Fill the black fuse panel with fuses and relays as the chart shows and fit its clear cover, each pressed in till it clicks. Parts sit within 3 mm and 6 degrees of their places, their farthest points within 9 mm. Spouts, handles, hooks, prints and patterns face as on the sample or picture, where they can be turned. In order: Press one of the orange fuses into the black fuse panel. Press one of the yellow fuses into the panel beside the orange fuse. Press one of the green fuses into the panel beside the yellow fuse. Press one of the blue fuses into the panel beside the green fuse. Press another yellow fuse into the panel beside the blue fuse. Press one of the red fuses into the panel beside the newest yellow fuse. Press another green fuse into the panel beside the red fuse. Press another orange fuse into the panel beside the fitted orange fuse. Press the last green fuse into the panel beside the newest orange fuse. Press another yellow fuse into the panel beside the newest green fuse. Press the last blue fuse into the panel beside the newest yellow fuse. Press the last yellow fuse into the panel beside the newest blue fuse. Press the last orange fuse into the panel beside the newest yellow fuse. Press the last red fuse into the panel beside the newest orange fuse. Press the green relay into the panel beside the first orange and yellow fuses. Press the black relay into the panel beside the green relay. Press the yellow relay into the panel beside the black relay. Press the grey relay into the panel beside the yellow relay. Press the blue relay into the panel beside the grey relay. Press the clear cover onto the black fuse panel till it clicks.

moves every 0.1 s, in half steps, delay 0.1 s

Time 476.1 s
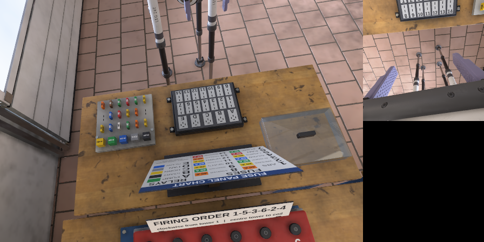C566 R512634408500600500403501476110e570619461

hold
B505499500
B516495500
B531490500
B543486500
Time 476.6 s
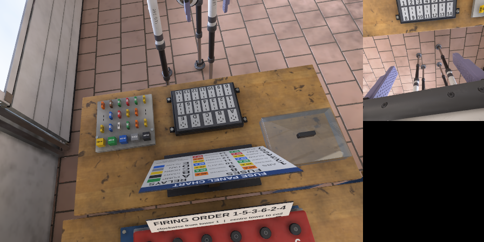C566 R511633402500600500403500476110e569619455

B550484501
B552484501
B547485500
B536488500
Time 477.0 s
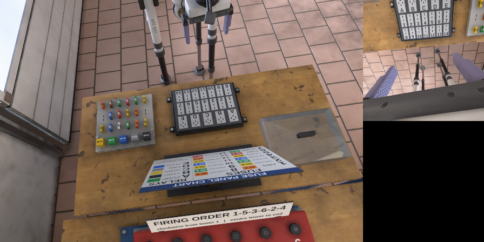C566 R510634378500600500403501476110e568619432

B522493500
hold
hold
hold
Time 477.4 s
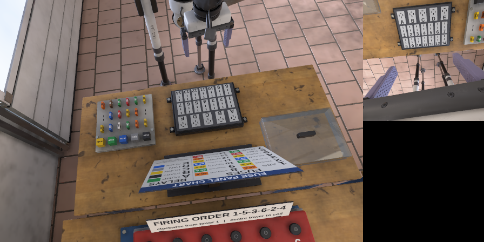C566 R510634373500600500403501476110e568618426

hold
hold
hold
hold
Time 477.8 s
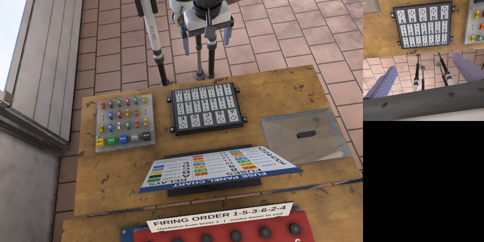C566 R510634373500600500403501476110e568619426

R484512498500500500460
R465528493500502500460
R443544487500504500460
R429556485500504500500
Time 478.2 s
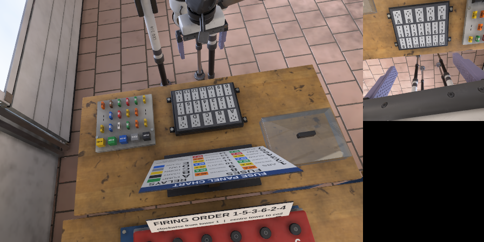C566 R503639371501600500403501477110e567619422

R420562484500504500500
R416566483500504502460e476516432
R416566483500504502460e473522425
R416566481500504502460e466528418
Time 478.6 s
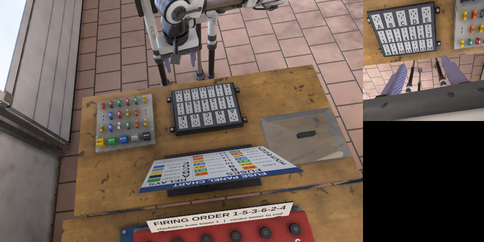C566 R485654367501600501402501480054e561621408

R416566483500504502468e460532415
R416568483500506500500e453524424
R416566483e447530423
R416566483498504502500e443542420
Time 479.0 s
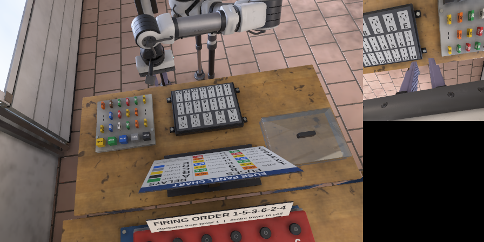C566 R464670363501600501401501483022e550627390

R416566483498504502500e440534430
R416566483500504502500e436520444
R418564483500504502500
R426560482498504502500
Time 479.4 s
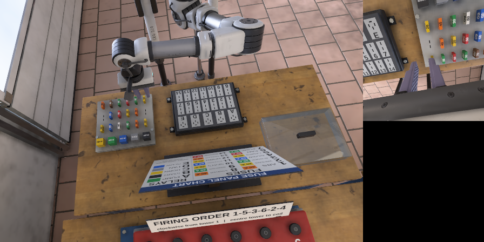C566 R446684360500600500401500487022e536633377

R442546485498504500500
R457532489
R479516495
R494506499500500502500
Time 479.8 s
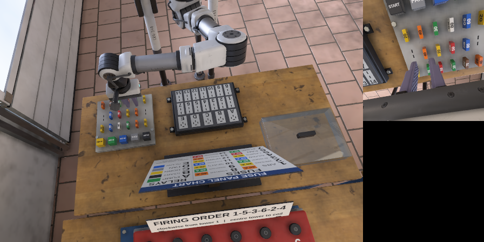C566 R438690358501600500401501488022e527635371

hold
hold
R500522502500502500500
R499548504
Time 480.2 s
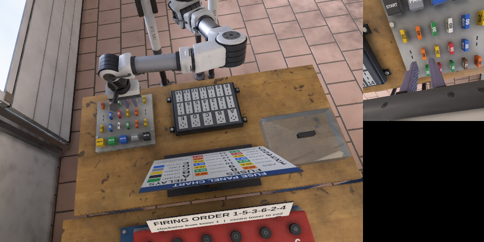C566 R438692358500600500401500489022e528636371

R499560504500502500500
R500560502
R500554500
R500544498
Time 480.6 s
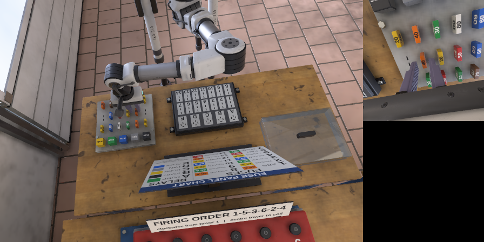C566 R438705359500600500401500489022e528642369

R500524500
hold
hold
hold
R500500500500500500478
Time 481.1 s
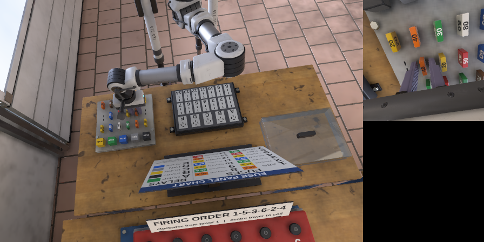C566 R438708359500600500401500489022e528643369

hold
hold
hold
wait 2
R500496500
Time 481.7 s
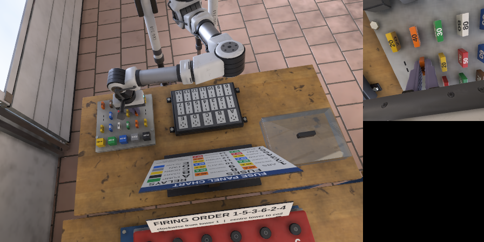C566 R438708359500600500401500489007e528643369

R500484500
R502468500
R506452499
R516442500
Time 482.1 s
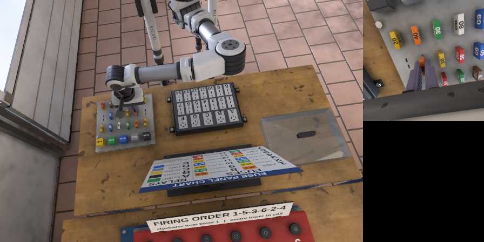C566 R439702359500600500401500489007e529640370

R542446502
R570456503
R588474504
R594490504
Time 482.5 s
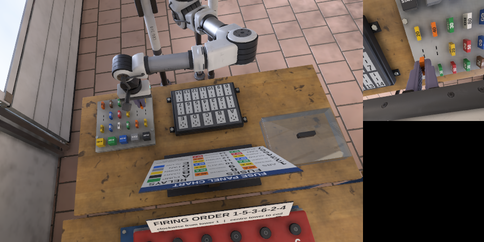C566 R452692359500600500401500489007e541637378

R596496505
R596496505
R596498505
R596498505
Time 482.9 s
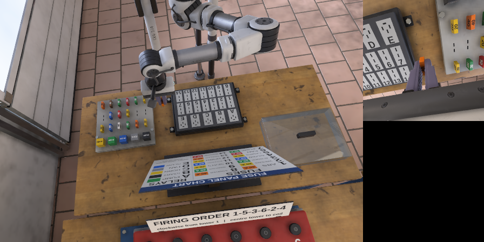C566 R476691360500600500401499489007e559641391

R596496505500498498500
R598496505
R596496505
R596498505
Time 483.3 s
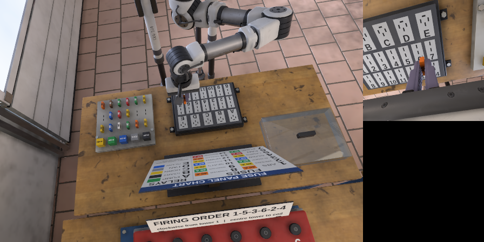C566 R495691361500600500401500489007e572645407

R596498505
R598496505e534498584
R596496505e525478587
R596500505500498500500e520490580
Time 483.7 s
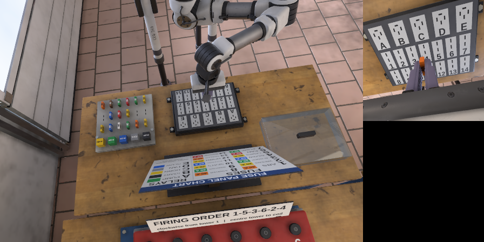C566 R516690363500600500401500489007e579646425

R592514504
R584528505
R562536504
R536534502
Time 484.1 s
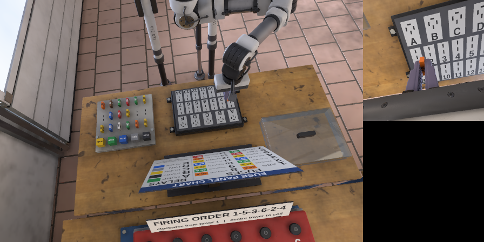C566 R533695363499600500401499488007e583651438

R516522500
hold
hold
hold
hold
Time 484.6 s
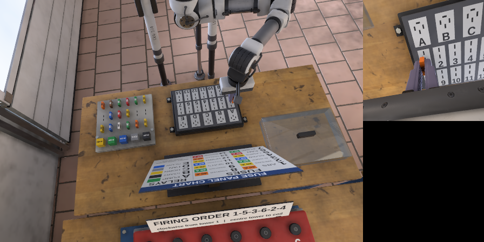C566 R535698364500600500401500488007e583653439

R497508495500502500500
R495516493500504500500
R497514495
R500510498
R500512500
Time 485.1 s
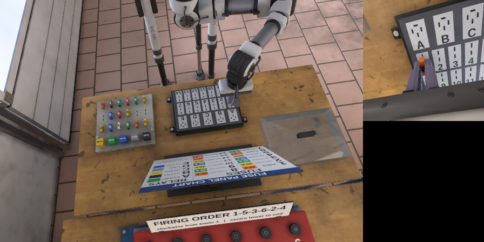C566 R535700363500600500401500490007e583654438

R500518500
R500524500
R500528500
R500528500
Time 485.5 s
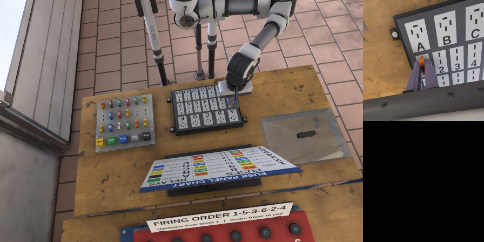C566 R535703363500600499401500490007e584655438

R500526500
R500510500
R500500500
R500498500
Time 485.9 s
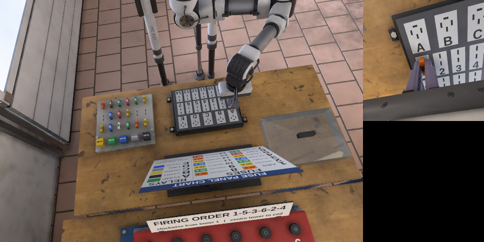C566 R535704363500600500401500490007e584656438

hold
hold
R500496500500500500514
hold
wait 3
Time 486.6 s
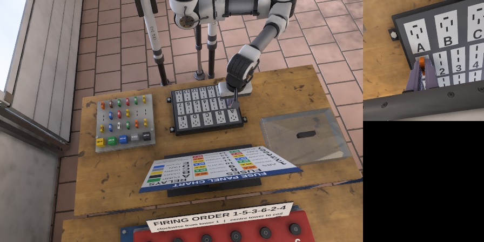C566 R535704363500600500401500490012e584656438

R500500500
hold
hold
hold
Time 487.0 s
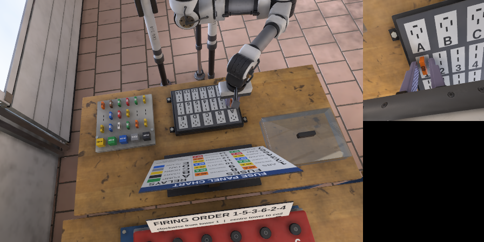C566 R535704363500600500401500490021e584656438

R500480500
R498460500
R484452498
R467456493
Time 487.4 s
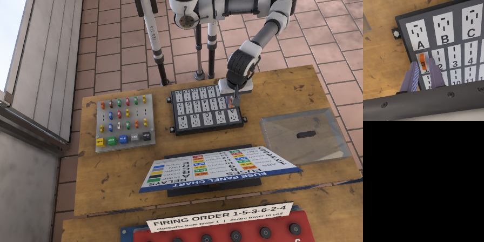C566 R534697362500600500401500490021e583652437

R439466489
R416476483
R400490481
R394500480
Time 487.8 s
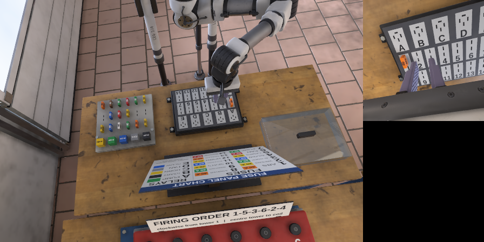C566 R517691359500600500401500490021e579646423

R394504480
R394504480
R394504480
R392504479
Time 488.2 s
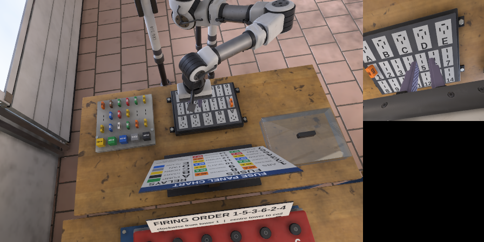C566 R494692354500600500401500490021e569642404

R394506480
R394506480e429482424
R394504480
R394506480
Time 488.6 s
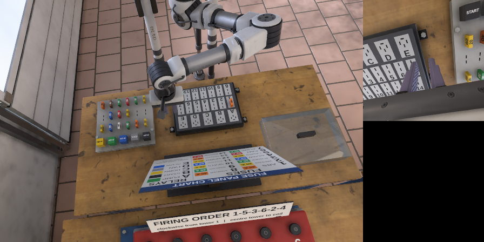C566 R467694349500600500401501489021e553638386

R400518481
R410530482
R433542488
R459550492
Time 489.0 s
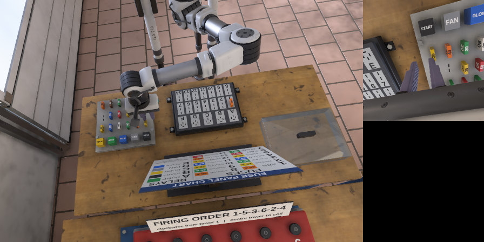C566 R451700346500600500401500489021e537640374

R482548497
R496542499
R500524500
R500508500
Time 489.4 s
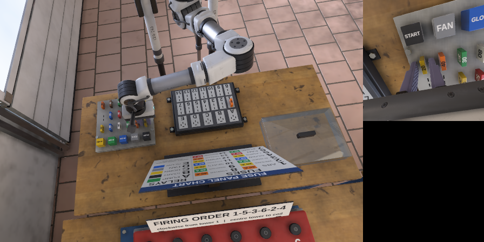C566 R449708346500600500401500489021e535644372

hold
hold
R500500500500500500478
hold
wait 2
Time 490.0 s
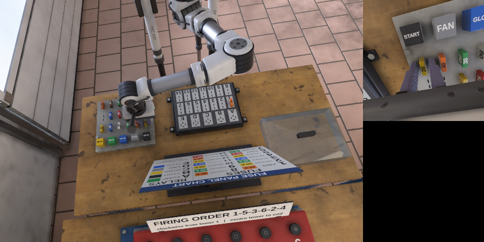C566 R449708346500600500401500490016e535644372

hold
hold
R500490500
R500476500
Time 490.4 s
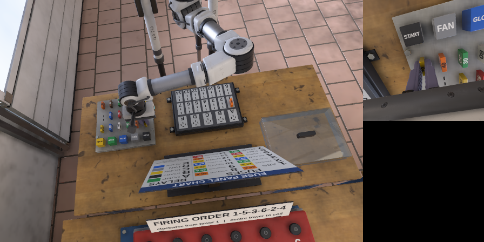C566 R449707346500600500401500490007e535643372

R504460501
R510446502
R529442507
R557450511
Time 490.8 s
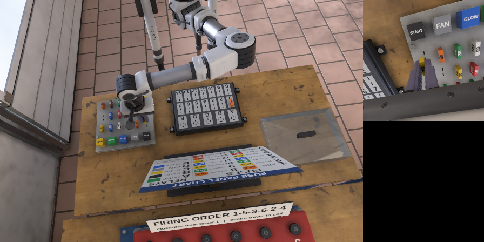C566 R451697346500600499401500489007e537639375

R580466516
R594484519
R600496519
R600498519
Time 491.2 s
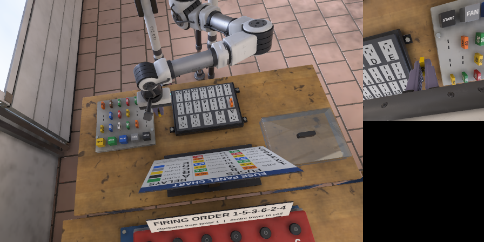C566 R474692351500600499401500490007e554638387

R600498519
R600498519
R602500520
R602500520e556512583
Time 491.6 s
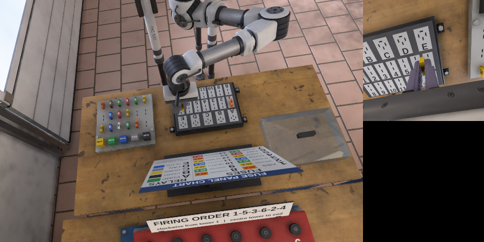C566 R493692355500600500401500490007e569642404

R600498521
R600498521
R598508519
R592522518
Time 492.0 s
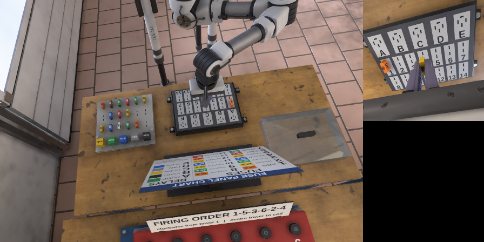C566 R515692359500600500401500490007e579646423

R573532513
R547536509
R524530504
R508514501
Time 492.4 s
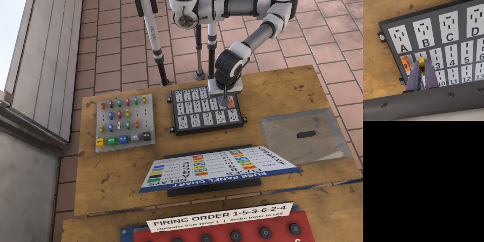C566 R526699361500600500401500490007e582652432

hold
hold
hold
R500504500
R500510502
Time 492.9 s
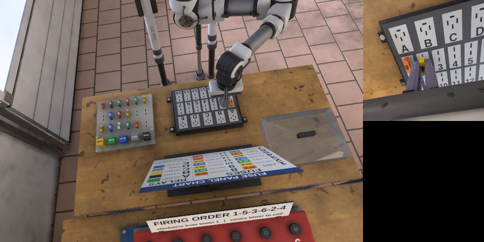C566 R526700361500600500401500490007e582652432

R500514502
R500518500
R502524500
R500528500
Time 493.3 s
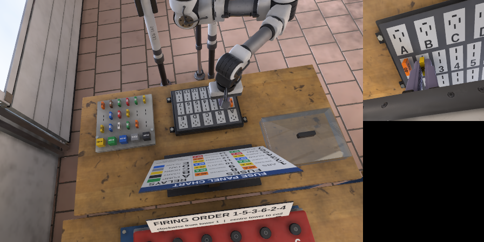C566 R526703362500600499401500490007e582654432

R500528500
R500528500
R500510500
R500498500
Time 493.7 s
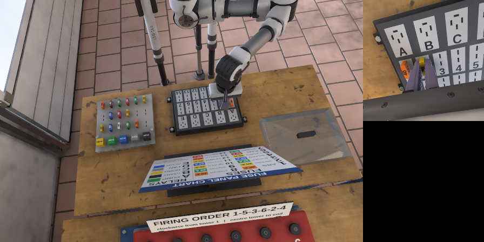C566 R526704362500600499401500490007e583655432

R500496500
hold
hold
R500500500500500500500
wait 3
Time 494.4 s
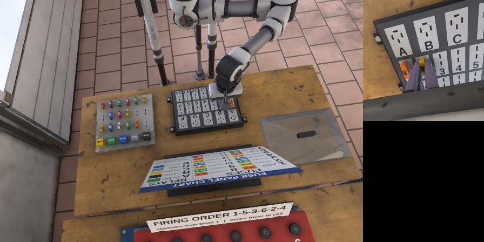C566 R526704362500600499401500489007e583654432

R500500500500500500514
hold
hold
hold
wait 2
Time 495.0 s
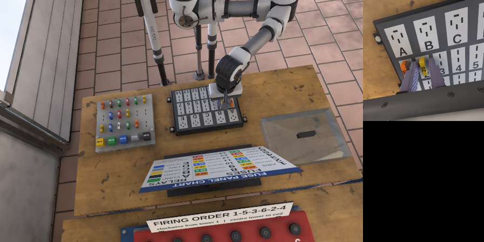C566 R526704362500600499401500490021e583654432

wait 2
R500478502
R498456502
R486450502
R467454503
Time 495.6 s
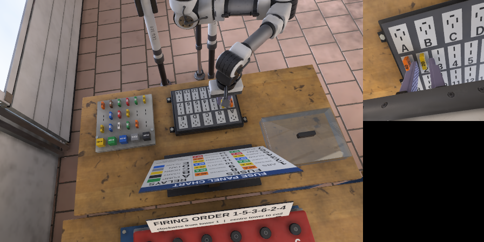C566 R525697362500600499401500489021e582651432

R438464507
R413476511
R397490512
R389502513
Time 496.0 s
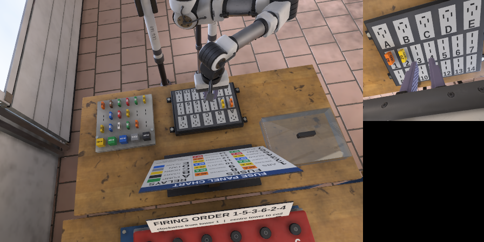C566 R505691364501600499401500489021e577644421

R389504513
R387504513
R387504513
R387506513502500502500e432468419
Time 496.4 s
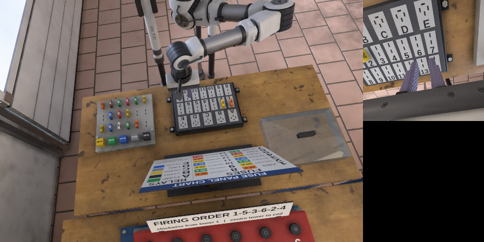C566 R480692367501600500401501489021e566638402

R389506513
R389504513e418496415
R389504513e412514412
R389508513e405508421
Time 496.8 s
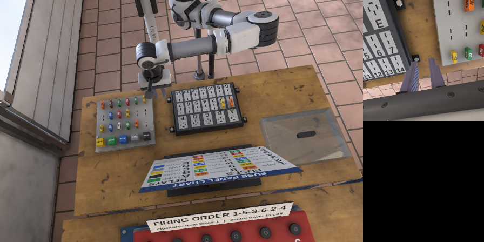C566 R456694370500600500401500489021e548636383

R395518512
R405530512
R432542508
R459550504
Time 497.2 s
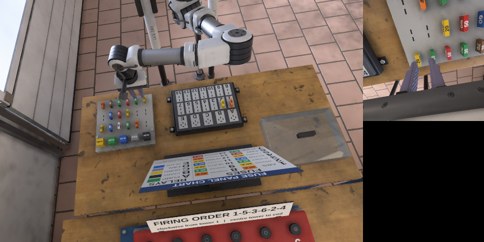C566 R438701372501600500401501489021e529636371

R482548501
R496542501
R502524500
hold
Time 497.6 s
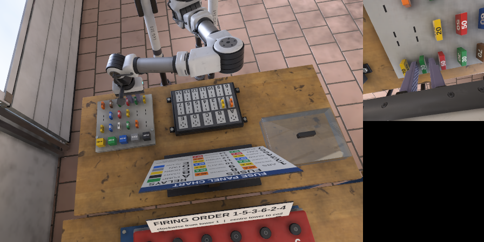C566 R437708372500600500401500489021e527640369

R500500500
hold
R500500500500500500478
hold
hold
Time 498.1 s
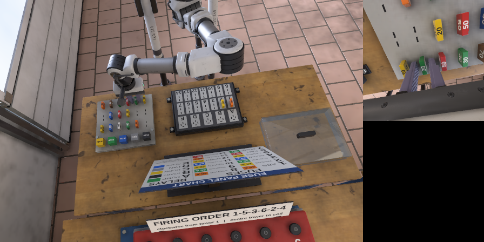C566 R437708372500600500401500489009e527640369

hold
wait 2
R500498500
R500484500
R500466498
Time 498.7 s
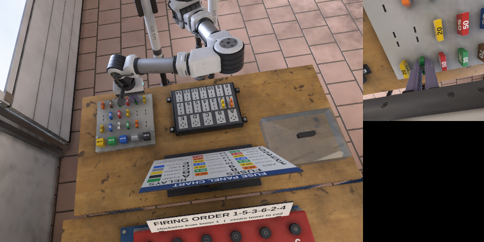C566 R437708372500600500401500489007e527639369

R506452499
R516444498
R543446495
R570456491
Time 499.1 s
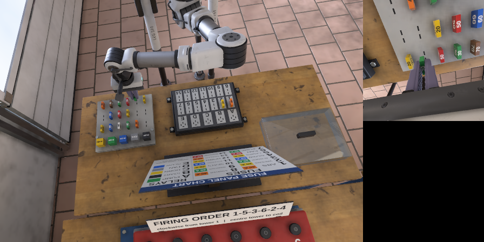C566 R441695372500600500401500489007e532635373

R591474488
R601492485
R605498486
R607500486
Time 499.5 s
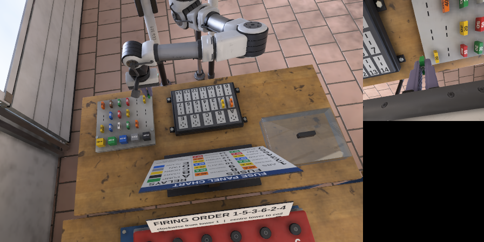C566 R460692369499600500401499489007e552638385

R608498484
R608498484
R608498484
R607500486
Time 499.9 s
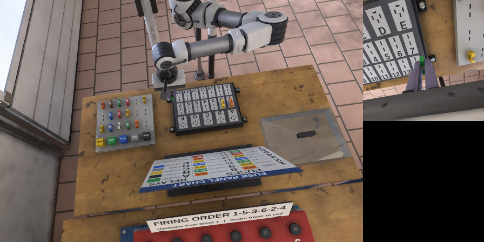C566 R483692366499600500401499489007e569644402

R605500486
R603500486
R597514485
R587528487
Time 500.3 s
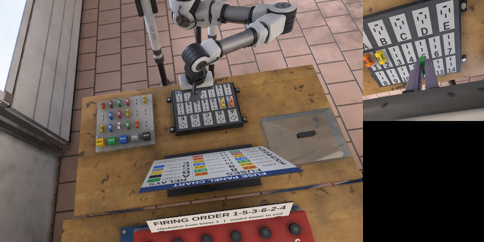C566 R506692363499600500401499489007e578651418

R562536491
R535536495
R514522498
hold
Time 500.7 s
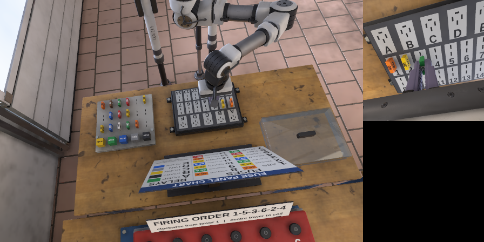C566 R518699361499600500401499489007e581656424

R500500500
hold
hold
R500504498
R500508498
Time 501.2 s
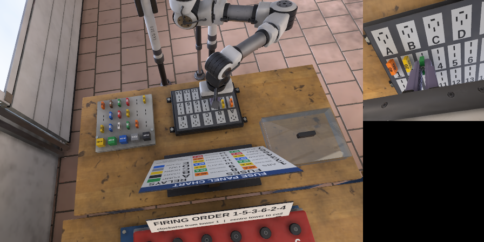C566 R518700361500600500401500489007e581657424

R500512498
R500518500
R500524500
R500528500
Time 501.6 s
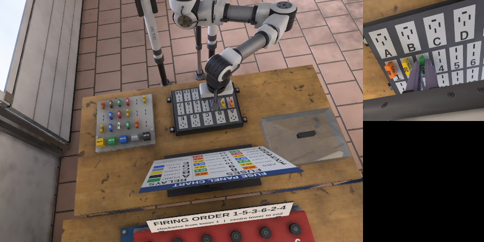C566 R518703361500600500401500489007e581658424

R500526500
R500526500
R500510500
R500498500
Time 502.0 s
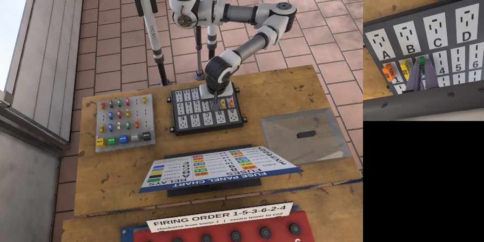C566 R518704361500600500401500489007e581659424

R500496500
hold
hold
R500500500
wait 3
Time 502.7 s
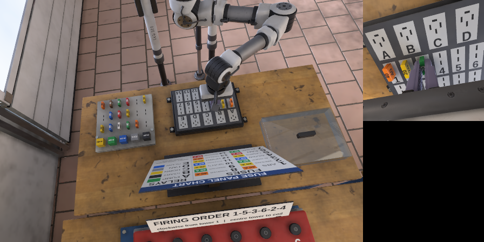C566 R518704361500600500401500489007e581659425

R500500500500500500514
hold
hold
hold
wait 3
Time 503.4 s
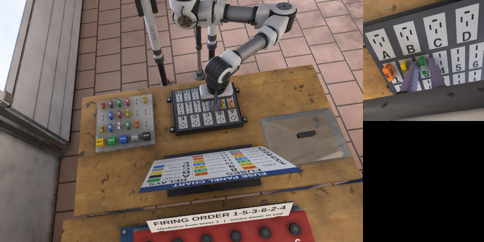C566 R518704361500600500401500489021e581659425

hold
R500478500
R498456500
R484450500e491444495
R466454499e484430485
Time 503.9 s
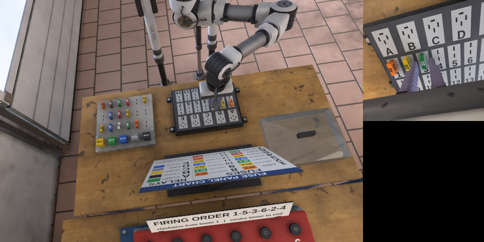C566 R516696361500600500401500489021e580652424

R438464496e476446460
R414476495
R402490495
R400498495
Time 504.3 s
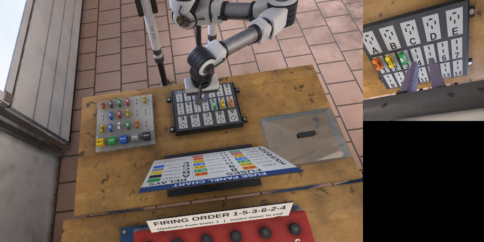C566 R497691360500600500401500489021e573643412

R398504494
R398504494e444492418
R397504496e440498420
R397504496
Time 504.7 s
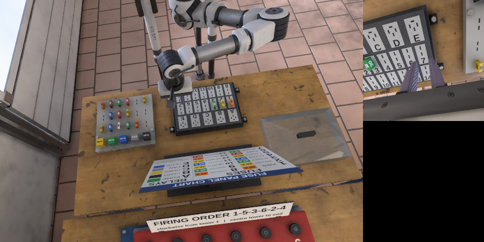C566 R475692359500600500401500489021e561640394

R397504496
R397504496
R400504495
R400504495
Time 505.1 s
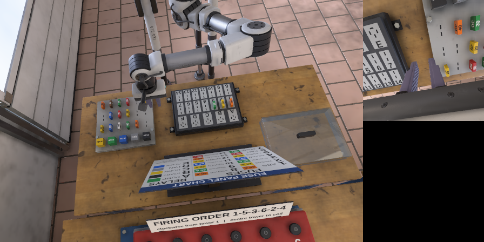C566 R455693358500600500401500489021e543637379

R398502494
R397504496
R397504496
R400506495
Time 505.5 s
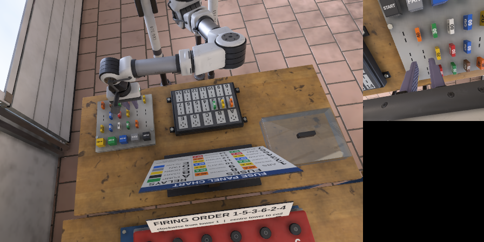C566 R430694357500600500401500489021e522636369

R402518495
R408530496
R432542498
R460550498
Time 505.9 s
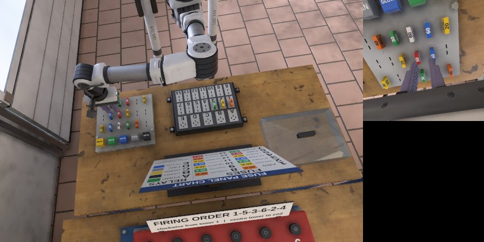C566 R413701356500600500401500489021e504639364

R482550497
R494542499
R502524500
R502508500
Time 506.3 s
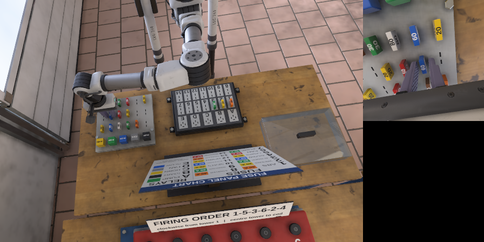C566 R411708356500600500401500489021e501644362

hold
R500500500
R500500500500500500478
hold
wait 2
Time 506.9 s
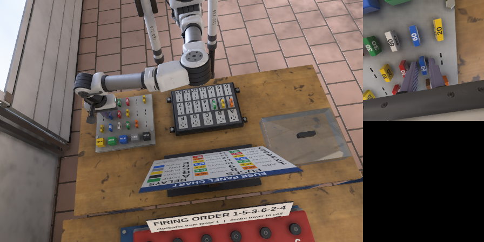C566 R411708356500600500401500489019e501644362

hold
hold
R500496500
R500482500
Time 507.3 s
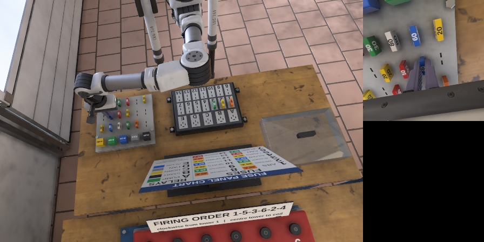C566 R411708356500600500401500489007e502644362

R502466500
R506452499
R516444500
R542446502
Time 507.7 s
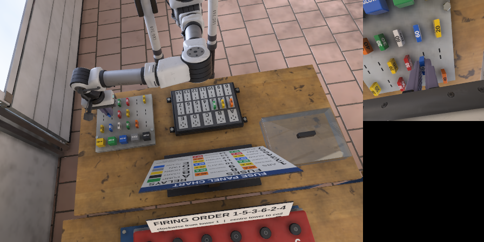C566 R414697356500600500401500489007e503639364

R568456502
R588474504
R596492505
R598498505
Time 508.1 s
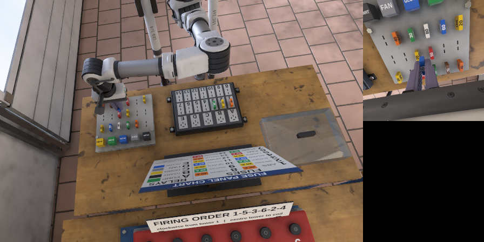C566 R431692357499600500401499489007e521636368

R599500503
R599500503
R598500505
R596498505
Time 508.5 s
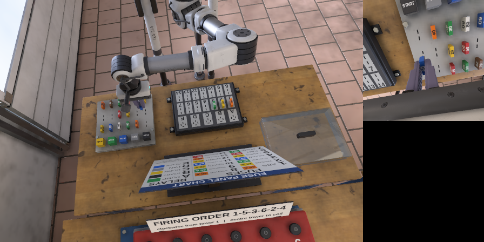C566 R452692358499600500401499489007e541638377

R597498503
R599500503e577508563
R598500505
R598498505
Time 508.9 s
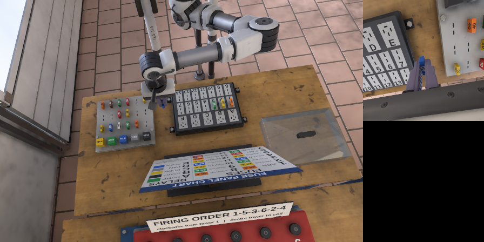C566 R474692359499600500401499489007e558640391

R599498503
R599500503
R596502505
R592514504
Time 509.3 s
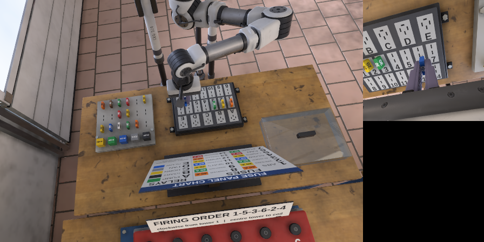C566 R498692360499600500401499489007e572645407

R585528503
R562536504
R536536502
R516522500
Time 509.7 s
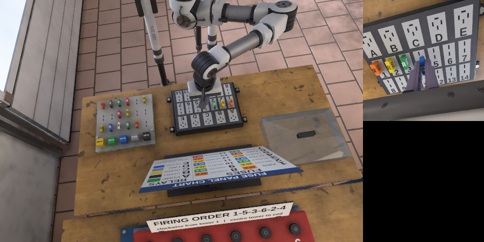C566 R509699360499600500401499489007e578652418

hold
R500500500
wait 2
R500504500
R500510500
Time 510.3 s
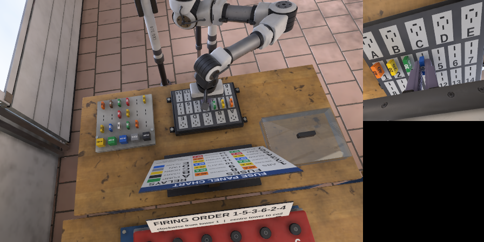C566 R510700360500600500401500489007e578652418

R500516500
R500518500
R500522500
R500528500
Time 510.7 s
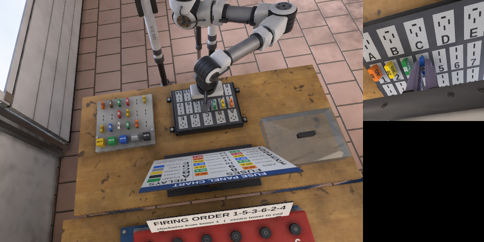C566 R510703360500600500401500489007e579654418

R500526500
R500522500
R500510500
R500500500
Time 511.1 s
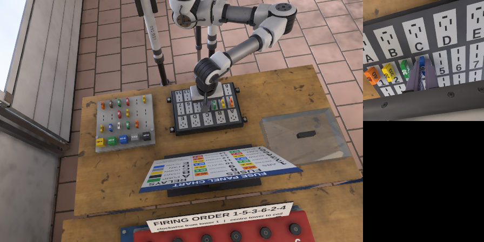C566 R510704360500600500401500489007e579654418

R500498500
R500496500
hold
hold
R500500500
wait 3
R500500500500500500514
hold
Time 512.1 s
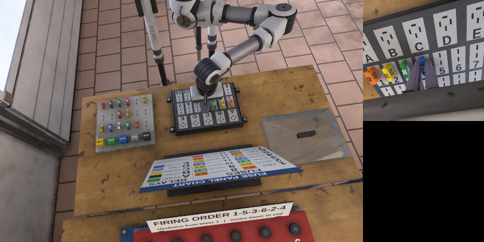C566 R510704360500600500401500489007e579654418

hold
hold
hold
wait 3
R500478500
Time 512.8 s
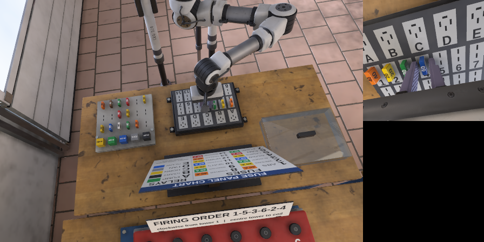C566 R510704360500600500401500489021e579654418

R498458500
R486452502
R467454507
R439464513
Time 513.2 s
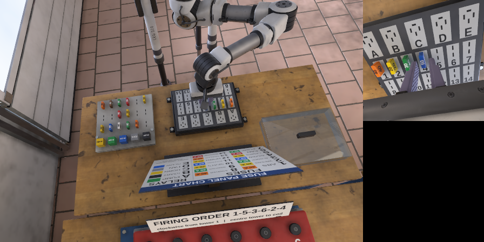C566 R506695361500600500401500489021e577649416

R414476517
R400492521
R391504522
R389508523
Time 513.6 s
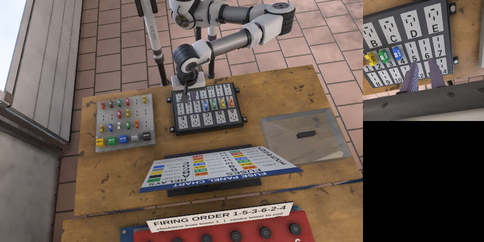C566 R485692365500600500401500489021e568643402

R389506523
R391506522
R391510522
R396520520
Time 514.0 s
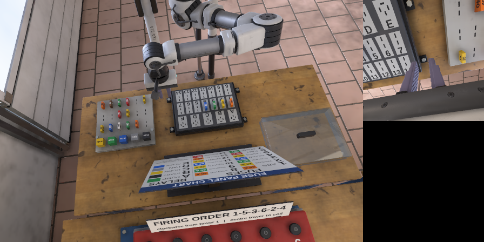C566 R462694370500600500401500489021e550637385

R408532518
R433542514
R458548508
R481548503
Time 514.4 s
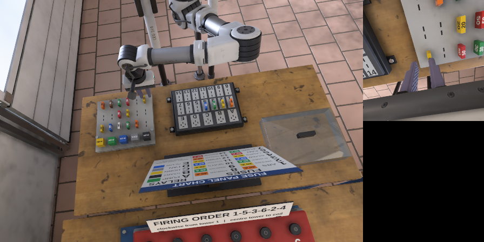C566 R446703373501600500401501489021e536638374

R496542501
R500524500
R502508500
hold
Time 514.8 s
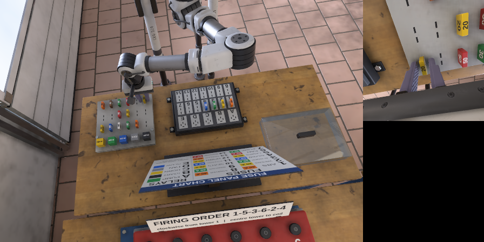C566 R446708373500600500401500489021e536640373

hold
R500500500500500500478
hold
hold
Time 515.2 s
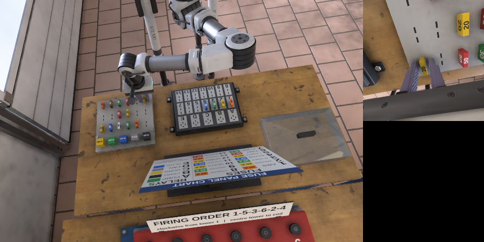C566 R446708373500600500401500489013e536640373

hold
hold
hold
R500498500
R500484500
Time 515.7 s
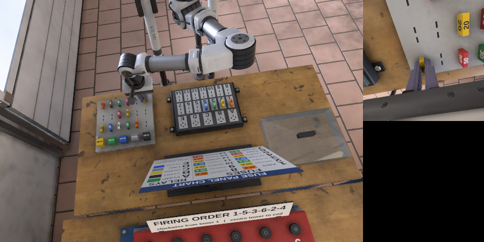C566 R446708373500600500401500489007e536640373

R500466498
R506452499
R515444496
R540446488
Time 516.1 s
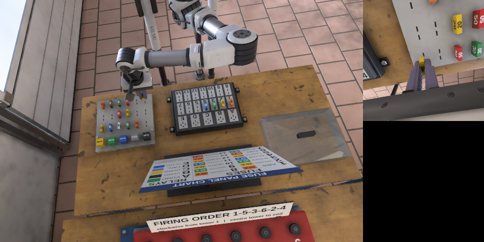C566 R447699373500600500401500489007e538637376

R568456482
R589474477e578502557
R599490475
R601498475
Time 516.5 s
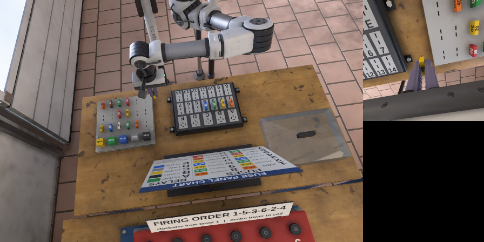C566 R465692368499600500401499489007e554637387

R603498473
R603498473
R601500475
R593514476
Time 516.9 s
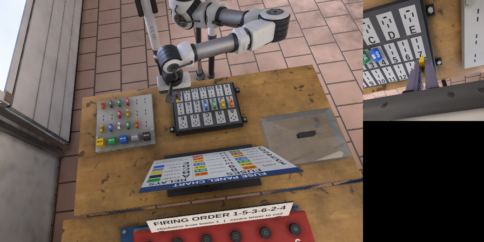C566 R487692363499600500401499489007e568643402

R582528478
R561536483
R536536489
R515522496
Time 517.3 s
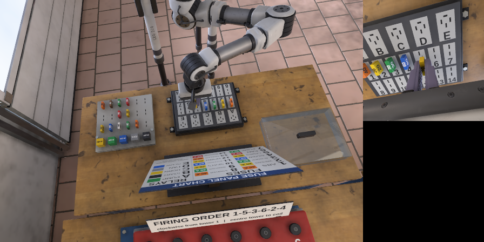C566 R501700359500600500401500489007e575650411

hold
R500500500
hold
hold
R500504500
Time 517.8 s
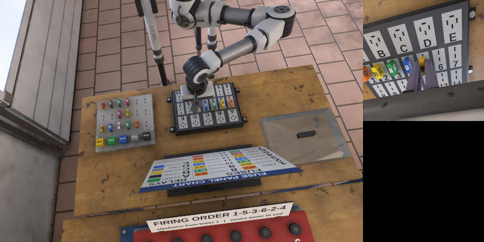C566 R501700359500600500401500489007e575650411

R500508500
R500514500
R500518500
R500524500
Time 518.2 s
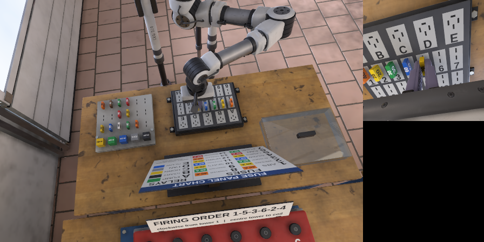C566 R501702359500600500401500489007e575652411

R500530500
R500528500
R500528500
R500510500
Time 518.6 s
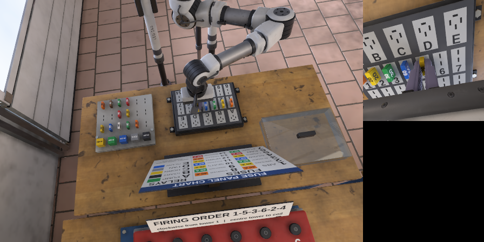C566 R501704359500600500401500489007e575653411

R500500500
R500496500
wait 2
R500500500
hold
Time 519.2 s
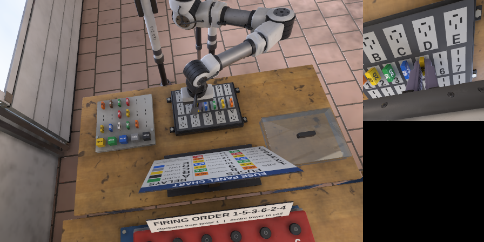C566 R501704359500600500401500489007e575653411

hold
hold
R500500500500500500514
hold
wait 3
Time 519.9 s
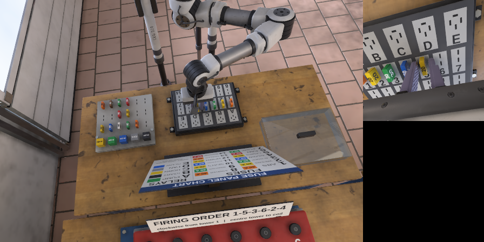C566 R501704359500600500401500489021e575653411

hold
R500478500
R498458500
R485450504
R467454507
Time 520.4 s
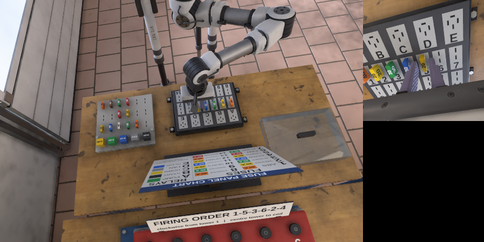C566 R500697359500600500401500489021e574649410

R438464509
R415476513
R402492517
R396502516
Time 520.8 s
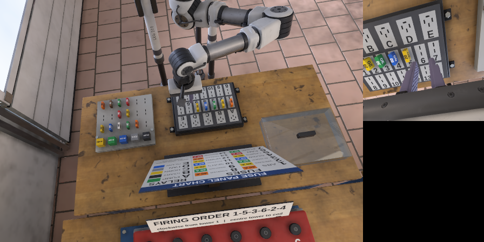C566 R483692362500600500401500489021e565642399

R394506516
R396506518
R396504518
R396504516
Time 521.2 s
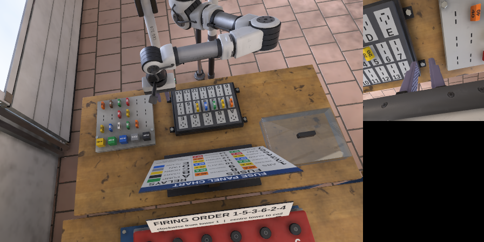C566 R461693366501600500401501489021e549638383

R396506516
R398508519
R400518517
R409530514
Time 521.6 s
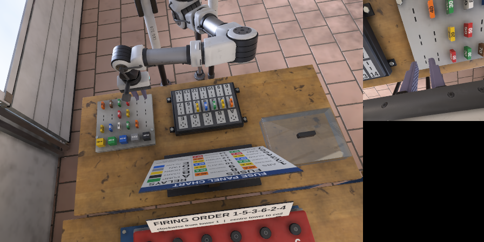C566 R438695369501600500401501489021e528635371

R433542512
R459550506
R481548503
R496542501
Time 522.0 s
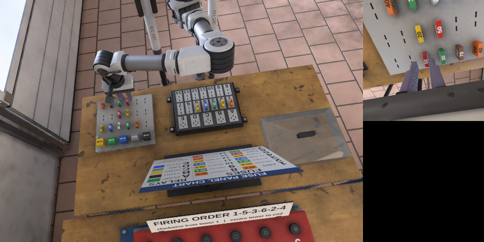C566 R428704371500600500401500489021e517639366

R502524500
R500508500
hold
hold
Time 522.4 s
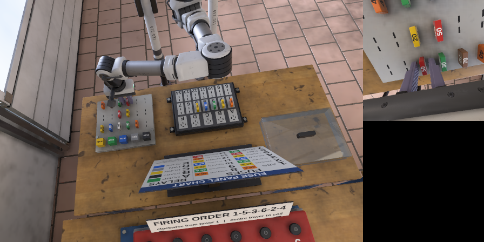C566 R428708371500600500401500489021e517640366

R502500498500500500478
hold
R500500500
hold
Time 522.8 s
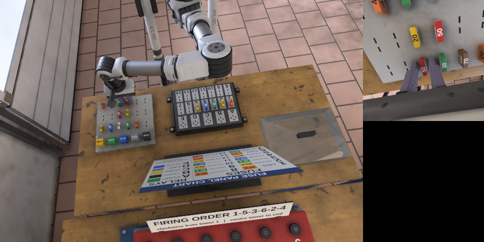C566 R428708371500600500401500489008e518640366

hold
hold
R500496500
R500482500
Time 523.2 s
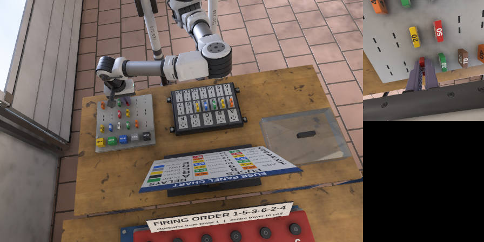C566 R428708371500600500401500489007e518640366

R502468500
R506452499
R515444496
R542446492e543506513
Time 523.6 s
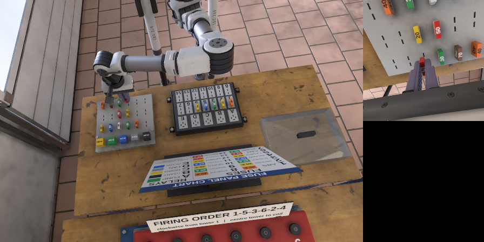C566 R430697371500600499401500489007e520636368

R569456486e568520519
R588474481
R594490480
R596498480
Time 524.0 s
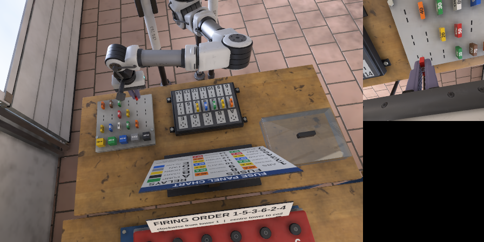C566 R447692367500600500401500489007e537640374

R598500481e587502556
R598500481e582500561
R596498480e574510560
R596498480e569518561
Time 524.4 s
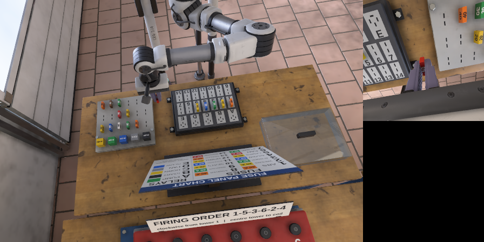C566 R468692363500600500401500489007e555642387

R596500480
R592514482
R584528483
R561536487
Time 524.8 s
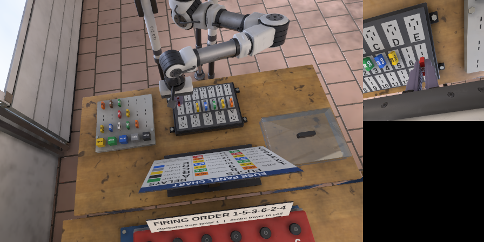C566 R488695359499600500401499489007e568648400

R538536492
R517522497
hold
hold
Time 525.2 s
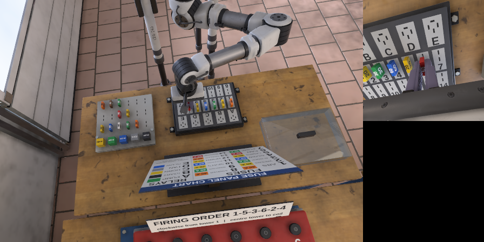C566 R493700358500600500401500489007e571651403

hold
R498504500
R498510500
R500514500
R500518500
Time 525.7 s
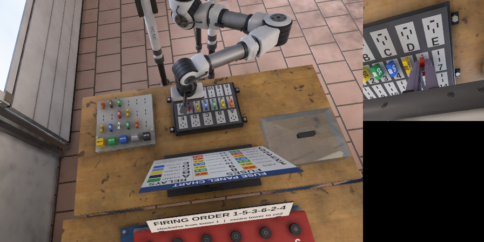C566 R493701358500600500401500489007e571652403

R500524500
R500528500
R500526500
R500524500
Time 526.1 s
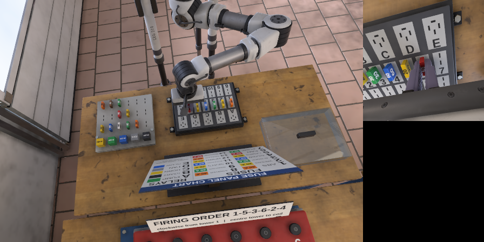C566 R493704358500600499401500489008e571653403

R500510500
R500500500
R500496500
hold
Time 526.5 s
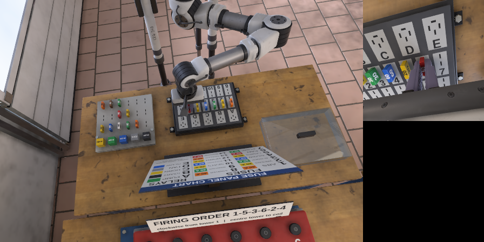C566 R493704358500600500401500489007e571653403

hold
R500500500
hold
hold
hold
R500500500500500500514
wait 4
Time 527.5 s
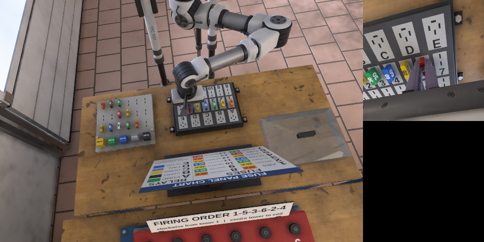C566 R493704358500600500401500489019e571653403

hold
hold
hold
R500478500
R496458499
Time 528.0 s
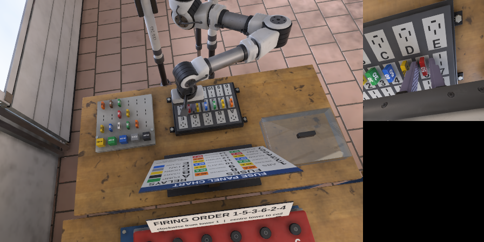C566 R493703358500600500401500489021e571652403

R484450498
R467454493
R439466487
R416476481
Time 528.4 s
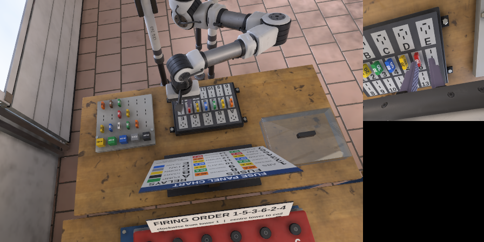C566 R483692356500600500401500489021e565646397

R402492477
R398502476
R396506478
R396508478
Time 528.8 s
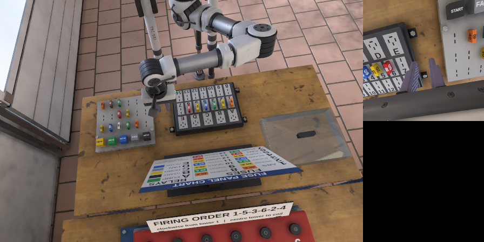C566 R461693351500600500401500489021e548642381

R394508478
R396508476
R402520479
R410532480
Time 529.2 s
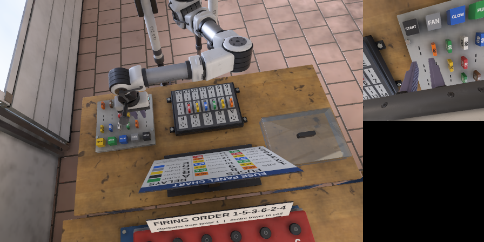C566 R441695346501600500401501489021e528642369

R434544484
R459550490
R483548495
R494542499
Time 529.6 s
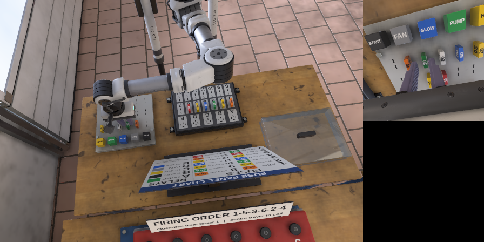C566 R431705344500600500401500489021e519647365

R500526500
hold
R502500500
hold
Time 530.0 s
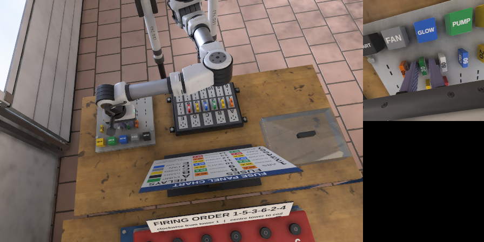C566 R431708344500600500401500489021e519648364

R500500500500500500478
hold
hold
hold
hold
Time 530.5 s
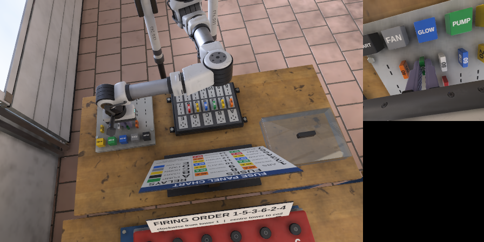C566 R431708344500600500401500489007e519649364

hold
R502496500
R502482500
R500466500
R506452501
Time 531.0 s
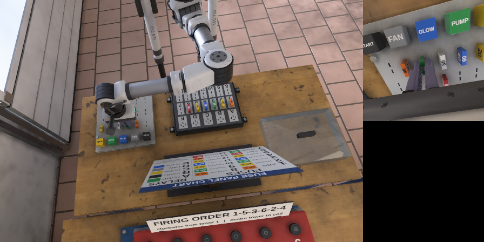C566 R431705344500600500401500489007e519647365

R516444504
R541446510
R566456516
R586474521
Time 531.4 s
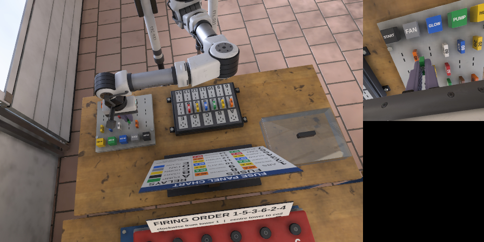C566 R442693347500600499401500489007e527641369

R594490523
R596498523
R594498523
R594498523
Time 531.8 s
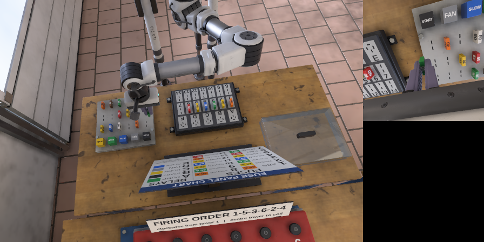C566 R460692351500600499401500489007e546642379

R594500523
R592512522
R582528519
R559536513
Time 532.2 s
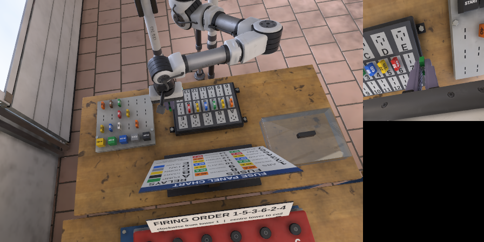C566 R480695356500600499401500489007e562646393

R535536507
R516522504
hold
R500500500
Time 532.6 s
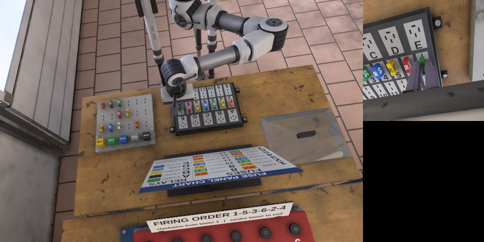C566 R484699357500600500401500489007e566649396

hold
R500502500
R500506500
R502512500
R502516500
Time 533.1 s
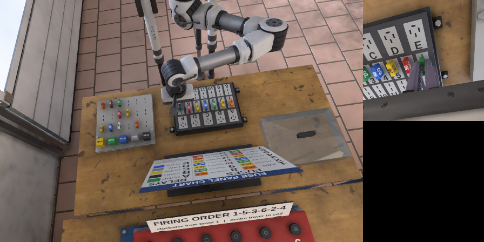C566 R485701357500600500401500489007e566650396

R500518500
R500524500
R500530500
R500528500
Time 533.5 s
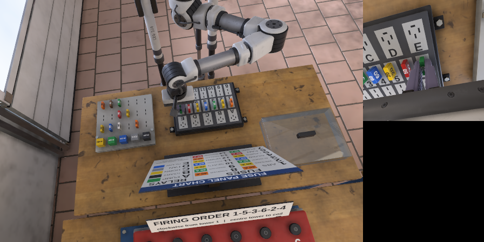C566 R484704357500600499401500489008e566652396

R500524498
R500514498
R500502498
R500500500
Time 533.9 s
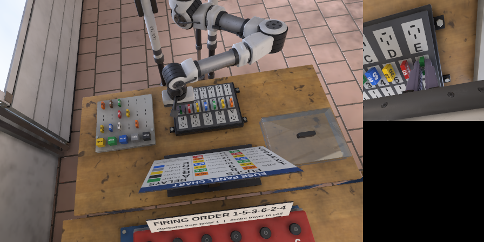C566 R484704357500600500401500489007e566652396

hold
hold
R500498498
hold
R500496498
hold
hold
R500500500
hold
hold
hold
R500500500500500500514
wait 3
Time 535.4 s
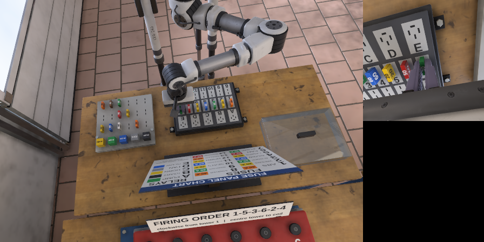C566 R484704357500600500401500489010e566652396

hold
hold
hold
hold
R500478500
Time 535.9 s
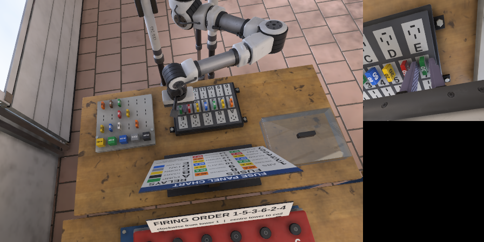C566 R484704357500600500401500489021e566652396

R498458498
R486452496
R467454491
R440464485
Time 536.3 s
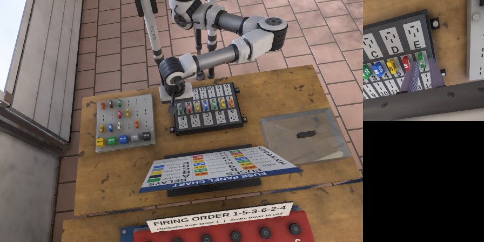C566 R479694356500600500401500489021e563646394

R418478479
R415492477
R419504477
R420510480
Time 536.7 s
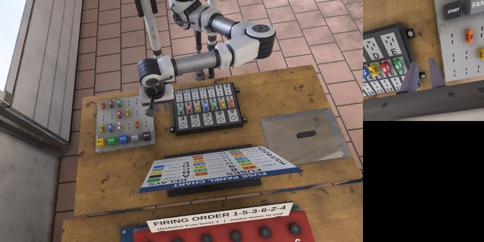C566 R463692351500600500401500489021e548643381

R420514480
R417522477
R415532477
R434544482
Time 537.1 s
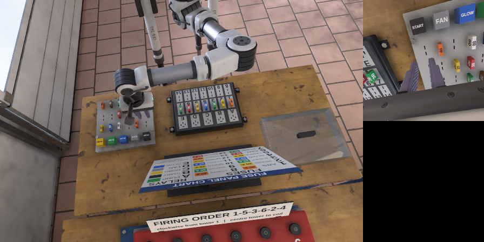C566 R445697346500600500401500489021e532644370

R459550490
R483548495
R494542499
R500524500
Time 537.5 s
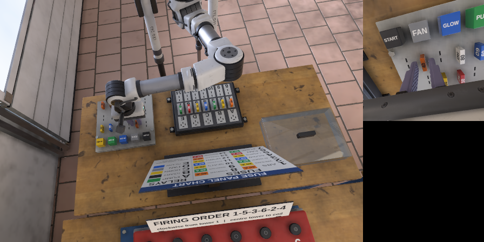C566 R440707345500600500401500489021e527648367

hold
R502500500
hold
R500500500500500500478
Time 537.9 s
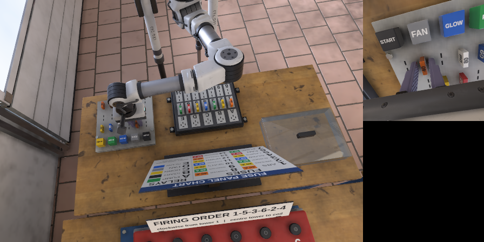C566 R440708345500600500401500489021e528649367

hold
hold
hold
hold
hold
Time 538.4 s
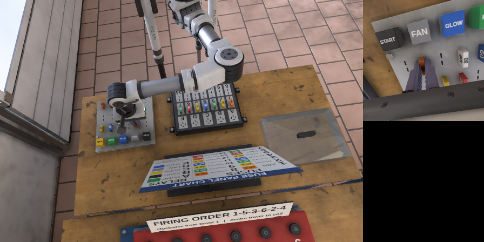C566 R440708345500600500401500489007e527649367

R500498500
R500484500
R500466500
R506452503
R516444504
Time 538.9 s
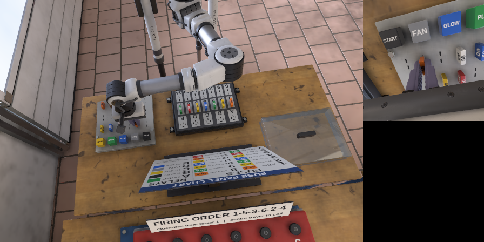C566 R440703345500600500401500489007e528646368

R540446514
R567456523
R585474529
R590490530
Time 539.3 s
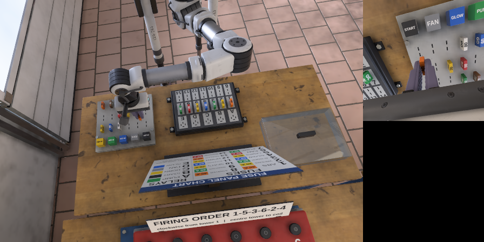C566 R453692350500600499401500489007e540642375

R592500532
R594500533
R594498533
R594498533
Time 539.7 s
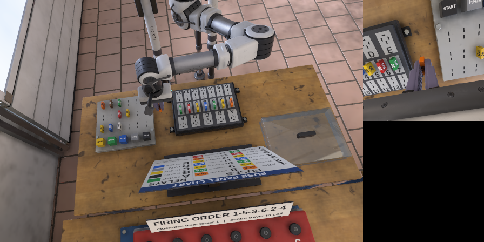C566 R471692356500600499401500489007e558644389

R594500533
R594500531
R592498530
R592498532e553516591
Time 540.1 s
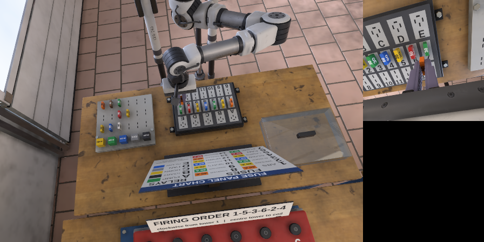C566 R494692364500600500401500489007e572648407

R594498533e546488608
R594500533e538486611
R594498533e530502606
R592500530e522494609
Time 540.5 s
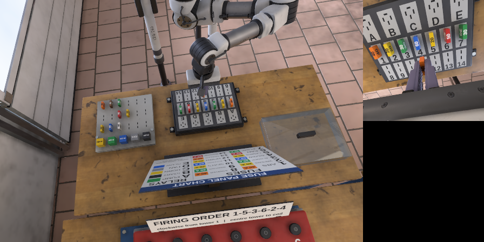C566 R512692370500600500401500489007e581648431

R588514530e516500604
R581528529e511520585
R557536521e507528558
R535536511
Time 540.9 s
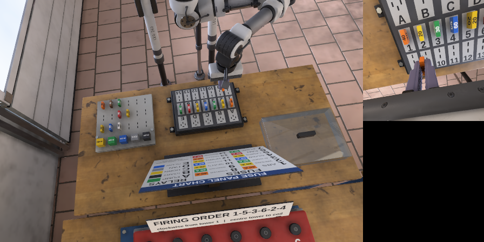C566 R531697377499600500401499489007e584651449

R516522504
hold
hold
R500500500
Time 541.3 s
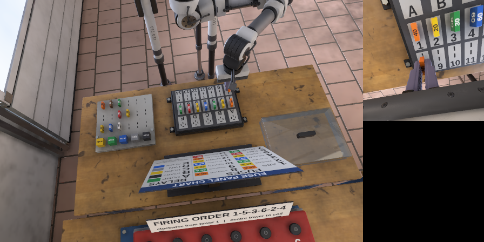C566 R533699377500600500401500489007e584653451

hold
R500506500
R500510498
R500516498
R500518500
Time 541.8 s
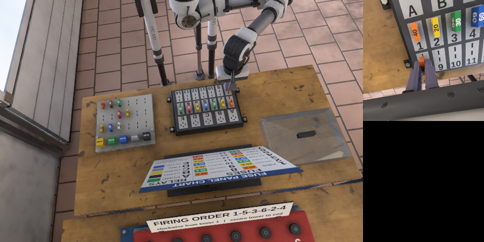C566 R533702377500600500401500489007e584654451

R500522500
R500528500
R500526500
R500522500
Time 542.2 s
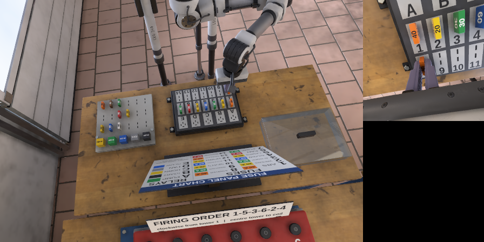C566 R533704377500600500401500489008e584656451

R500512500
R500500500
R500498500
hold
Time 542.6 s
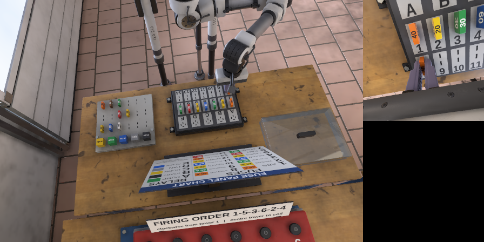C566 R533704377500600500401500489007e584656451

hold
R500498500500500500514
hold
hold
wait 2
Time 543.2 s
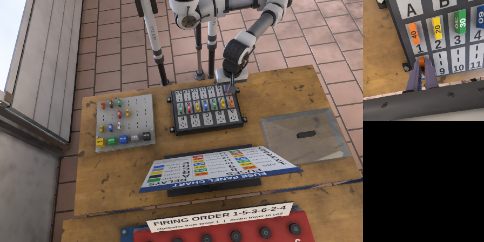C566 R533704377500600500401500489021e584655451

hold
hold
hold
R500480500
R498460500
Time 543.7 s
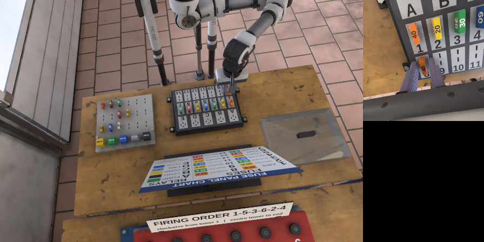C566 R533701377500600500401500489021e584655451

R486452500
R466454497
R438464495
R414478495
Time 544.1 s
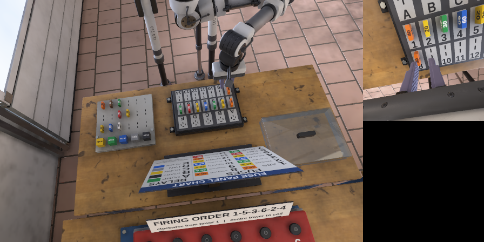C566 R523692377500600500401500489021e583648445

R398490494
R390498493
R388502493e465458401
R386504493e457456400
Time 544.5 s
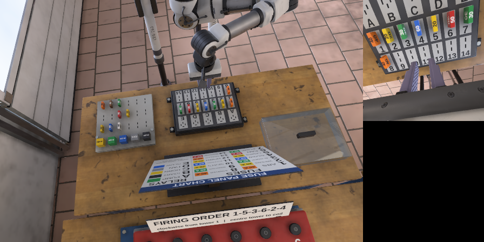C566 R503692375501600500401501489021e577639425

R386504493e445460396
R388504493e440486388
R388504493e433504384
R386504493e422502391
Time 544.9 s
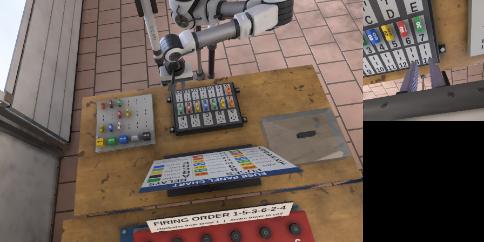C566 R475693374501600500401501489021e564635401

R386504493e413512394
R388502493e408512403
R388504493
R388504493
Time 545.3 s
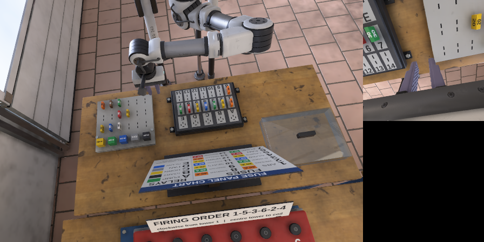C566 R453693372501600500401501489021e543635380

R388502493e395520433
R390504493e394532439
R396518492e398518456
R406530494
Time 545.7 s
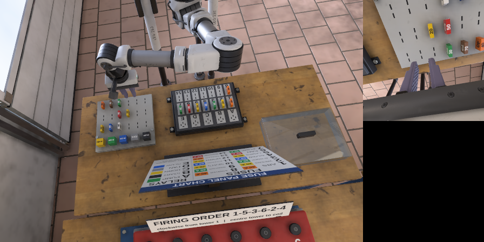C566 R427696370501600500401501489021e519639367

R432542496
R460550496
R482550497
R496542499
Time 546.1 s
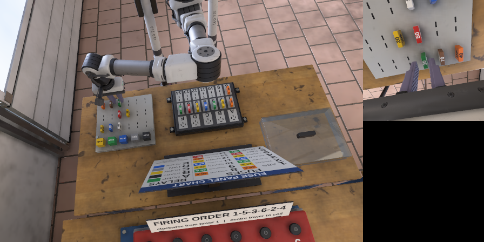C566 R419706370500600500401500489021e509643363

R500524500
hold
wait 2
R500500500500500500478
hold
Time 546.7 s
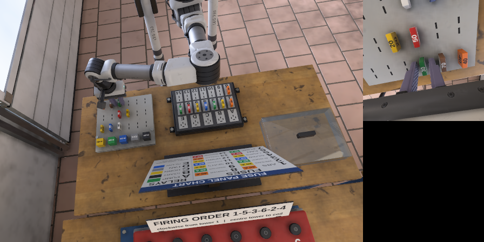C566 R419708370500600500401500489021e509644363

hold
hold
hold
hold
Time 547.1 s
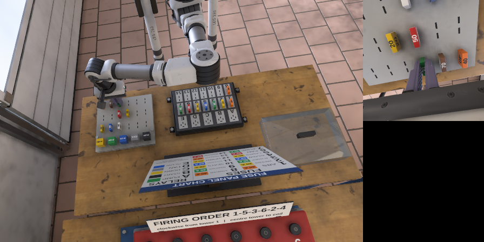C566 R419708370500600500401500489008e509644363

R500492500
R500476500
R504458501
R510446502
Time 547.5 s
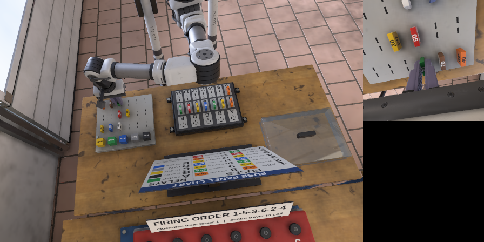C566 R419703370500600500401500489007e509642364

R528444500
R556450503
R582464505
R600484505
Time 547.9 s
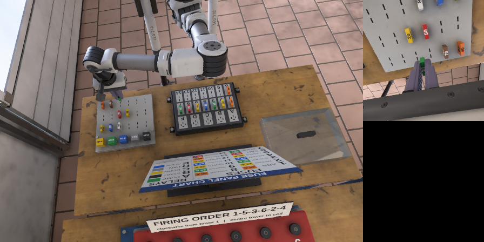C566 R428693370500600499401500489007e521637368

R608496507
R608500507
R608500507
R608500507
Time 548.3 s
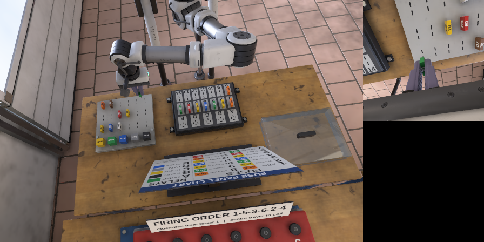C566 R451692372500600499401500489007e544640379

R609500505
R609498505
R610498507
R610500507
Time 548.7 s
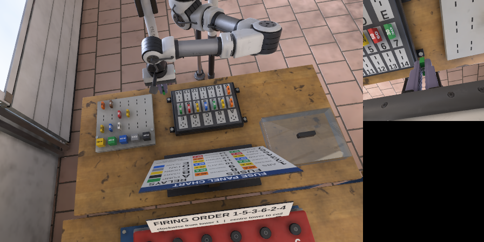C566 R478692373500600500401500489007e565647396

R609500505e571510606
R609498505e561494617
R608498507e551502615
R608498507e539494617
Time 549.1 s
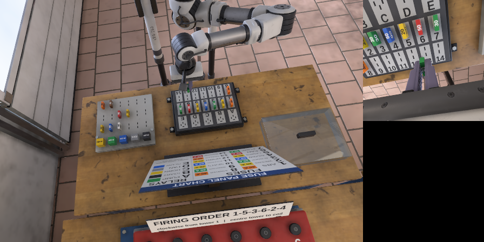C566 R499692375500600500401500489007e578649420

R602508506e528498608
R594522506
R574532503
R548538501
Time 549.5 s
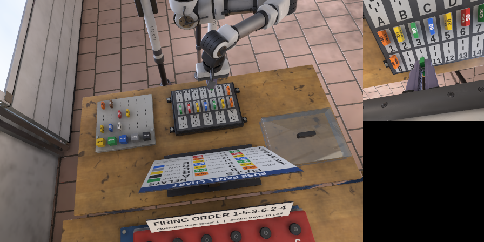C566 R520695376500600500401500489007e583653440

R526530500
hold
hold
hold
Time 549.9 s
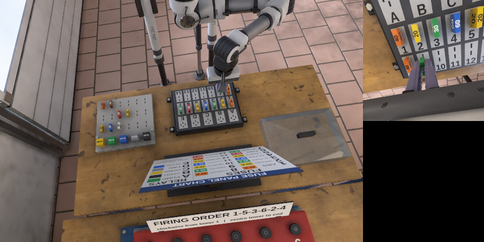C566 R525699376500600500401500489007e584656443

hold
R500506500
R500510502
R500514502
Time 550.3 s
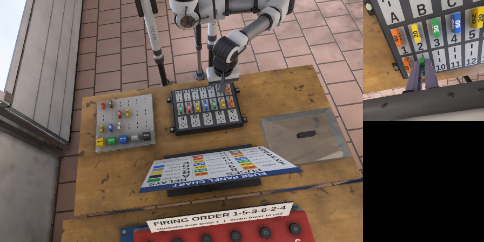C566 R525701376500600500401500489007e584656443

R500518500
R500524500
R500528500
R500528500
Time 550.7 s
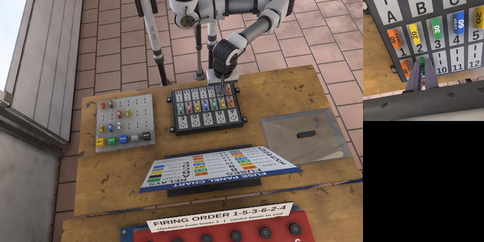C566 R525704376500600499401500489008e584658443

R500526500
R500510500
R500500500
R500498500
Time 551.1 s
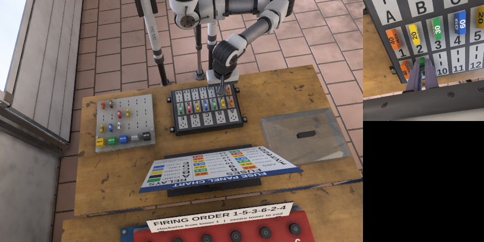C566 R525704376500600500401500489007e584658443

R500496500
hold
hold
R500500500
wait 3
R500500500500500500514
hold
hold
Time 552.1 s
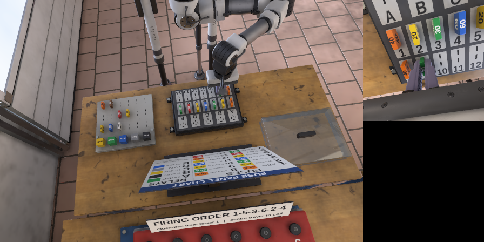C566 R525704376500600500401500489010e584658443

hold
hold
hold
R500480500
R498458500
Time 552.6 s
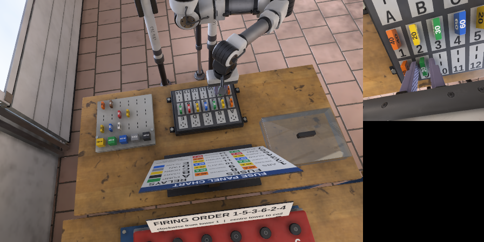C566 R525703376500600500401500489021e584657443

R484450498
R467454493
R439464489
R415476485
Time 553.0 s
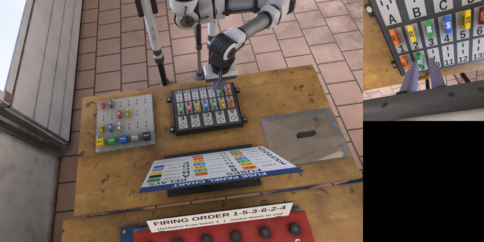C566 R518693375500600500401500489021e582650436

R402490481
R398500478
R396504480
R396504480e446466405
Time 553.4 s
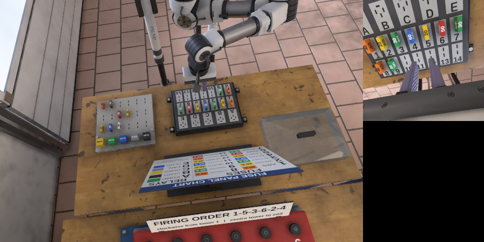C566 R496692370501600500401501489021e574643414

R396504480e437468407
R398502480e433474411
R398502480e426478416
R398504480e421480421
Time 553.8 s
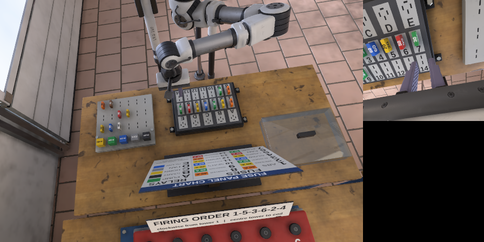C566 R476692367501600500401501489021e559636394

R398504480e417490424
R396502480e415518420
R396504480e410526425
R398508480
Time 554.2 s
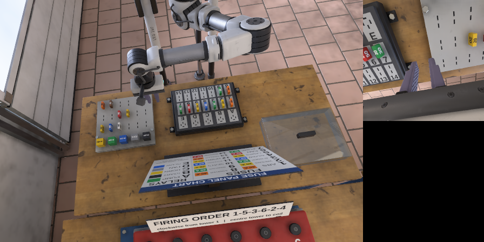C566 R453693362500600500401500489021e539638376

R402518481
R410530482
R433542486
R461550492
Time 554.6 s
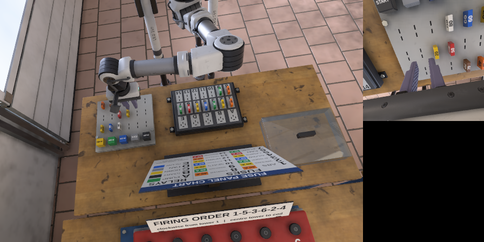C566 R431699358501600500401501489021e521640367

R483548495
R496542499
R500526500
hold
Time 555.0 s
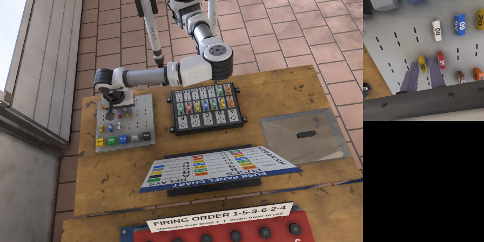C566 R429708357500600500401500489021e519644365

hold
hold
R502500500500500500478
hold
hold
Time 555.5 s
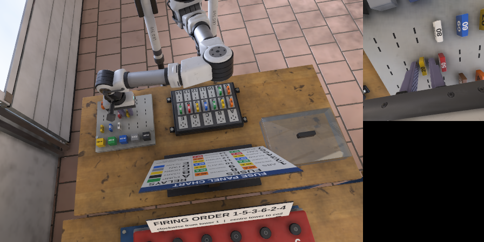C566 R429708357500600500401500489021e519644366

hold
hold
hold
hold
hold
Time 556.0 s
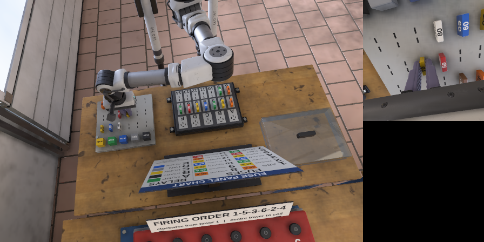C566 R429708357500600500401500489008e519644366

hold
hold
R500490500
R500474500
R502458500
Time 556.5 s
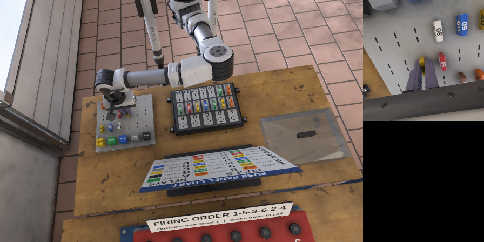C566 R429704357500600500401500489007e519643366

R508446501
R527444506
R557450513
R580466516
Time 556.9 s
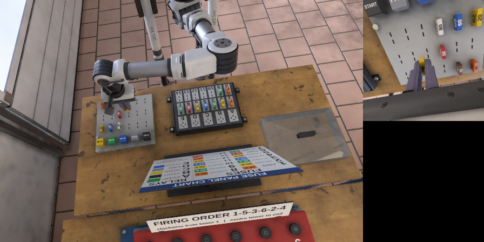C566 R436694359500600499401500489007e526637370

R592484518
R596496519
R598500519
R600500521
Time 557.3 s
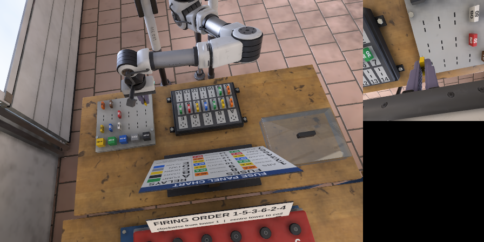C566 R457692363500600499401500489007e545638380

R598498521
R598498519
R598500519
R598500519
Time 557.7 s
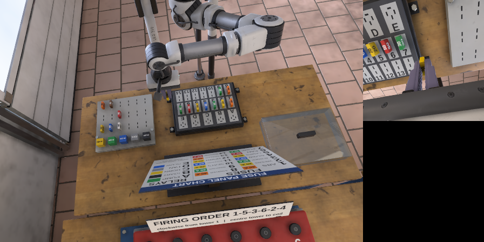C566 R481692368500600500401500489007e564643396

R598498519
R598498519
R598498519e552516599
R596508519e542494610
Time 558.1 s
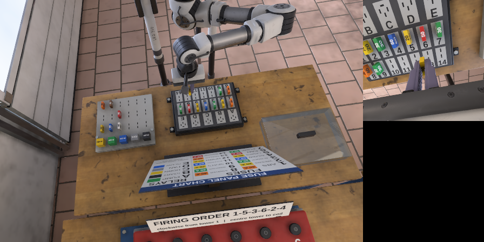C566 R500691372500600500401500489007e577648417

R590522518e534502604
R573532515e526524579
R547536509e517530549
R526530504
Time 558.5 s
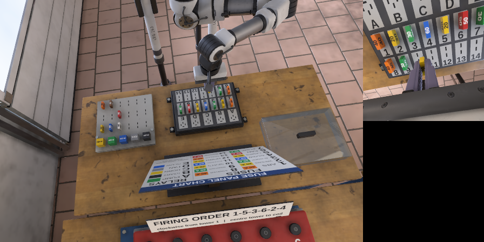C566 R515698375500600500401500489007e582652434

hold
hold
R498500500
hold
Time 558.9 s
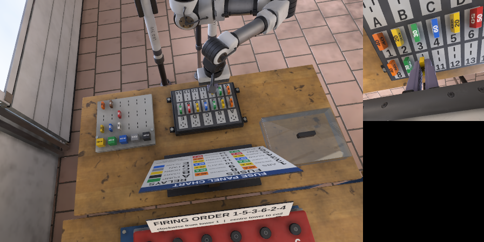C566 R516699375500600500401500489007e583653435

R500504500
R500508500
R500514500
R500518500
R500520500
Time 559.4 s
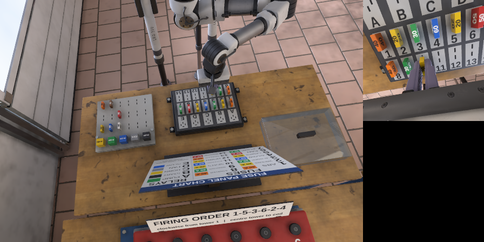C566 R516702375500600500401500489007e583654435

R500526500
R500528500
R500530500
R500518500
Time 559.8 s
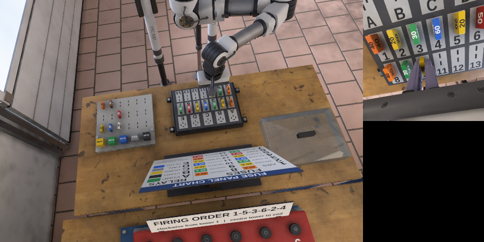C566 R516704375500600500401500489007e583656435

R500506500
R500500500
hold
R500498500
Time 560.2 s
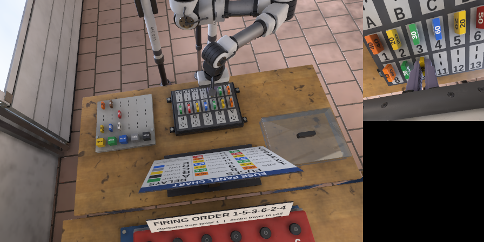C566 R516704375500600500401500489007e583656436

hold
hold
R500498500500500500514
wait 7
R500482500
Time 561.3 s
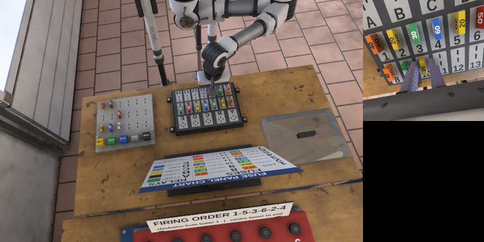C566 R516704375500600500401500489021e583655436

R496462499
R484452496
R467454489
R442464481
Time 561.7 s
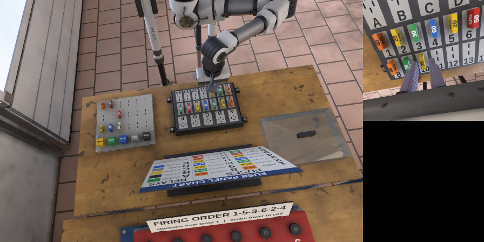C566 R514696375500600499401500489021e582650432

R419476473
R406490469
R400500468
R400502468
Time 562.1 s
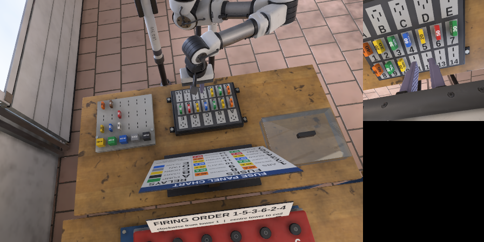C566 R494692368501600500401501489021e572642411

R400502468500500502500e435472409
R400504468e428474414
R400504468
R400502468
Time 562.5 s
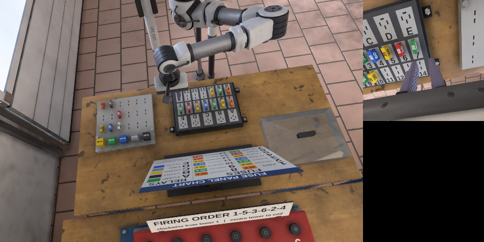C566 R472692361500600500401500489021e557637391

R400502468
R402502469
R402502467
R400504466
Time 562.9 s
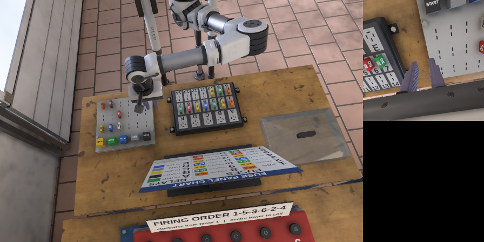C566 R453693355500600500401500489021e537635376

R400504468
R402502469
R402504469
R404518469
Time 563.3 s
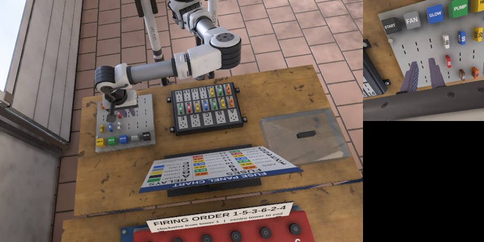C566 R428693347500600500401500489021e516636367

R412532470
R437544478
R462550486
R485548494
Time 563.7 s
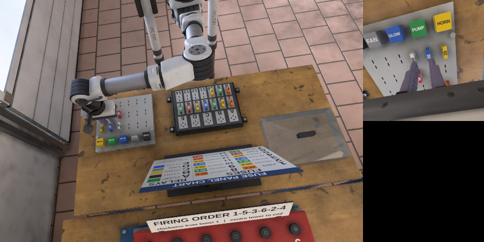C566 R414701342500600500401500489021e501642363

R496542497
R500526500
hold
hold
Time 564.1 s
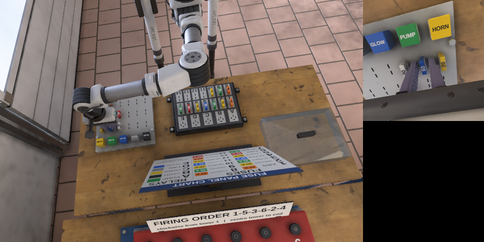C566 R413708342500600500401500489021e501644362

hold
R500500500500500500478
hold
hold
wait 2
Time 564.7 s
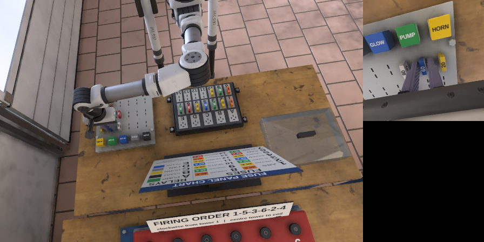C566 R413708342500600500401500489008e501644362

hold
R500492500
R500476500
R504458501
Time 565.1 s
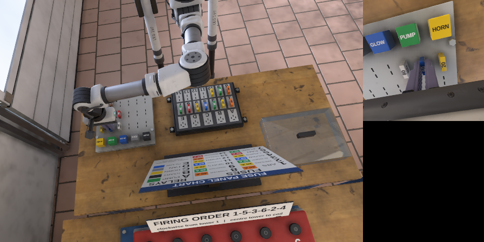C566 R413707342500600500401500489007e501643362

R508444503
R527444508
R554450518
R577466526
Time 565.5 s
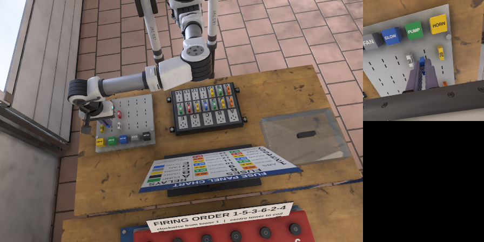C566 R417695343500600499401500489007e507637365

R590484530e589482526
R596496533e594486533
R596500533e594492537
R596500533
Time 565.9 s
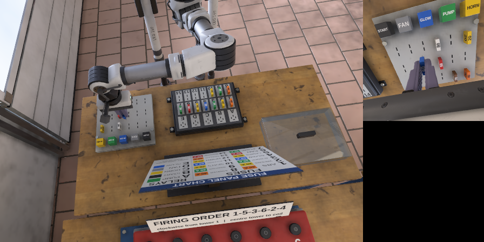C566 R439692351500600499401500489007e528634372

R596498533
R596500533
R596500531
R596500531
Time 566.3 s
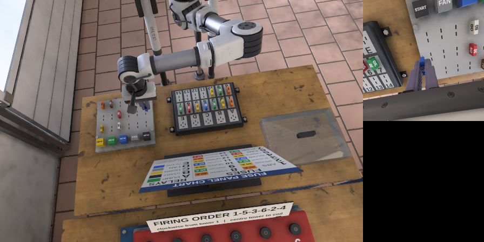C566 R458692357500600499401500489007e547635383

R596498533
R596498533
R596500533
R594500533
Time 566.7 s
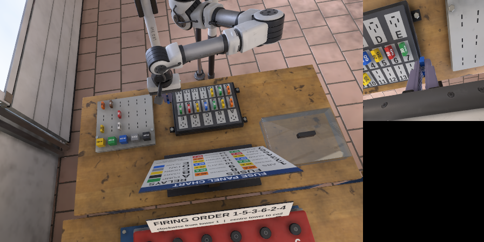C566 R479691364500600499401500489007e565639400

R596498533
R592508530e554524593
R587522528e547530590
R571532523e535532574
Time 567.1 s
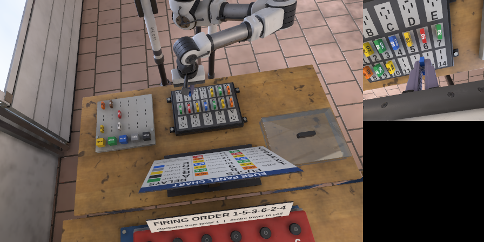C566 R501693372500600499401500489007e577645420

R546538517
R523530508
R508514501
hold
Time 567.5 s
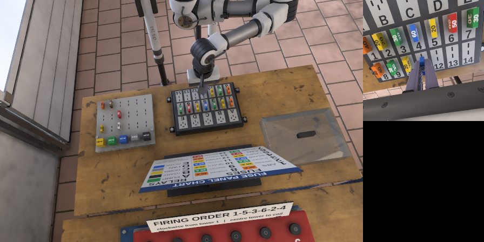C566 R508699374500600500401500489007e581650427

hold
R502504500
R502508500
R502514500
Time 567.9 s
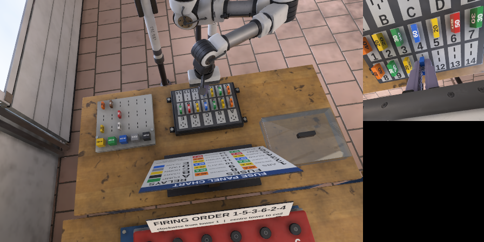C566 R508700374500600500401500489007e581650428

R500518502
R500522502
R500528500
R500526500
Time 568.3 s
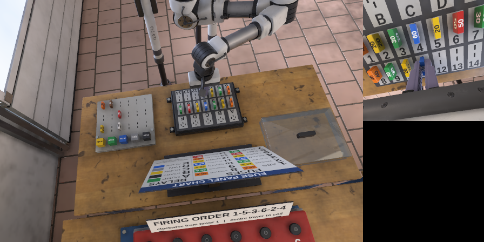C566 R508704374500600499401500489008e581652428

R500522500
R500510500
R500498500
R500496500
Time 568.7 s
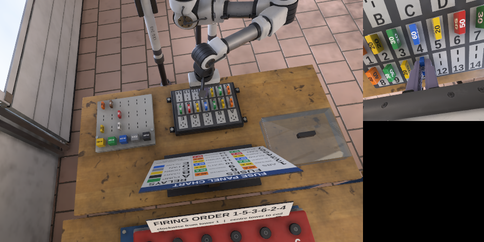C566 R508704374500600500401500489007e581652428

hold
hold
R500500500
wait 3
R500500500500500500514
hold
hold
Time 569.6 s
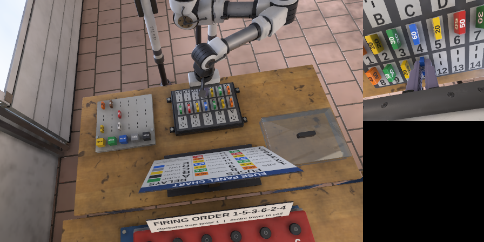C566 R508704374500600500401500489013e581652428

hold
hold
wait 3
R500478500
R498458500
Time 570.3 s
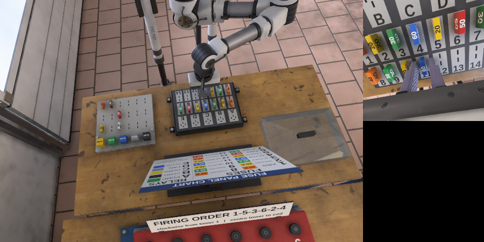C566 R508702374500600500401500489021e581651428

R486450496
R469454489
R442464481
R417476473
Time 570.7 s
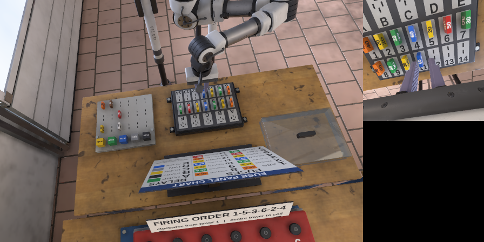C566 R501692372500600500401500489021e577645420

R404490469
R400500468
R400504468
R400504468
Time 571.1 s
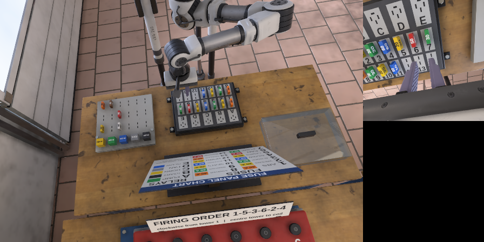C566 R482691366500600500401500489021e564638398

R400504468
R400504466e414482426
R400504466e411490432
R400502468e412522428
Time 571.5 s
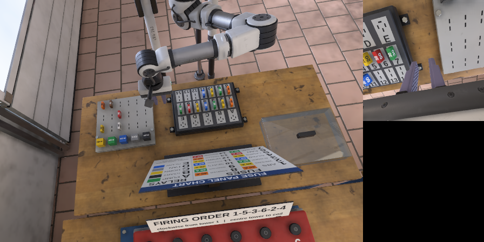C566 R461692359501600500401501489021e545635381

R400504468e409528433
R400506468e405516445
R400504468e403504457
R400502468
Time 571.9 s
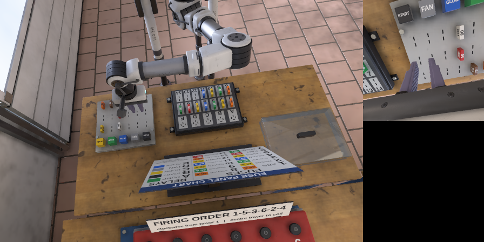C566 R438693352500600500401500489021e524639369

R402502467
R402506467
R404518467
R412532470
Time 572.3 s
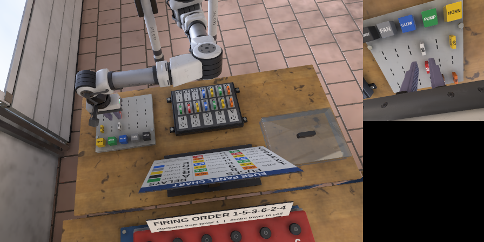C566 R416694345500600500401500489021e502641363

R437544478
R462550486
R483548491
R496542497
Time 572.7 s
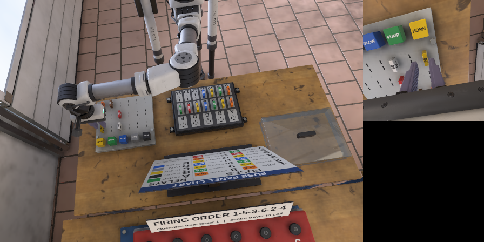C566 R404705341500600500401500489021e492646361

R502524500
R502508500
hold
R500500500
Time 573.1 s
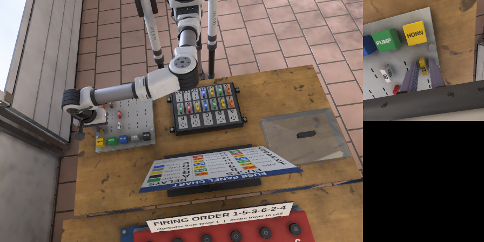C566 R404708341500600499401500489021e492648361

R500500500502500500478
hold
hold
hold
hold
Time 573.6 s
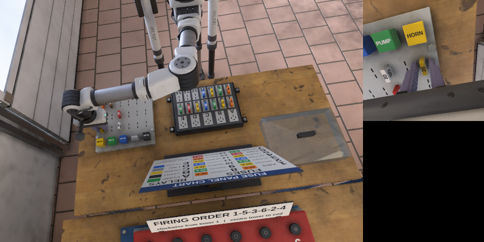C566 R404708341500600500401500489014e492648361

hold
R500498498
R500484498
R502466500
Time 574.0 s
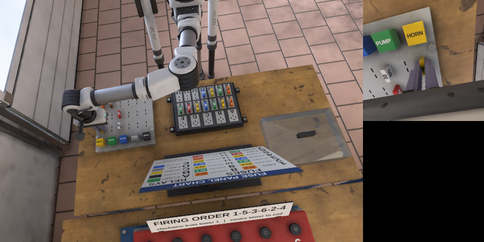C566 R404707341500600501401500489007e492648361

R506452503
R515444506
R540446514
R567456523
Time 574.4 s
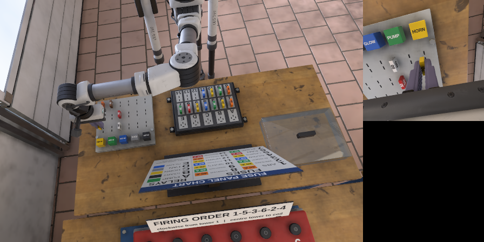C566 R407697342500600500401500489007e497642363

R585474527
R592490530
R596498533
R598500533
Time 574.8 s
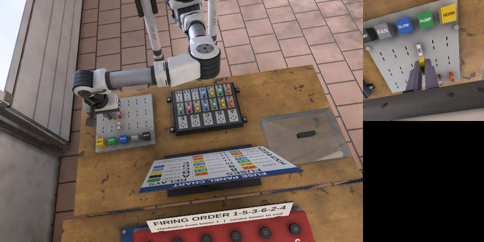C566 R425692348499600500401499489007e517639366

R598500533
R598500533
R598500533
R596500533
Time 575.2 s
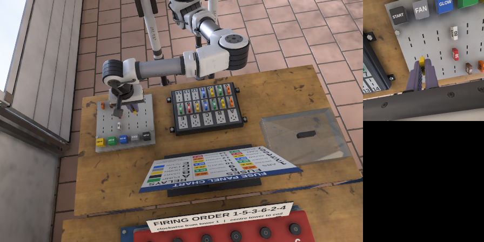C566 R446692355500600500401500489007e538639375

R596500533
R598500531
R598498531
R596498533e579510579
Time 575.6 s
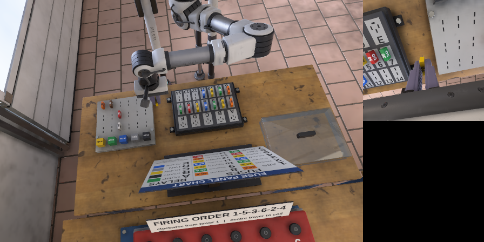C566 R468692362500600500401500489007e557642389

R596500533
R596502533
R590514530
R581528527
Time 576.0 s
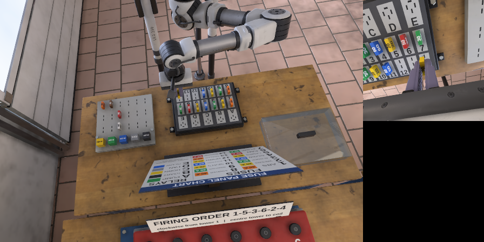C566 R491693371499600500401499489007e572647408

R558536519
R535536511
R516522504
hold
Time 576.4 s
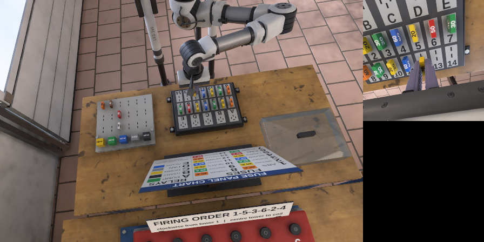C566 R500699373500600501401500489007e578653417

R500500500498500500500
hold
hold
R498504500
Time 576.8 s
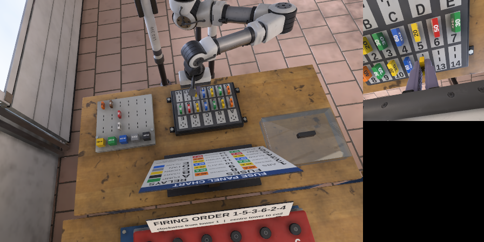C566 R500700374500600500401500489007e578653418

R498510500
R500516502
R500518502
R500522500
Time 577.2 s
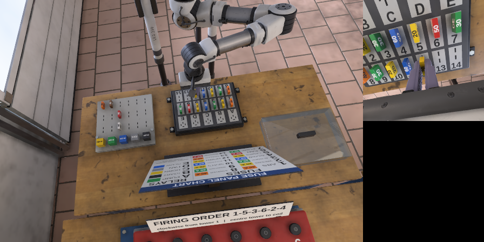C566 R500702374500600500401500489007e578654418

R500528500
R500526500
R500522500
R500512500
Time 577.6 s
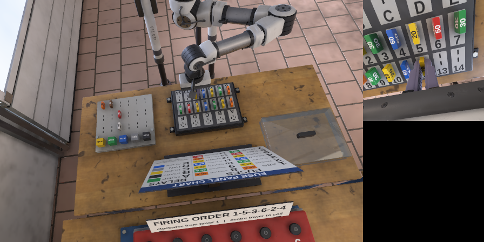C566 R500704374500600499401500489007e578655418

R500500500
R500498500
hold
hold
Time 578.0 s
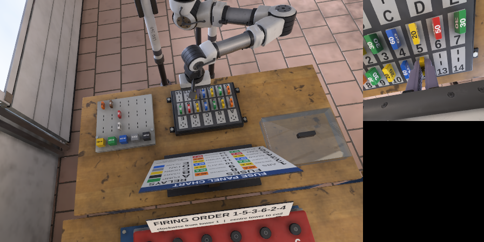C566 R500704374500600500401500489007e578655418

R500498500500500500514
hold
hold
hold
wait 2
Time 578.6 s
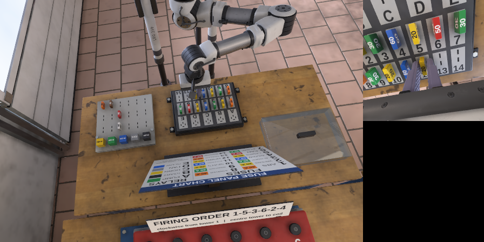C566 R500704374500600500401500489021e578655418

hold
hold
R500480500
R496460499
R484452500
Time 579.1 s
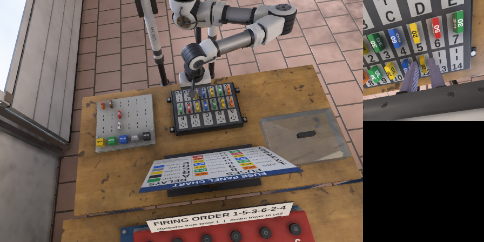C566 R499700374500600500401500489021e578653417

R466456499
R440464497
R414476495
R400490495
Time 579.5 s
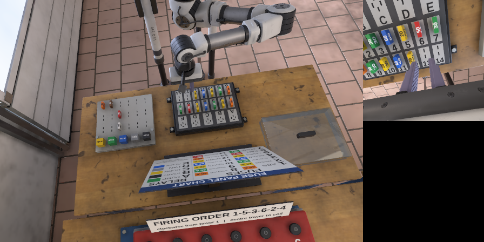C566 R487692373500600500401500489021e570645406

R396500494
R394504494
R392504493e413468422
R392504493
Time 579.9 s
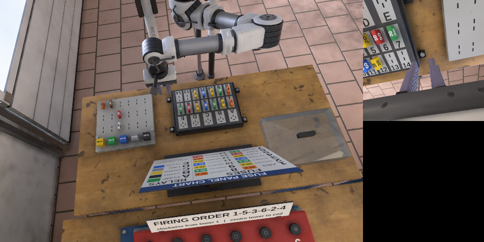C566 R464692371500600500401500489021e553638387

R394504494
R394504494
R394504494e399520436
R393504496e398530442
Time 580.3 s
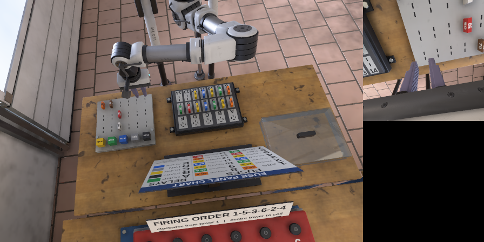C566 R437693370500600500401500489021e531636372

R394506494
R394504494
R396504494
R400516495
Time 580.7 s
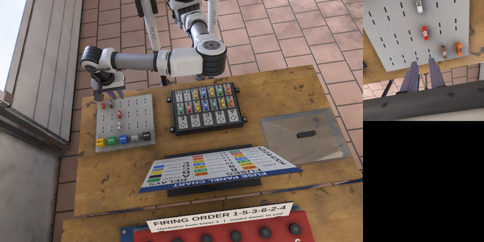C566 R414694369500600500401500489021e507638365

R408532494
R432544496
R458550496
R482548497
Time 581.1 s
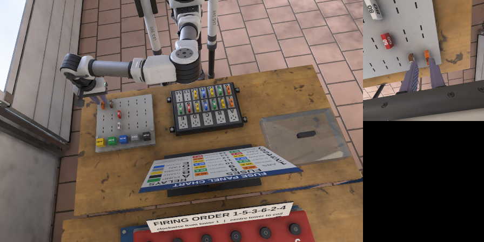C566 R402703368500600500401500489021e492642362

R496542499
R500524500
hold
hold
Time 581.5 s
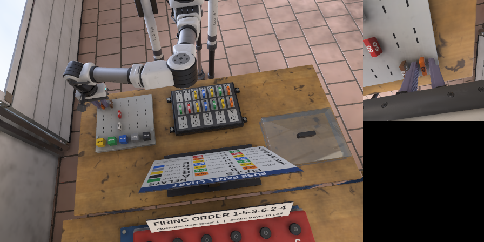C566 R401708368500600500401500489021e491645362

hold
hold
R500500500500500500478
hold
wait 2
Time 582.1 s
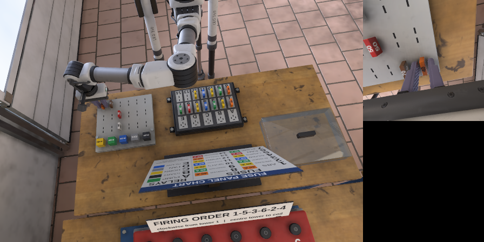C566 R401708368500600500401500489008e491645362

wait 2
R500498500
R500484500
R502468498
R506452499
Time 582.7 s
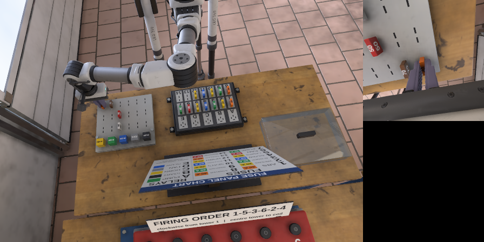C566 R401705368500600500401500489007e491643362

R516444500
R542446502
R570456505
R590474506
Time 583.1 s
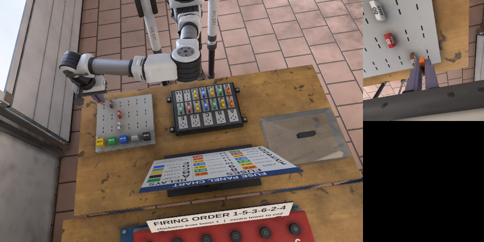C566 R410694368500600499401500489007e501638364

R598490505
R603498504
R603500504
R602500506
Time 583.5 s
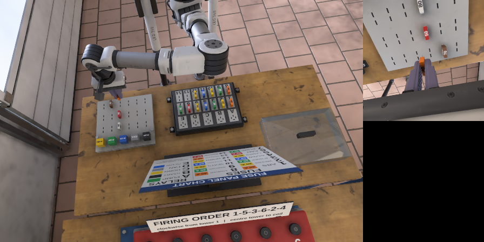C566 R432692369500600499401499489007e523638369

R602500506
R602500506
R602498506
R603498504
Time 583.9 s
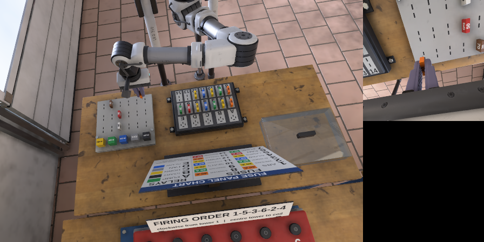C566 R455692371499600499401499489007e545641379

R603498504
R602500506
R600502505
R596514505
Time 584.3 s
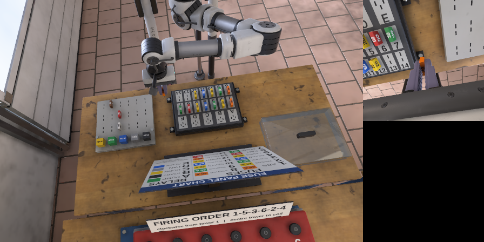C566 R474692372499600500401499489007e564647395

R587528503
R562536502
R536534502
R514522502
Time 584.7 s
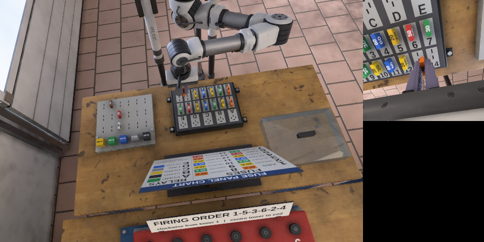C566 R491699373500600500401500489007e573655407

R504508501
hold
hold
R500502498
R500508498
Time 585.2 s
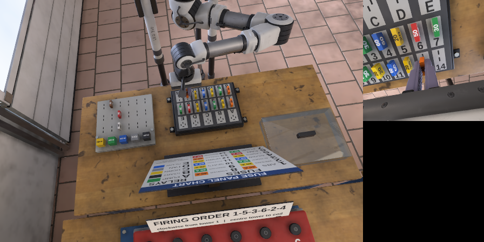C566 R491700373500600500401500489007e574655408

R498514500
R498518500
R500522500
R500528500
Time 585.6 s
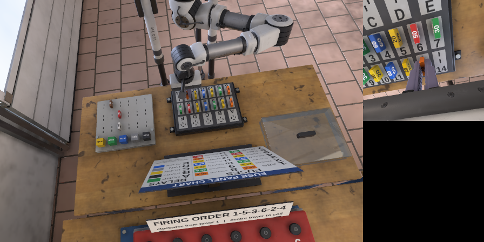C566 R491703372500600500401500489007e574657407

R500526500
R500524500
R500510500
R500498500
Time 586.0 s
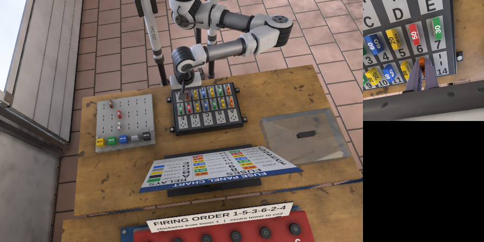C566 R491704372500600499401500489007e574658407

R500496500
hold
hold
R500500500
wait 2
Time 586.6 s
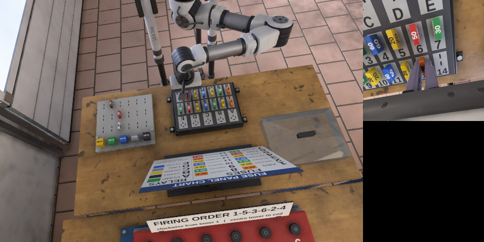C566 R491704372500600500401500489007e574657407

hold
R500500500500500500514
hold
hold
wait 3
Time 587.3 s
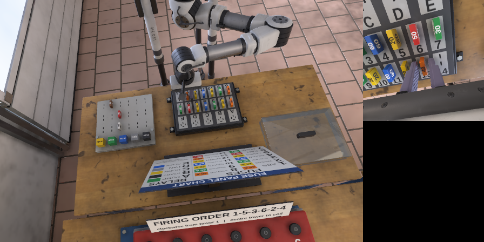C566 R491704372500600500401500489021e574657407

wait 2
R500478500
R498458500
R484450496
R467454493
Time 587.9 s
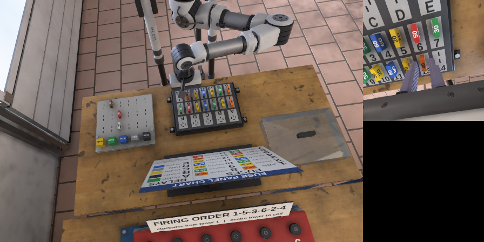C566 R491698372500600499401500489021e573653406

R439464487
R416476481
R404492479
R402502479
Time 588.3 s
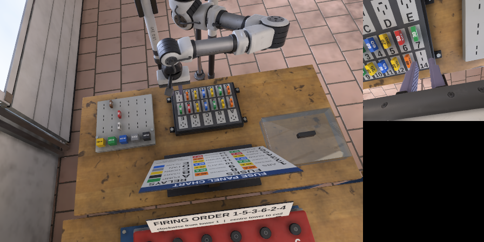C566 R474691368500600500401500489021e560646391

R402506479
R402506479
R402506477
R402506477
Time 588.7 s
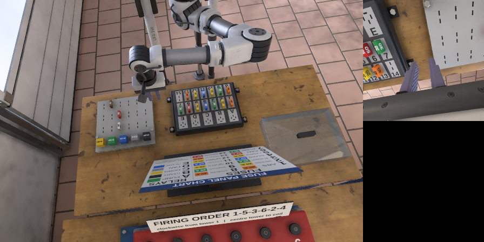C566 R455693364501600500401500489021e541642376

R402506479
R402508479
R404520477
R412532480
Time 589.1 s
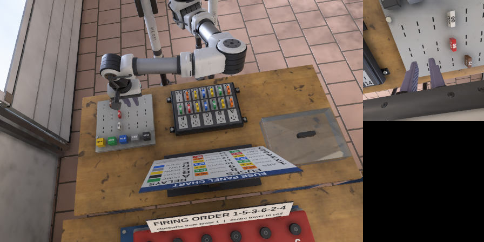C566 R433694359500600500401500489021e520642367

R433544486
R459550490
R483548495
R496542497
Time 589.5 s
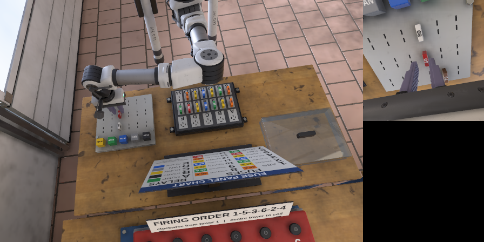C566 R421704356500600500401500489021e510646363

R502526500
hold
hold
hold
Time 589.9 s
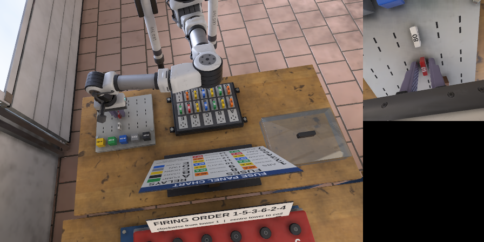C566 R421708357500600500401500489021e511648363

R500500500500500500478
hold
hold
hold
hold
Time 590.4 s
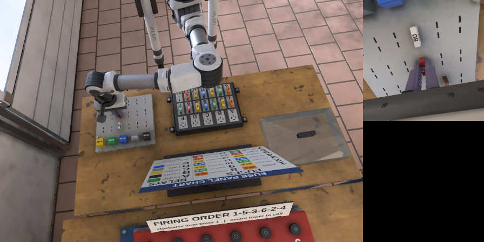C566 R421708357500600500401500489008e511648363

hold
R500496500
R500484500
R502466500
R506452501
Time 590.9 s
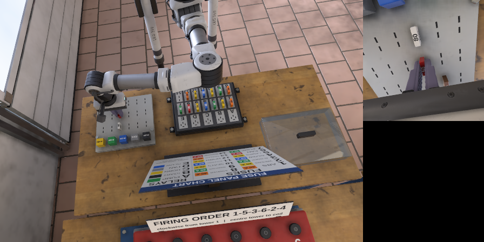C566 R421705357500600499401500489007e511646363

R516444502
R541446510
R566456516
R584474519
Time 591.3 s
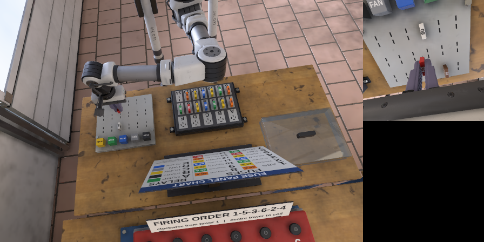C566 R427695358500600499401500489007e519641366

R590490522
R592498522
R592500522
R592500522
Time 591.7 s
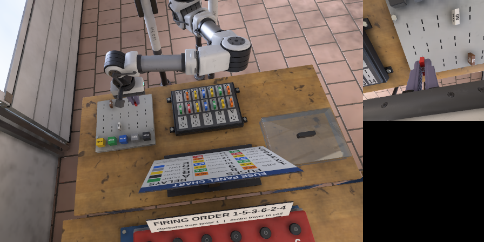C566 R447692363500600499401500489007e539642375

R592498522
R592498522
R590502522
R588514522
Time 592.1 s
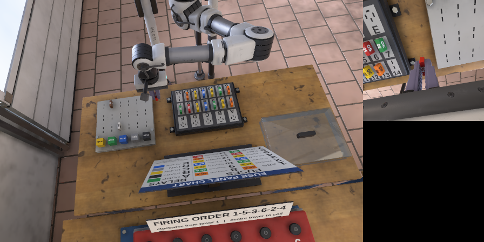C566 R469692368500600499401499489007e557645388

R582528519
R561536513
R535536507
R516522504
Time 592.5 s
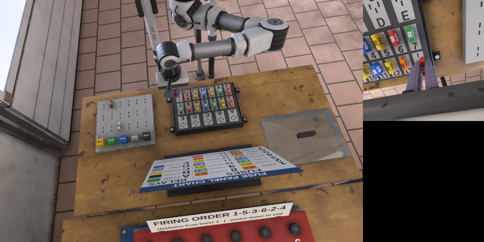C566 R482699371500600500401500489007e568652399

hold
R500500500
hold
hold
R498504500
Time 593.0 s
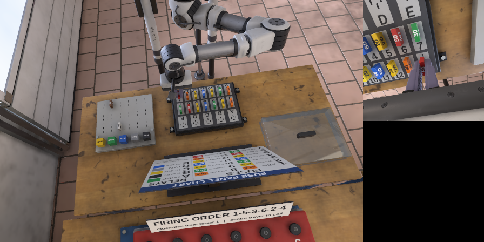C566 R483700372500600500401500489007e568652399

R498510500
R500514500
R500518500
R500522500
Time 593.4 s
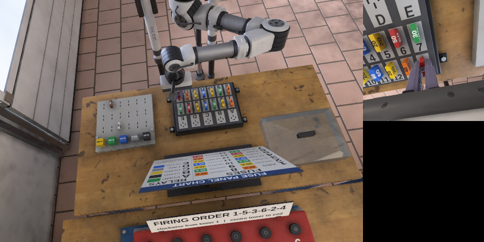C566 R483702372500600500401500489007e569654399

R500528500
R500528500
R500526500
R500512500
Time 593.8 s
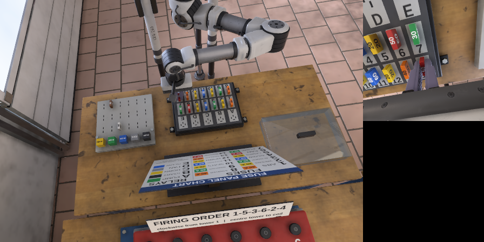C566 R483704372500600499401500489007e569655399

R500500500
R500498500
hold
hold
R500498500502500500514
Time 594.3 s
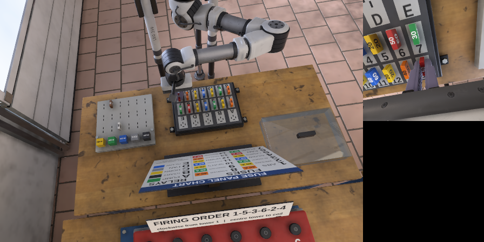C566 R483704372500600499401500489007e569655399

hold
R500498500500500500500
hold
hold
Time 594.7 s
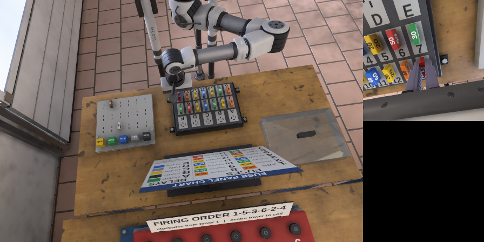C566 R483704372500600500401500489021e569654399

hold
hold
hold
R500480500
R496460497
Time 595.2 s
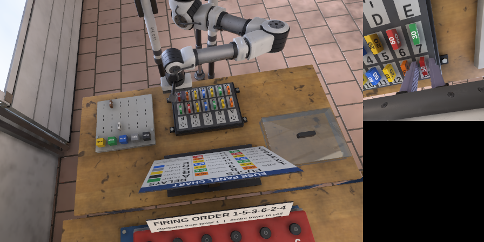C566 R483701371500600500401500489021e569654399

R485452492
R472456482500500500515
R451466466
R430476453
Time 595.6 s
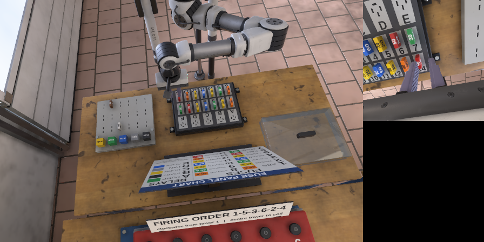C566 R477693367500600500401500489027e562648393

R421488447
R421498447
R421502449
R423504450
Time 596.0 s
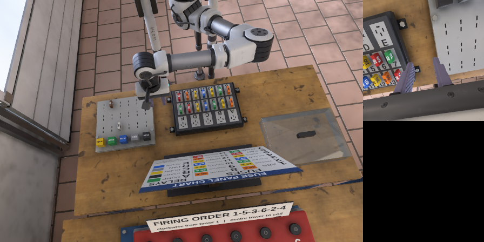C566 R460692356500600500401500489036e546644379

R423504448
R423502448
R423502448
R423502448
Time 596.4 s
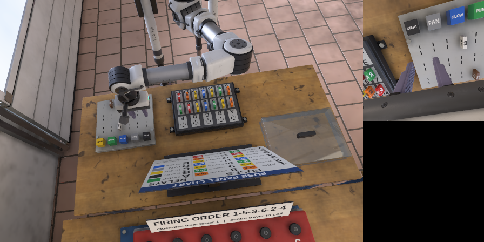C566 R442692344500600500401500489036e529644369

R423502448
R423506448
R423518448
R425532450
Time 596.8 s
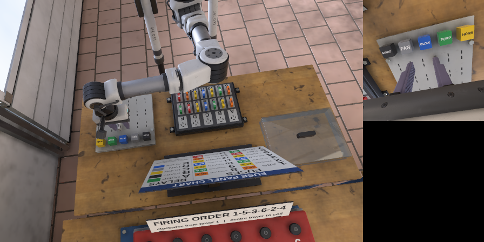C566 R423695332500600500401500489036e510645363

R443544461
R467550475
R485550490
R496542497
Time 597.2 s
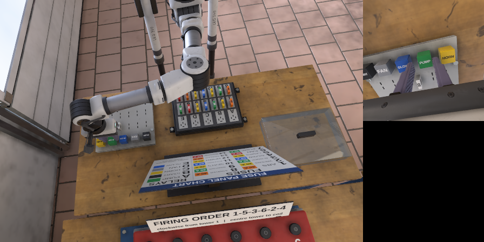C566 R417704327500600500401500489036e500650361

R500526500
R500508500500500500500
R500500500
hold
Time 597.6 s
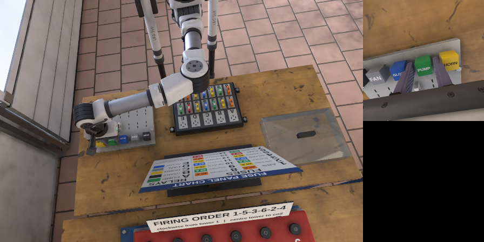C566 R417707327500600500401500489036e501652361

R500500500500500500463
hold
hold
hold
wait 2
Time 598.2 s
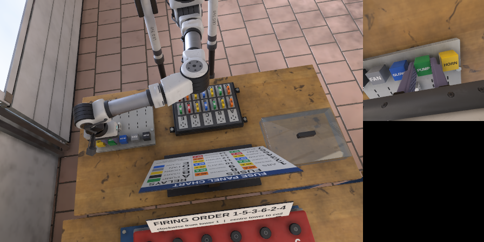C566 R417707327500600500401500489027e501652361

R502498500
R500484500
R502466500
R506450501
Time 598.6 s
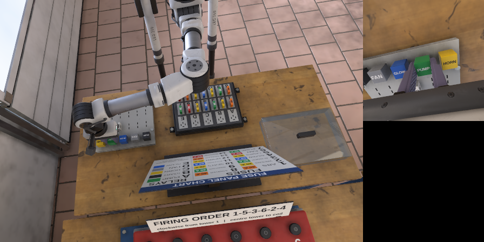C566 R417704327500600500401500489027e501650361

R516444502
R542446506
R571456511
R593474516
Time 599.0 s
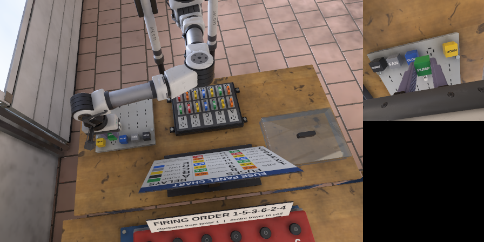C566 R428692329500600499401500489027e509645363

R606490518
R610496519
R611498517
R611498517
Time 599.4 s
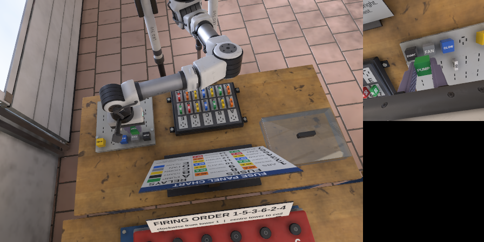C566 R449691333500600499401500489027e531644370

R610498519
R610498519
R610498519
R611498517
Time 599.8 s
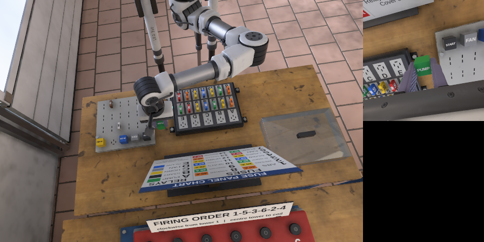C566 R473690337500600500401500489027e551645382

R611498517
R610496519
R610496519
R610498519e556482585
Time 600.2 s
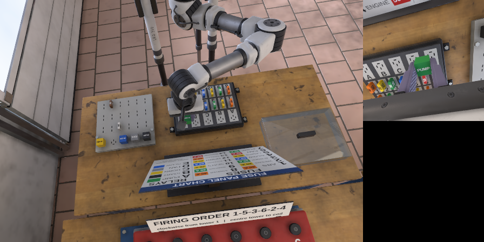C566 R501690341500600500401500489027e566648398

R611498517e547476586
R611496517
R608500519
R599516517
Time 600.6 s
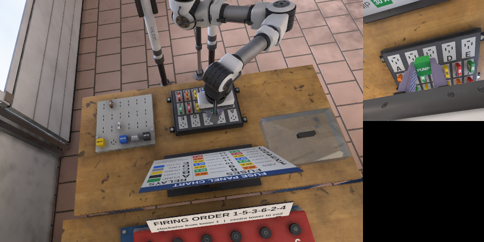C566 R524690345499600500401499489027e576647416

R587532513
R561542509
R536542505
R514528502
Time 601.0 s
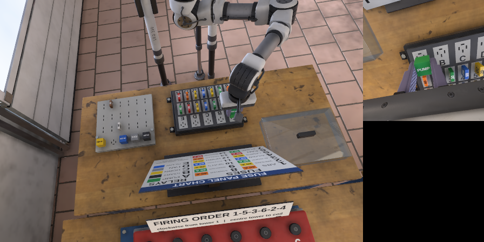C566 R536698347500600500401500489027e580653425

R504510501
hold
hold
R500504500
R500508500
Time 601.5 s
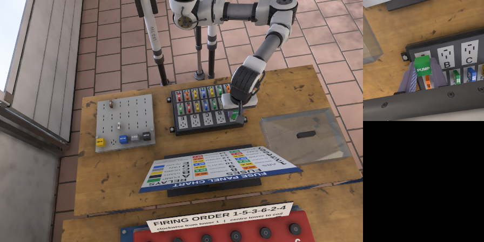C566 R536699347500600500401500489027e581654425

R500514500
R500518500
R500524500
R500532500
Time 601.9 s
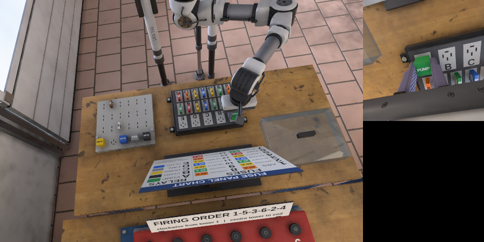C566 R536702347500600500401500489027e581655425

R500538500
R500538500
R500518500
R500500500
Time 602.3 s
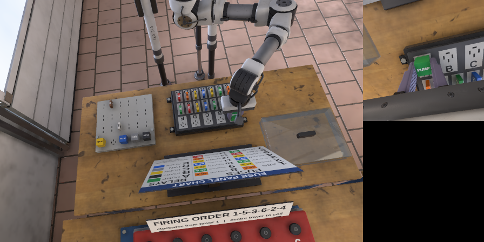C566 R536703347500600499401500489027e581656425

R500496500
hold
hold
R500500500
hold
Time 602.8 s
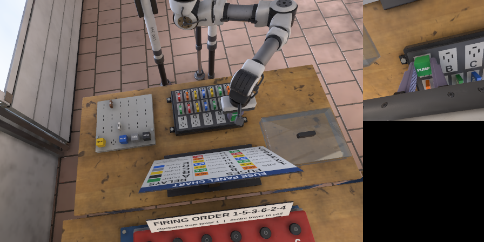C566 R536703347500600500401500489027e581656425

hold
hold
R500500500500500500510
hold
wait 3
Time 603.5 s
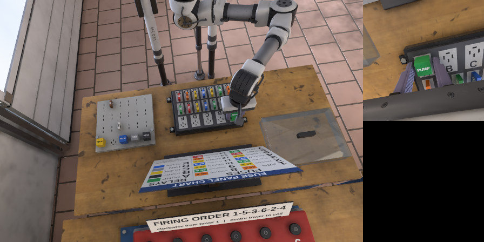C566 R536703347500600500401500489037e581656425

hold
R500478500
R498458500
R484450498
R466454495
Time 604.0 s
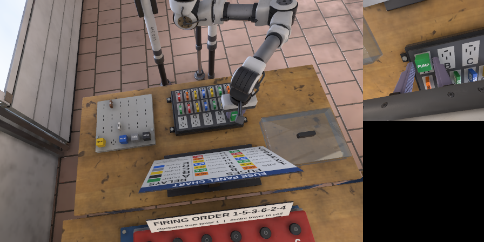C566 R535696347500600500401500489037e580652424

R441464489
R416476483
R402490481
R396500480
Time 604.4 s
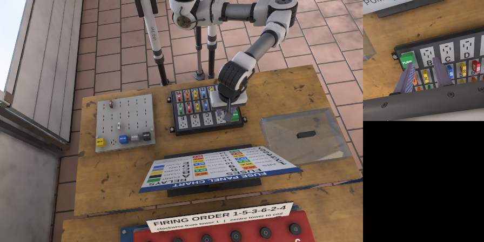C566 R521690344500600500401500489037e575647413

R396504480
R396504480
R396504480
R394504480
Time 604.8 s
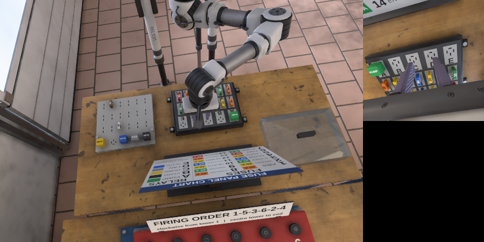C566 R495691340500600500401500489037e564644397

R394504480
R396504480
R396504482
R396506482
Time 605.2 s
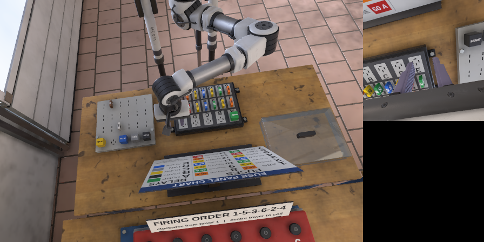C566 R475692336500600500401500489037e549642382

R400518481
R410532482
R433544488
R459548492
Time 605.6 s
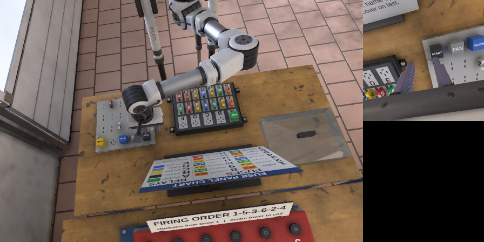C566 R453698332501600500401501489037e534644371

R483548495
R496542499
R500526500
hold
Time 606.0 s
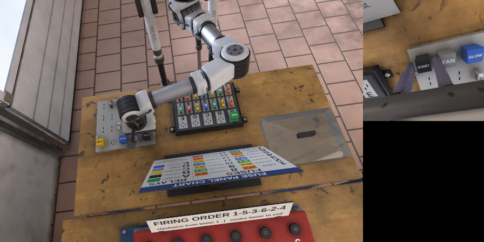C566 R451707331500600500401500489037e532649370

hold
hold
R500500500500500500463
hold
hold
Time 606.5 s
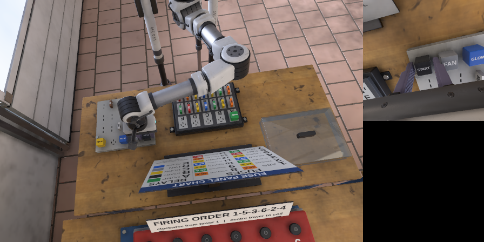C566 R451707331500600500401500489034e533649370

hold
hold
hold
R500490500
R500474500
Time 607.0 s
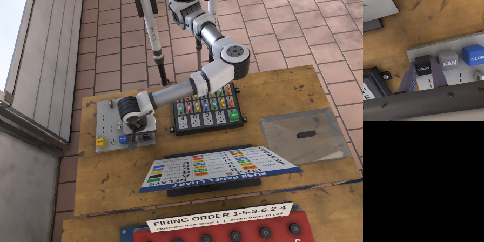C566 R451707331500600500401500489027e532648370

R504458501
R510446504
R527444506
R555450511
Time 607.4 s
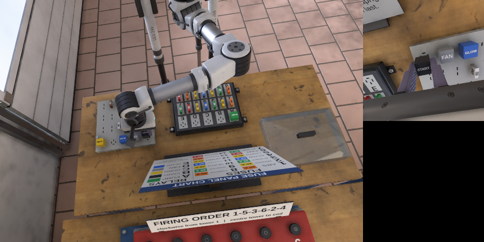C566 R454695332500600500401500489027e534643372

R579464514
R590482518
R592494518
R592498518
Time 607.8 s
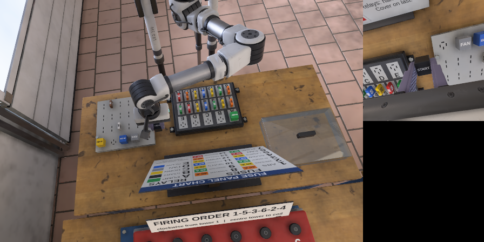C566 R470691335500600500401500489027e549642382

R592496518
R592496520
R592496520
R592496518
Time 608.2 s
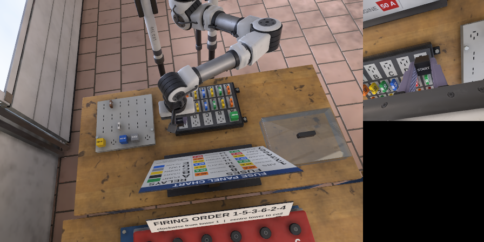C566 R492690340500600500401500489027e563644395

R592496518
R592496518
R590506518
R586524517
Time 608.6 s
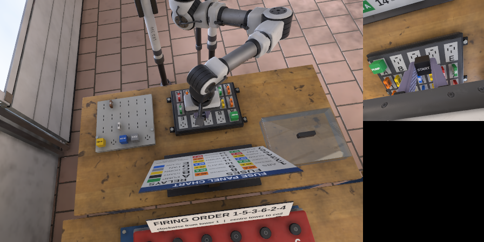C566 R510689343500600500401500489027e573647409

R573538513
R547544509
R523536506
R510518502
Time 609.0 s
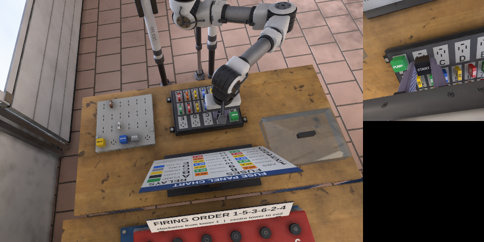C566 R523698346500600500401500489027e578653417

hold
hold
hold
R498504500
R498510500
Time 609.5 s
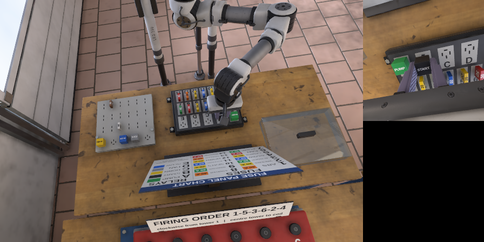C566 R524698346500600500401500489027e578653417

R498516500
R498518502
R500524500
R500532500
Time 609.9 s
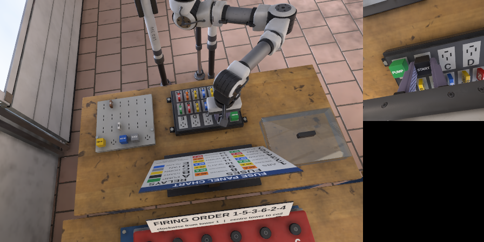C566 R524701346500600500401500489027e578654417

R500536500
R500536500
R500516500
R500500500
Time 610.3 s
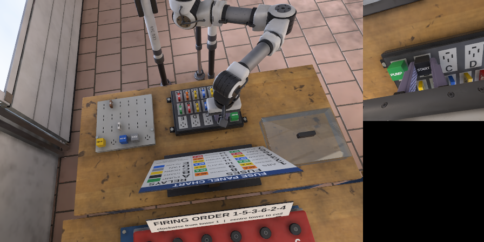C566 R524703346500600499401500489027e578655417

R498498500
R498496500
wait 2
R500500500
hold
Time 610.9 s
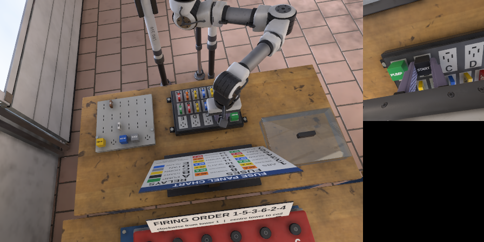C566 R524703346500600500401500489027e578655417

hold
hold
R500500500500500500510
hold
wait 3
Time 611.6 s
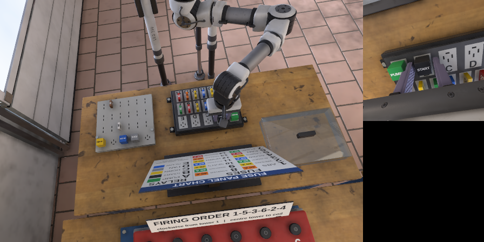C566 R524703346500600500401500489037e578655417

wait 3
R498480500
R496458499
R484450498
R466454495
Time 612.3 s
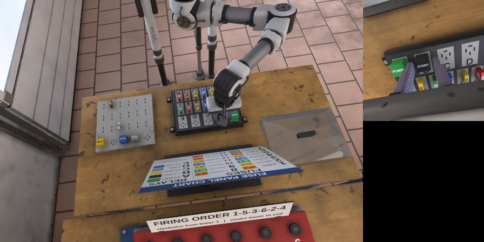C566 R522696346500600500401500489037e577651416

R439464489
R415476485
R403490485
R399498482
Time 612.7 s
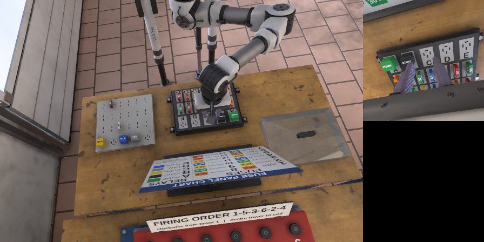C566 R506690343501600500401501489037e570646404

R398502482
R395504484
R395504484
R396504482
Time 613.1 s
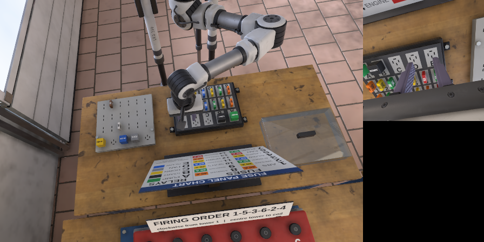C566 R486691340501600500401501489037e557643389

R398504482
R398502482
R398502482
R397502484
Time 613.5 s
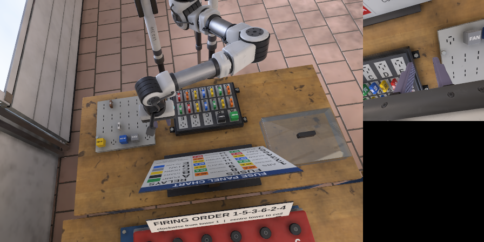C566 R460691335501600500401501489037e540642376

R397504484
R398504482
R398502482
R398502482
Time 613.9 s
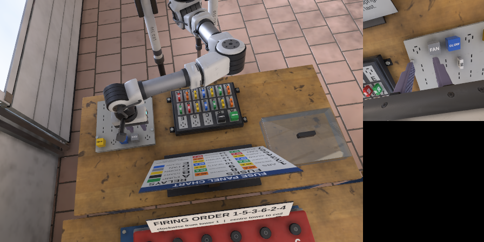C566 R441692332501600500401501489037e520642366

R398504482
R399506482
R401518485
R409532486
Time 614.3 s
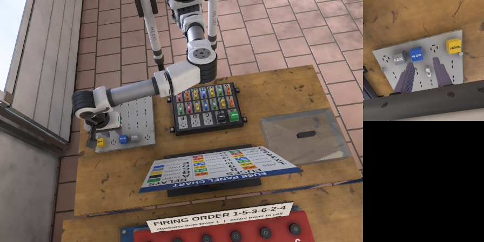C566 R416694328501600500401501489037e498644362

R433544488
R459550492
R483548495
R496542499
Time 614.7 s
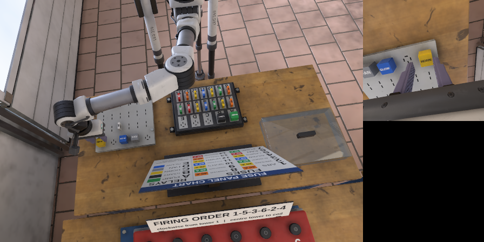C566 R405704326501600500401501489037e488649361

R502524500
R502510500
hold
R500500498
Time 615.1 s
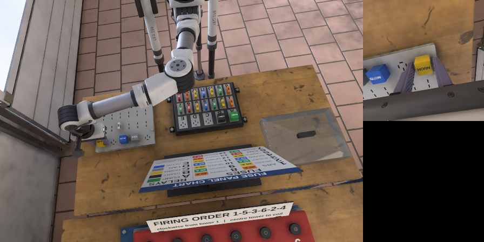C566 R405707326500600500401500489037e488651361

hold
R500500500500500500463
hold
hold
hold
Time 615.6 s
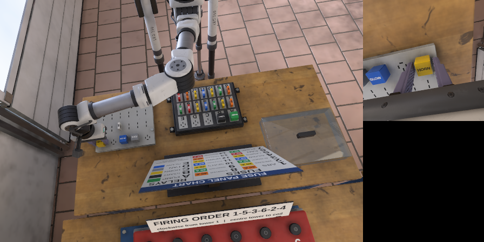C566 R405707326500600500401500489037e488651361

hold
hold
R500496500
R500482500
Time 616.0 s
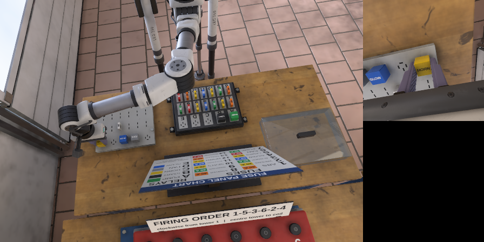C566 R405707326500600500401500489027e488651361

R500466500
R506452501
R516444502
R541446508
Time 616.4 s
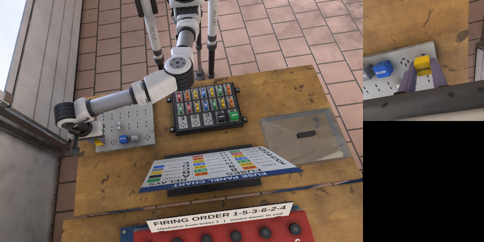C566 R406699326500600500401500489027e489646362

R571456513
R593472516
R604488518
R608496519
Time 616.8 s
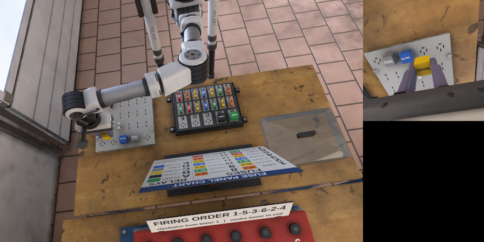C566 R422691329500600499401500489027e509642364

R608498519
R608498519
R610498519
R610500519
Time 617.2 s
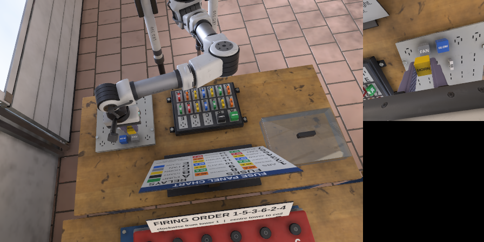C566 R446690333500600499401500489027e531641371

R608498519
R608498519
R610498519
R610498519
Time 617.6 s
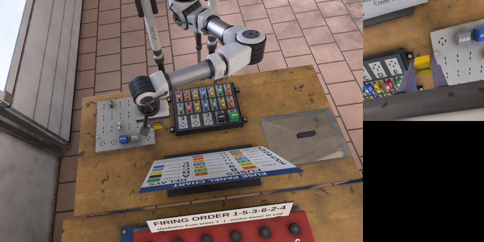C566 R473690338500600500401500489027e551643383

R608496519e574504570
R608498519e568506573
R606500518500500500500e562514572
R599514517e554518569
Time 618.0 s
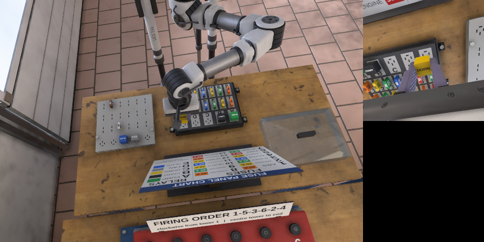C566 R497690342500600500401500489027e566645399

R587532515e543522559
R561544511e532526543
R536542505e519526523
R516526502
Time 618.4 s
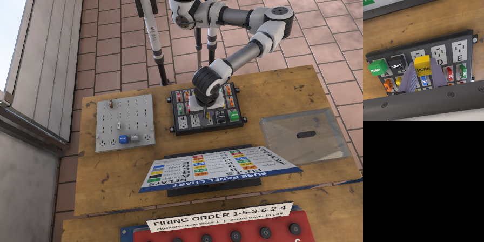C566 R510697345500600500401500489027e574650409

R504510501
hold
hold
R500504500
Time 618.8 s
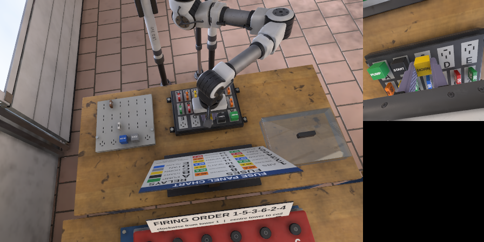C566 R511699345500600500401500489027e574651409

R500508498
R500514498
R500518500
R500524500
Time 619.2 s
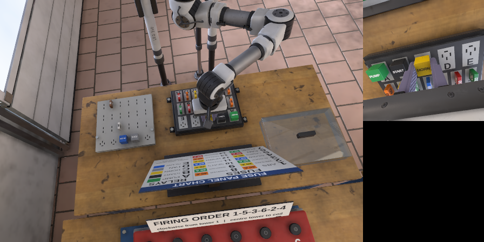C566 R511701345500600500401500489027e574652409

R500532500
R500536500
R500536500
R500516500
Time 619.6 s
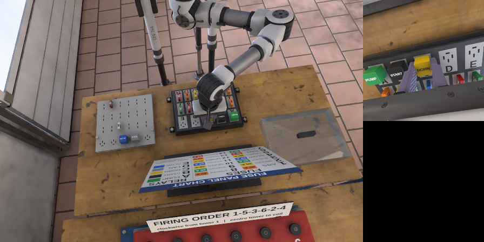C566 R511703345500600499401500489027e574653409

R500500500
R500496500
hold
hold
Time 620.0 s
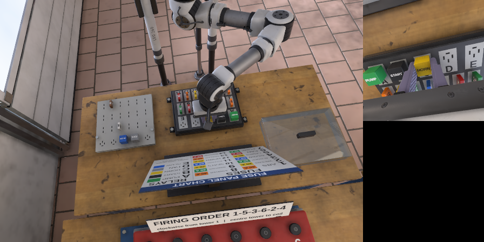C566 R511703345500600500401500489027e574653409

R500500500
hold
hold
hold
R500500500500500500510
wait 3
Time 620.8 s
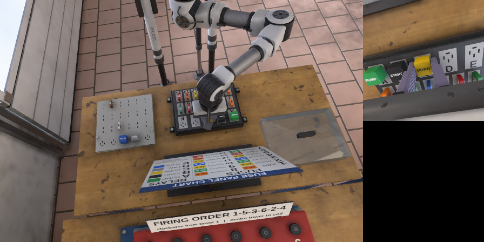C566 R511703345500600500401500489037e574653409

hold
hold
R500478500
R498458500
R484450498
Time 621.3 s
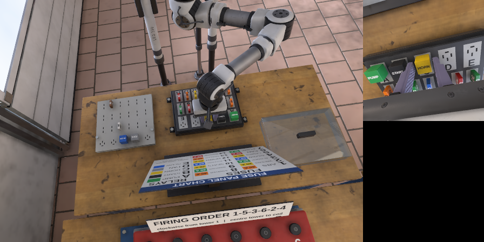C566 R511699345500600500401500489037e574651409

R467454493
R441464487
R418476483
R404492481
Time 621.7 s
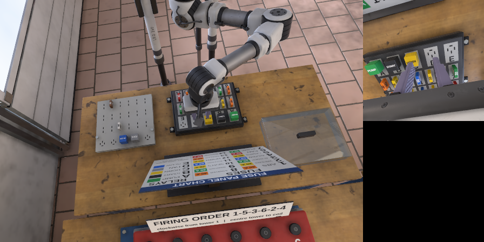C566 R496690341500600500401500489037e567645400

R400502481
R398504478
R398506478
R398506480
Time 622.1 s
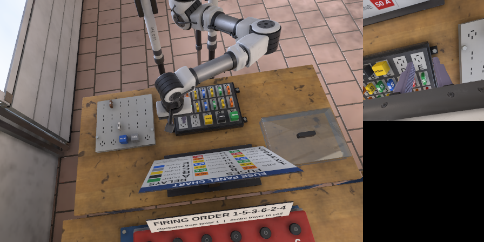C566 R477691337500600500401500489037e553643385

R400504481
R400506479
R400508479
R402518481
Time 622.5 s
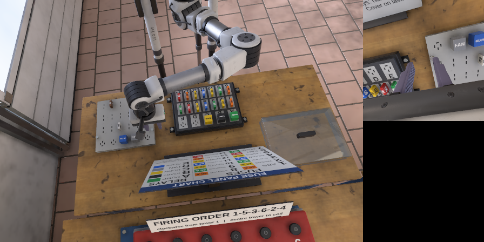C566 R452693332500600500401500489037e535642373

R410530482
R433544486
R459550492
R482548497
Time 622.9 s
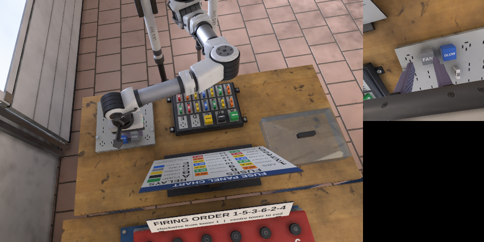C566 R439702330500600500401500489037e523646366

R496542499
R500524500
hold
hold
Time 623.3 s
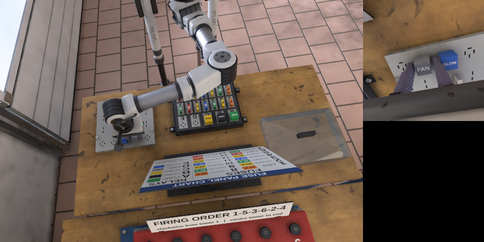C566 R439707330500600500401500489037e522649365

R500500500500500500463
hold
hold
hold
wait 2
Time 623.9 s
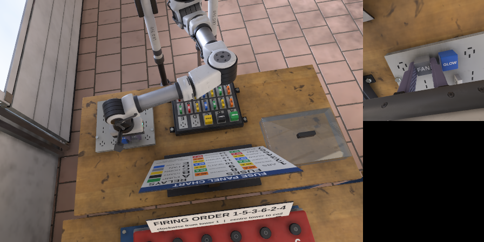C566 R439707330500600500401500489027e522649365

R500498500
R500484500
R502466500
R506450501
R516442502
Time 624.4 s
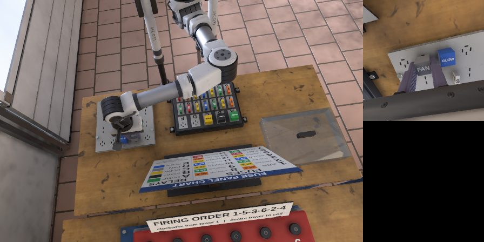C566 R440699330500600500401500489027e523646366

R543446509
R568456517
R582474519
R584488519
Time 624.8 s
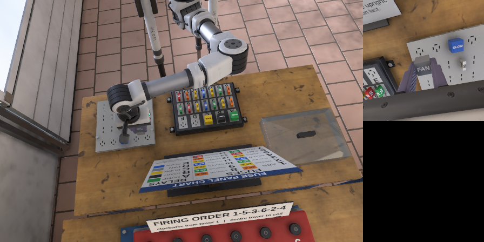C566 R453691333500600500401500489027e534642372

R584494519
R584496519
R584496519
R586496519
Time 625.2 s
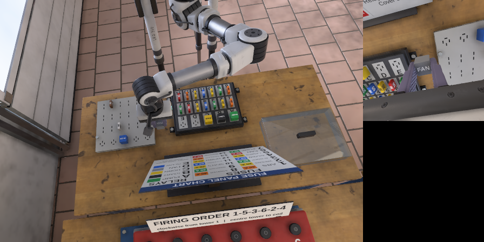C566 R474690338500600500401500489027e549642382

R586496519
R584498519
R584514517
R580530516
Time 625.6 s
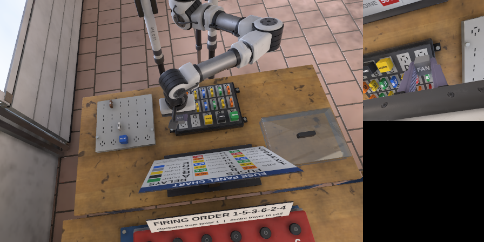C566 R492691342500600500401500489027e562645394

R561542513
R535544507
R514528504
R504508501
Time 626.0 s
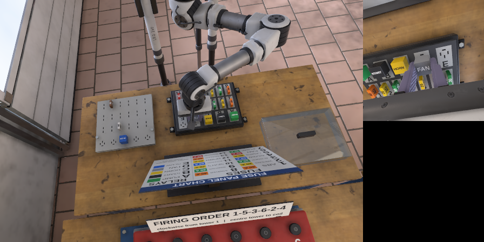C566 R499699343500600500401500489027e569650400

hold
hold
R500506500
R500510502
R500514502
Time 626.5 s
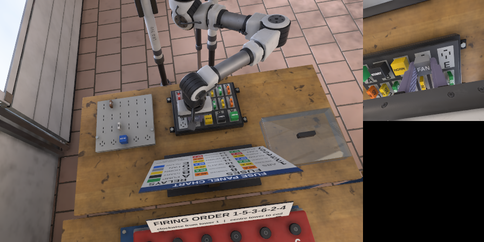C566 R499699343500600500401500489027e569650400

R500518500
R500526498
R500534500
R500538500
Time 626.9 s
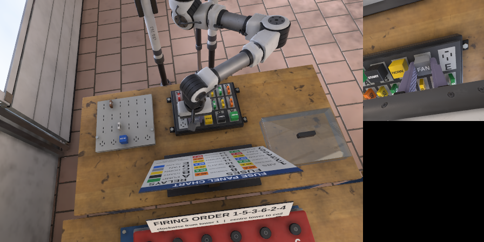C566 R499702343500600499401500489027e569652400

R500540500
R500522500
R500502500
R500498500
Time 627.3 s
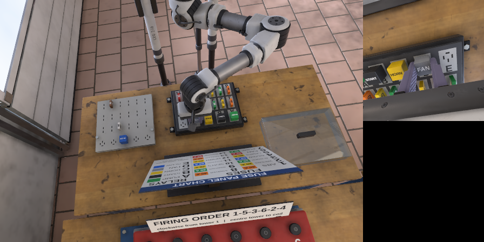C566 R499703343500600500401500489027e569652400

hold
hold
R500498500500500500510
hold
hold
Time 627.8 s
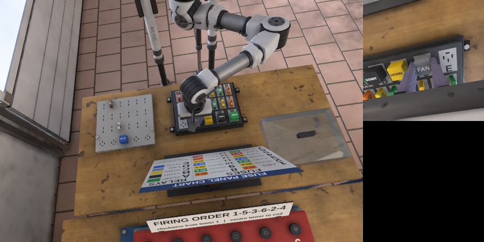C566 R499703343500600500401500489027e569652400

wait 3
R500500500
hold
hold
R500480500
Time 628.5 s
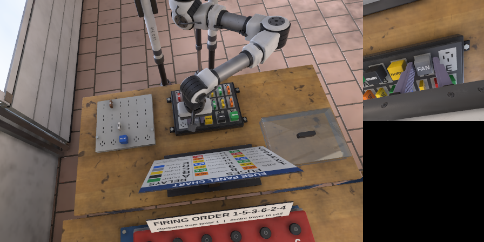C566 R499703343500600500401500489037e569652400

R498460500
R484452498
R467456493
R439466487
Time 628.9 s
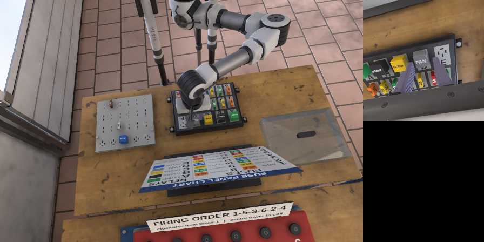C566 R494692342500600500401500489037e566647398

R418476483
R406490479
R402502479
R400506479
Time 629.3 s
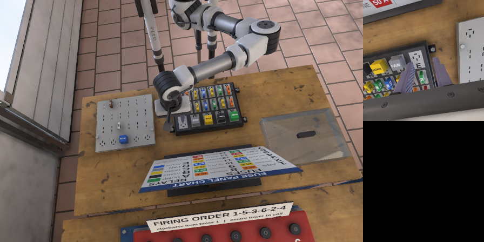C566 R473691338500600500401500489037e553643384

R400506481
R402506481
R402506479
R402506479
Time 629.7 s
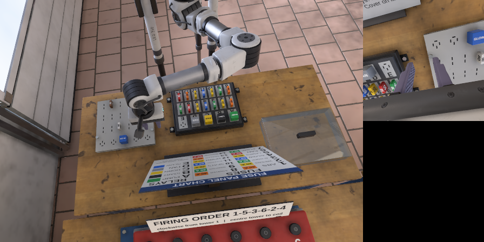C566 R454692334500600500401500489037e535642373

R402508479
R404518481
R410532482
R433544486
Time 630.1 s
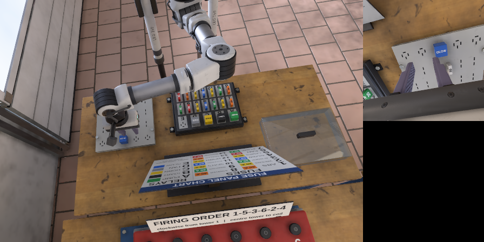C566 R431697329500600500401500489037e516644365

R459550492
R482548497
R496542497
R500524500
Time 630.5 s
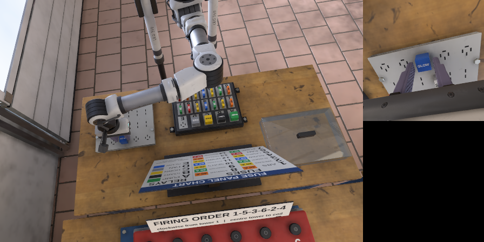C566 R428706328500600500401500489037e511649362

R500508500
hold
hold
R500500500500502500463
hold
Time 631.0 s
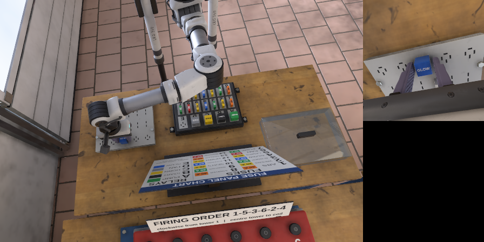C566 R428707328500600500401500490037e512650362

R500498500500500500500
hold
R500500500
hold
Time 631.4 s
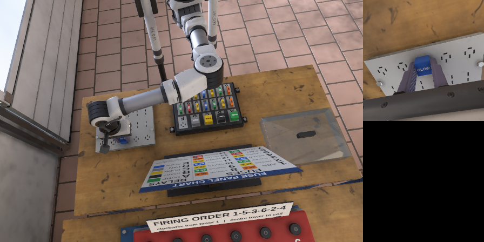C566 R428707328500600500401500490027e512650362

R500498500
R500484500
R502466500
R506452501
R516444504
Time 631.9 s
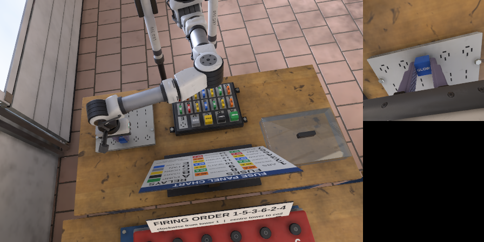C566 R428700328500600500401500490027e512647363

R541446510
R567454514
R580472518
R584488519
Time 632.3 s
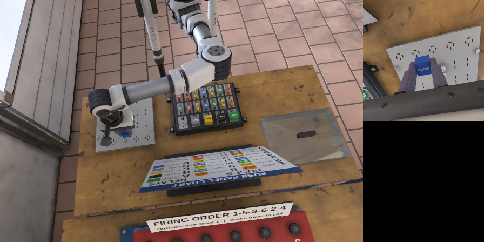C566 R441691331500600499401500490027e524642368

R584496519
R582496519
R582496519
R582496519
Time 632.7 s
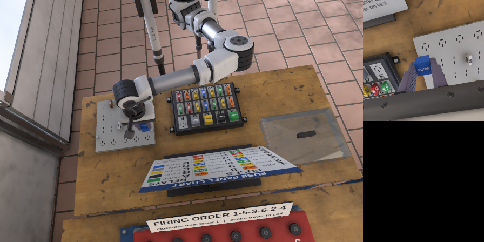C566 R459690336500600500401500490027e540642375

R582496519
R584498519e563498550
R584514517
R580530516
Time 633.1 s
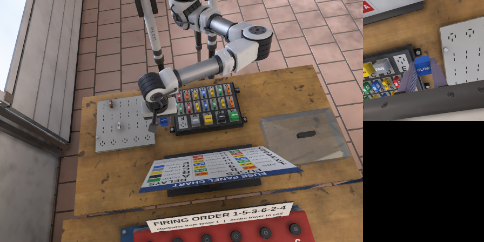C566 R478691340500600500401500490027e555643386

R559542513
R535544509
R516528504
hold
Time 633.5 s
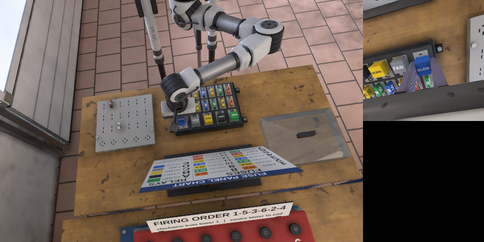C566 R487699342500600500401500490027e562648392

hold
hold
R500504498
R500510498
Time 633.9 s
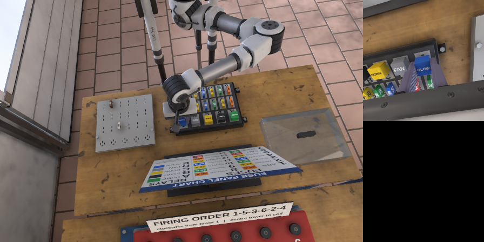C566 R487699342500600500401500490027e562648392

R500516498
R500520500
R500526500
R500534498
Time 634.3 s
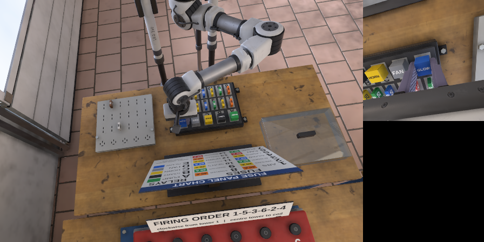C566 R487702342500600500401500490027e562649392

R500540498
R500542498
R500522498
R500502498
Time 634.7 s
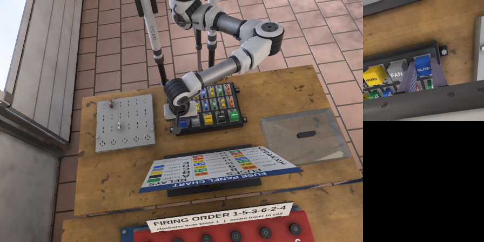C566 R487703342500600499401500490027e562650392

R500498498
hold
hold
R500500500
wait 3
R500500500500500500510
hold
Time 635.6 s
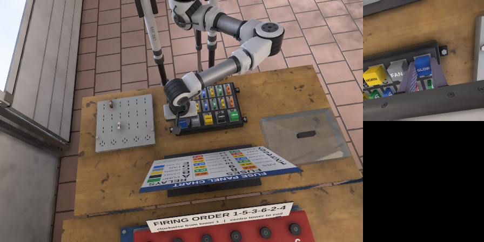C566 R487703342500600500401500490027e562650392

hold
hold
hold
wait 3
R500478500
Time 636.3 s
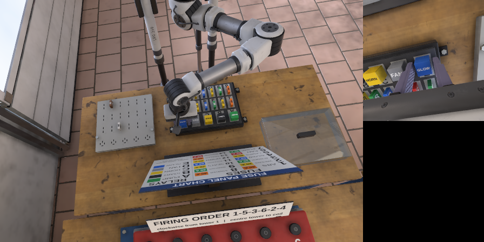C566 R487703342500600500401500490037e562650392

R502458498
R514456500
R530466503500496500540
R546476503500488500540
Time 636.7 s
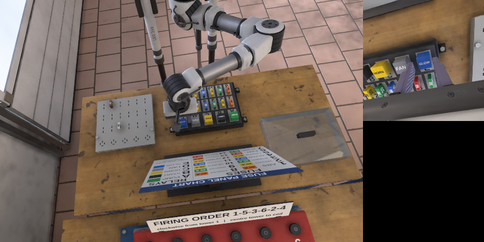C566 R490695342500600500401500489037e563646394

R558484503500478500540
R572492503500470500540
R582498505500466500540
R587500503500464500530
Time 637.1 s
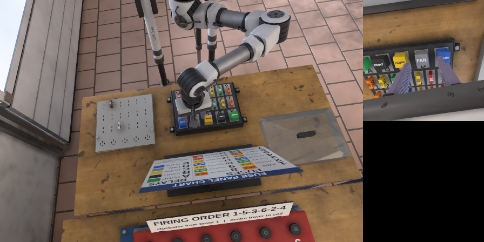C566 R505692343500600500405500468074e570645405

R587500501500464500500
R585500501502464500500
R585500501502464500500
R587500499500464498500
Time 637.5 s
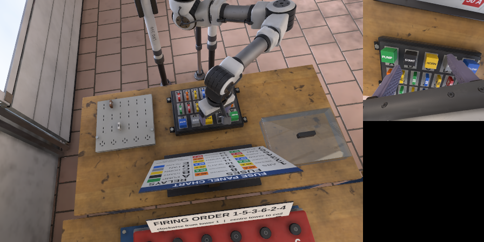C566 R521692343499600500416500446089e576646416

R587500497500464498500
R585500497500464500500
R586502495500464500500
R586500493500464500500
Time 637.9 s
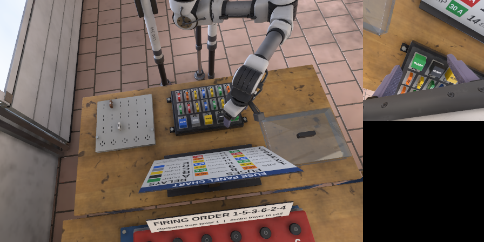C566 R540692342500600500433500425089e579646424

R586500493500464500500
R586500491500464498500
R585500487500464498500
R585500485498464500500
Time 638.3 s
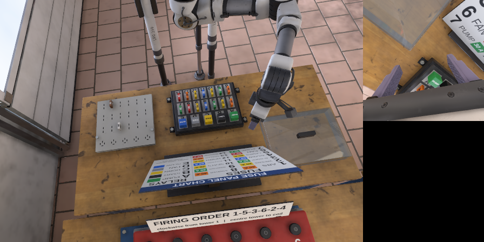C566 R562692340500600500460500409089e580646427

R583502485500464500500
R584500481500464498500
R581500476500464498500
R579500472500464500500
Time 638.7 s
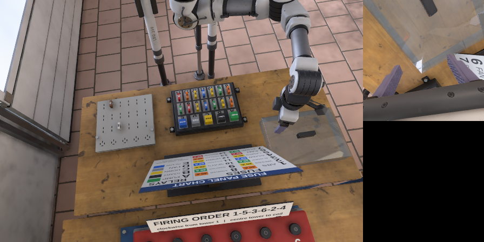C566 R580692336500600500486500401089e579646425

R576500469498466500500
R565502470498470498500
R553504472500476498500
R540506474500484498500
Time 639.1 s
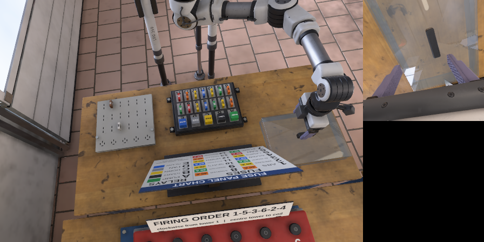C566 R594692329500600500509500400089e576647417

R530510478500492500500
R514506488
hold
R500498500498500498500
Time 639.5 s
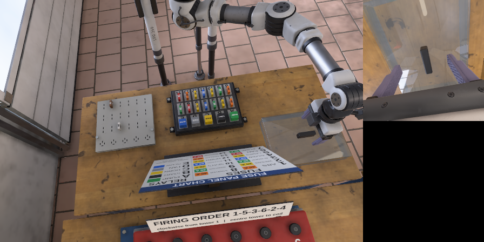C566 R598694327499600500513501401089e575648413

hold
hold
R497518493
R494534487500502500500
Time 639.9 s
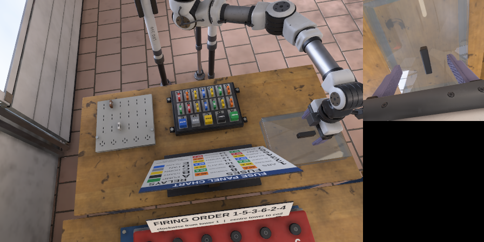C566 R598694326500600500513500401089e575649413

R495538491
R498532498
R500518500
hold
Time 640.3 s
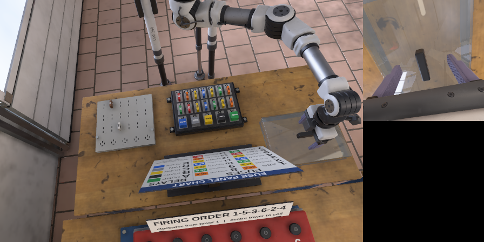C566 R598702325500600500512500401089e576652412

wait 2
R500500500500500500460
R500500500500500500460
R500500500500500500460
hold
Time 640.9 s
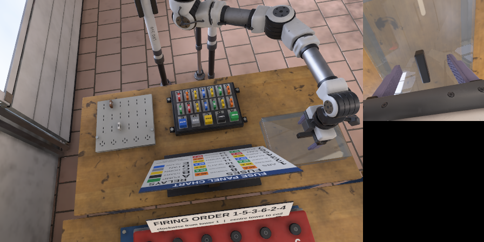C566 R598702325500600500512500401082e575652412

R500500500500500500460
R500500500500500500460
R500500500500500500460
R500500500500500500460
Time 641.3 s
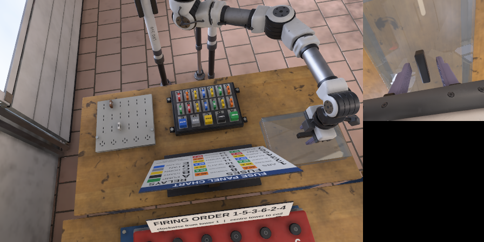C566 R598702325500600500512500401038e575652412

R500500500500500500462
hold
hold
hold
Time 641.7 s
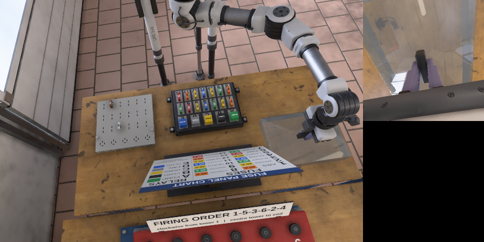C566 R598702325500600500512500401015e575652412

R500488500
R500466502
R500442512
R500426528
R496428550
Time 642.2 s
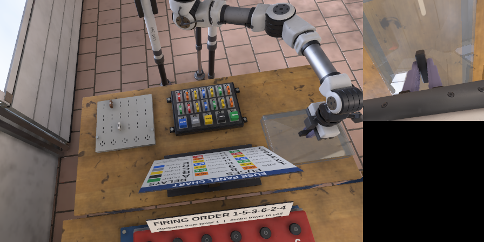C566 R598693327500600500512500401015e575646414

R489440573
R474460587
R458482591
R442494584
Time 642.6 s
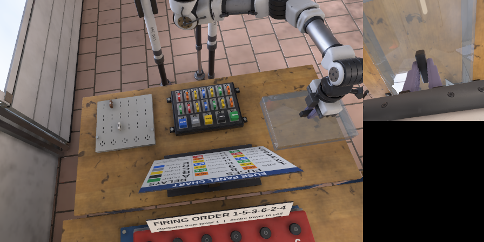C566 R594682343501600499512499401015e580641433

R428500574
R414500560
R406500548
R399500537500502502500
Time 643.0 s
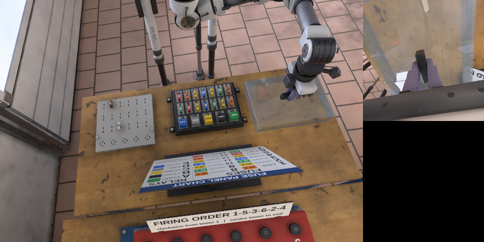C566 R574682359501600500512500401015e581639448

R397500527
R394498518
R393498512
R392500506
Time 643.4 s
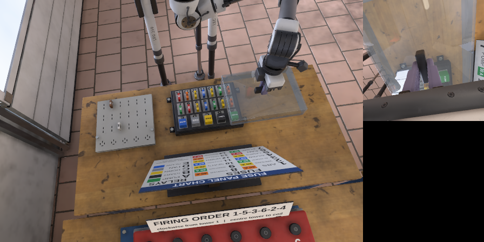C566 R552682363501600499512499401015e580636449

R391500501e489476466
R391498497e489478456
R393498496500502502500e496506437
R400502495e494510432
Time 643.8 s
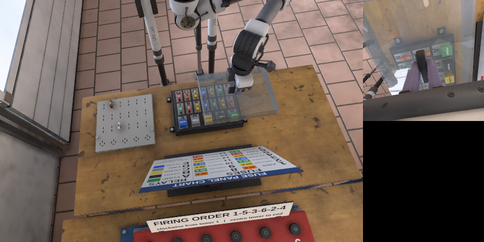C566 R529682363501600500511500401015e578633439

R408504492
R422506492e485496441
R440512493e492518444
R462522496e498530457
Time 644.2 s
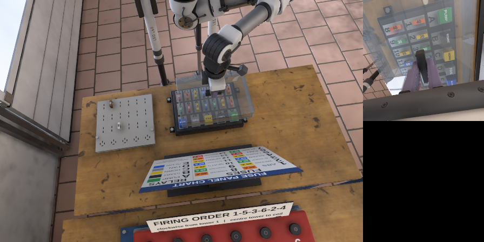C566 R512684362500600499511499401015e575634426

R482528497
R494522499
hold
hold
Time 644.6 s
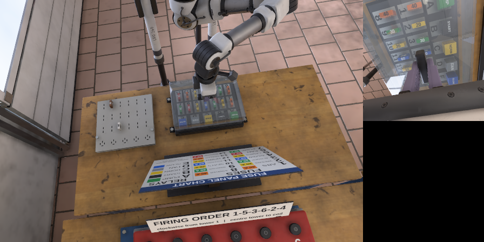C566 R509688362500600500511500401015e576638423

hold
R502508500
R504516503
R504518503
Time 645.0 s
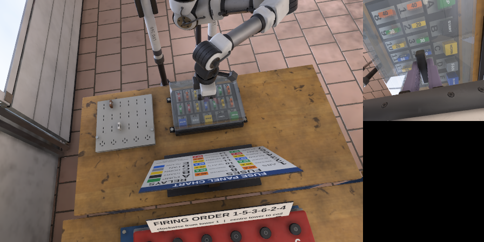C566 R510690362500600500511500401015e576638423

R502518500
R500518500
R500520500
R500520500
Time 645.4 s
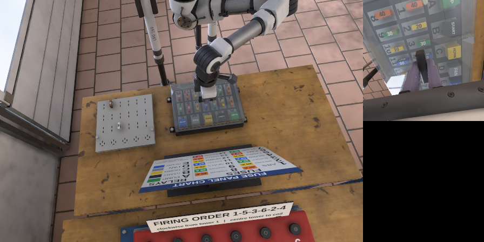C566 R510694362500600500511500401015e577640423

R500522500
R500524500500500500500
R500530500
R502534500
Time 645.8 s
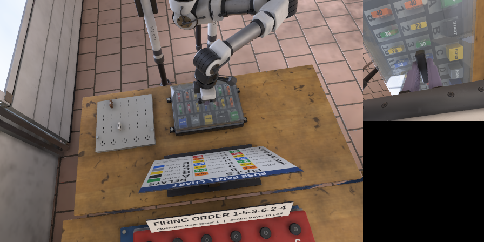C566 R510695362500600500511500401015e577641422

hold
R502524500
R502512500
R502504500
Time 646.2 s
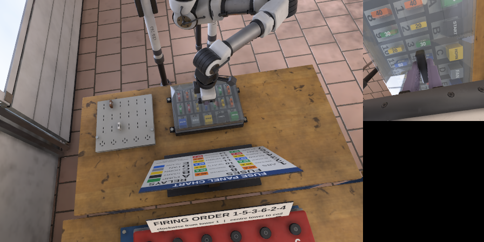C566 R510695362500600500511500401015e577641422

R502498500
R502496500
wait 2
R500498500
hold
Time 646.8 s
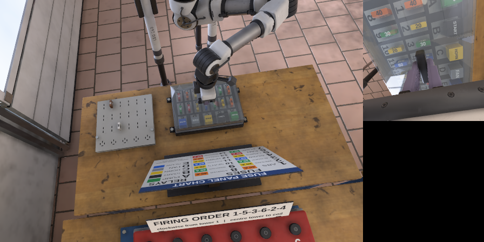C566 R510695362500600500511500401015e577640422

hold
hold
R500500500500500500525
hold
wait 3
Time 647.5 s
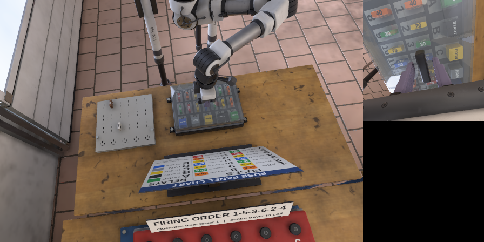C566 R510695362500600500511500401040e577640422

hold
R500490500
R502466502
R502442502
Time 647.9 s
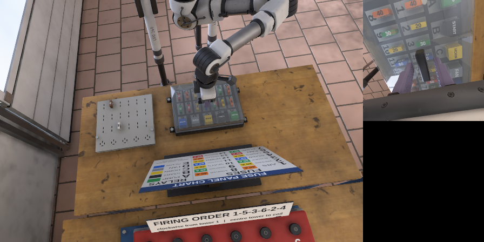C566 R510690362500600500511500401040e576639423

R502422502
R499412506
R498416514
R497428520
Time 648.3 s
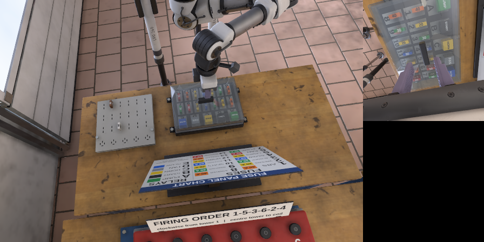C566 R510674363500600500511500401040e574632425

R498444526
R497462532
R496480538
R496494542
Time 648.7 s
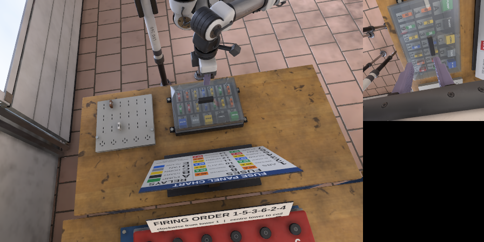C566 R509665370500600500511500401040e574628429

R496500540
R495500532
R498500516
hold
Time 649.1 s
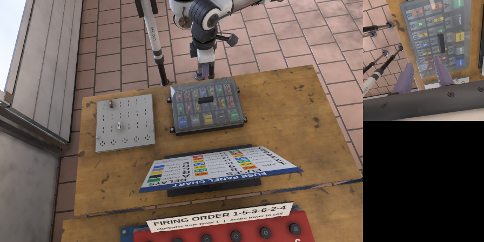C566 R508665377501600500511500401040e575629434

hold
hold
hold
hold
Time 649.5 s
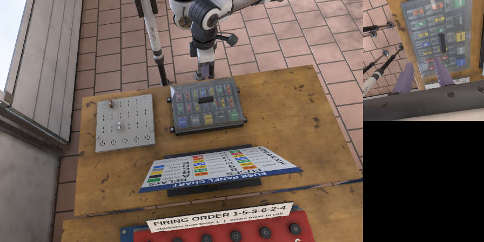C566 R508665377500600500511500401040e575629433

hold
hold
hold
hold
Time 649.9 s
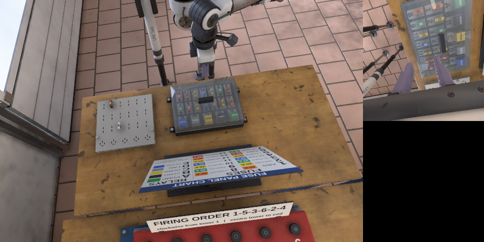C566 R508665377500600500511500401040e575629433

done
